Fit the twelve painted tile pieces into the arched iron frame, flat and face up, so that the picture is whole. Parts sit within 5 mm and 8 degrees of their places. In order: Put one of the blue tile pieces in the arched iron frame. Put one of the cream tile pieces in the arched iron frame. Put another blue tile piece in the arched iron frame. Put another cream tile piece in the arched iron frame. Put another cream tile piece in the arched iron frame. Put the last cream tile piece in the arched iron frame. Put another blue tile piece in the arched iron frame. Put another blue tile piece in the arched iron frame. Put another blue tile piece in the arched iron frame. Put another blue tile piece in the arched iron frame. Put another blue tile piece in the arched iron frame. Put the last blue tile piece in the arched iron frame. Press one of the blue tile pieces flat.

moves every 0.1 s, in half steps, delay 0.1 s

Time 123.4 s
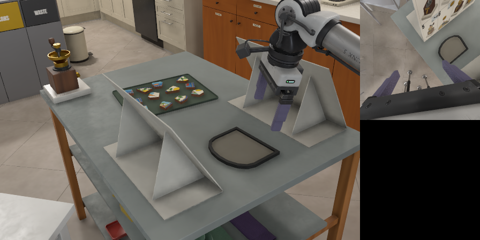C529 R547594441483598512487486598110e615573376

hold
R500496500
R500482500e500482500
R500464500e500464500
R500450500e500450500
R500444500e498448502
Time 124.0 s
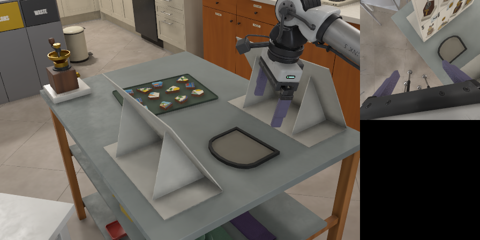C529 R546591441483598512487486598110e615569376

R500446500e498450502
R500452500e500454500
R500454500e500454500
R500456500e500454500
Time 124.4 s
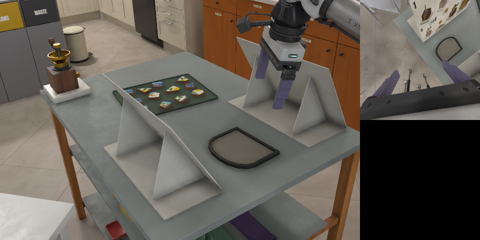C529 R547580441483598512487486598110e615559376

R500466500e502460498
R500482500e502474498
hold
hold
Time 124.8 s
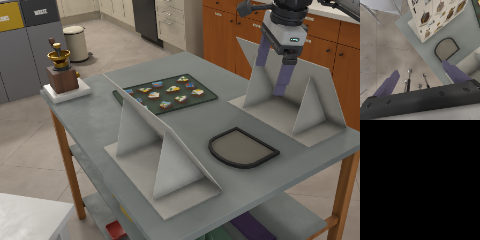C529 R547573441483598512488486598110e615551376

hold
hold
hold
B500499501
B499493504
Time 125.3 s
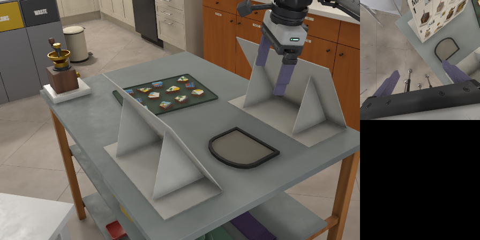C529 R547573441483598512487486598110e615551376

B498485509
B497475515
B497468520
B496463524
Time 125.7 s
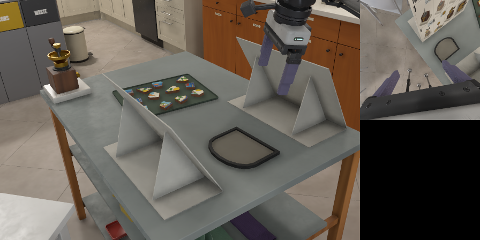C529 R549573442483598511485486598110e619551378

B496461525
B496461524
B496464522
B496470519
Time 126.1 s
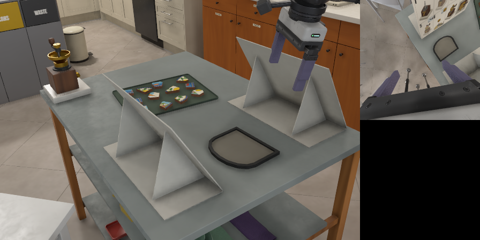C529 R557573445482598510479486597110e631551386

B497477515
B499486509
hold
hold
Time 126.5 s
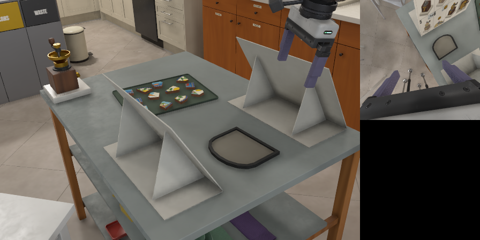C529 R562573448482598509475486596110e639551392

B500500501
B499498502
B499496503
B499495503
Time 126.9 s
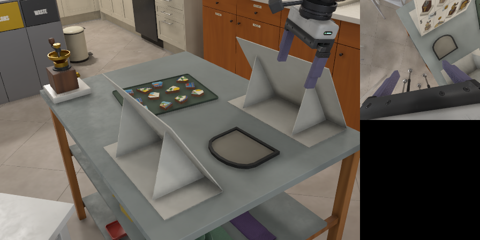C529 R562573447482598509474486596110e639551392

B499494503
B499493504
B499492504
B499492505
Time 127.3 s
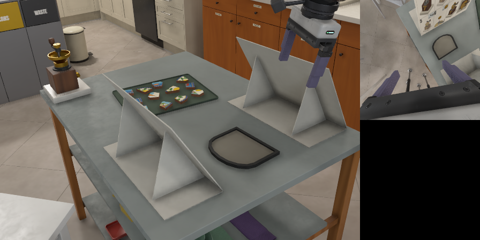C529 R563573448482598509473486595110e641551394

B499491506
B499491506
B499490506
B499490506
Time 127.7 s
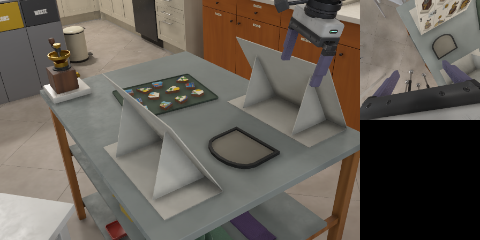C529 R565573449482598509472486595110e643551395

B499489507
B499489507
B498488508
B498488508
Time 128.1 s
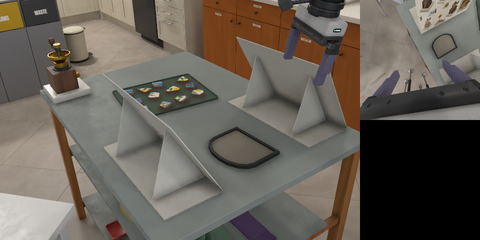C529 R567573450482598509470486594110e646551398

B498488508
B499489507
B499489507
B499489507
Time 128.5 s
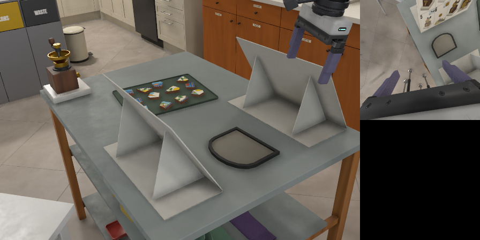C529 R569573451481598508468486594110e650551401

B499489507
B499489506
B499490506
B498490506
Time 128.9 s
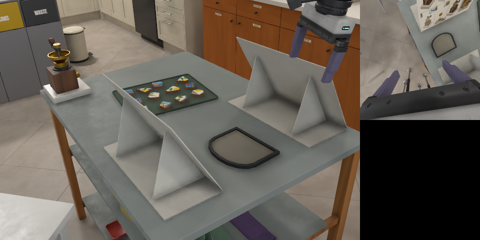C529 R571573452481598508466486593110e652551403

B498491506
B499491505
B500493505
B500493504
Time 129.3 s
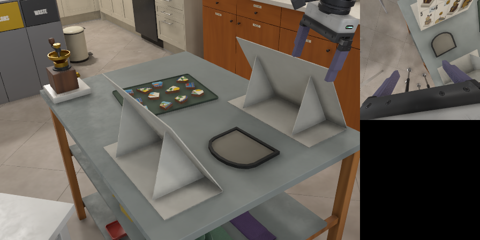C529 R573573453481598508465486593110e655551406

B499494504
B499495503
B499496503
hold
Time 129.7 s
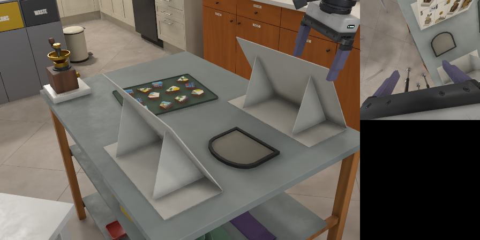C529 R574573454481598507464486592110e657551407

B500498501
hold
hold
hold
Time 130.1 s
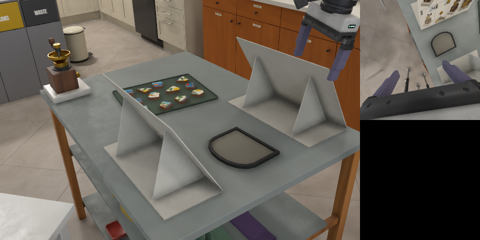C529 R574573454481598507464486592110e657551408

hold
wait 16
B499496500
B496490501
B493484502
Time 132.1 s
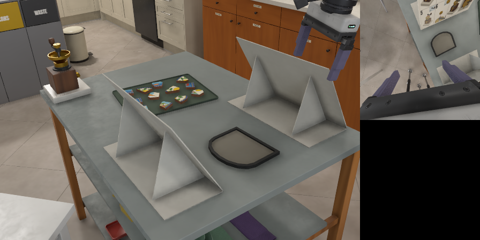C529 R575573455481598507464486592110e657551408

B491478502
B489472502
B487467503
B486463504
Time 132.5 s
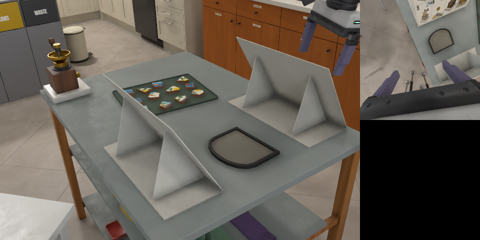C529 R581573462481598507463486592110e663551415

B485460504
B483457504
B482455504
B482454504
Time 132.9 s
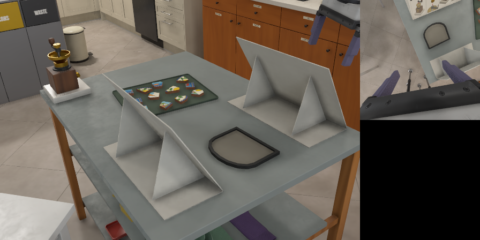C529 R590573476481598507462486591110e673551429

B483455504
B483456504
B484458504
B485461503
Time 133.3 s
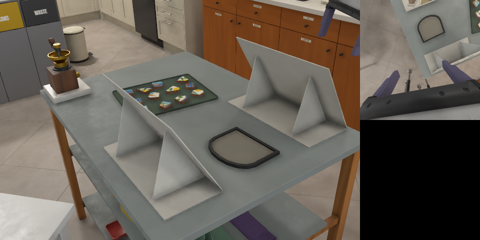C529 R601573490481598507461486591110e684551444

B486464503
B488469503
B490474503
B492480502
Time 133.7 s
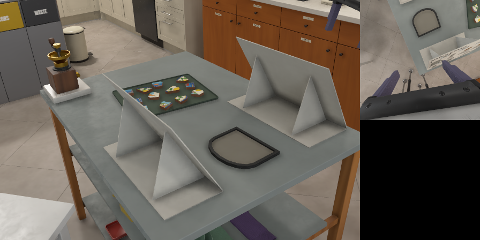C529 R610573502481598506460486591110e693551457

B494486501
B497492500
B500497501
B502497503
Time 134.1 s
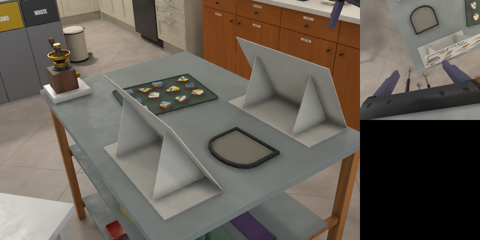C529 R613573506481598506460486591110e697551463

B505494506
B509489509
B512485513
B515481517
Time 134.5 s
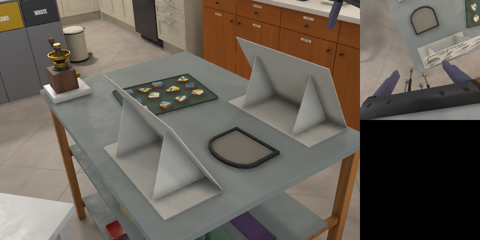C529 R611573506480598506458486590110e697551464

B518478520
B521474522
B523471525
B526469528
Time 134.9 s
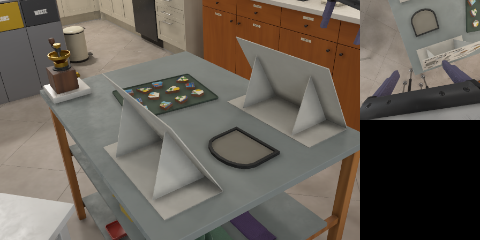C529 R608573508480598505453486587110e695551470

B528466531
B531464533
B533461535
B535459537
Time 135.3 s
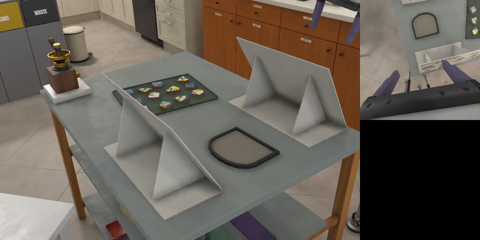C529 R602573510480598503446486583110e692551480

B536457539
B537456540
B538455541
B540454542
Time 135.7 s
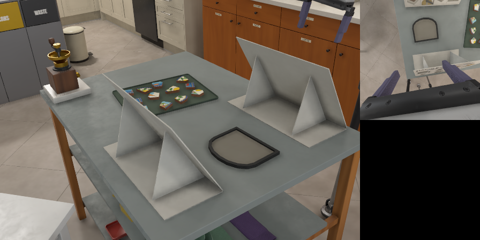C529 R594573513480598501437486576110e688551492

B541454543
B541453543
B540453543
B540453543
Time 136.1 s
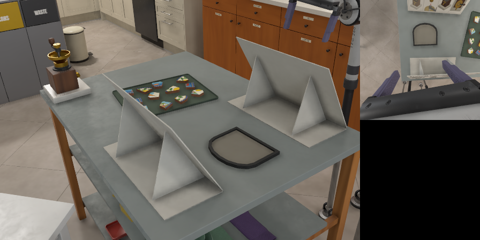C529 R584573514480598498427486567110e679551508

B540454543
B539454542
B538455541
B536457539
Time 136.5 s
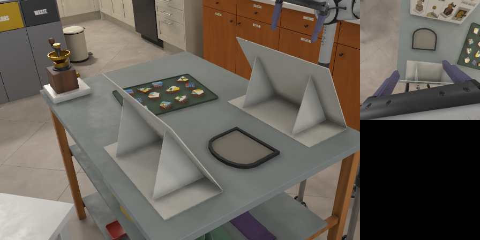C529 R576573514480598496420486558110e670551519

B535459538
B533460536
B532462534
B530465531
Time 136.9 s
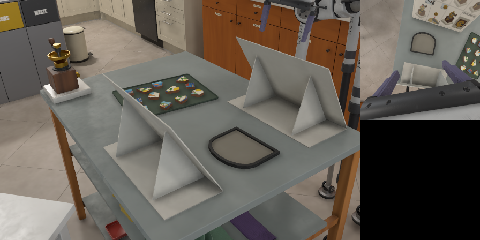C529 R569573514480598494415486551110e664551526

B527468529
B524471527
B521474524
B519477521
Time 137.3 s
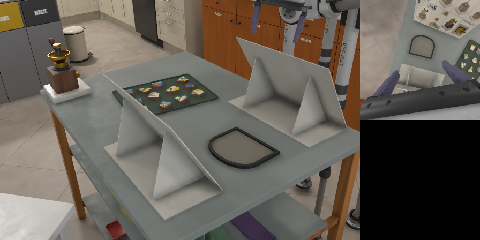C529 R563573513481598493411486544110e657551533

B516480517
B513484514
B510488511
B507491508
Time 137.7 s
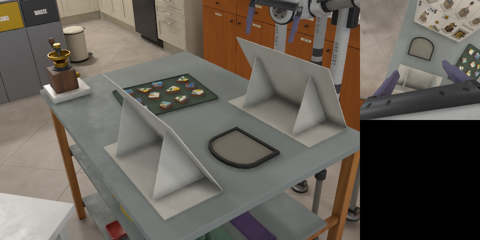C529 R560573512481598492409486540110e652551537

B504495504
hold
hold
hold
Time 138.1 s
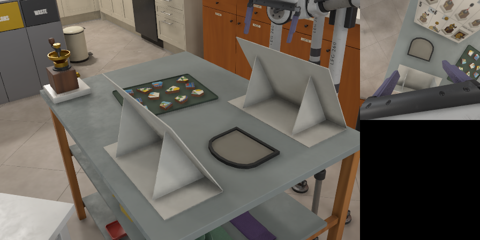C529 R559573512482598492409486539110e650551538

R497502507
R491506516500502500500
R476514540498508500500
R456524564494516501500
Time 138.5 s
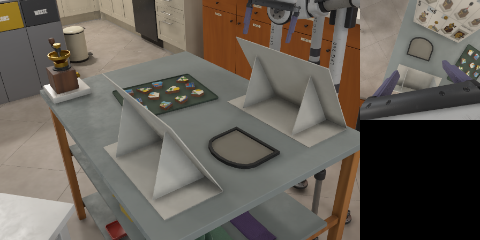C529 R558574514481598492409486539110e650551538

R431532582488524502500
R412538588484528501500
R401540586483532497500
R397540587485534495500
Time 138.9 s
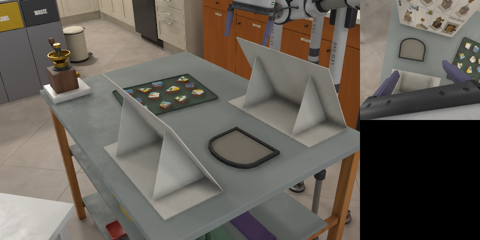C529 R541582532479597486419491558110e640548532

R398536589487536495500
R401534596491536496500
R409532605497536496500e371492461
R419532613502536498500e363522459
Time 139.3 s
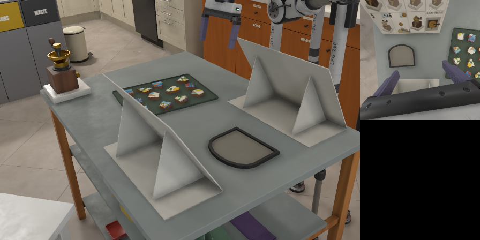C529 R524588547480596483433499574110e623542525

R429532621505536497500e365524469
R442532626505536497500
R456530632504536497500
R469530637504536497500
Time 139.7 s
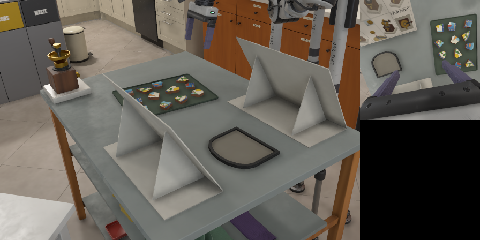C529 R511594571479597491453498588110e596544520

R482532639504536501500e387498517
R492534639503536505500e379530517
R500536639502538512500e384536520
R504538636503538516500e390522533
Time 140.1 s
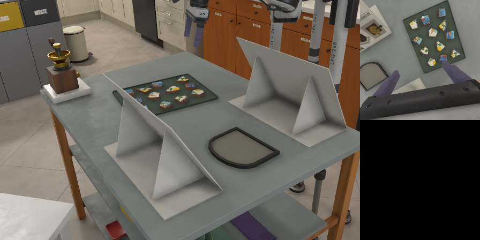C529 R507601599476597498477496597110e572544523

R500538631506534517500e401504545
R494536622505530515500e403502553
R485530597506522511500
R484522569505514505500
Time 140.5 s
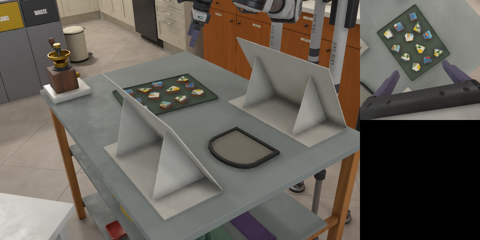C529 R507608624467594507500493600110e550547531

R486512540
R492506520502504502500
R495502507
hold
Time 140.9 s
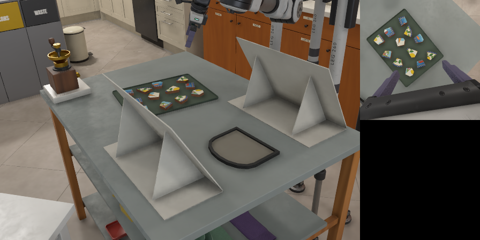C529 R504611632466593511505490599110e541548537

hold
R494504501500498500500
R486508501500496500500
R463522499502492502500
R438536498505486503500
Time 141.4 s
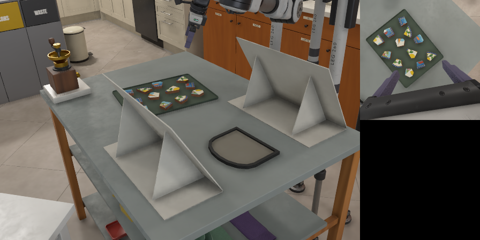C529 R503612632466593510504490599110e540548537

R414552499509474506500
R398562499514466509500
R389568498519462512500
R387568499519460514500
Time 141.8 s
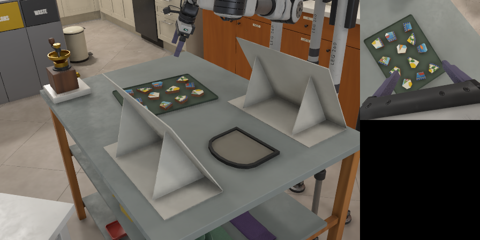C529 R484623632459591510486482597110e533558540

R391566498519462514500
R400560500517468513500
R420548498514476507500
R443534500509486504500
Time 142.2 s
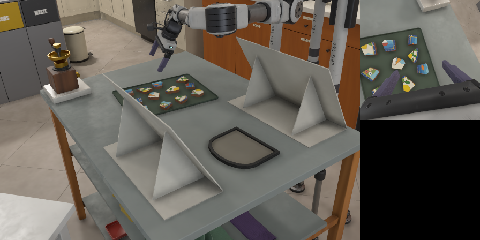C529 R464635631450586510465469588110e528571544

R465520499505492503500
R482510500
R492504500
hold
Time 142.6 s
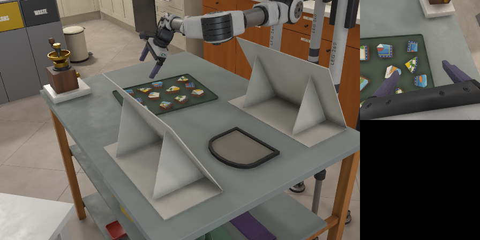C529 R457639631448585511461466585110e526574545

hold
hold
Re498478502
Re496448509
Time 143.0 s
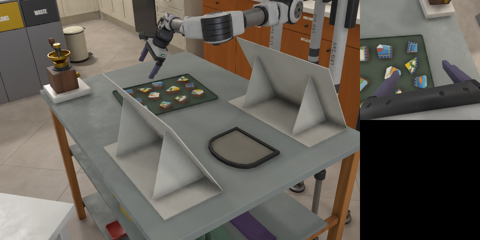C529 R457639631448585511461465585110e526573545

Re493426518
R500500500e494416528
R500498500e496416529
Re497418535
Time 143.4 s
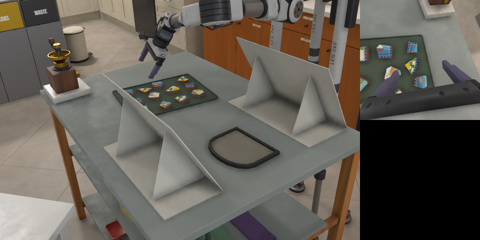C529 R457639631448585510461466586110e525561548

R500498500e497424537
Re500430539
hold
hold
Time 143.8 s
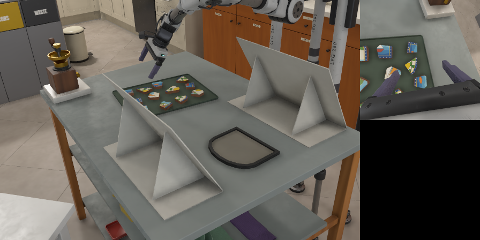C529 R457639631448585510461466586110e525546555

Re501494504
hold
hold
hold
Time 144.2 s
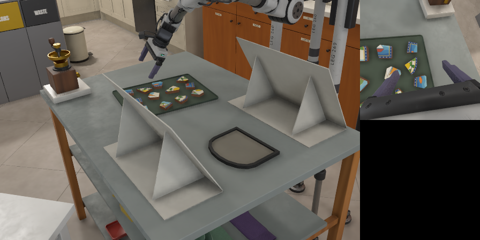C529 R457639631448585510461466585110e525543557

R496502499498502500460e497510496
R489508496496504499460e494522493
R474520491492508489460e487540495
R458530484485516479500e478558501
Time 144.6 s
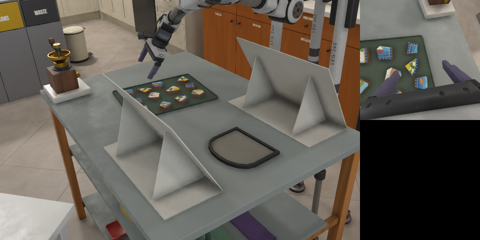C529 R456640631449585510462468587109e524545556

R449536482481522469460e468554521
R451538481480526461467e461546541
R454534483481528459500e458546554
R458534484483530457500e457558560
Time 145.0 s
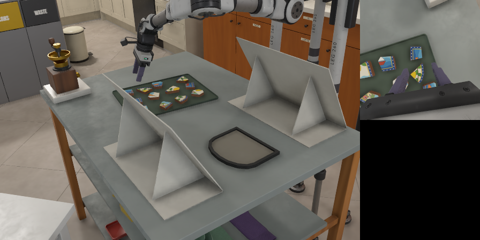C529 R446647627471596505471486595054e518555560

R463534487487530458500
R469534490490530463500
R482532493496520478500
R493528495498510492500
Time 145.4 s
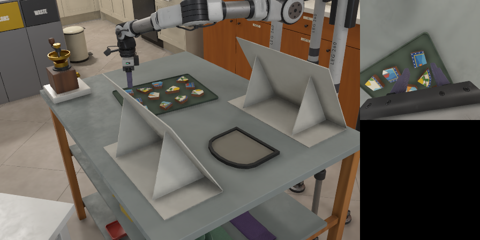C529 R439654625498600500489500599054e510567573

R500518498
R498510500
R498504500
hold
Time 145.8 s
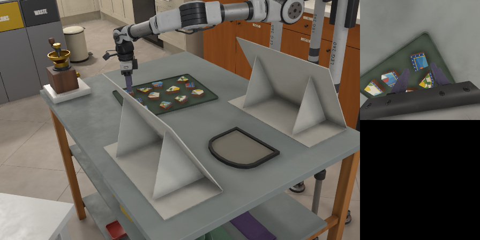C529 R438657625500600500491500600054e509571575

hold
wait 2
R500506500
R500512502
R500520502
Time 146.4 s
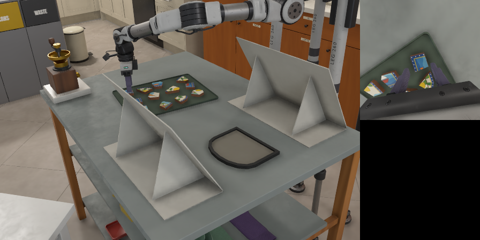C529 R438658625500600500491500600054e509571575

R500522502
R502520502
R502514502
hold
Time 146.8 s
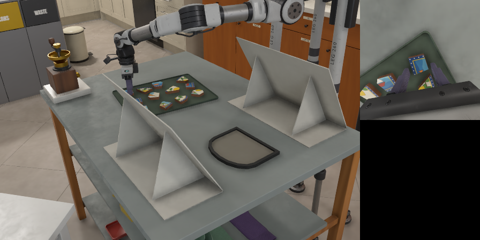C529 R439662625500600500491500600054e509574576

hold
hold
R500500500500500500475
hold
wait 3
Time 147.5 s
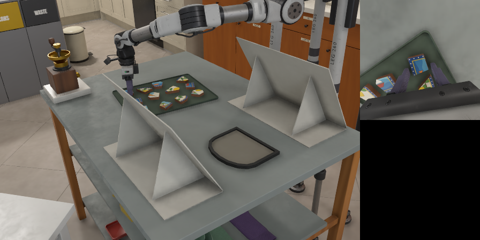C529 R439662625500600500491500600051e509574576

hold
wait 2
R498494500
R500482498
R504460491502490508500
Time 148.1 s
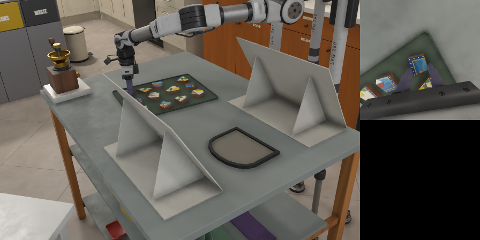C529 R439662625500600500491500600040e509574576

R512442481504478518500
R523436463506468531500
R536446448508462539500
R549458433511460545500
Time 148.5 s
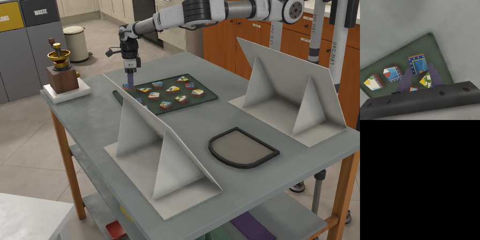C529 R442651620484599501476495597040e517560561

R558468425512462547500e587442396
R568474414511460545500e597474388
R577476407513458542500e604496391
R583478397512458536500e610504400
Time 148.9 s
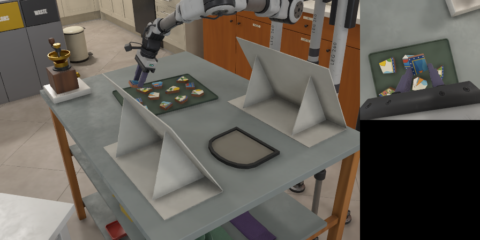C529 R452645607457590500457479588040e530552546

R586482392510458531500e616512409
R589486388508458521500e619508422
R591488385508458511500e618502439
R595492384507458503500e621492451
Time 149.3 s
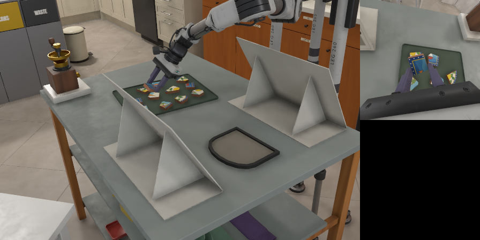C529 R472641583439579490438461568040e560553524

R597494386506458499500
R599498388505458497500e630514465
R601498387505458493500e632512475
R604500389506460491500e627492492
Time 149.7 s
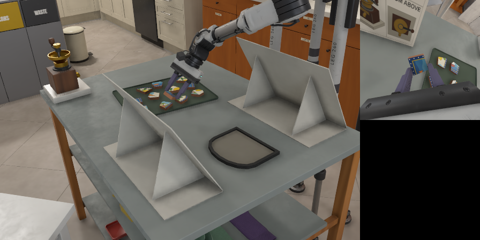C529 R489640563443579478423458549040e579553518

R604502393507460486500e630492498
R607504396511458483500e628502506
R610506398513458483500e620494518
R612508397517456482500e608474529
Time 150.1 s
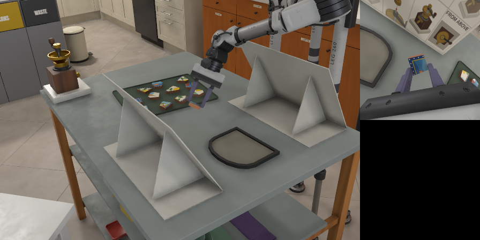C529 R510640542457585469410463523040e606553518

R614510401519456482500e605490532
R616514407525454481500e600510530
R614520411530454479500e586514529
R608522419535454481500
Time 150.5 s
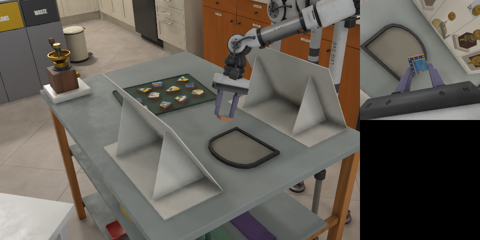C529 R533642523478593471404474490040e627552524

R596528429537454482500
R578536445536454484500
R561542459532458487500
R536540476519472492500
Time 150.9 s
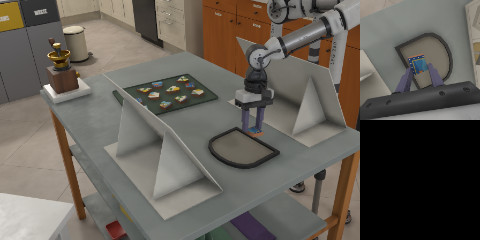C529 R552647508496600491411492455040e637555527

R514534491507486496500
R502522498
R500514500500498498500
hold
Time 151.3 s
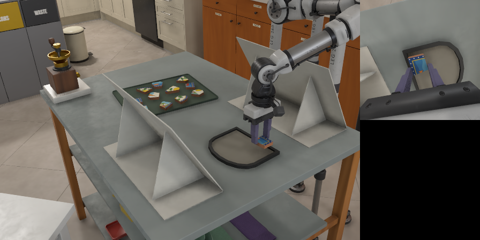C529 R557655505500600500418500443040e637560526

hold
hold
hold
R500504500
R502508502
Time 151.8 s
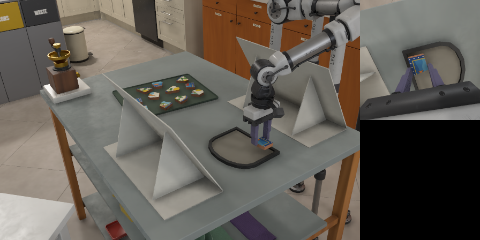C529 R557655505501600500418500443040e637560526

R505510503
R507510503
R507510503
R507512503
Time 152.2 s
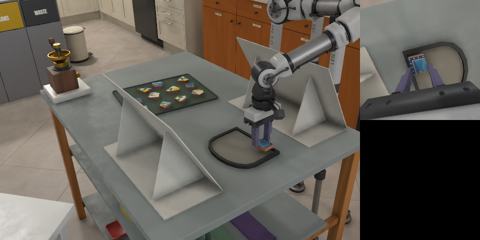C529 R558657506500600500418500443040e637561526

R504512501
R502512500
R500512500
R500512500
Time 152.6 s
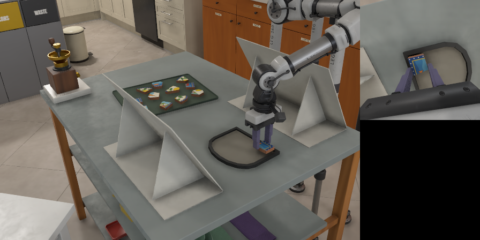C529 R559659506500600500418500443040e637562526

R500512500
R502508500
R504506499
R504504499
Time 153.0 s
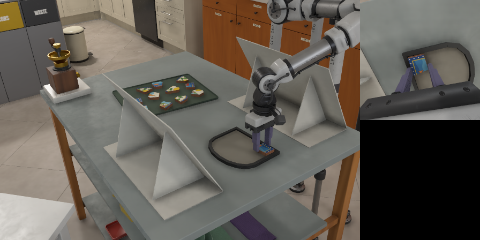C529 R559662506501600500418500443040e637563526

R502504500
hold
hold
R500500500
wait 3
R500500500500500500510
R500500500500500500507
hold
hold
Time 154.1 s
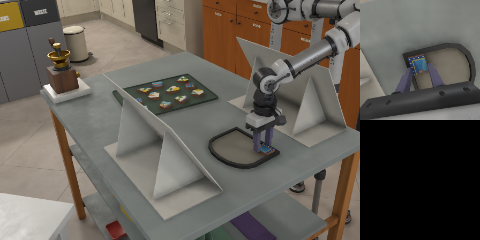C529 R559662506500600500418500443040e637563526

hold
hold
hold
R500494500
R498484502498504500500
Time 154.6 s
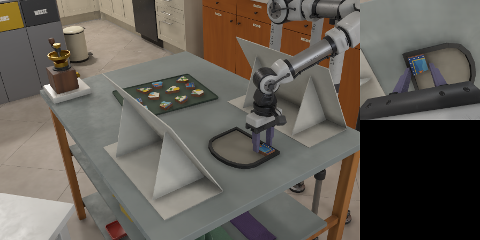C529 R559662506500600500418500443047e637563526

R494462509493514504500
R484446522485526505500
R466440544477538509500
R445448571473546510500
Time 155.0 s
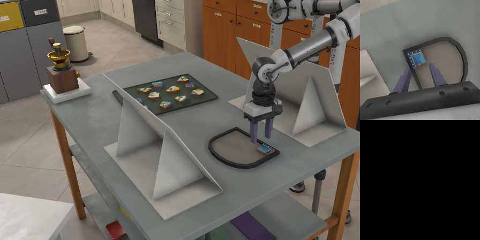C529 R557654509498600493412494454047e639558528

R427458593477548509500
R418468605483548506514
R414476608491546504500
R412480610496544503500
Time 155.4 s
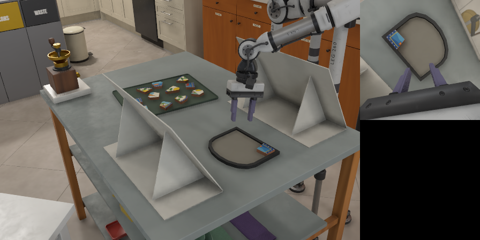C529 R543646527488597480402485487047e633552526

R410484610499540504500
R409488613499540504500
R409492613499538506500e374512475
R409494613499538506500
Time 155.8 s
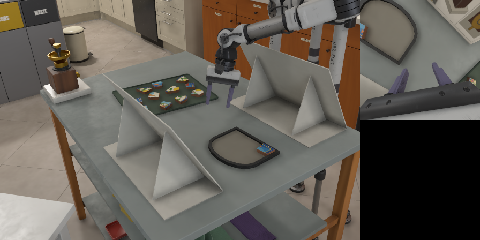C529 R522643552479596484403482518061e607554518

R409494611498538509500
R407496611497538513500
R406498609496538519500
R405500612495538526500e380532514
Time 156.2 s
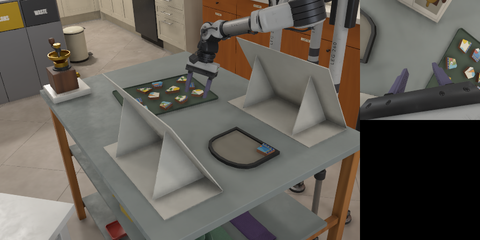C529 R506642571470594488411477540061e586557516

R405502612492540532500e386534522
R403502612491540535500e388538529
R402506608491542526500e390532539
R401508604492542510500e385514554
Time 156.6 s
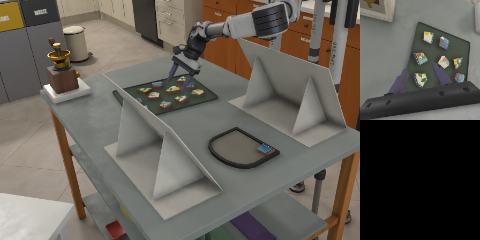C529 R487642593448585494432463564061e562564521

R404512597490542490500e382492571
R408514590488542474500e385480585
R417516581486542464500
R427516570487540458500
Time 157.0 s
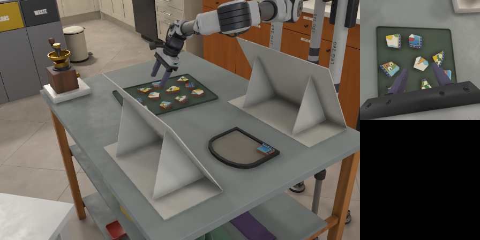C529 R466645614460592502453477585061e533563539

R439520560487538456500
R449526551489538455500
R461534541490538459500
R472540530493536465500
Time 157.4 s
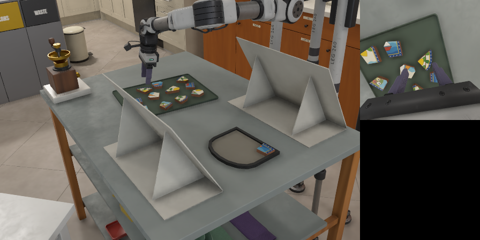C529 R456649624487599502470494595061e520565554

R483538516496524478500
R493532506498512492500
R500520498
R500512498
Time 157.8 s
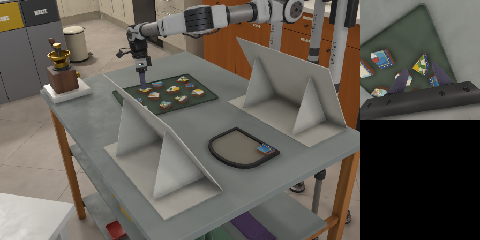C529 R453657627500600500484500599061e513573565

hold
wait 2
R500500500
R500506502
R502512502
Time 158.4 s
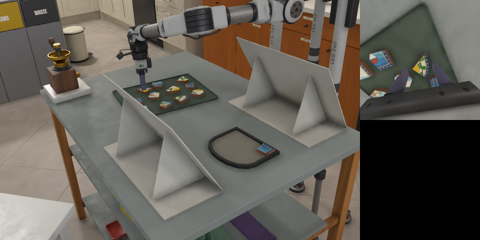C529 R453657627500600500484500599061e513573565

R502518502
R502522500
R500520500
R500514500
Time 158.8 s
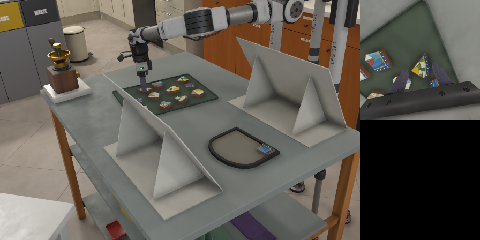C529 R453661627500600500484500599061e513575565

R500506500
hold
hold
R500500500500500500475
hold
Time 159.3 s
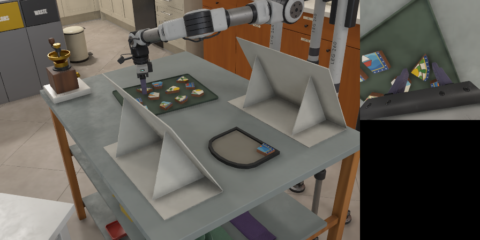C529 R453662627500600500484500599061e513576565

hold
hold
hold
hold
hold
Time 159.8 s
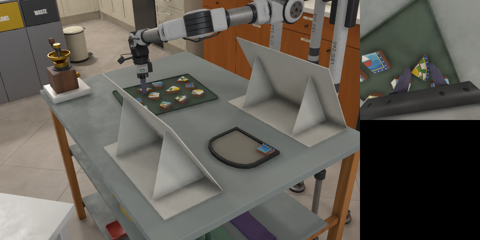C529 R453662627500600500484500599047e513576565

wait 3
R500494500
R500482498
R504460491502490508500
R512442479504480520500
R522440459507472533500
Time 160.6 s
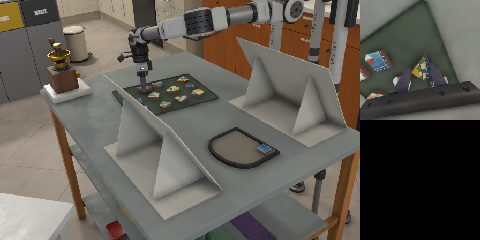C529 R453659627498600500482499598047e514573564

R531450441509470543500e572446401
R540464426510468549500e586460394
R548470417511466551500
R556474405510464549500
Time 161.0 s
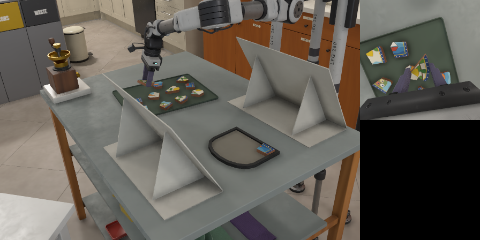C529 R459649616470595502464487593047e527563546

R564478393509462543500
R568482384507460535500e625516413
R571484377505458525500e624514429
R574488372505458513500e625502444
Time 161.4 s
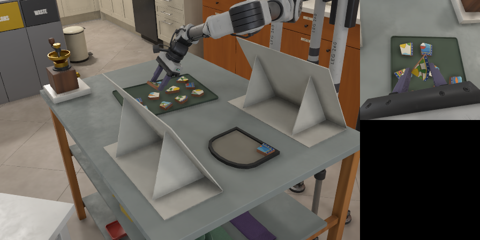C529 R472644595443582496449468580047e550563526

R576490372505458503500e624492456
R578496372504458499500e624486466
R578500372504458497500e622486477
R580504371503458495500e616484488
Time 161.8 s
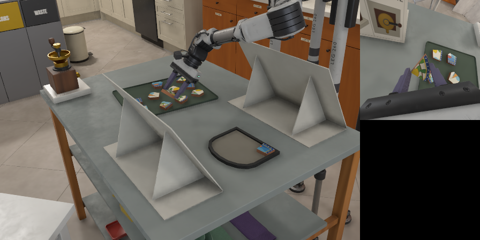C529 R487642570441579482430462561047e576562517

R580506373505458493500e615480495
R582508375511456483500e599468506
R581512377518456476500e586458511
R577516386526458470500e561454516
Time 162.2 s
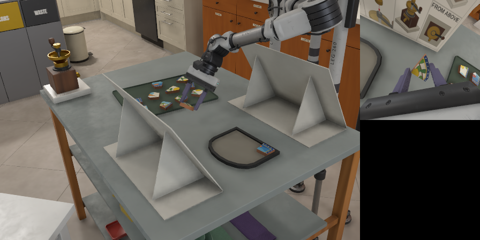C529 R503643545453583470414464536047e599558516

R571518398532460467500e542464514
R561522410538462466500
R554526424538464466500
R546534437537466470500
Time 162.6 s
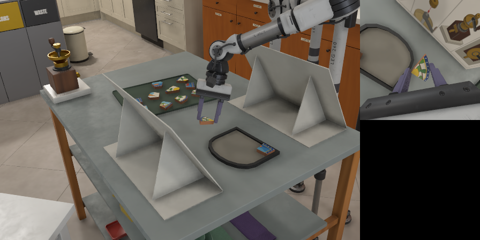C529 R518647524480596479402481504047e609552518

R537542453534468475500
R523542471521476485500
R508536488509488492500
R502522500
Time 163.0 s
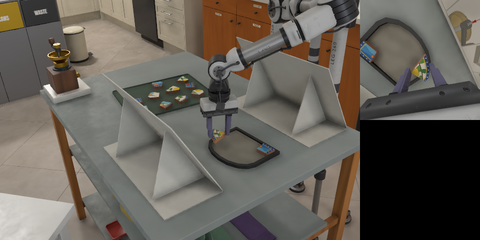C529 R525654514499600500402499480047e608558517

R500512500
hold
R500502500
hold
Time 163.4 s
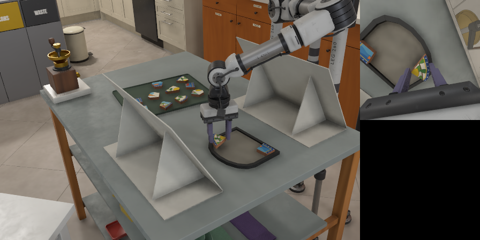C529 R525658514501600500402501479047e606560516

hold
R500502500
R502506502
R502510502
R502510502
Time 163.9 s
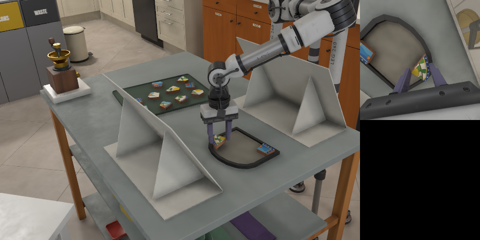C529 R526659514501600500402500479047e606560516

R500512500
R500512500
R500512500
R498508500
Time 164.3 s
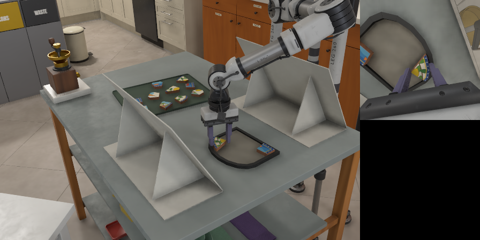C529 R526661514500600500402500479047e606561516

R496506499
hold
R500504500
hold
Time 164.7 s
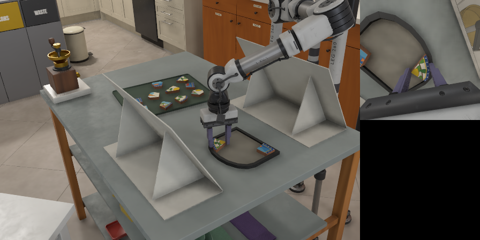C529 R525662514500600500402500479047e605562516

hold
R500502500500498500510
R500502500500498500507
R500502500500500500500
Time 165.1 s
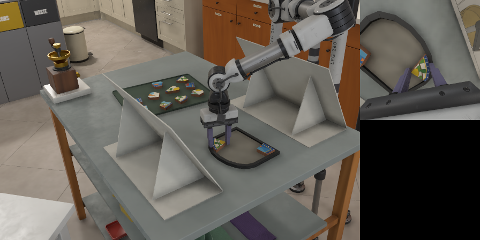C529 R525662514500600500402500478047e605562516

hold
R500500500
R500492500
R498480502498502502500
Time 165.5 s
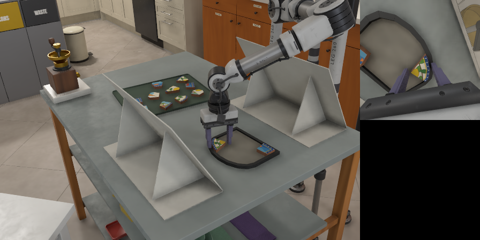C529 R525662514500600500402500478057e605562516

R493456507491506508500
R485440515480510514500
R471438526468514523500
R459450539462518532500
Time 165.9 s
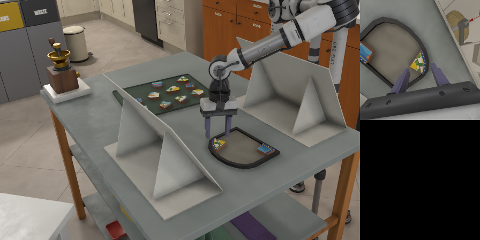C529 R522652517491599487402489485054e608554518

R452462553461520537500
R446470564461520539504
R433474583465522540500
R422476598475526536500
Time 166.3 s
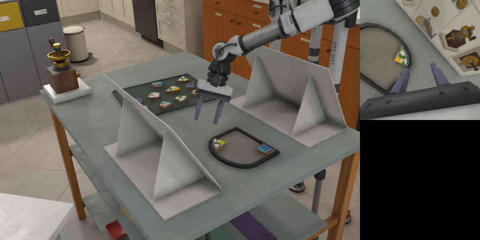C529 R512645529463586466407462505054e607554518

R418480609487528525500e433546483
R420486617497530513500e410530490
R423494622504530507500e401524496
R430502625506530501500e393522504
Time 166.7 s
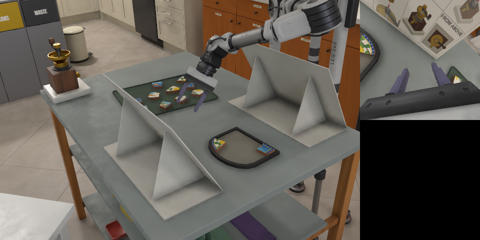C529 R496642552446579471416452525058e591562515

R436508626510528488500e378508515
R442512622513528475500e373494526
R451516608514526460500e377482536
R462520592515522452500e383482545
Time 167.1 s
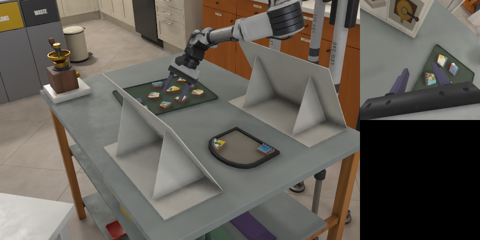C529 R485644573452586485416459536058e573562518

R471524577513520446500e390494549
R478530564511518445500
R484540552508518449500
R490546539506516458500
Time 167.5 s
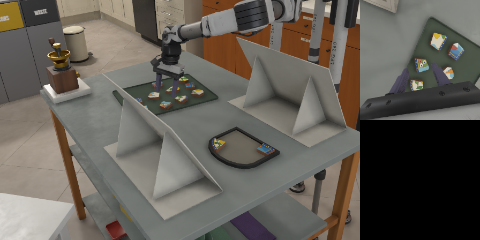C529 R479650589489599498412491547058e545563530

R496542521503510475500
R500532508
R500518500
R500510500
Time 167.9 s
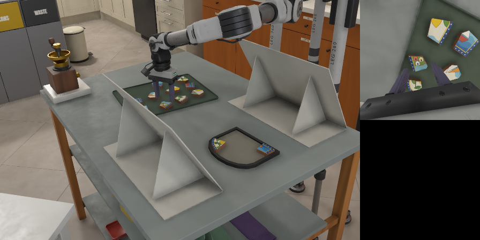C529 R478657592500600500414500551058e539567533

hold
hold
hold
R502506498
R502512498500502500500
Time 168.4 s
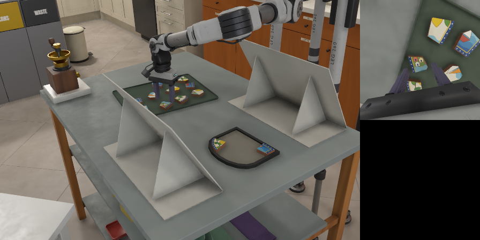C529 R478658592500600500414500551058e539568533

R504518499
R502520500
R502518500
R500514500
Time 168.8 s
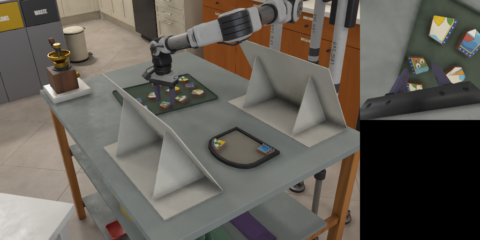C529 R478661592500600500415500552058e539570533

hold
hold
hold
R500500500500500500475
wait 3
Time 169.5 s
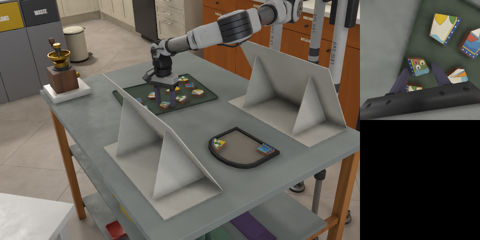C529 R479662592500600500415500552058e539571533

hold
hold
hold
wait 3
R500494500
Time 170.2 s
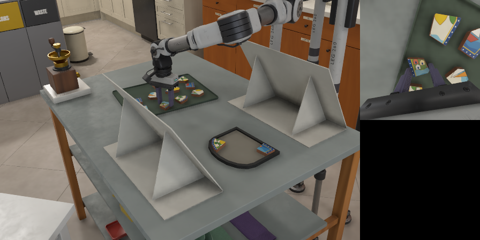C529 R479662592500600500415500552044e539571533

R500482498500500502500
R501458487498502511500
R505440474496506521500
R510436451492508538500
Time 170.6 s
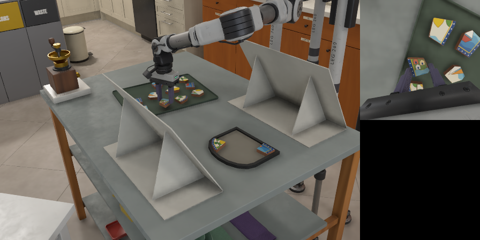C529 R479655589493600499416495553044e543566531

R516448431486510550500
R527460411479510555500
R536468397474508552500
R548472384468508541500
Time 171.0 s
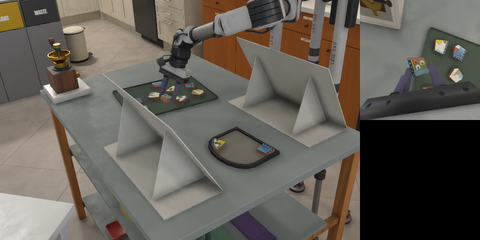C529 R483647576462592489424476560044e559558523

R558478374465506530500
R565484372466504513500e616470486
R574488372469502500500e613478495
R579492378471500490500e612486497
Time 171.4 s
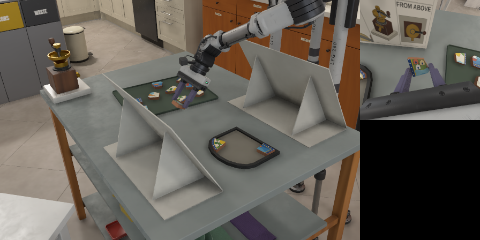C529 R497643548447579470431480569044e590552517

R587496378474500485500e617502502
R593500385476500481500e618506506
R600502390479500478500e614506517
R605506397488500472500e605498525
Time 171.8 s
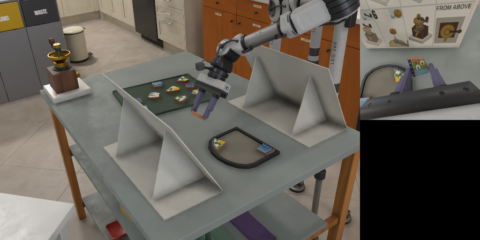C529 R512642528455579458430498571044e608553518

R610510402497502466500e594488532
R610514412512504459500e578484531
R611518422528506456500e561496526
R599524437540508457500e538498517
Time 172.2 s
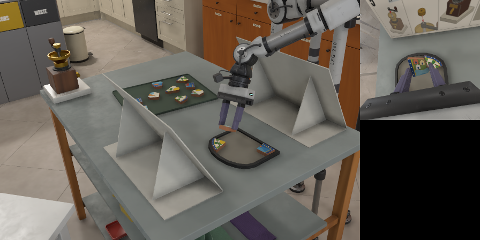C529 R537645507479591464434514573044e630551525

R586528450546510464500e513502505
R570538463547510470500e496518493
R554546475542510477500
R530546488528508486500
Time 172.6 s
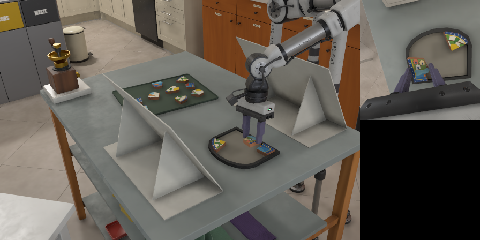C529 R552652499497600495441503580044e632555525

R511536496
R502522500
R502512500500500500500
R500504500
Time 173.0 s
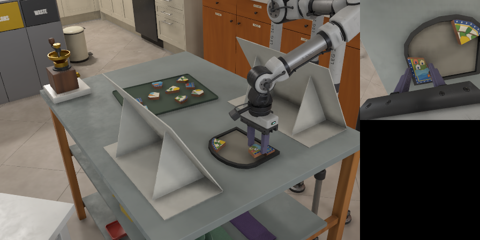C529 R554658498500600500442500582044e630558523

hold
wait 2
R500500500
R500502500
R500506502
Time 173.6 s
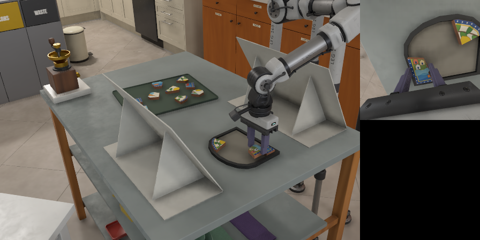C529 R553658498500600500442500582044e630559523

R500510502
R500512500
R500512500
R500512500
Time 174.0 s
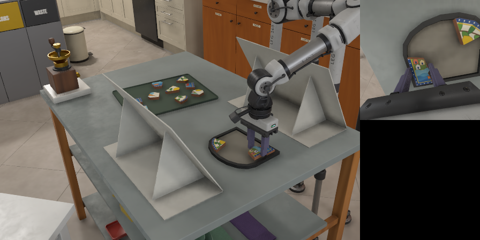C529 R554660498500600500442500582044e630560523

R500512500
R502508498
hold
R502502500
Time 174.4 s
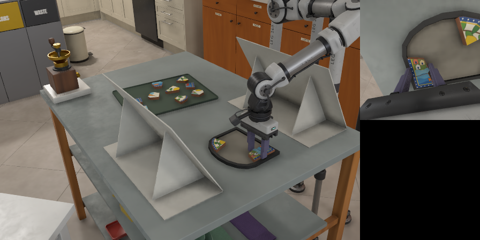C529 R554662498500600500442500582044e630561522

R502504500
hold
hold
R500500500
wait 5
R500500500500500500510
R500500500500500500507
hold
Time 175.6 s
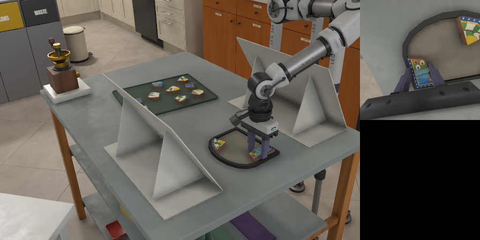C529 R554662498500600500442500582044e630561522

hold
R500498500
R500492500
R498476502496498501500
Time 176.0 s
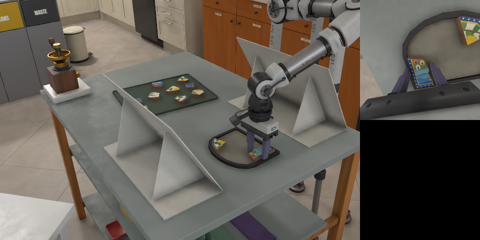C529 R554662498500600500442500582051e630561523

R496452509487496505500
R488438519476494511500
R478442533463494518500e528448527
R466454554458494523500e535490521
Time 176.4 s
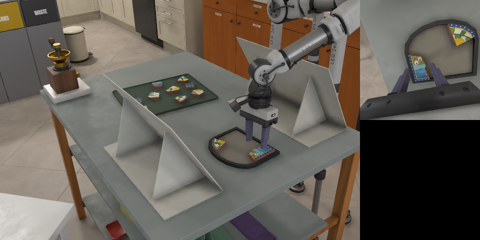C529 R552652501495599488440506579051e632554525

R451462578461492528500e531524510
R440468596475492528508
R432474608496492519500
R428482615513494512500
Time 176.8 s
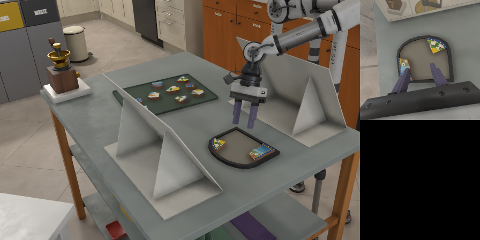C529 R542645517480592466434513574051e637555528

R427488619522494506500e421520461
R429492619523494503500
R429494619521496502500
R429498619519496504500
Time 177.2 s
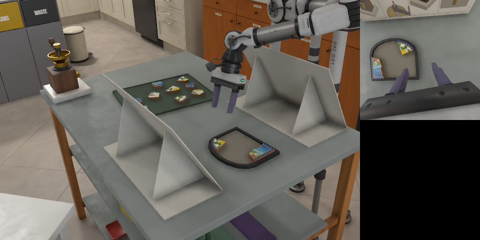C529 R528642540477595477430500572059e623559520

R429500619515496505500
R429502619514494507500
R429506619513496505500
R431510618515494503500e364536502
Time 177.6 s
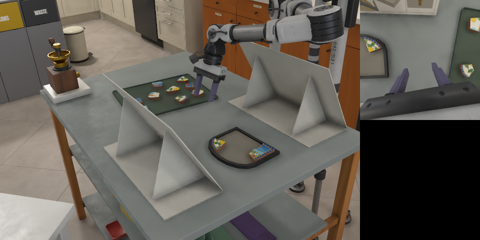C529 R512643566474596487428489568059e593569514

R432512618516494501500
R437518619515492493500
R443528620516492480500
R452538606512492469500
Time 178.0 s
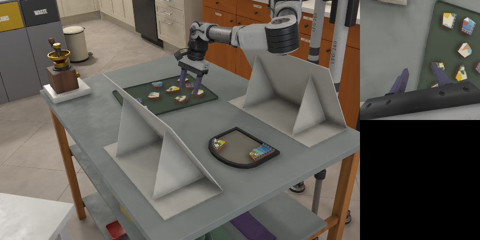C529 R499646590479598496424487563059e563577520

R466548583509490463500
R482550553504492469500
R493544524503496483500
R499530506
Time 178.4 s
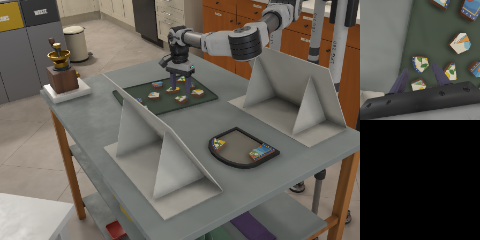C529 R494654602499600499419500559059e546582528

R500516500
R500508500500500500500
hold
hold
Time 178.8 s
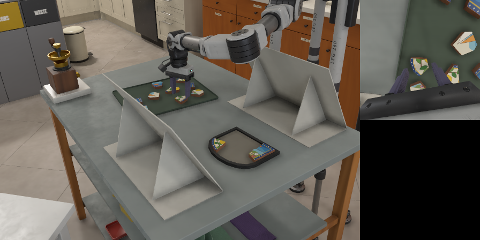C529 R494658602500600500419500559059e545585529

hold
Re498482498
Re487450505
hold
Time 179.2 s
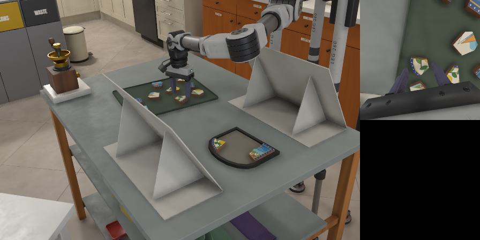C529 R494658602500600500419500559059e545584529

R498498498e482414512
Re478400521
R498496498e477394527
Re481416528
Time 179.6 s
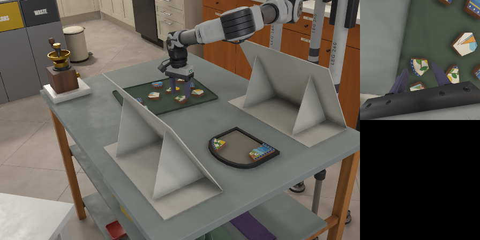C529 R494658602500600500419501559059e541568532

Re481422535
Re485428534
hold
R500498498
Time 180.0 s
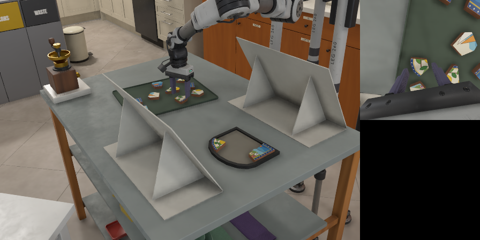C529 R494658602500600500419500559059e537553538

hold
hold
hold
R500506502500500502500
R500512502
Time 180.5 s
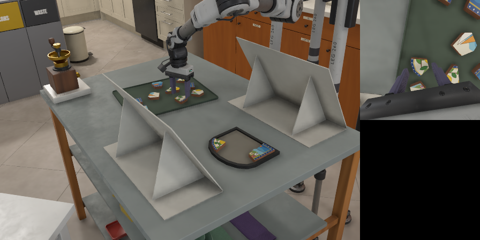C529 R494658602501600500419501559059e537551539

R500518502
R500520500
R500518500
R500514500
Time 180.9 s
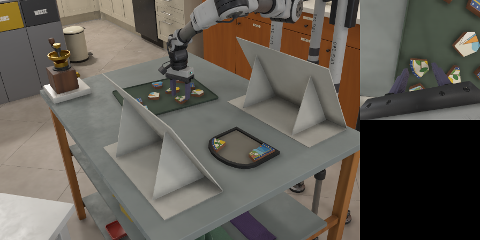C529 R494661602500600500419500559059e536553539

hold
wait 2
R500500500500500500475
hold
hold
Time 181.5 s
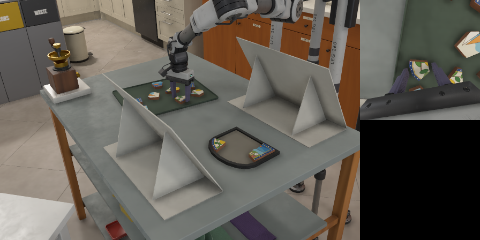C529 R494663602500600500419500559059e535554539

hold
hold
hold
hold
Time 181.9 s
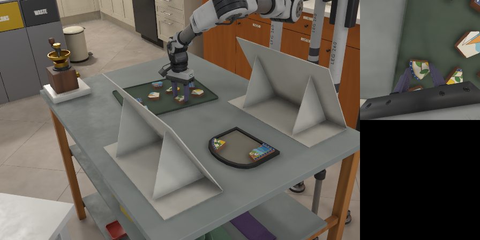C529 R494663602500600500419500559045e535554539

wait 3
R500492500
R500482498500500502500
R500460488500506508500e529488480
R497442476497514517500e550480465
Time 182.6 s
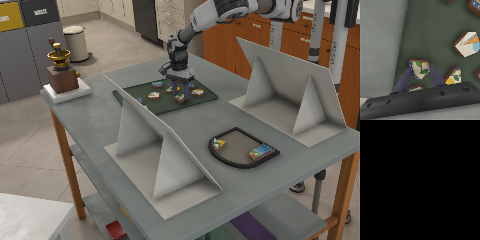C529 R494660602499600500419499559045e536553539

R494440450494522532500e580486445
R493450426489526543500e600490439
R495462405481526547500e614508431
R499468394475526546500e615504444
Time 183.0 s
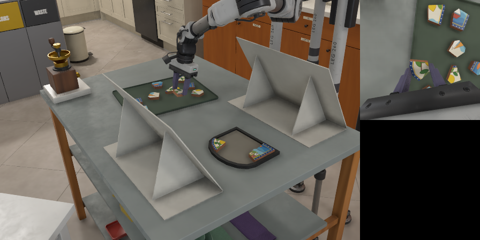C529 R493649591476597496431485571045e551550530

R507474384468524541500e615504454
R513478375460524535500e617510462
R523484366457520521500e614510470
R531488363457518509500e612510479
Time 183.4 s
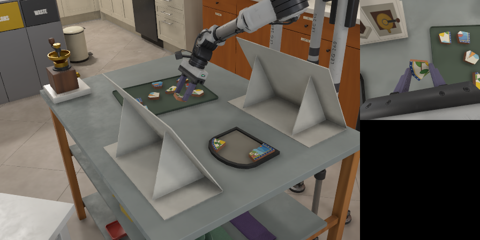C529 R495644567450584481449488585045e574551520

R539490363460516496500e610504488
R548494366463516487500e607506494
R556496368465514481500e600504502
R563500371467514476500e589494508
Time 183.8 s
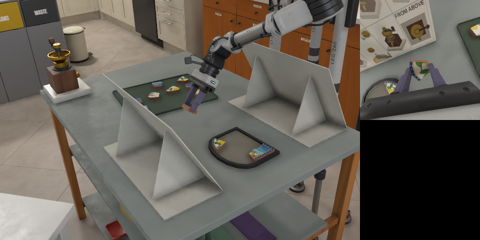C529 R503643540449579466459513590045e596552517

R571502377470516474500e583488516
R575504380475518468500e583496516
R583508389488520462500e575498519
R583512397503520454500e563496518
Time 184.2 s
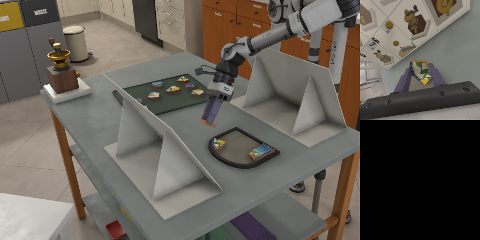C529 R518643516461581456475537589045e614551520

R580516412517522452500e542502514
R571520430527524454500e520494508
R564524444534526458500e496494501
R556526456537526464500e484506493
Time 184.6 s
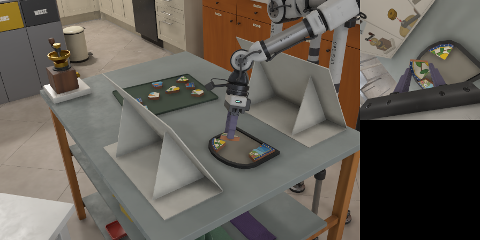C529 R533647499483594472500529596045e624551522

R545536468539526470500
R534544479536524476500
R520542488524518487500
R509534496
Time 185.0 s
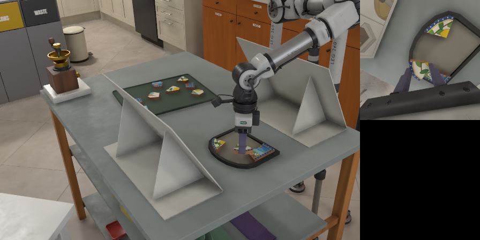C529 R542654493499600499520501598045e620556520

R502520500
R500510500
R500504500
hold
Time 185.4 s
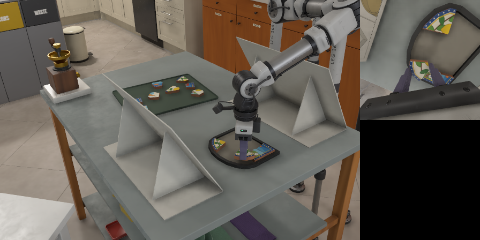C529 R542658493500600500522500598045e619560519

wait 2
R500504500
R500506500500502500500
R500510500
R500510500
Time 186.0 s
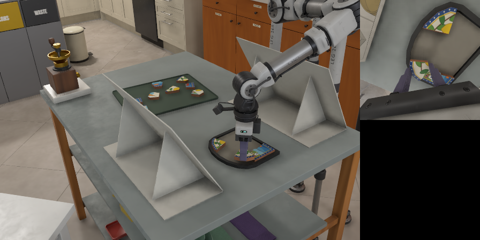C529 R542659493500600500522500598045e619560519

R500512500
R500512500
R500512500
R500506498
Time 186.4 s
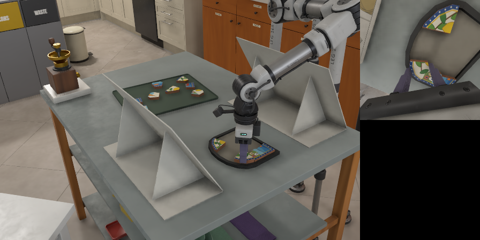C529 R542661493500600500523500597045e619562518

R499504496
R500502498
R500504500
R500500500
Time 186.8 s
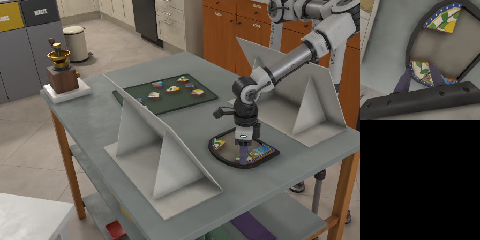C529 R542662493500600500523500597045e618562518

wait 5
R500500500500500500510
R500500500500500500507
hold
hold
hold
hold
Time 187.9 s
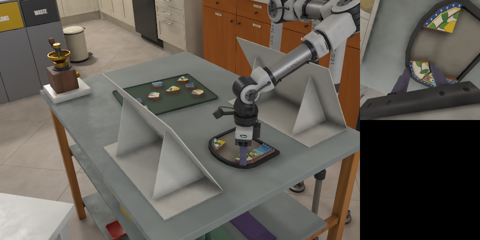C529 R542662493500600500523500597052e618562518

R500496500
R500490500500500498500
R496474503496506501500
R490454510489516504500
R482444520477524509500
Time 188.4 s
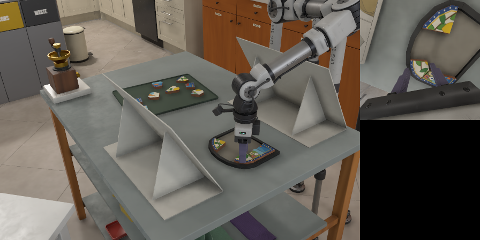C529 R542659493499600499525502597052e619561519

R468450535468532513500
R456460552460536516500e515458515
R447468568459536519500e518496507
R441474582459536521512e514516499
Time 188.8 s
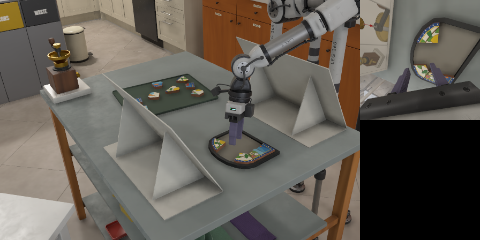C529 R535649501488596477544526586052e621551522

R434478593462538522500e496524491
R428480605468540521500
R425482613477540517500
R429488619488538511500
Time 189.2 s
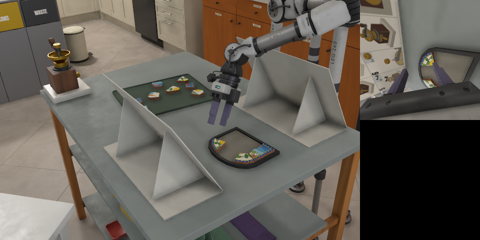C529 R522645520466585460558552562064e621555520

R434490624496536503500
R436492627503534495500
R441494631509534492500e394496491
R446496632511534492500
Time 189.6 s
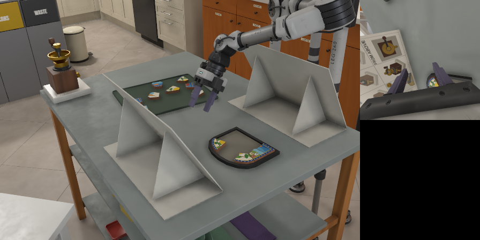C529 R507643548456585470573553544064e600558516

R452498632509534492500
R458498635507532494500
R463500636507532496500
R469500639506532499500
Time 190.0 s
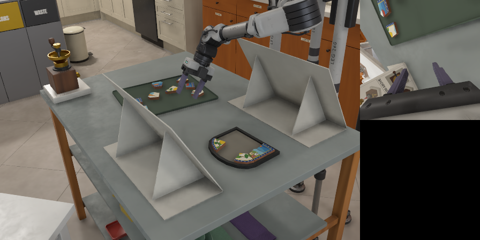C529 R498642575454588485583548528064e578560517

R476502640506532499500
R480504641505534497500
R484506640505534495500e384514551
R490508641502536491500
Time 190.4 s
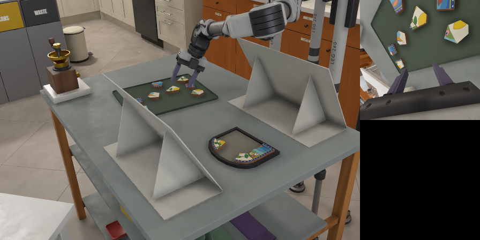C529 R494643599454589497588546512064e560564521

R498510639501536485500
R504512638498538480500
R508516635495540475500
R512522626489542468500
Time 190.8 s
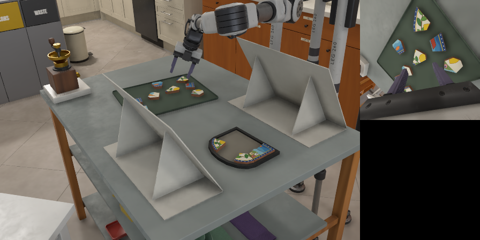C529 R494645627465593507593536489064e537566536

R514526609486540462500
R514532587484538462500
R511538565485538466500
R508540541487532474500
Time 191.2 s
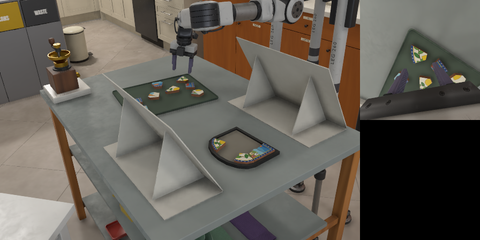C529 R496651647491600504592510461064e518567557

R504536520493518487500
R501528504
R500516498500502500500
R500508498
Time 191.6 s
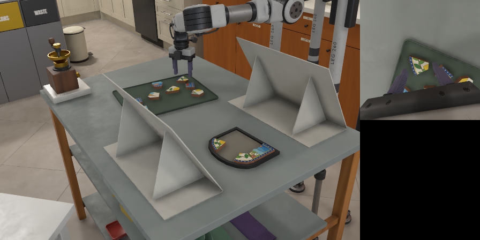C529 R497657651500600500587500450064e512572567

hold
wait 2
R500504500
R500512502
R500518502
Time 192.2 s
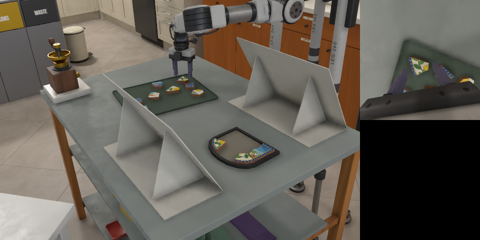C529 R497658651500600499587500450064e512573567

R500522502
R500518500
R500512500
hold
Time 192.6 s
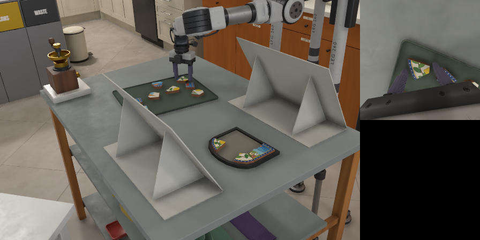C529 R497662651500600500587500450064e512575567

R500502500
R500500498500500500475
hold
R500500500
hold
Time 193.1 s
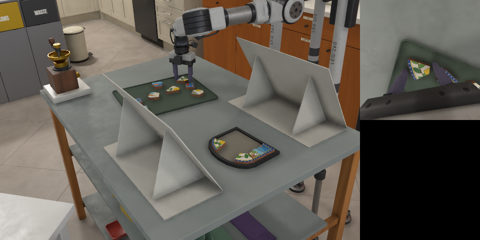C529 R497662651500600500587500450064e512575567

hold
hold
hold
hold
R500494500
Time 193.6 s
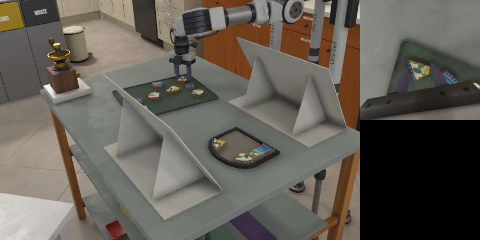C529 R497662651500600500587500450049e512575567

R500484498500498502500
R498460490504492507500
R493442477510484516500
R486440452514478530500
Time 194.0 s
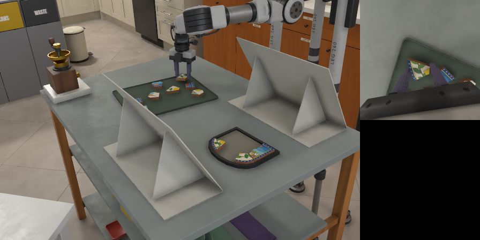C529 R496657650497600501588503453049e513573566

R481450426516474540500e563468401
R480460402518472545500e585478387
R480466386515470544500e600486383
R483474371508470537500
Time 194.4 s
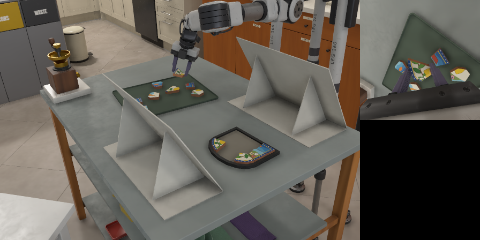C529 R493648634469595509590533471049e525566548

R486480364500472531500
R493486358496472521500
R499488357493474516500
R505490358491474508500
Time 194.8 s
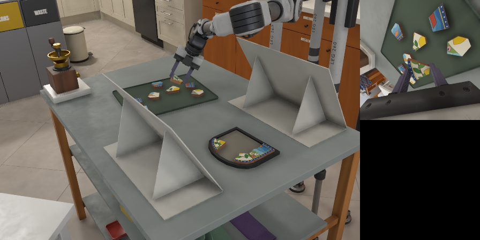C529 R491644607450587502586550489049e547563528

R512492359491474504500
R518496359490474502500
R524496358488474502500
R531498361488474502500e599470484
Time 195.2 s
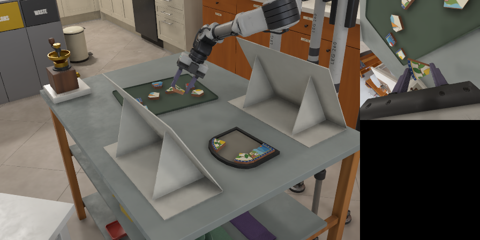C529 R494643579448584487585553501049e569558519

R537498362489474504500e602472489
R543500364489474504500
R547500364488474502500
R554504366491474498500
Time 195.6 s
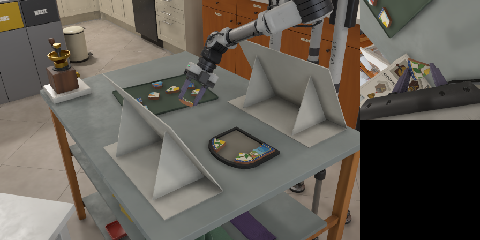C529 R503642548450581470582555513049e595553517

R559506369496474493500e591500508
R564508374505472485500e582492512
R567510378514470479500e572496512
R568514386525470472500e555496511
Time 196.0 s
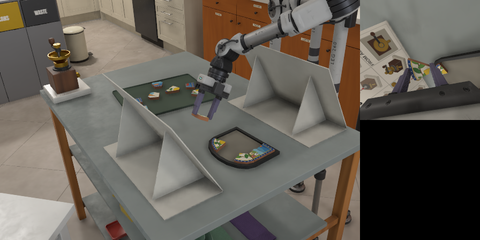C529 R514644526462585463583549527049e608552518

R568520396535470470500e537496509
R563524409541472469500e513498503
R556526425541472471500e495514495
R546536446539472473500
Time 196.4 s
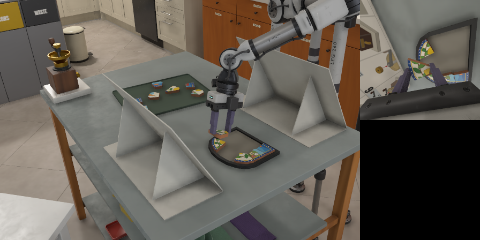C529 R528648504489598483581518556049e616552520

R535544462536474478500
R520542479522482487500
R509532492509492494500
R502520500
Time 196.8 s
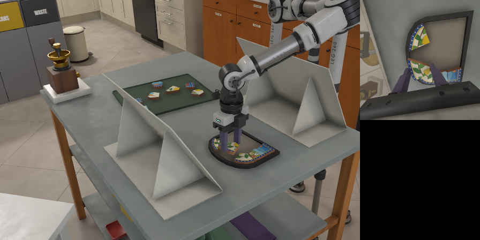C529 R533656499500600500574500567049e613558518

R500512500
hold
hold
hold
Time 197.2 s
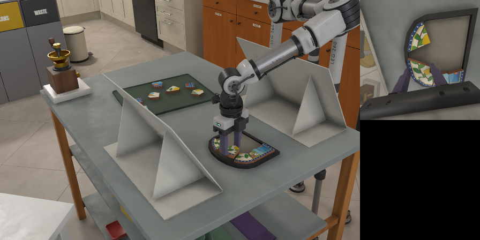C529 R533658499501600500574500567049e612560517

R500500500
R500502500
R500506500500498500500
R500510500
R500512500
R500512500
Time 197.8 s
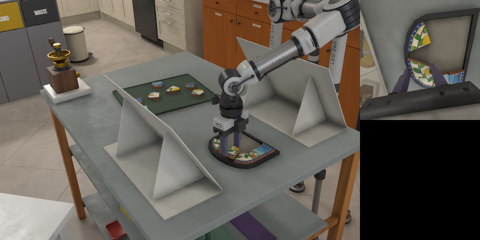C529 R533659499501600500573500568049e612561517

R500512500
R502510500
R500508498
R500504498
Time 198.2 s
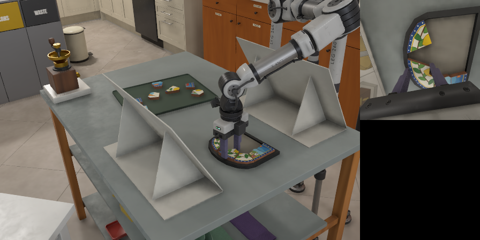C529 R533661499500600500573500568049e612562517

R500504498
hold
R500502500
R500500500
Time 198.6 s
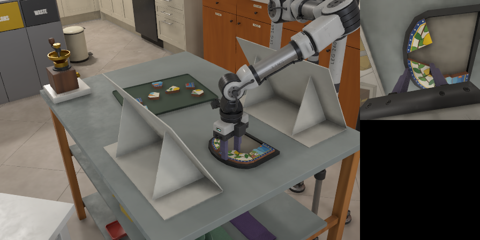C529 R533662499500600500573500568049e611563516

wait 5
R500500500500500500510
R500500500500500500507
hold
hold
hold
hold
R500498500
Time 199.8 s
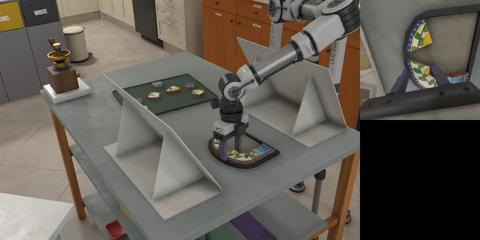C529 R533662499500600500573500568056e611563517

R500492500
R499478504496500503500
R496454511489500508500
R493440524479498515500
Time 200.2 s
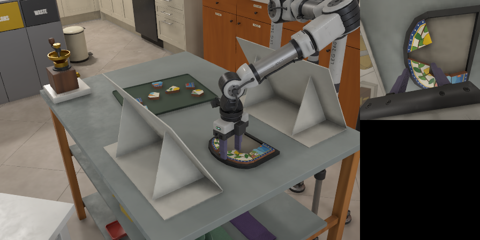C529 R533660499500600499573501568056e612561517

R485440546464498524500
R478452572457498531500e535448523
R471462596461498537500e531480514
R464470612473498536520
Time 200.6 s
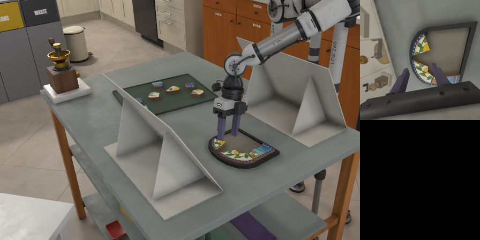C529 R530649507486596477571526566056e618550521

R458474621491498526500
R453482628507500515500
R451486631517500505500
R452492632522502499500
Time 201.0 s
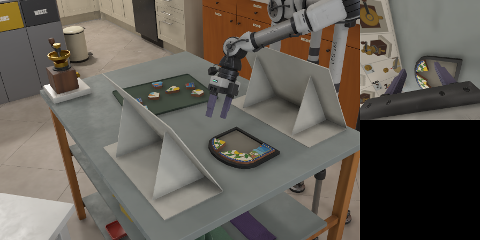C529 R523644531469589468563545563076e617553520

R449494631522502498500e402518481
R447496631520500500500e391524486
R447498631519500502500
R447500631517500505500
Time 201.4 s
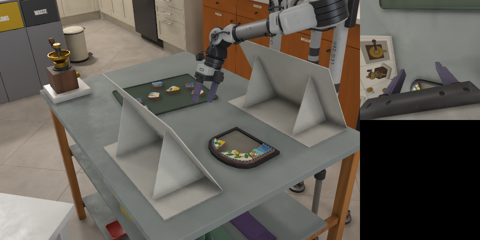C529 R513642557469593481564535568076e598558516

R447502629516502507500
R445504630516502507500
R447508627515500505500
R445510628515500503500
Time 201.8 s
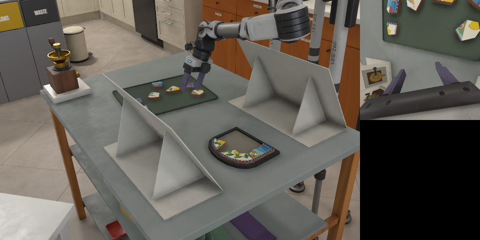C529 R500643586464593493563529572076e567569518

R446514625514500497500
R447520621511500485500
R452528612508498468500
R461534598503496456500
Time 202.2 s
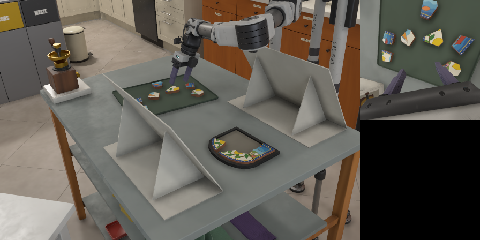C529 R490646611470595501564519575076e541576532

R473542575499496453500
R484546550496498462500
R493540524498500478500
R497530507
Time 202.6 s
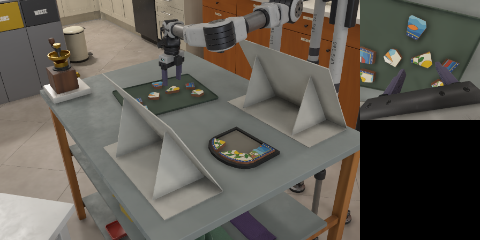C529 R484653624497600500565502576076e527580544

R500518498
R500510498
hold
hold
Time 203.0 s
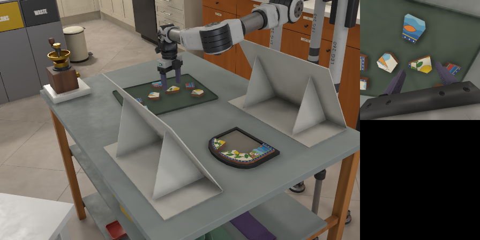C529 R484658624500600500565500576076e526583546

hold
R500504500
R498510500500498500500
R498516500
R500520500
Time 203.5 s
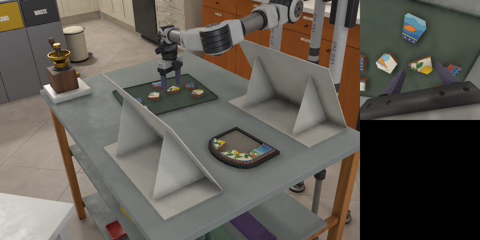C529 R484659624500600500564500577076e526583546

R500518500
R500512500
hold
hold
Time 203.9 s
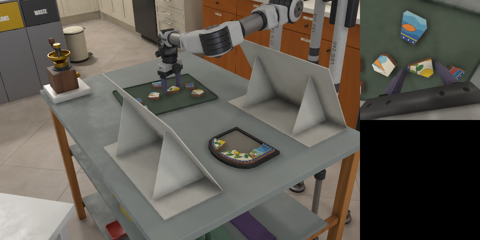C529 R484662625500600500564500577076e525585547

R500500498500500500475
hold
hold
hold
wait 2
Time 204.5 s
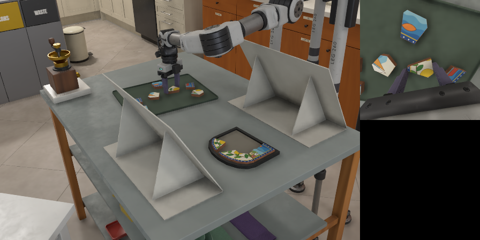C529 R484662624500600500564500577063e525585547

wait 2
R500494500
R500482500500500502500
R498460490502500510500
R495442476504502520500
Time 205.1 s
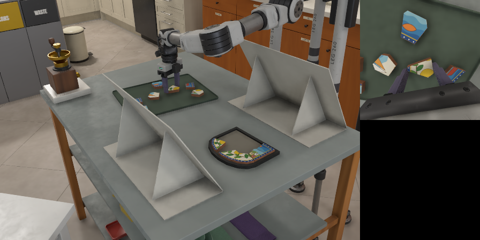C529 R484661624500600500564500577062e526584546

R492438453503502536500
R492448430502502549500
R495460405497502556500
R498468390493502557500
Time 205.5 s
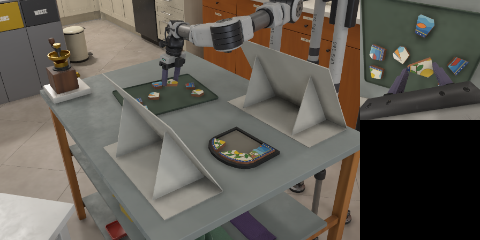C529 R483649614473596501563517576062e541576531

R503472377486500550500
R509478367480498541500
R517484364477496525500
R525488362474496513500
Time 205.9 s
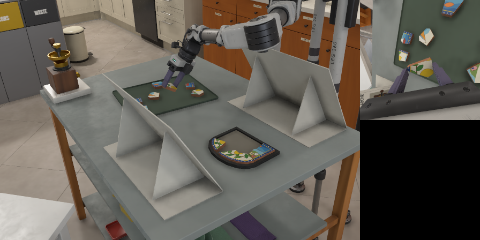C529 R483644592446584494555541573062e560573521

R531492363476496503500
R539494363477494497500
R546496366478494492500e585440497
R553498371477494488500
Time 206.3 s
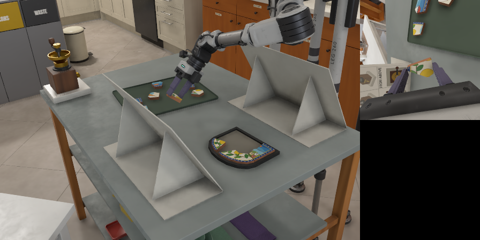C529 R489642565442579479550555567062e582565515

R560500373479494486500
R566504376482494483500
R573506379489496478500e580458514
R576510384500496469500e579476514
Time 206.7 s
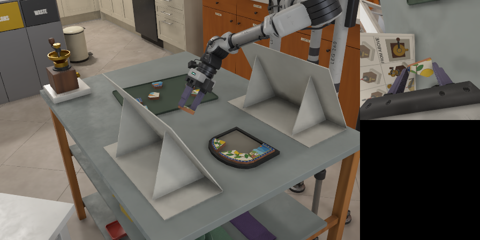C529 R501642540450580466553559560062e598554517

R582514393512496459500e568486513
R582520403523498454500e551498510
R575524419531502455500e527500505
R566530433539502459500e506510499
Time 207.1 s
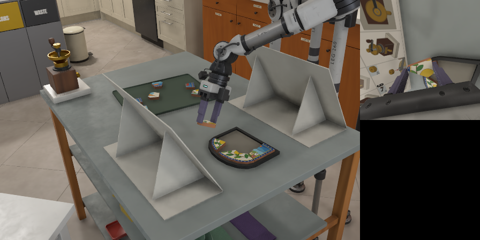C529 R517645518473592470565540565062e612550519

R553538452539502463500e488526490
R542546467535502472500e485542487
R525544485523504483500
R511534494
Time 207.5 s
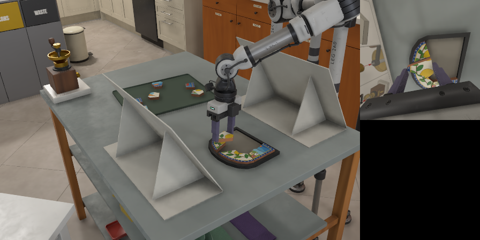C529 R529654507498600498572502569062e611557517

R502520500
R500510500
R500504500
hold
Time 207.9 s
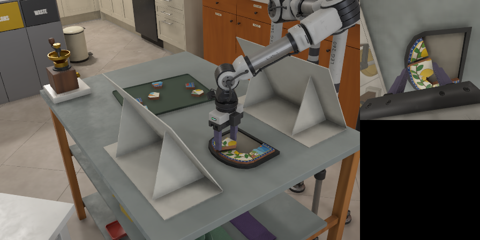C529 R530658506500600500573500569062e610559517

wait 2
R498500500
R498504500
R498508500
R500510500
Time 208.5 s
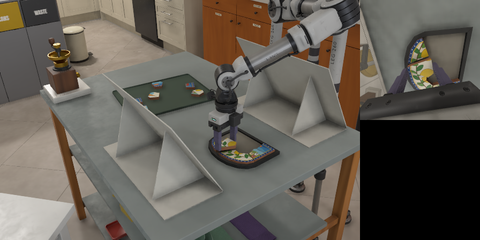C529 R530658507500600500573500569062e610559517

R500512500
R500512500
R498510500
R498504498
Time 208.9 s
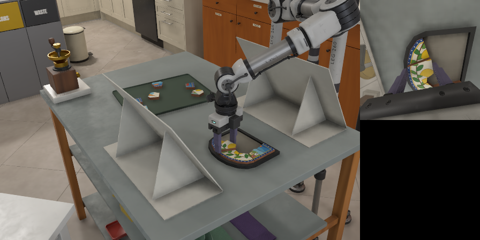C529 R530660507499600500573500569062e610560517

hold
R500500498
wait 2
R500500500500498500510
R500500500500498500507
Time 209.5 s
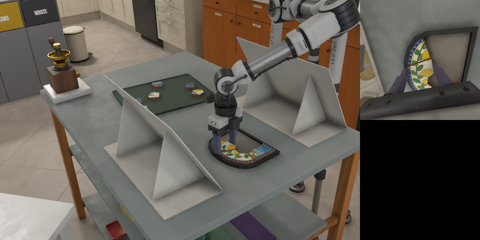C529 R529661506500600500573500569062e609561516

hold
hold
hold
R500494500
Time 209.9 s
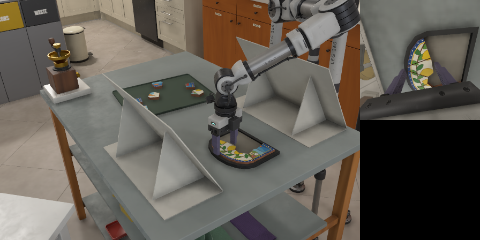C529 R529661506500600500572500569072e609561516

R500486502
R497466513493498506500
R494446530484496511500
R486438560472494522500
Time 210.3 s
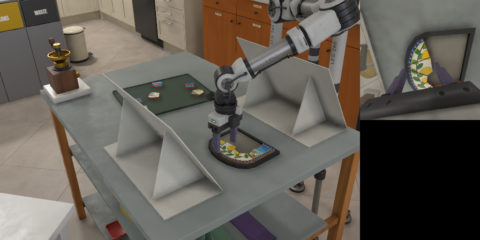C529 R529658507499600499572502570069e610559517

R480448592466492532500e540470516
R469460617471490537500e529512504
R459468627483490534507e502534491
R449474629495492527500
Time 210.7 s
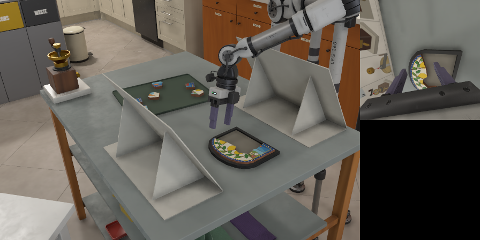C529 R526647523481596478565530570069e616552520

R442482633506492521500
R433486630514492518500
R426490628515494515500
R419494621516494517500
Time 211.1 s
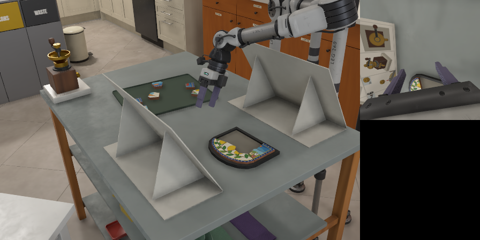C529 R514643549467591477555539574076e605560516

R412498616515496523500
R402500610514496530500
R395504603515496534500
R389508594517494521500
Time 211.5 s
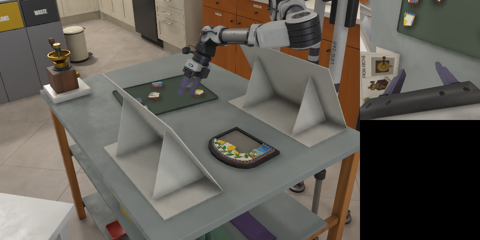C529 R497642572453587485546539580076e582573515

R385512585519494502500e377544538
R382514573518494480500
R383518565517494464500
R387524558514492450500
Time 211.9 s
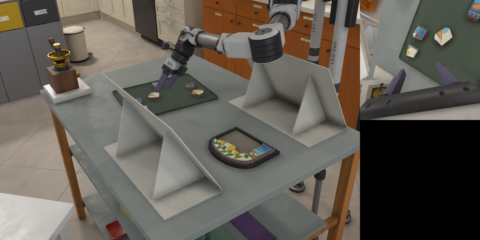C529 R471645591454589494542528587076e550582526

R396528550511492445500
R412536539507492445500
R430542527504492452500
R458542515502492469500
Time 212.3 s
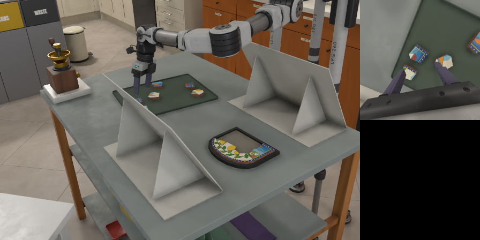C529 R453650600485599499543507590076e529583542

R481536506501496487500
R496524499500498498500
R499514496
hold
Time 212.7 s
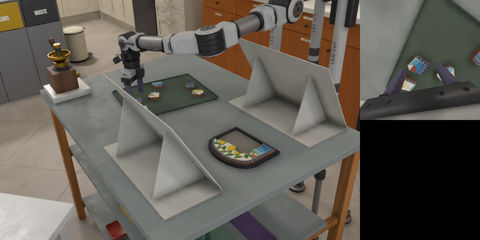C529 R447657602500600500541500591076e521587552

hold
R500500498
hold
hold
Re498490500
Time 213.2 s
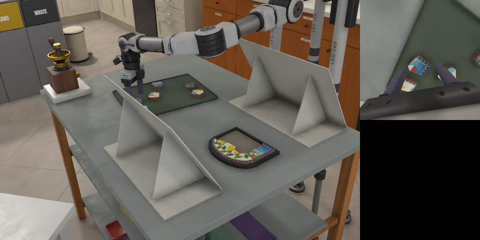C529 R447658602500600500540500591076e522587552

Re493460504
Re488430509
hold
R498498500e490418519
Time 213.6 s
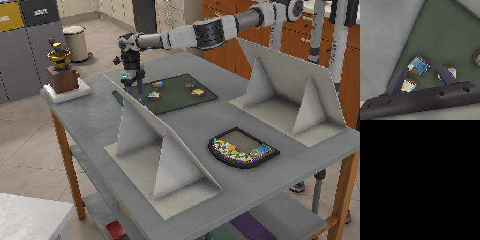C529 R447658602500600499541501591076e520580553

Re486408530
Re485406538
Re490426539
R500498500e490436541
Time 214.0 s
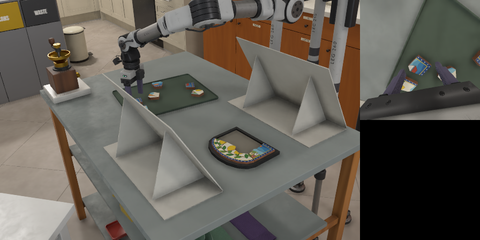C529 R447658602500600500540500591076e518564558

Re491440545
R500498500500500502500e492454538
R498498498e496474521
hold
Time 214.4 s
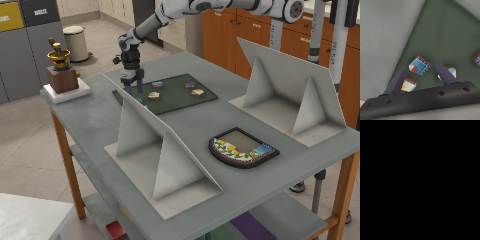C529 R447658602500600500540500592076e516552566

hold
hold
hold
R502504502500500498500
R502512502e499516494
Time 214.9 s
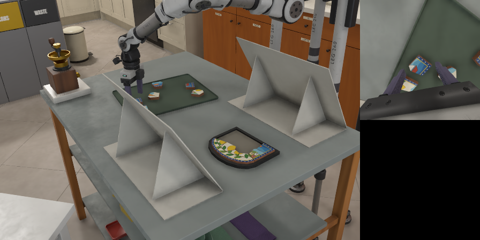C529 R447658602499600500540500592076e516552567

R502520502e498526490
R502522500e498528488
R500518502e498522492
R500512502e498520492
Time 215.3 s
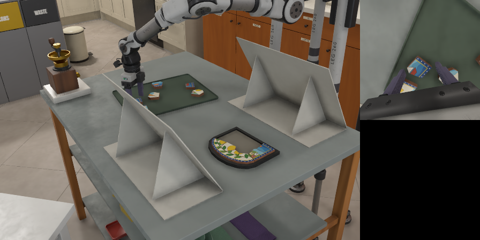C529 R447661602500600500540500591076e515556566

R500508500e501512494
Re500504498
hold
R500500500500500500475
hold
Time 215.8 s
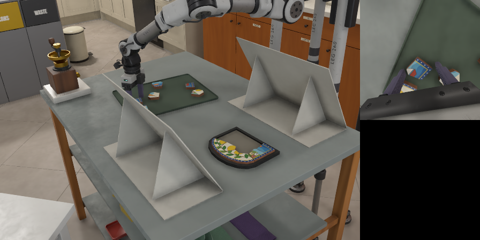C529 R447663602500600500540500592076e515558565

hold
hold
hold
hold
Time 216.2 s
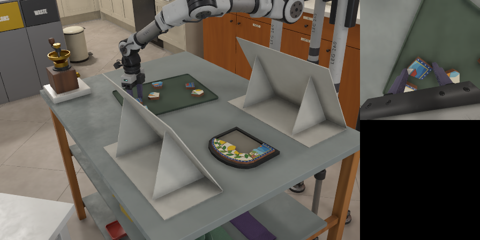C529 R447663602500600500540500592062e515558565

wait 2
R500494500
R502482500500500502500e507498486
R507458493500498510500e526482460
R517440482501496522500e548464435
R532436465498494541500e573452409
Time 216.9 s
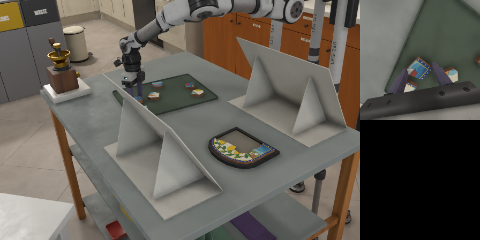C529 R448659602498600500540501592062e517557561

R548450453497492554500e595460395
R561460440496492558500e608476390
R572468432493492557500e612492399
R584474423492490549500e622520397
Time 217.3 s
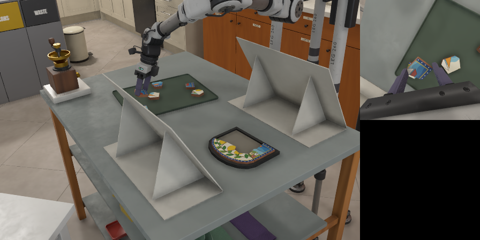C529 R456648593465594496532516593062e535549542

R597478415488488541500e630530406
R603482407487486525500e624512429
R609488404488486509500e628506445
R612494401489486494500e626492460
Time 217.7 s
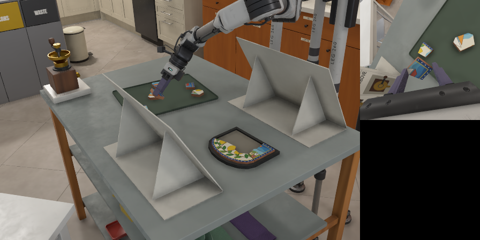C529 R475643576441579486519530594062e560552524

R615498403491484486500e632498467
R619502402494484473500e630496479
R621508405503484463500e633500489
R624512409511486455500e623486503
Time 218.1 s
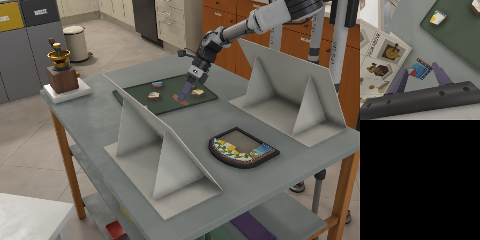C529 R501642555452584475512534593062e593551517

R627516413516488450500e618498506
R628522416524488450500e603500513
R625532423529488453500e587500515
R607544435529488463500
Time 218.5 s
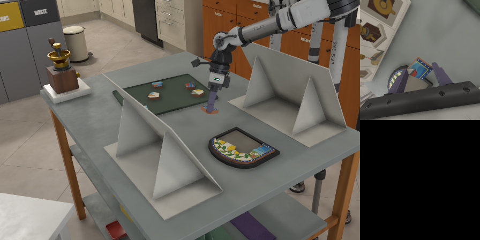C529 R526646539483597485511517598062e615550520

R586554452527490472500
R552552473519494484500
R522540487509496492500
R504524497
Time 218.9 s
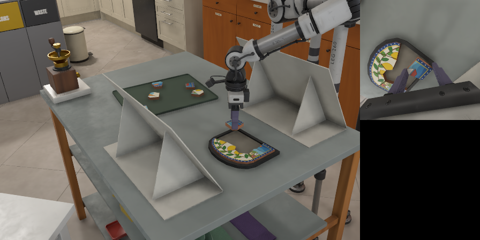C529 R541655531500600500507500600062e620555520

R500514500
hold
hold
hold
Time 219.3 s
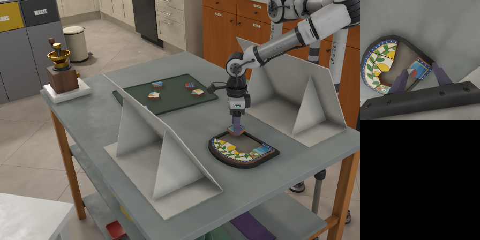C529 R541658531500600500507500600062e620556520

R498500500
R498504498
R497508496
R500512498
R500512500
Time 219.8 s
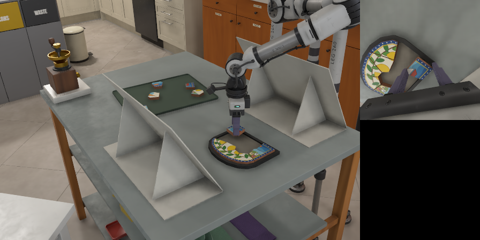C529 R541659530500600500507500600062e619557519

R500512500
R500512500
R500510502
R500506502
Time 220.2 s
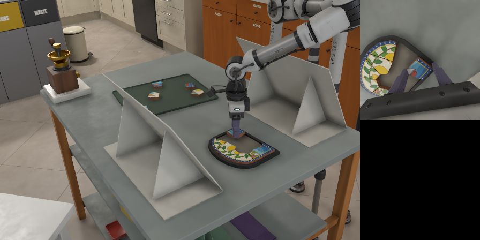C529 R541661530500600500507500600062e619558519

R500504502
R500504502
hold
hold
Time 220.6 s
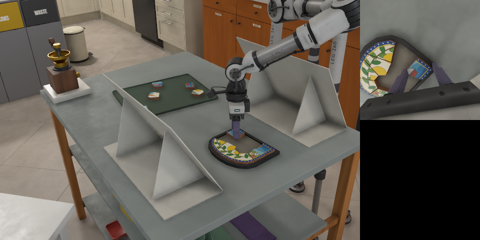C529 R541662530500600500507500600062e618559519

R500500500500500500500
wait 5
R500500500500500500510
R500500502502500500507
hold
hold
hold
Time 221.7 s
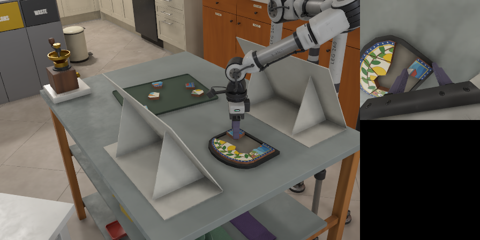C529 R541662531500600500506500600064e619559519

hold
R500498498
R500492498
R496478501498504500500
R487454507493514504500
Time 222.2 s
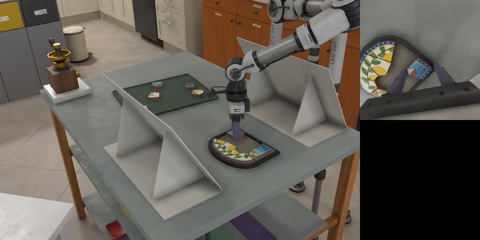C529 R541661531500600500507500600069e619558519

R471436518486526509500
R444434536477538517500
R420446557472544524500
R404460581473546526500
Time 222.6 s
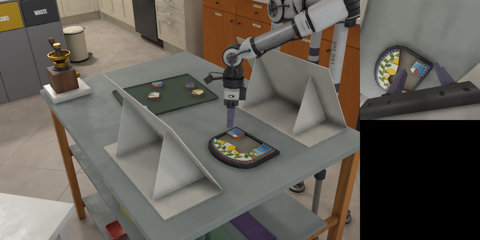C529 R535651534494599491522510597069e617551520

R402470600479546525483
R405478614486544521500
R415484622493542516500
R425490630498540509500
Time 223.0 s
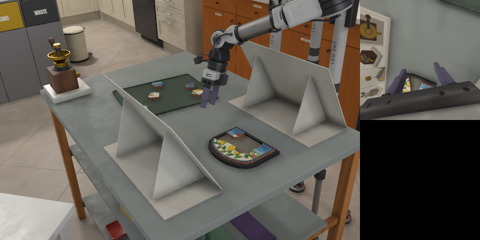C529 R516644552473594481547530583069e600550518

R436492634501538506500
R447498640503538504500
R460500643503538504500
R471504647502540500500
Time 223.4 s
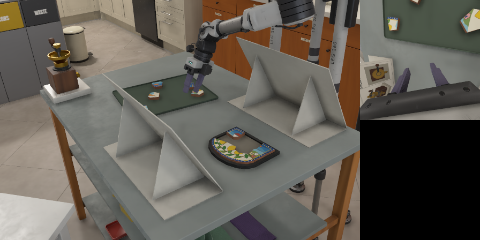C529 R502642582464593491569533565052e569556520

R482506649503540495500e370514551
R494512648501542485500
R507518642499544476500
R518526627495546464500
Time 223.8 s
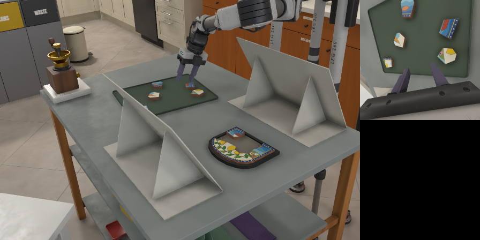C529 R499644611468595501586528543052e542559532

R524532607492544459500
R525544581490542461500
R522550555492536469500
R514546528494524481500
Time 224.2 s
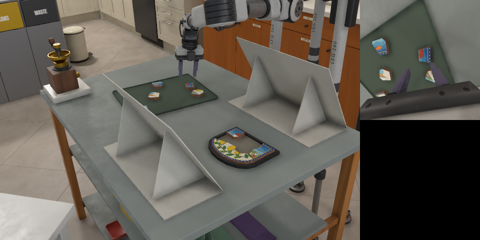C529 R502650630492600502598508517052e527562546

R506534509
R502520500
R500510498
hold
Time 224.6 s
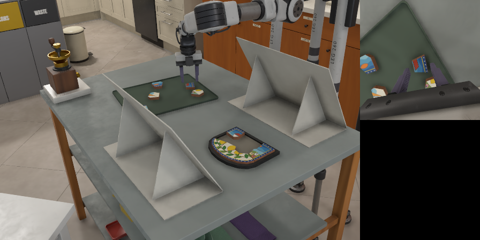C529 R504657633501600499600499507052e522567551

hold
R500500500
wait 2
R500504500
R500510500
R500516500
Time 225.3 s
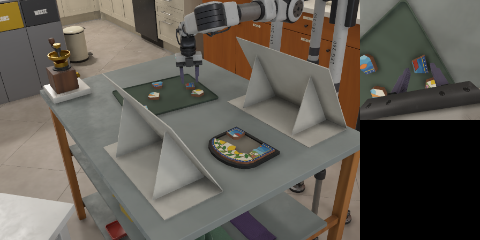C529 R504658633500600500600500507052e522567551

R500522500
R500520500
R500514500
R500508500
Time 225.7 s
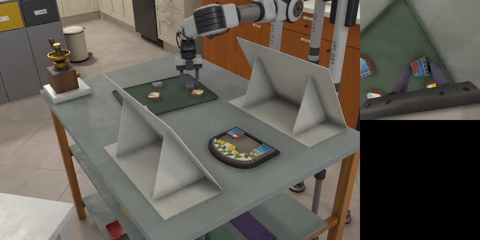C529 R504662633500600500600500507052e521570552

hold
hold
R500498500500500500475
hold
R500500500
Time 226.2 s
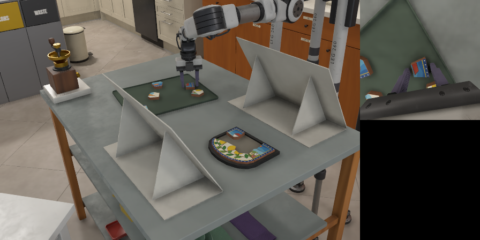C529 R504663633500600500600500507052e521570552

hold
hold
hold
hold
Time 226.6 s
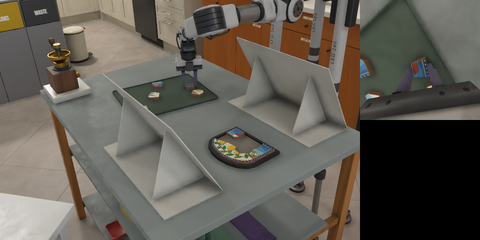C529 R504663633500600500600500507037e521570552

hold
R500494500
R500482498500498502500
R496458491502496508500
R492436473505492515500
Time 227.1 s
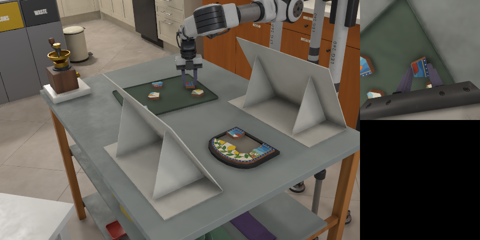C529 R504661633500600500600500508037e521569551

R483430438508488529500
R480438402508482537500
R483454379502482538500
R491468369496484531500
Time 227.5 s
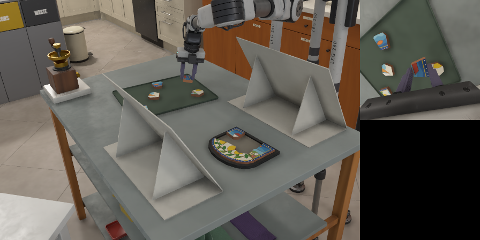C529 R501648619479598503596520517037e534559539

R501480365492486520500
R509484363490484512500
R519488363491486504500
R527492366489486498500e624486460
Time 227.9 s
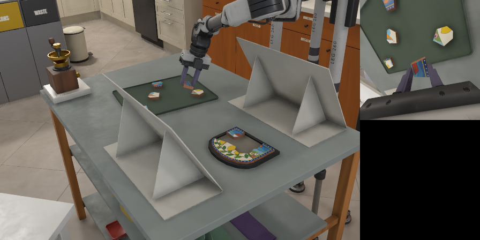C529 R502643589466594494590534526037e565550523

R538494366489486496500e630504465
R545496370491486496500e626498478
R553500373489486496500e627508484
R560502377489486496500e627512492
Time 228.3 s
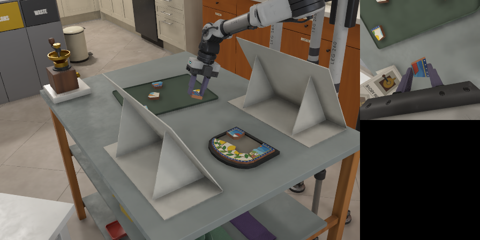C529 R510642566469594487589534532037e585550518

R569504382491486494500
R576506384494486491500e608484519
R584510391499484486500e610506518
R589514396504484481500e602514520
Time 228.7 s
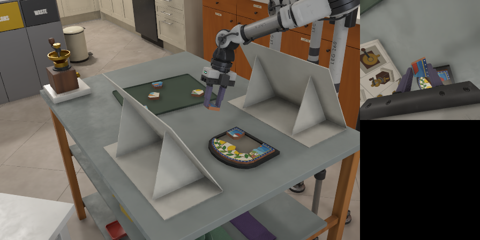C529 R526644540477595479587530540037e615550520

R595522407516484476500
R597532417525482474500
R583544438530482475500
R563554458529484480500
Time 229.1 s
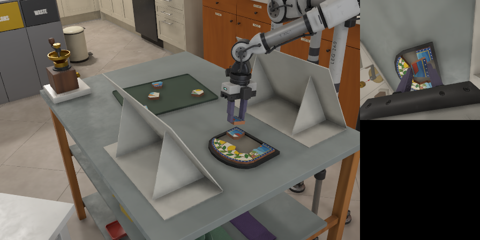C529 R543648525493599489585512551037e627551524

R535550481518490488500
R513536493507496494500
R502520500
R498510500
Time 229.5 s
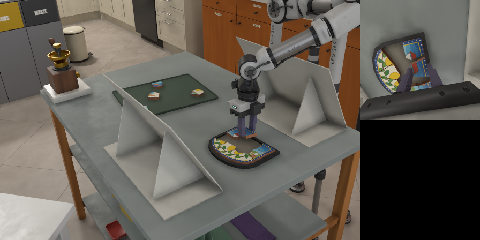C529 R549657521501600500582499557037e629556523

hold
R500502500
R500500500
hold
hold
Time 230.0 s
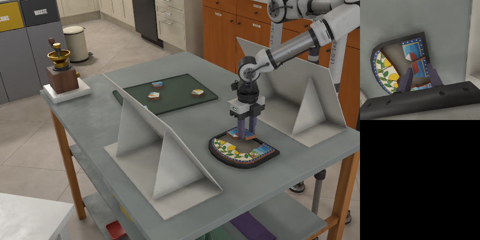C529 R549658521501600500582500557037e628557523

R500502500
R500504498
R500508498
R498510500
R500512502
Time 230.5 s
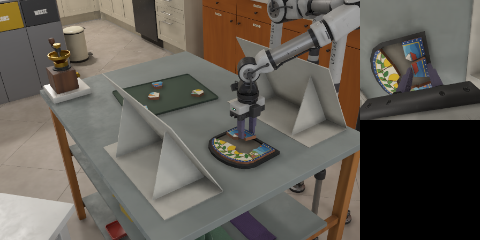C529 R549659521501600500582500557037e628558522

R500512500
R500512500
R500510502
R501506504
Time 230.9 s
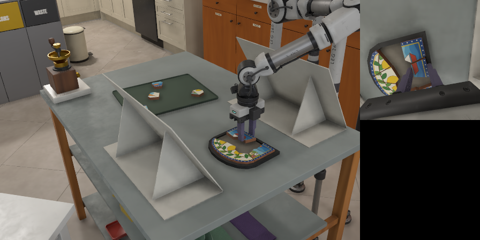C529 R549661521501600500582500557037e627559522

hold
R498502502
R498504500
hold
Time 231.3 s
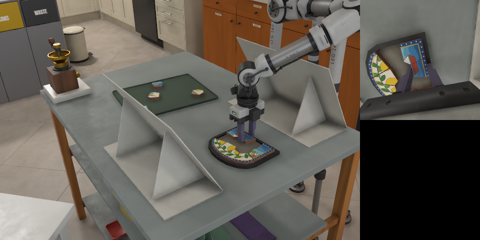C529 R549662521501600500582500557037e627560522

R500500500
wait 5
R500500500500500500510
R500500500500500500507
hold
hold
hold
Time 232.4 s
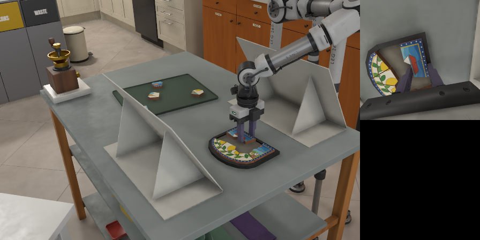C529 R549662521501600500582500557046e627560522

hold
R500498500
R500492500
R496476503498496502500
R489448515493488506500
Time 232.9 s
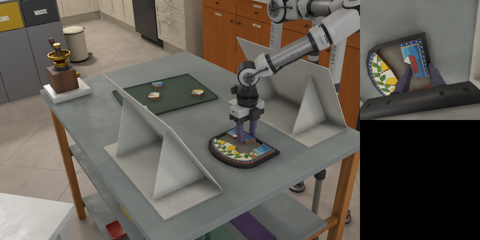C529 R549662521501600500582500557044e627560522

R475432538488480511500
R453432571485472515500
R437448601489468517500
R431462618498470511500
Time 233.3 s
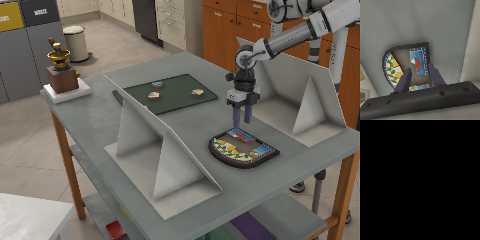C529 R544650529495600492574509566044e628552524

R434474624506472507521
R435480628509474504500
R435486628511476504500
R431490629509476504500
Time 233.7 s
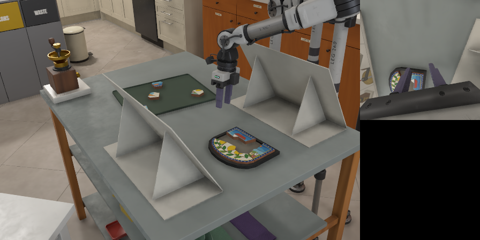C529 R531644553490599491559513580052e610552518

R428494625510476508500
R424496624509476512500
R416498619508476519500
R407500615508476527500
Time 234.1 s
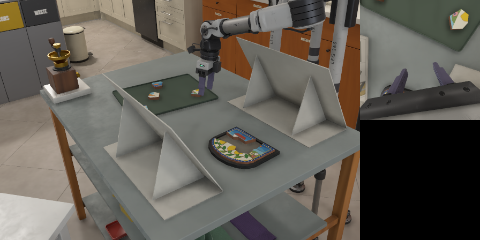C529 R516642578486599495545510589065e582558516

R398504607512474536500
R390508598517474543500
R383512587519472535500
R382516571518472509500
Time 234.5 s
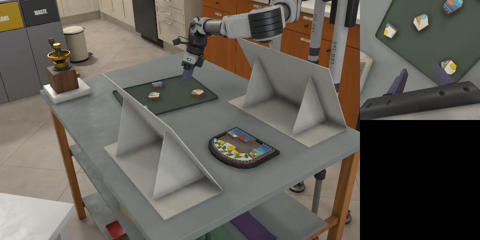C529 R496643599465594498526511596065e557568522

R387522554514472481500
R403526536508474460500
R423532524504476450500
R442540516502476451500
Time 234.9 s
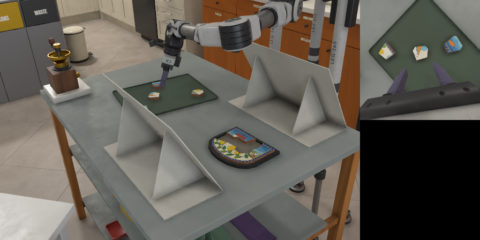C529 R472648612477597500505501600065e532577539

R460546512502478461500
R479540506499486478500
R494530501
R500518498
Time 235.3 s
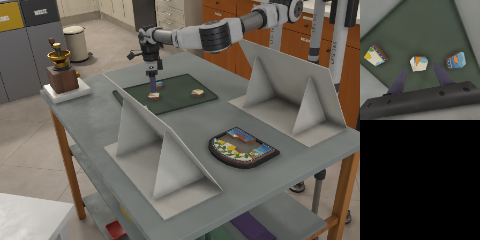C529 R465656614501600500493500600065e524582548

R500510500
hold
R500502500
hold
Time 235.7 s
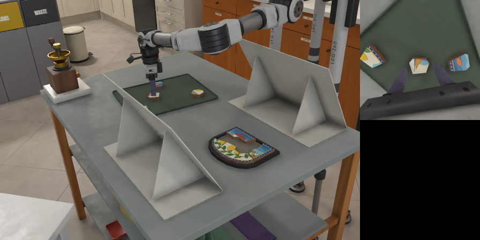C529 R465658614500600500493500600065e524583548

hold
R500504500
R500510500
R500518500
R500520498
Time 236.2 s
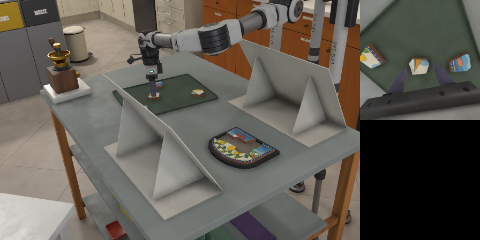C529 R465659614500600500493500600065e524583548

R500518498
R498512500
hold
hold
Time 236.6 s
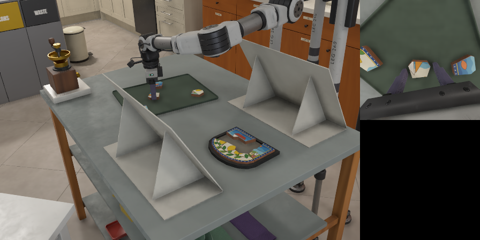C529 R465662614500600500493500600065e524585548

hold
R502500500500500500475
hold
hold
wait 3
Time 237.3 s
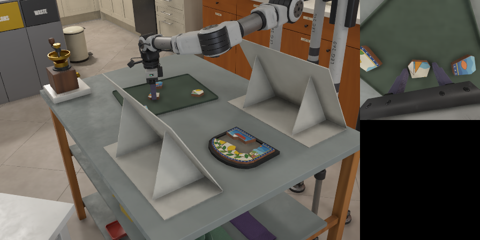C529 R465663614500600500493500600054e524585548

hold
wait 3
R498492500
R500484498
R501464494501510506500
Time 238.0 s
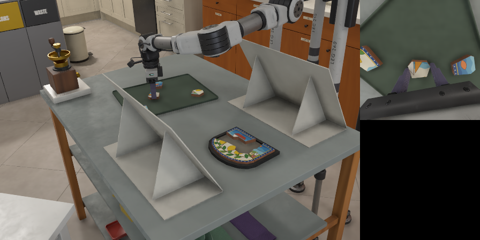C529 R465661614500600500493500600051e524584548

R503448487501524514500
R506446472497534527500
R510456461495538536500
R516466450492540540500
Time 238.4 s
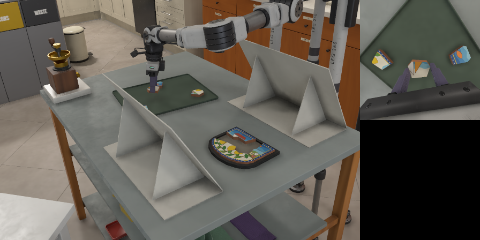C529 R466653610487599500510502600051e528579543

R519472443488540541500e578480431
R522476436482540541500
R525478432476538540500
R529482425470538535500
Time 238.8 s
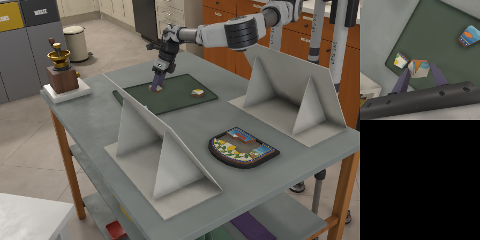C529 R470646597456590497537521591051e548573527

R536484419465538528500
R543486411459536519500
R548488406455536511500e577434476
R553490399453536500500e569418490
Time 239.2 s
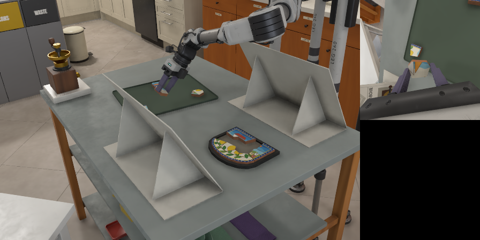C529 R478644582442581489551546573051e560567521

R559492398453534491500e572414493
R564494397454534483500e582444491
R569496398455532481500e593476487
R573500399455532479500e601496485
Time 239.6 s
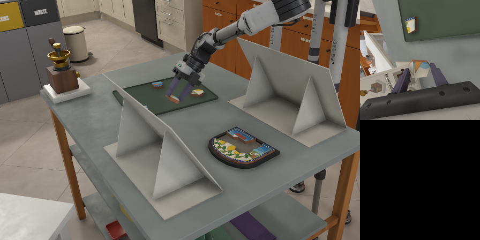C529 R490642562443579477569561540051e576552519

R576502403456532476500e602502489
R579504406459534470500e601502495
R579504410464534465500e597498503
R581506418473534461500e590490510
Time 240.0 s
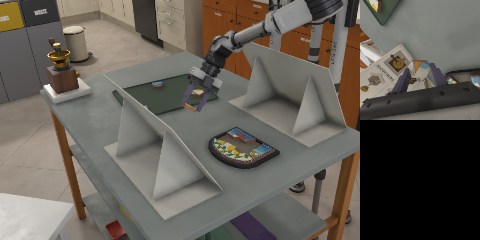C529 R505643543451581466585553505051e596552517

R580508424483536457500e580486514
R576512431492536453500e566482515
R573514436500538453500e552486516
R568516445509538455500e543498511
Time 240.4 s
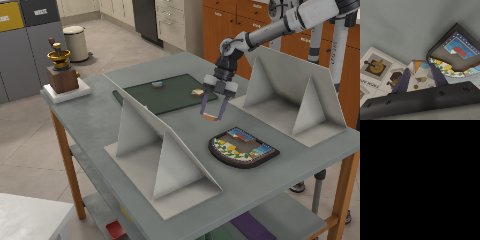C529 R521645528469590468594525479051e613549520

R566516452514540458500e536512507
R561520459521540461500e523512503
R556526464525542464500e510510500
R547534472526544470500
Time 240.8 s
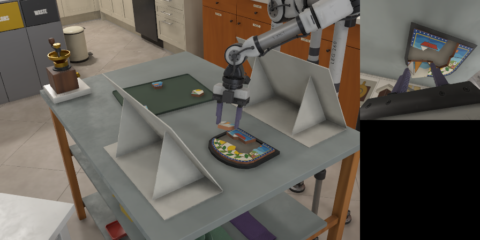C529 R534649519489598485589503455051e621550522

R537538480524542479500
R522538489514530487500
R509532496505516495500
R500522500
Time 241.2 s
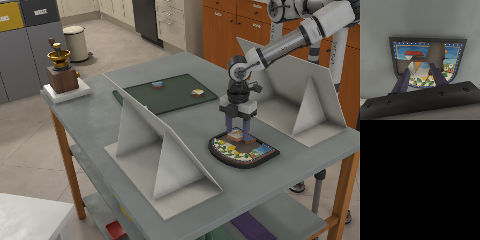C529 R540656515500600500576500434051e620555520

R500512498
hold
hold
hold
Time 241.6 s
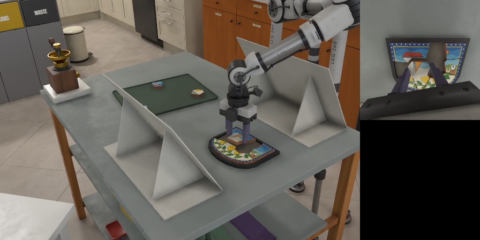C529 R540658515500600500575500434051e619556520

R500502500
R500504502
R500508502500498500500
R500510502
R500512500
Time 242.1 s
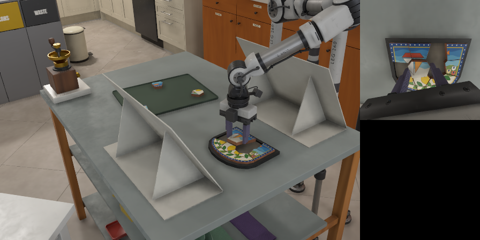C529 R540659515500600500575500434051e619557519

R500512500
R500512500
R500510500
hold
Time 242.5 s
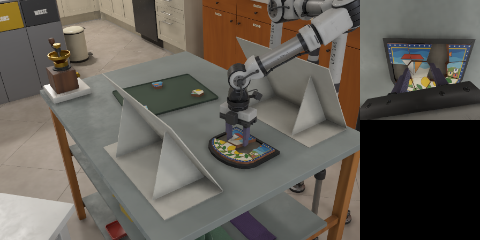C529 R540662515500600500575500434051e619559519

R500502500
R500504500
hold
hold
R500500500
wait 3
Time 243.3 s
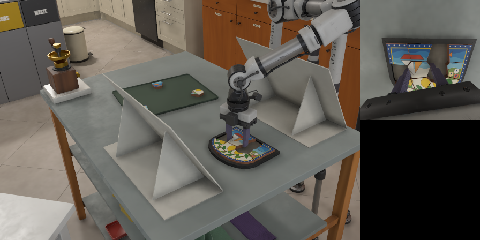C529 R540662515500600500575500434051e619559519

hold
hold
R500500500500500500510
R500500500500500500507
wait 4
R500496500
R500490500
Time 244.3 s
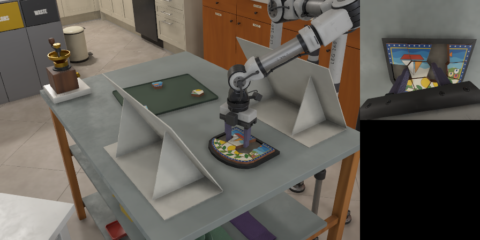C529 R540662515500600500575500434058e619559519

R495472505495502503500
R484448511488506509500
R466436525475510517500
R447442540463512528500
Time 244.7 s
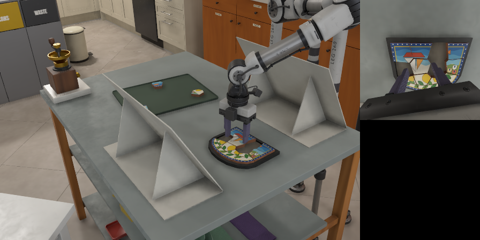C529 R538655517496600494574499432058e620552521

R426454558458514535500e488484500
R409462572459516541500e475522487
R396470581466516544505
R387476587474518542500
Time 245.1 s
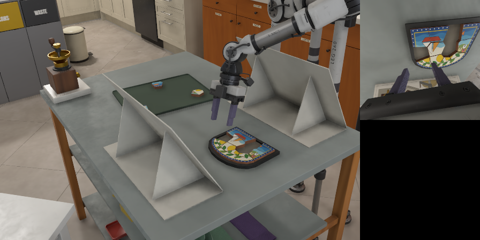C529 R526647526475592471568496427058e617551520

R384480589487520535500
R382488592499520523500
R382494592505520513500
R382498592508520509500
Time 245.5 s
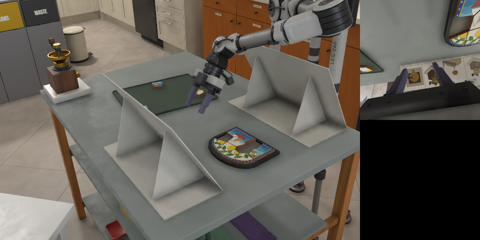C529 R500642546449580468557504418063e595565515

R386504589511520502500e377532509
R387508587513520493500e373520520
R391514584516518476500e360504535
R396518579516516460500e351494551
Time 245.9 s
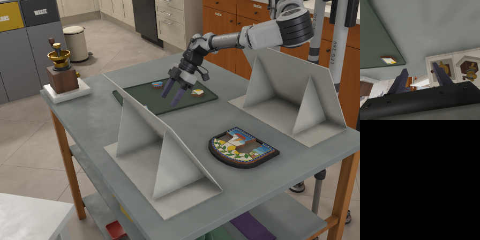C529 R480643561445581479547509412063e576569516

R407520572516514450500e352496565
R421524563515514444500e364512573
R435532552513512444500e379524578
R449542541511512447500
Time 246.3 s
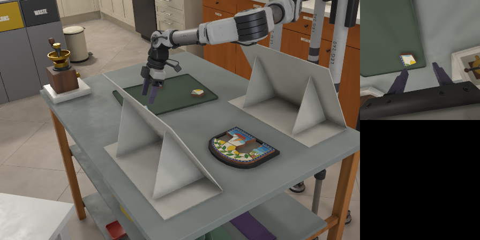C529 R460647576473596493540505409063e547569528

R467544527508508462500
R484538513504506481500
R496528501
R500518498
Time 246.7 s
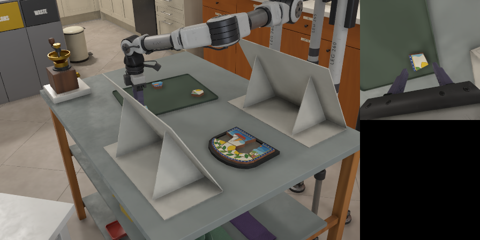C529 R453655582500600500535500406063e530576541

R500508498
R500504500
hold
hold
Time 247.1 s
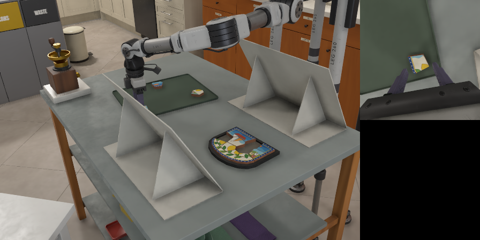C529 R453658582500600500535500406063e530577541

R500504500
R500510500
R500518500500498498500
R500520500
R500518500
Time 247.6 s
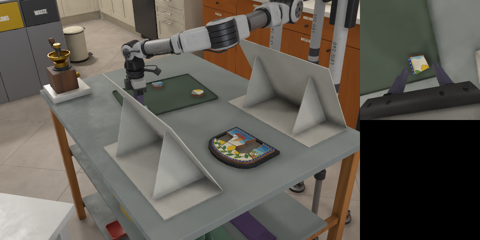C529 R453660582500600500535500406063e530578541

R500512500
hold
hold
R500500500500500502475
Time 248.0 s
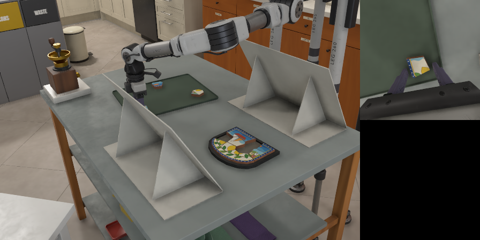C529 R453662582501600500535500407063e529579542

hold
R500500500500500500500
hold
hold
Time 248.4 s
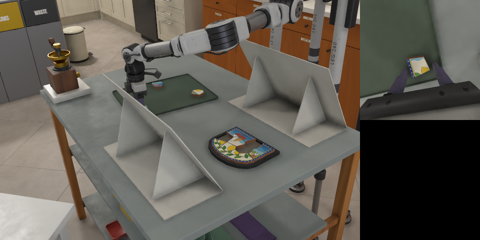C529 R453662582500600500536500407056e530579541

hold
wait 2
R500494500
R502482500500500502500
R507460494498498511500
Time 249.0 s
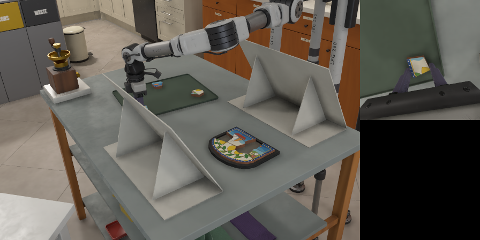C529 R453662582500600500535500406048e530579541

R514442487496496521500
R529438474493496536500
R543448462490496549500
R560460453487494556500e619460422
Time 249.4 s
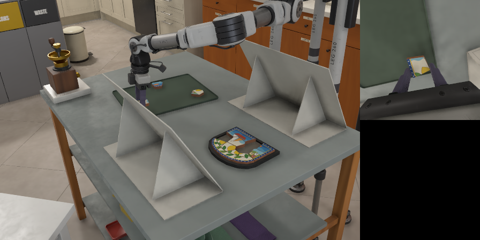C529 R456652580486599497537502407048e537572534

R569468447487494556500e623480432
R583472436484492550500e632492438
R593476428482490541500e638500447
R604480419482488524500
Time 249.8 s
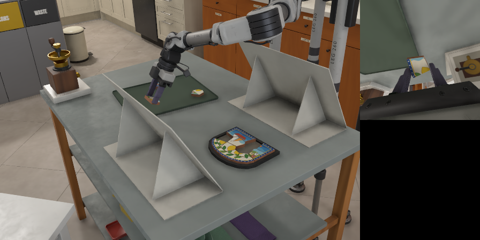C529 R469645569451586486539508408048e562566520

R607484413485488507500
R608492410485488497500
R608498410488486490500
R610504410492486481500
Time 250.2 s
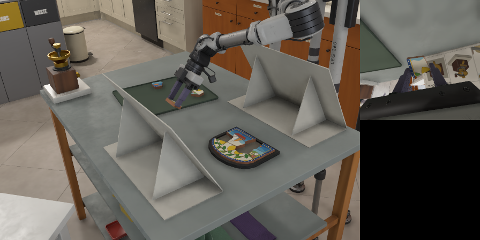C529 R491642552445579473546502411048e588562515

R610510410500486471500
R603516413512486461500e575446519
R592520422523488454500e561468516
R578524435533490452500e546504505
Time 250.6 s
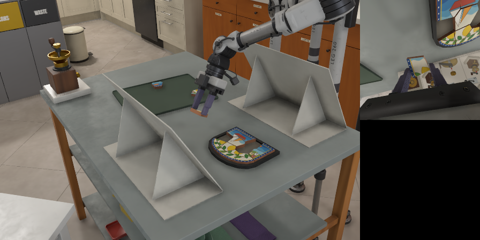C529 R512644535462587468554493416048e606551518

R566530445538492455500e528520498
R553540458539494461500e502536491
R541546469534494468500
R523544483523496481500
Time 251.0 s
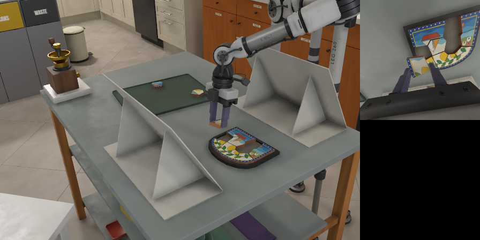C529 R527650524492599490557497418048e613554519

R509536492
R502522500
R500510500
R498504500
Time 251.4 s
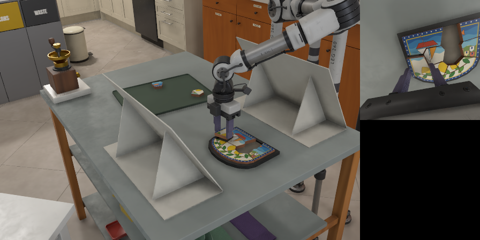C529 R530657521500600500558500418047e611559517

hold
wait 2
R502500500
R502504500
R502506500
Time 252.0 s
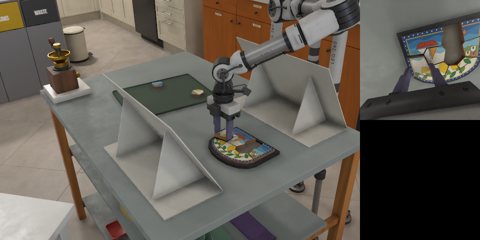C529 R530658521500600500558500419047e611560517

R500510500500498500500
R500512500
R500512500
R502508500
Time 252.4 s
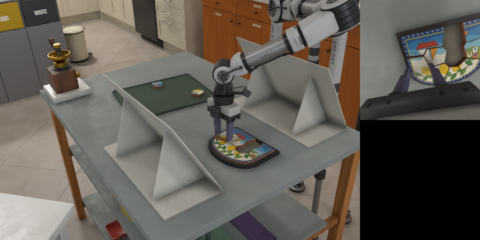C529 R530660522500600500559500419047e610561517

R502504500
R500502500
hold
hold
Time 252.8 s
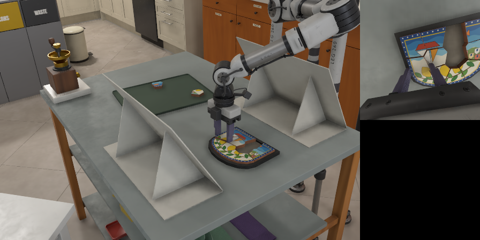C529 R530661521500600500559500419047e610561516

R500500500500500500510
R500500500500500500507
hold
hold
hold
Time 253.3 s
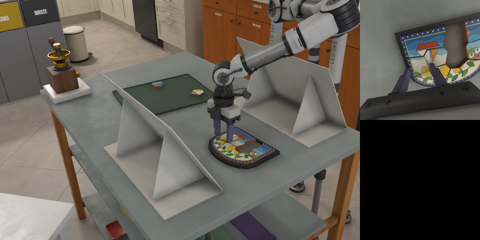C529 R530661521500600500559500419055e610561516

R500496500
R500488502
R496466511495502505500
R491444526486506511500
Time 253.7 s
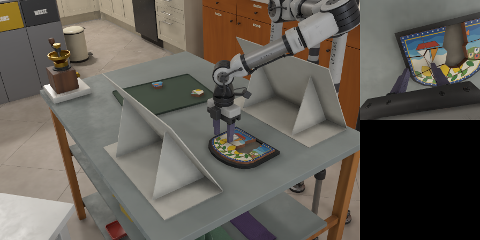C529 R530659522500600500559500419054e611559517

R480434559477510519500
R466442595475512526500
R454456622481512526500
R447468631492510520509
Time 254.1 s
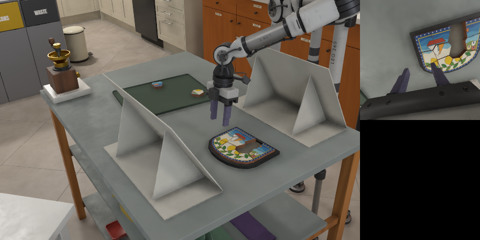C529 R526649532488598487554496416054e611552519

R444478634501510514500e420518486
R442484636504512511500
R440488637508512511500
R438492635510510508500
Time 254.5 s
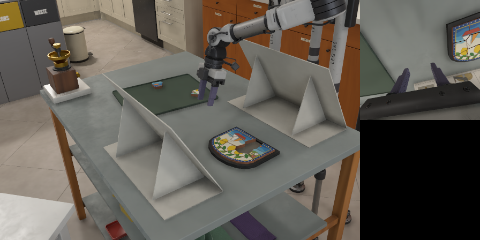C529 R515643559475596485548499412057e596553517

R436496634510510510500
R432498635509512514500
R429500633509512523500e379552527
R427502631508512531500e383560536
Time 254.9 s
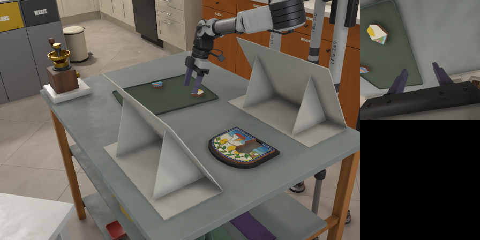C529 R500642589466594494540509409063e564562520

R427506630510512531500e390564543
R425508630513514524500e393562557
R423514622511514502500
R422518616503512477500
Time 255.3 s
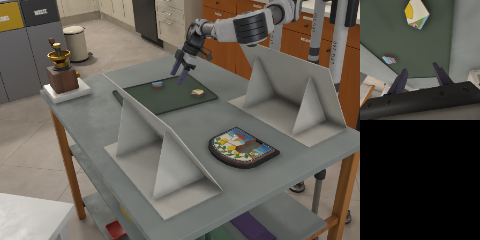C529 R487643611450587503531521407063e547571527

R427520603497512456500
R439528590491510445500
R451534569489510445500
R464544554489510449500
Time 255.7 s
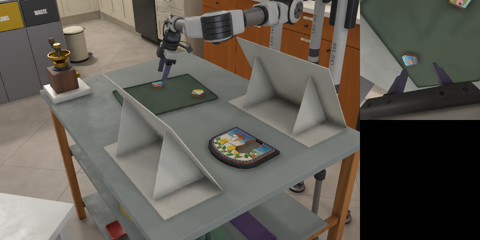C529 R473648632474596505528513405063e524573548

R478544533493506465500
R491538514494504483500
R498526500
R500516498500500500500
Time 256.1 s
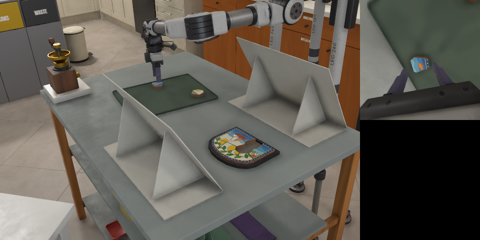C529 R468656640500600500525500403063e513578565

R500508500
hold
hold
R500500498
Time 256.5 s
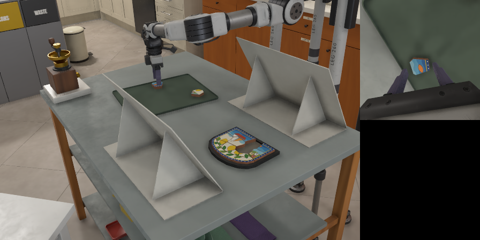C529 R468658640500600500525500403063e513579565

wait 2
R500504500
R500510500
R500518500
R500520500
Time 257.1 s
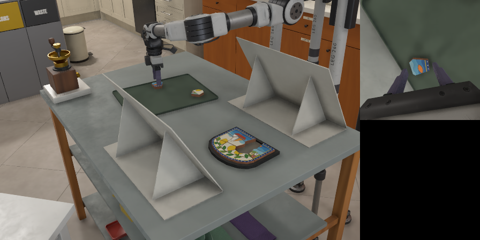C529 R468659640500600500525500403063e513580565

R500518500
R500512500
hold
hold
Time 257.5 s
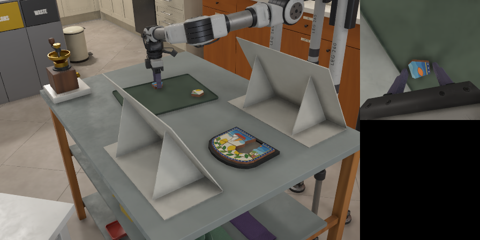C529 R468662640500600500525500403063e513582565

R500500500500500500475
hold
hold
hold
hold
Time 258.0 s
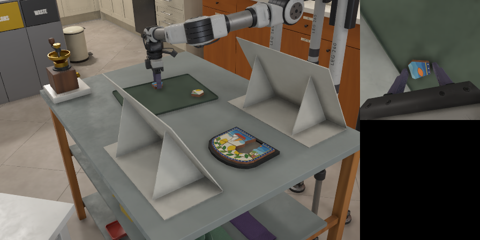C529 R468662640500600500525500403055e513582565

hold
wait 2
R500494500
R500484500500498502500
R503464495502488508500
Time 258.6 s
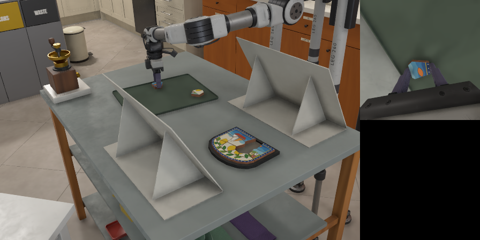C529 R468662640500600500525500403049e513582565

R508446488505478513500
R513444475510470527500
R520454459514466536500
R528464447517464541500
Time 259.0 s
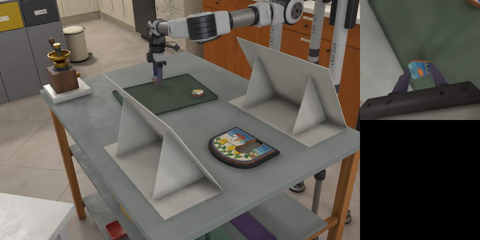C529 R469653638490599502537506407049e516576559

R532470436517464541500e576490403
R535476423517462541500e586506405
R538478408516460540500e602516401
R540482390513460534500e614520407
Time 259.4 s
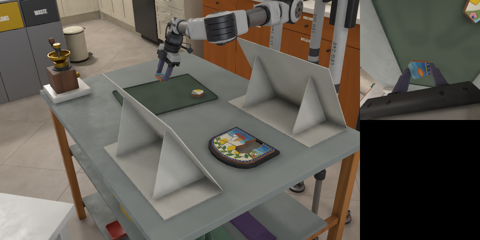C529 R475647625460592507554529421049e531573540

R540482377510458529500
R538486370504458522500
R538492366502460512500
R535494362499462504500
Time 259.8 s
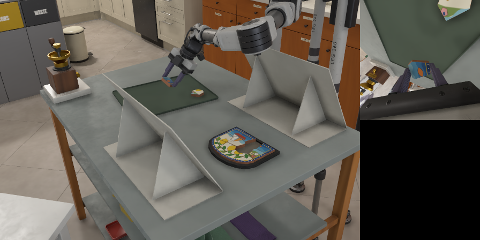C529 R483643602441581499566547441049e555577523

R535496362498462500500
R537496364498464500500
R541498363498464500500
R548498366498464500500
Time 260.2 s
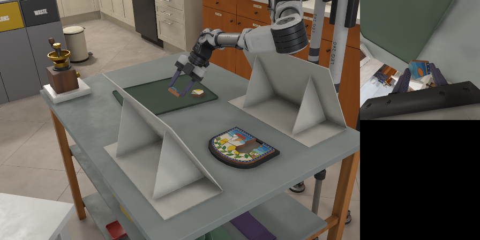C529 R492642571442580482579548462049e585573515

R553500369498464498500
R561502371499464496500
R568504376501464496500
R580506383506462491500
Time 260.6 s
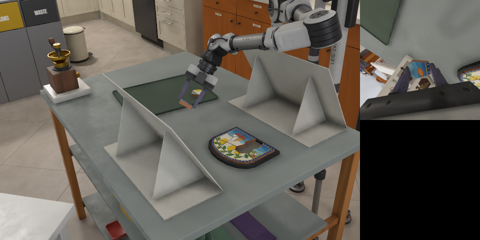C529 R501642548448580469586548480049e601570514

R590508392511462485500e594476521
R601510404518460480500
R607512415526460478500
R608512431532460477500
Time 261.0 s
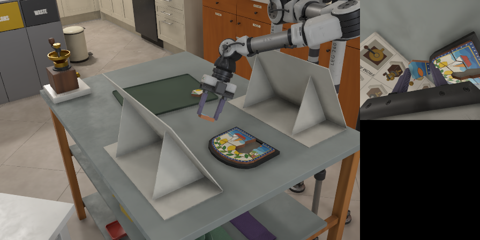C529 R522644525468588465592538511049e624563520

R607518445536462476500
R600522459540464475500
R593526466540462477500
R581534477537462482500
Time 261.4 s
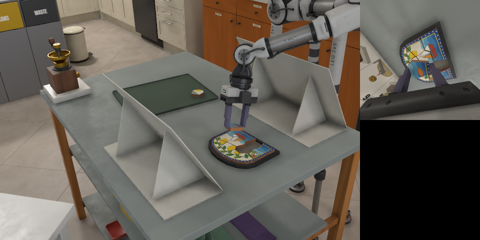C529 R540648515487597480590520538049e632560524

R565542487530464486500
R540540494518474490500
R516532499
R502522500500496500500
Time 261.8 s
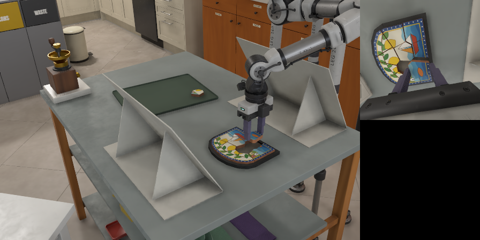C529 R554655512500600500579500561049e636563526

R498512500
hold
hold
R500500500
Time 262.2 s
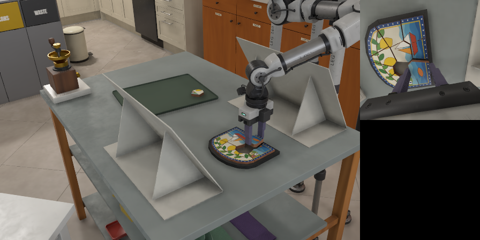C529 R554658512500600500578500562049e636565525

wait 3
R500504500
R500508500
R500510500
R500510500
R500512500
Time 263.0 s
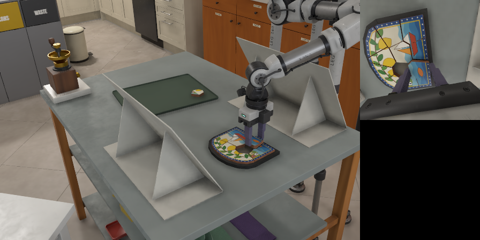C529 R554660512500600500578500562049e636566525

R500512500
R502510500
R502506502
R502504502
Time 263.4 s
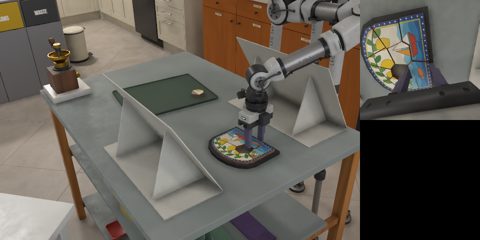C529 R554662512500600500578500562049e636567525

R502504500
hold
hold
R500500500
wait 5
R502500500500500500510
R502500500500500500507
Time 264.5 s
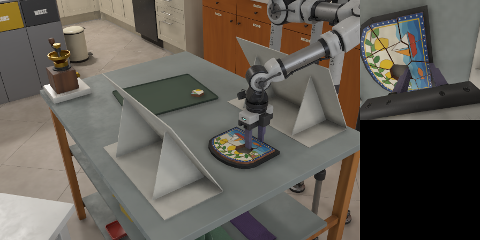C529 R554662512500600500578500562049e636567525

hold
hold
R500498500
R500494500
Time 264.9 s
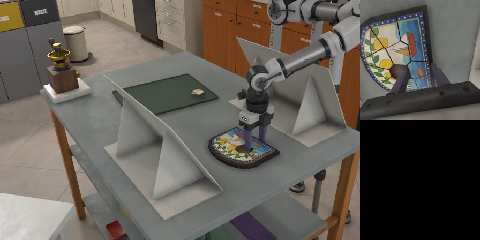C529 R554662512500600500578500562056e636567525

R500486500500498498500
R500470500500496498500
R507458503500488500500
R520452506500478500500
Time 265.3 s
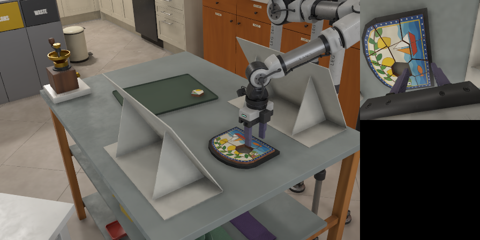C529 R554658512501600500577500564056e636565525

R528460508502470500500
R530474508502472500500
R526488507500478500505
R518494507500486500500
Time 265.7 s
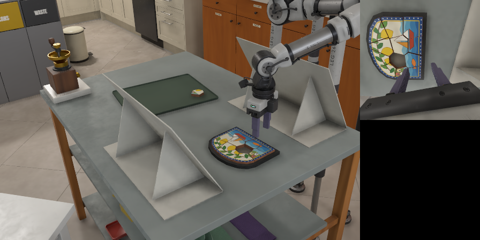C529 R560651514500600500563500578056e642559530

R509496504500492500500
hold
hold
hold
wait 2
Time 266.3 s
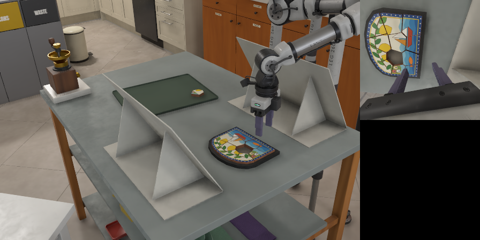C529 R561650514500600500560500580061e643559531

B500496500
B500492500
R500500502 B499486500
B499481500
B499476500
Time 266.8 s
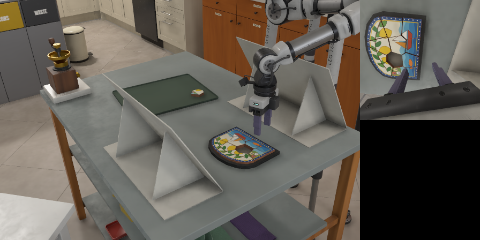C529 R560650516500600500560500580061e642559533

B499472500
B499468500
B499464501
B498460501
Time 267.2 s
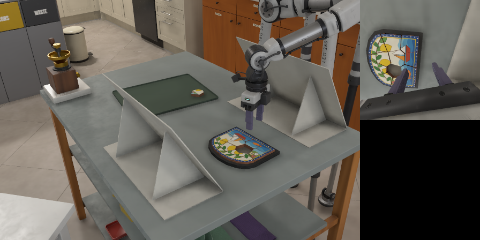C529 R555651526500600500560500580061e637559542

B498458501
B498456500
B498455500
B498453500
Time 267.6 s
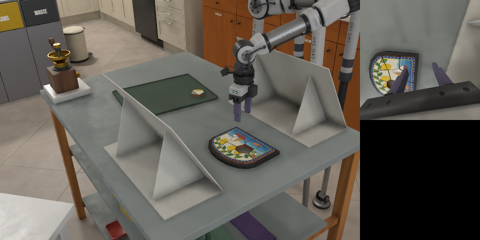C529 R547650540500600500560500580061e628559557

B498453501
R500500500 B499453501
B498454500
B498456500
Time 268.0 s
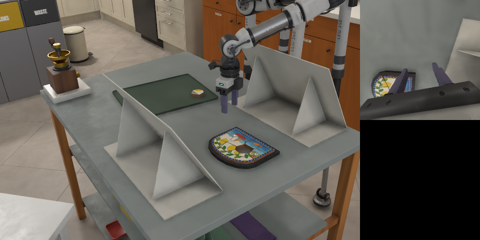C529 R536650558500600500560500580061e616559577

B498458500
B499460501
B499463500
B499467500
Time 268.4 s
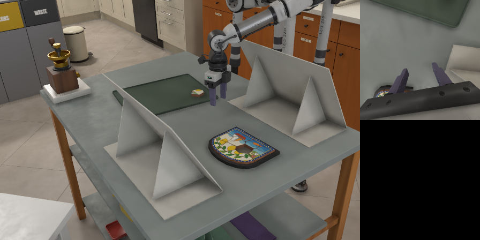C529 R528650571500600500560500580061e610559587

B499471500
B499476501
B499480501
B499485500
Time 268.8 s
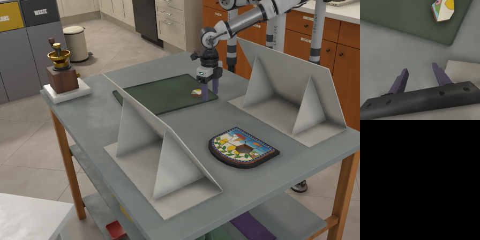C529 R522651582501600500560500580061e603559599

B499490500
hold
hold
B500499500
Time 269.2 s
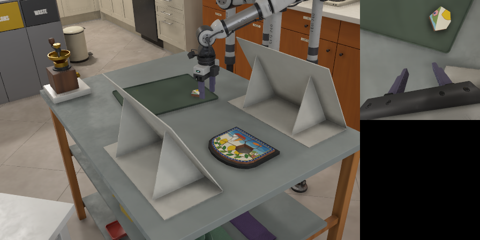C529 R520650585501600500560500580061e602559602

B500498500
B500496500
B500495500
B500494500
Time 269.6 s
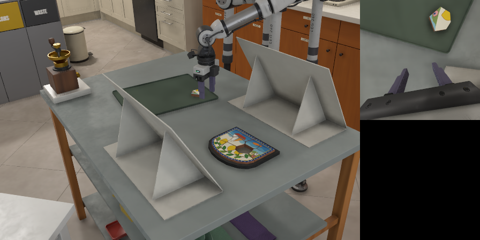C529 R520650585500600500560500580061e602559602

B500494500
B500493500
B500492500
B499492500
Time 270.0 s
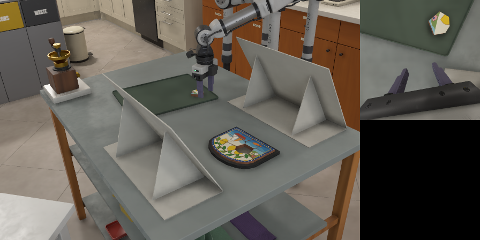C529 R518651587500600500560500580061e600559604

B499491500
B499490500
B500489500
B500489500
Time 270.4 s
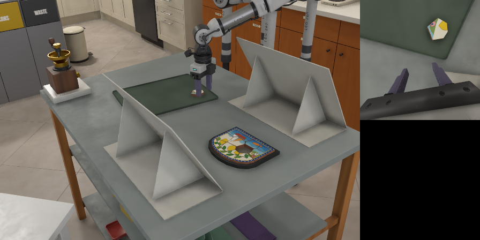C529 R517651590500600500560500580061e598559607

B500489500
B500489500
B499489500
B499488500
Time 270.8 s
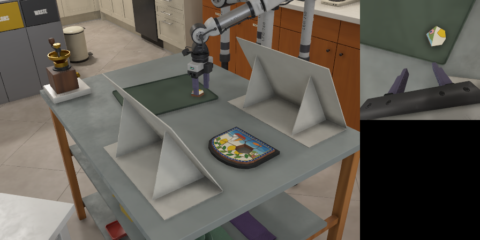C529 R514651594500600500560500580061e596559611

B499488500
B500488500
B500489500
B500489500
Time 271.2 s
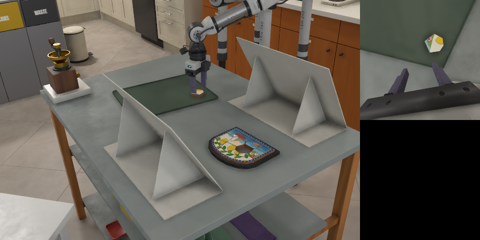C529 R512650598500600500560500580061e594559615

B500489500
B499490500
B499490501
B499491501
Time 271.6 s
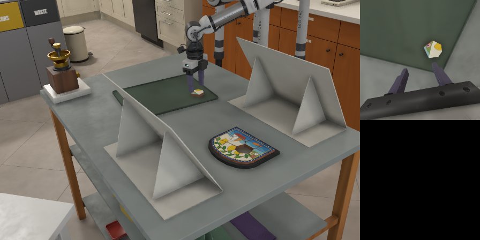C529 R510651602500600500560500580061e591559619

B500491500
B500492500
B500493500
B500494500
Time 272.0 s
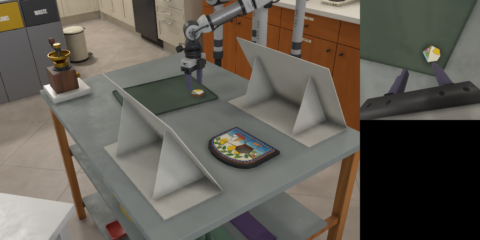C529 R508651605500600500560500580061e590559622

B500495500
B500495500
hold
B500497500
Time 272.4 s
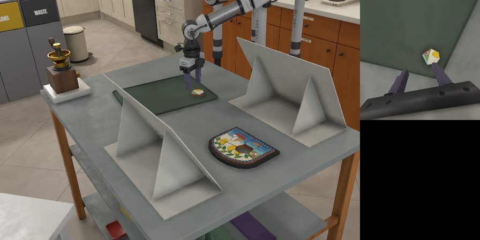C529 R507651607500600500559500580061e589559624

hold
hold
hold
hold
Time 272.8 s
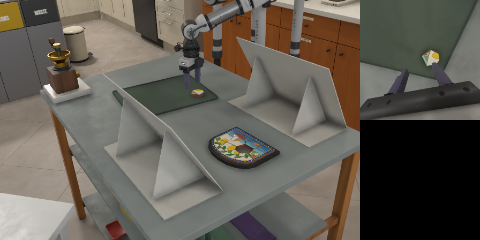C529 R506651607500600500559500580061e588559624

hold
hold
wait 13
Re494490499
Re484466499
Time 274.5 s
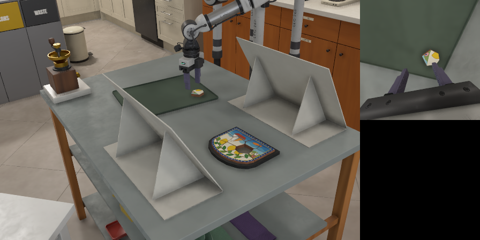C529 R506651607500600500559500580061e588559624

Re478448501
Re472440502
Re472448502
hold
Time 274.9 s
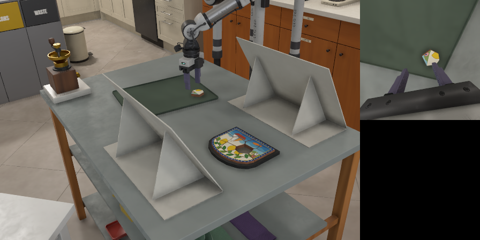C529 R506651607501600500559500580061e584550624

hold
hold
R502500502500498500500
R506504507500494502500e517516505
R514508520500486502500e530528508
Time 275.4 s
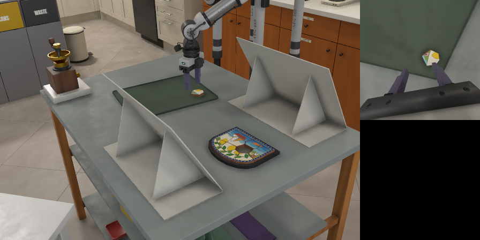C529 R507651608500600500559500581061e583547625

R523514530500476500500e533524512
R525520534498472500500
R523526532500472500500
R512524520500482500500
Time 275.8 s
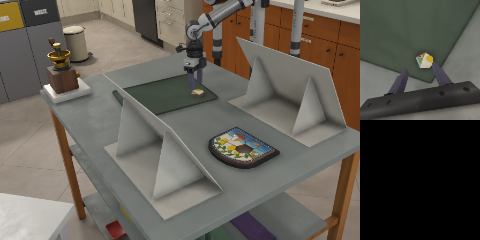C529 R511654613500600500545501589061e589551627

R506520507
R500514502500498500500
R500508500
R500504500
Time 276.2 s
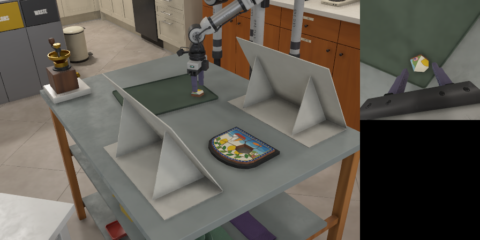C529 R512657615500600500540500592061e589552627

hold
hold
hold
R500506502
R498512502
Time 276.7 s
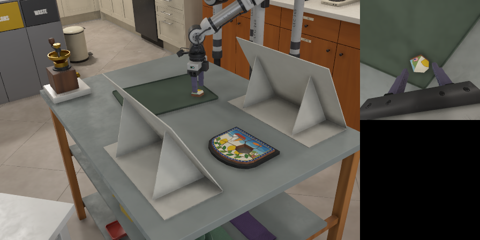C529 R512658615500600500540500592061e588553626

R497518505
R496520503
R498518502
R500512500
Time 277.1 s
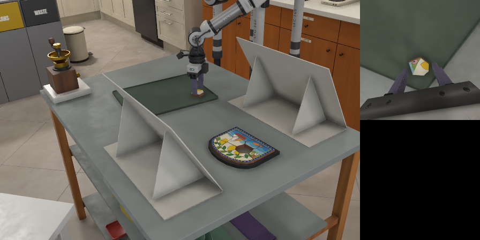C529 R511661616500600500540500592061e588555625

R500506500
hold
hold
R500500500500500500475
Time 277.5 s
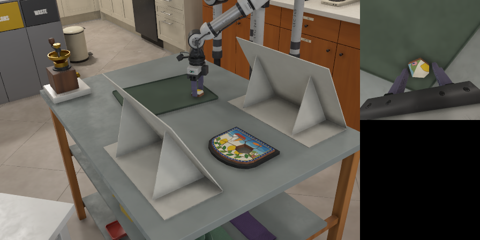C529 R511663616500600500540500592061e587556625

hold
hold
hold
hold
hold
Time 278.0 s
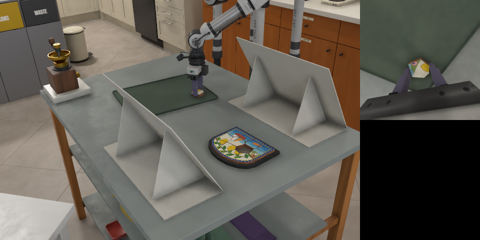C529 R511663616500600500540500592047e587556625

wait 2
R500494500
R498486500500498500500
R493466497500488500500
R486452493500476500500
R468448484500462500500
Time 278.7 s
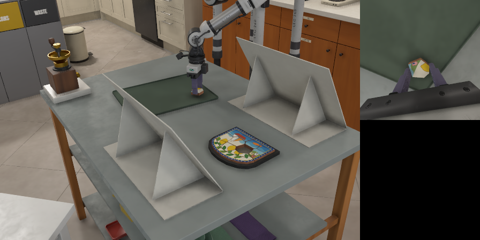C529 R511660616500600500537500593047e588554625

R450456476500452500500
R436464468500446500500
R433470465500446500500
R433474461500446500500
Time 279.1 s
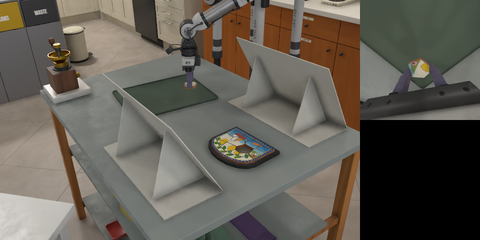C529 R502651611500600500507500600047e582550623

R438478458500444500500
R442482457500444500500
R448486456500446502500
R456488454498446500500
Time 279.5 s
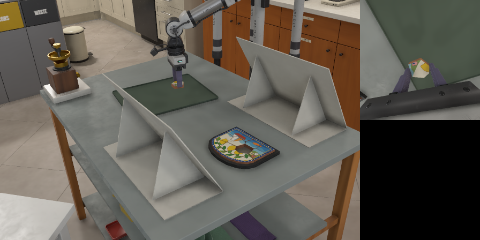C529 R490646603500600500469500595047e570550618

R466490452498446500500
R474492454498448500500
R481496457500450502500
R490496463500458500500
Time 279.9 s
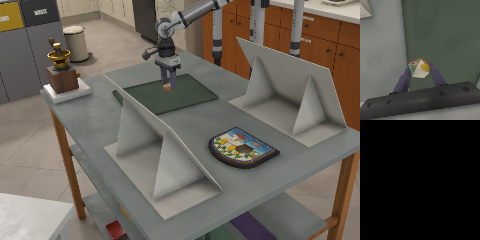C529 R482644594500600500436500577047e563550615

R496498470500466500500
R500498480498478500500
R500500488500486500500
R501500494500494500500
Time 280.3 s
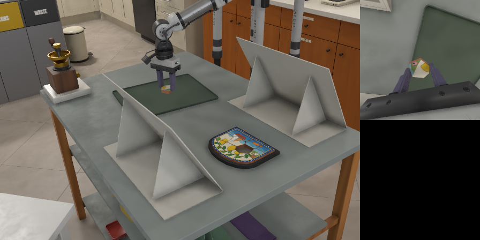C529 R481643588500600500419500559047e560551614

R500500498
hold
hold
B500501500
B500505500
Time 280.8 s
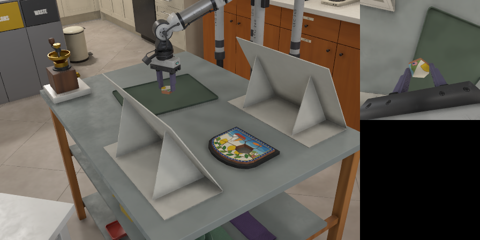C529 R481643587500600500418500557047e560551614

B500511500
B501518500
B501524500
B501529501
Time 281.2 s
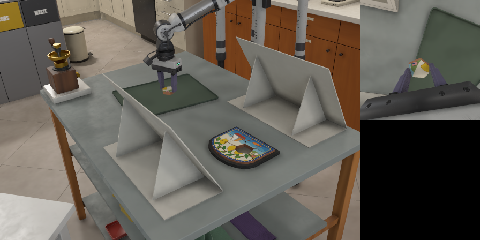C529 R483643584500600500418500557047e562551611

B501533501
B502537501
B502541500
B502543500
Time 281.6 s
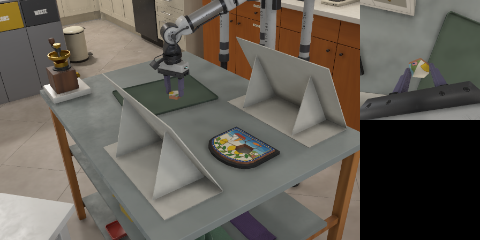C529 R491643571500600500418500557047e571551596

B502545500
B502546501
B502546501
B502544501
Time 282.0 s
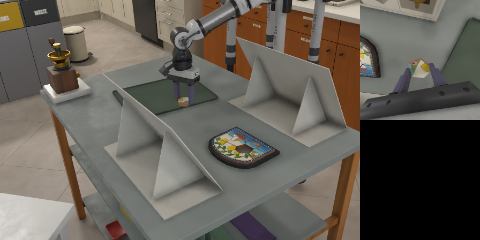C529 R500643555500600500417500556047e581551580

B502542500
B501540500
B501537500
B501533501
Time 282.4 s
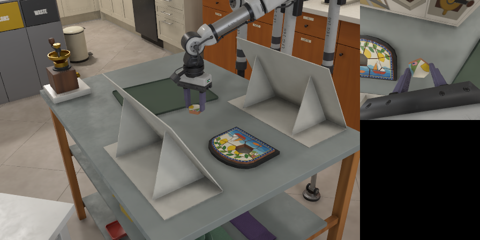C529 R508643542500600500417500556047e587551570

B502528500
B501523500
B501517500
B500511501
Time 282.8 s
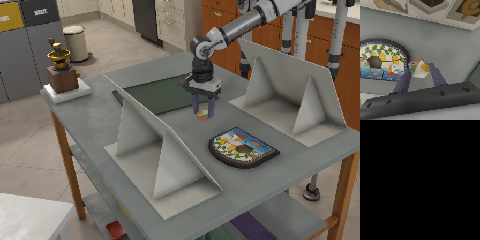C529 R515644531500600500417500556047e594551558

hold
hold
hold
hold
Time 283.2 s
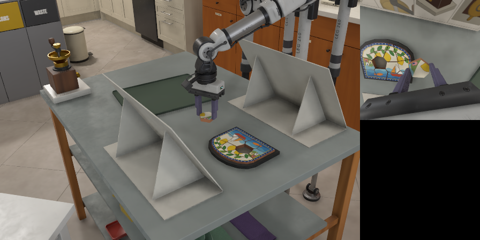C529 R516643529500600500417500556047e595551557

hold
R505502495500496500500
R512504489500490500500
R529510474500476500500
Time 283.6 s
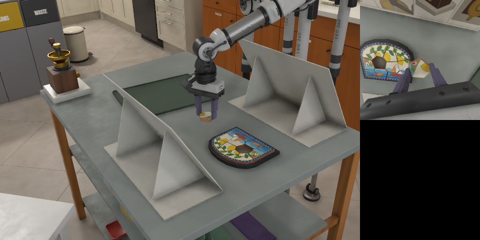C529 R516644529500600500417500556047e595551557

R545514460500462500500
R555516450500448500500
R555516450500442500500
R553514450500440500500
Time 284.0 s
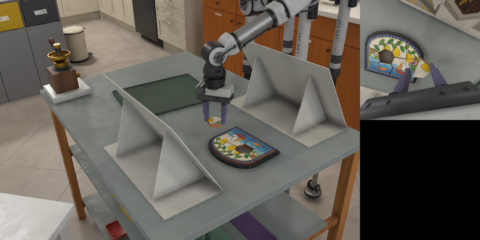C529 R524646522500600500406500534047e599552558

R551514453500440500500
R548514455500438500500
R546514458498438500500
R543516461498438500500
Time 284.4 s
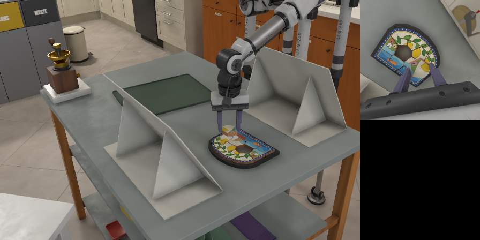C529 R535649512500600501401500487047e603553559

R539516463500440500500
R533520471500442500500
R526522476500448500500
R516524487500464498500
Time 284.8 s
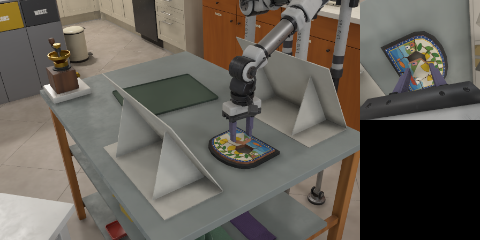C529 R542652506500600500412500452047e604555559

R507524493500482500500
R500520498498494500500
R500514500
R500504500500500500500
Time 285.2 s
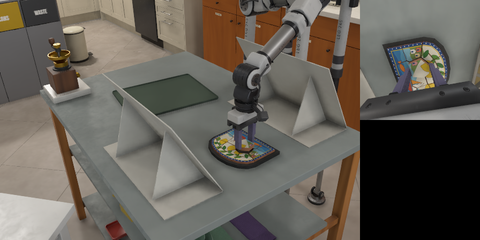C529 R544657504500600500422500438047e603557558

R500500500
hold
hold
hold
R500500500
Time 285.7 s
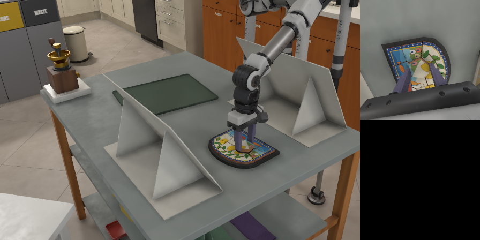C529 R544658504500600500422500438047e603557558

R498504502
R497506505
R497510505
R498510502
R500512500
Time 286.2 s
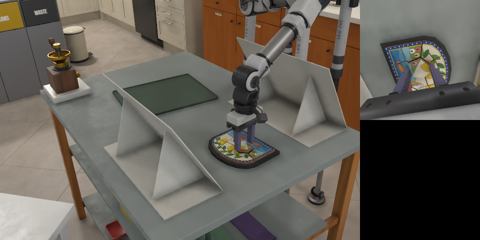C529 R544659504500600500422500438047e603558558

R500510500500498500500
R500508500
R500504500
hold
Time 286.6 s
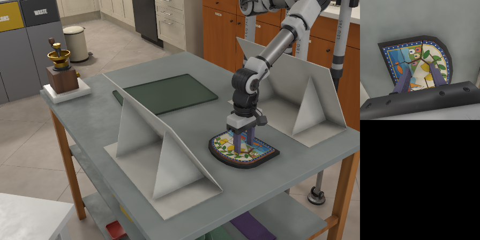C529 R543661504500600500422500437047e602559557

hold
hold
R500502500500500500510
R500502500500500500507
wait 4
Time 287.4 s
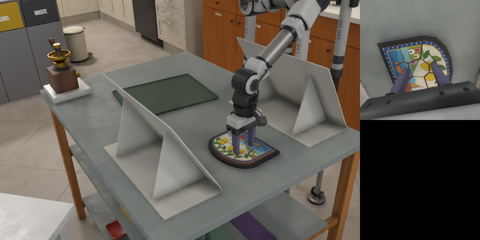C529 R544661504500600500422500437055e602559557

R500500500
R500494500
R500480500498504500500
R500454500496510501500
R500434502492520502500e522462518
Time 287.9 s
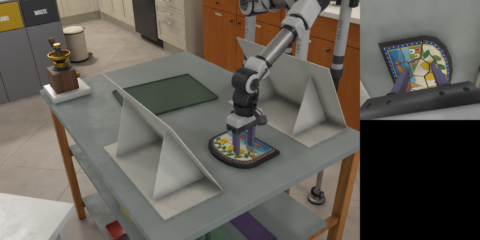C529 R543659504500600500421500438054e603556558

R497432507482530502500e542468526
R498444511472540502500e553474530
R497460513468542503500e557486531
R499470513465542501536e553492530
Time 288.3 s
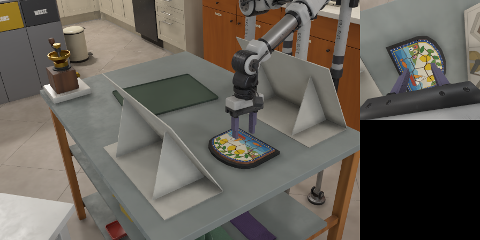C529 R543648506498599488411493454054e610552562

R497482513463540497500e555508528
R497484513460540496500e544502526
R495490515462538494500e541510522
R495490517463538491500e539516521
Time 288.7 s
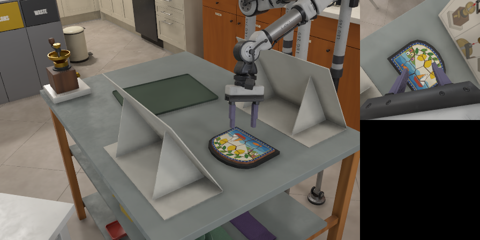C529 R543643508492593465402486484066e620551568

R495490517465536491500e532516518
R497490517467532488500
R497488515473528489500
R497486515480522490500
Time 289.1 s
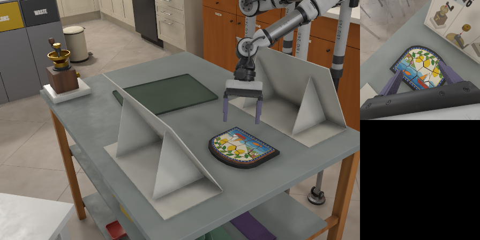C529 R542640511487583446401492512090e626553572

R498486511488516492500
R499490506495508495500
hold
hold
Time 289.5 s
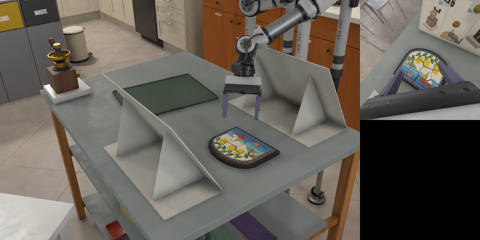C529 R542638514485578439403500524090e627551573

R500500500500500500500
hold
hold
hold
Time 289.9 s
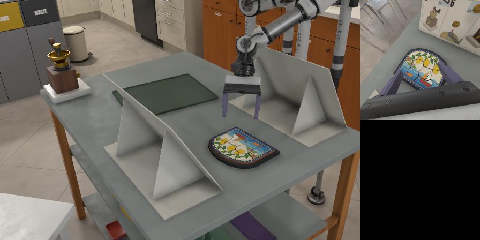C529 R542638514485578439403500524090e627551573

hold
hold
hold
hold
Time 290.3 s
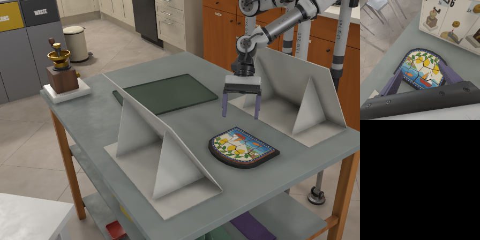C529 R542638514485578439403500524090e627551573

done
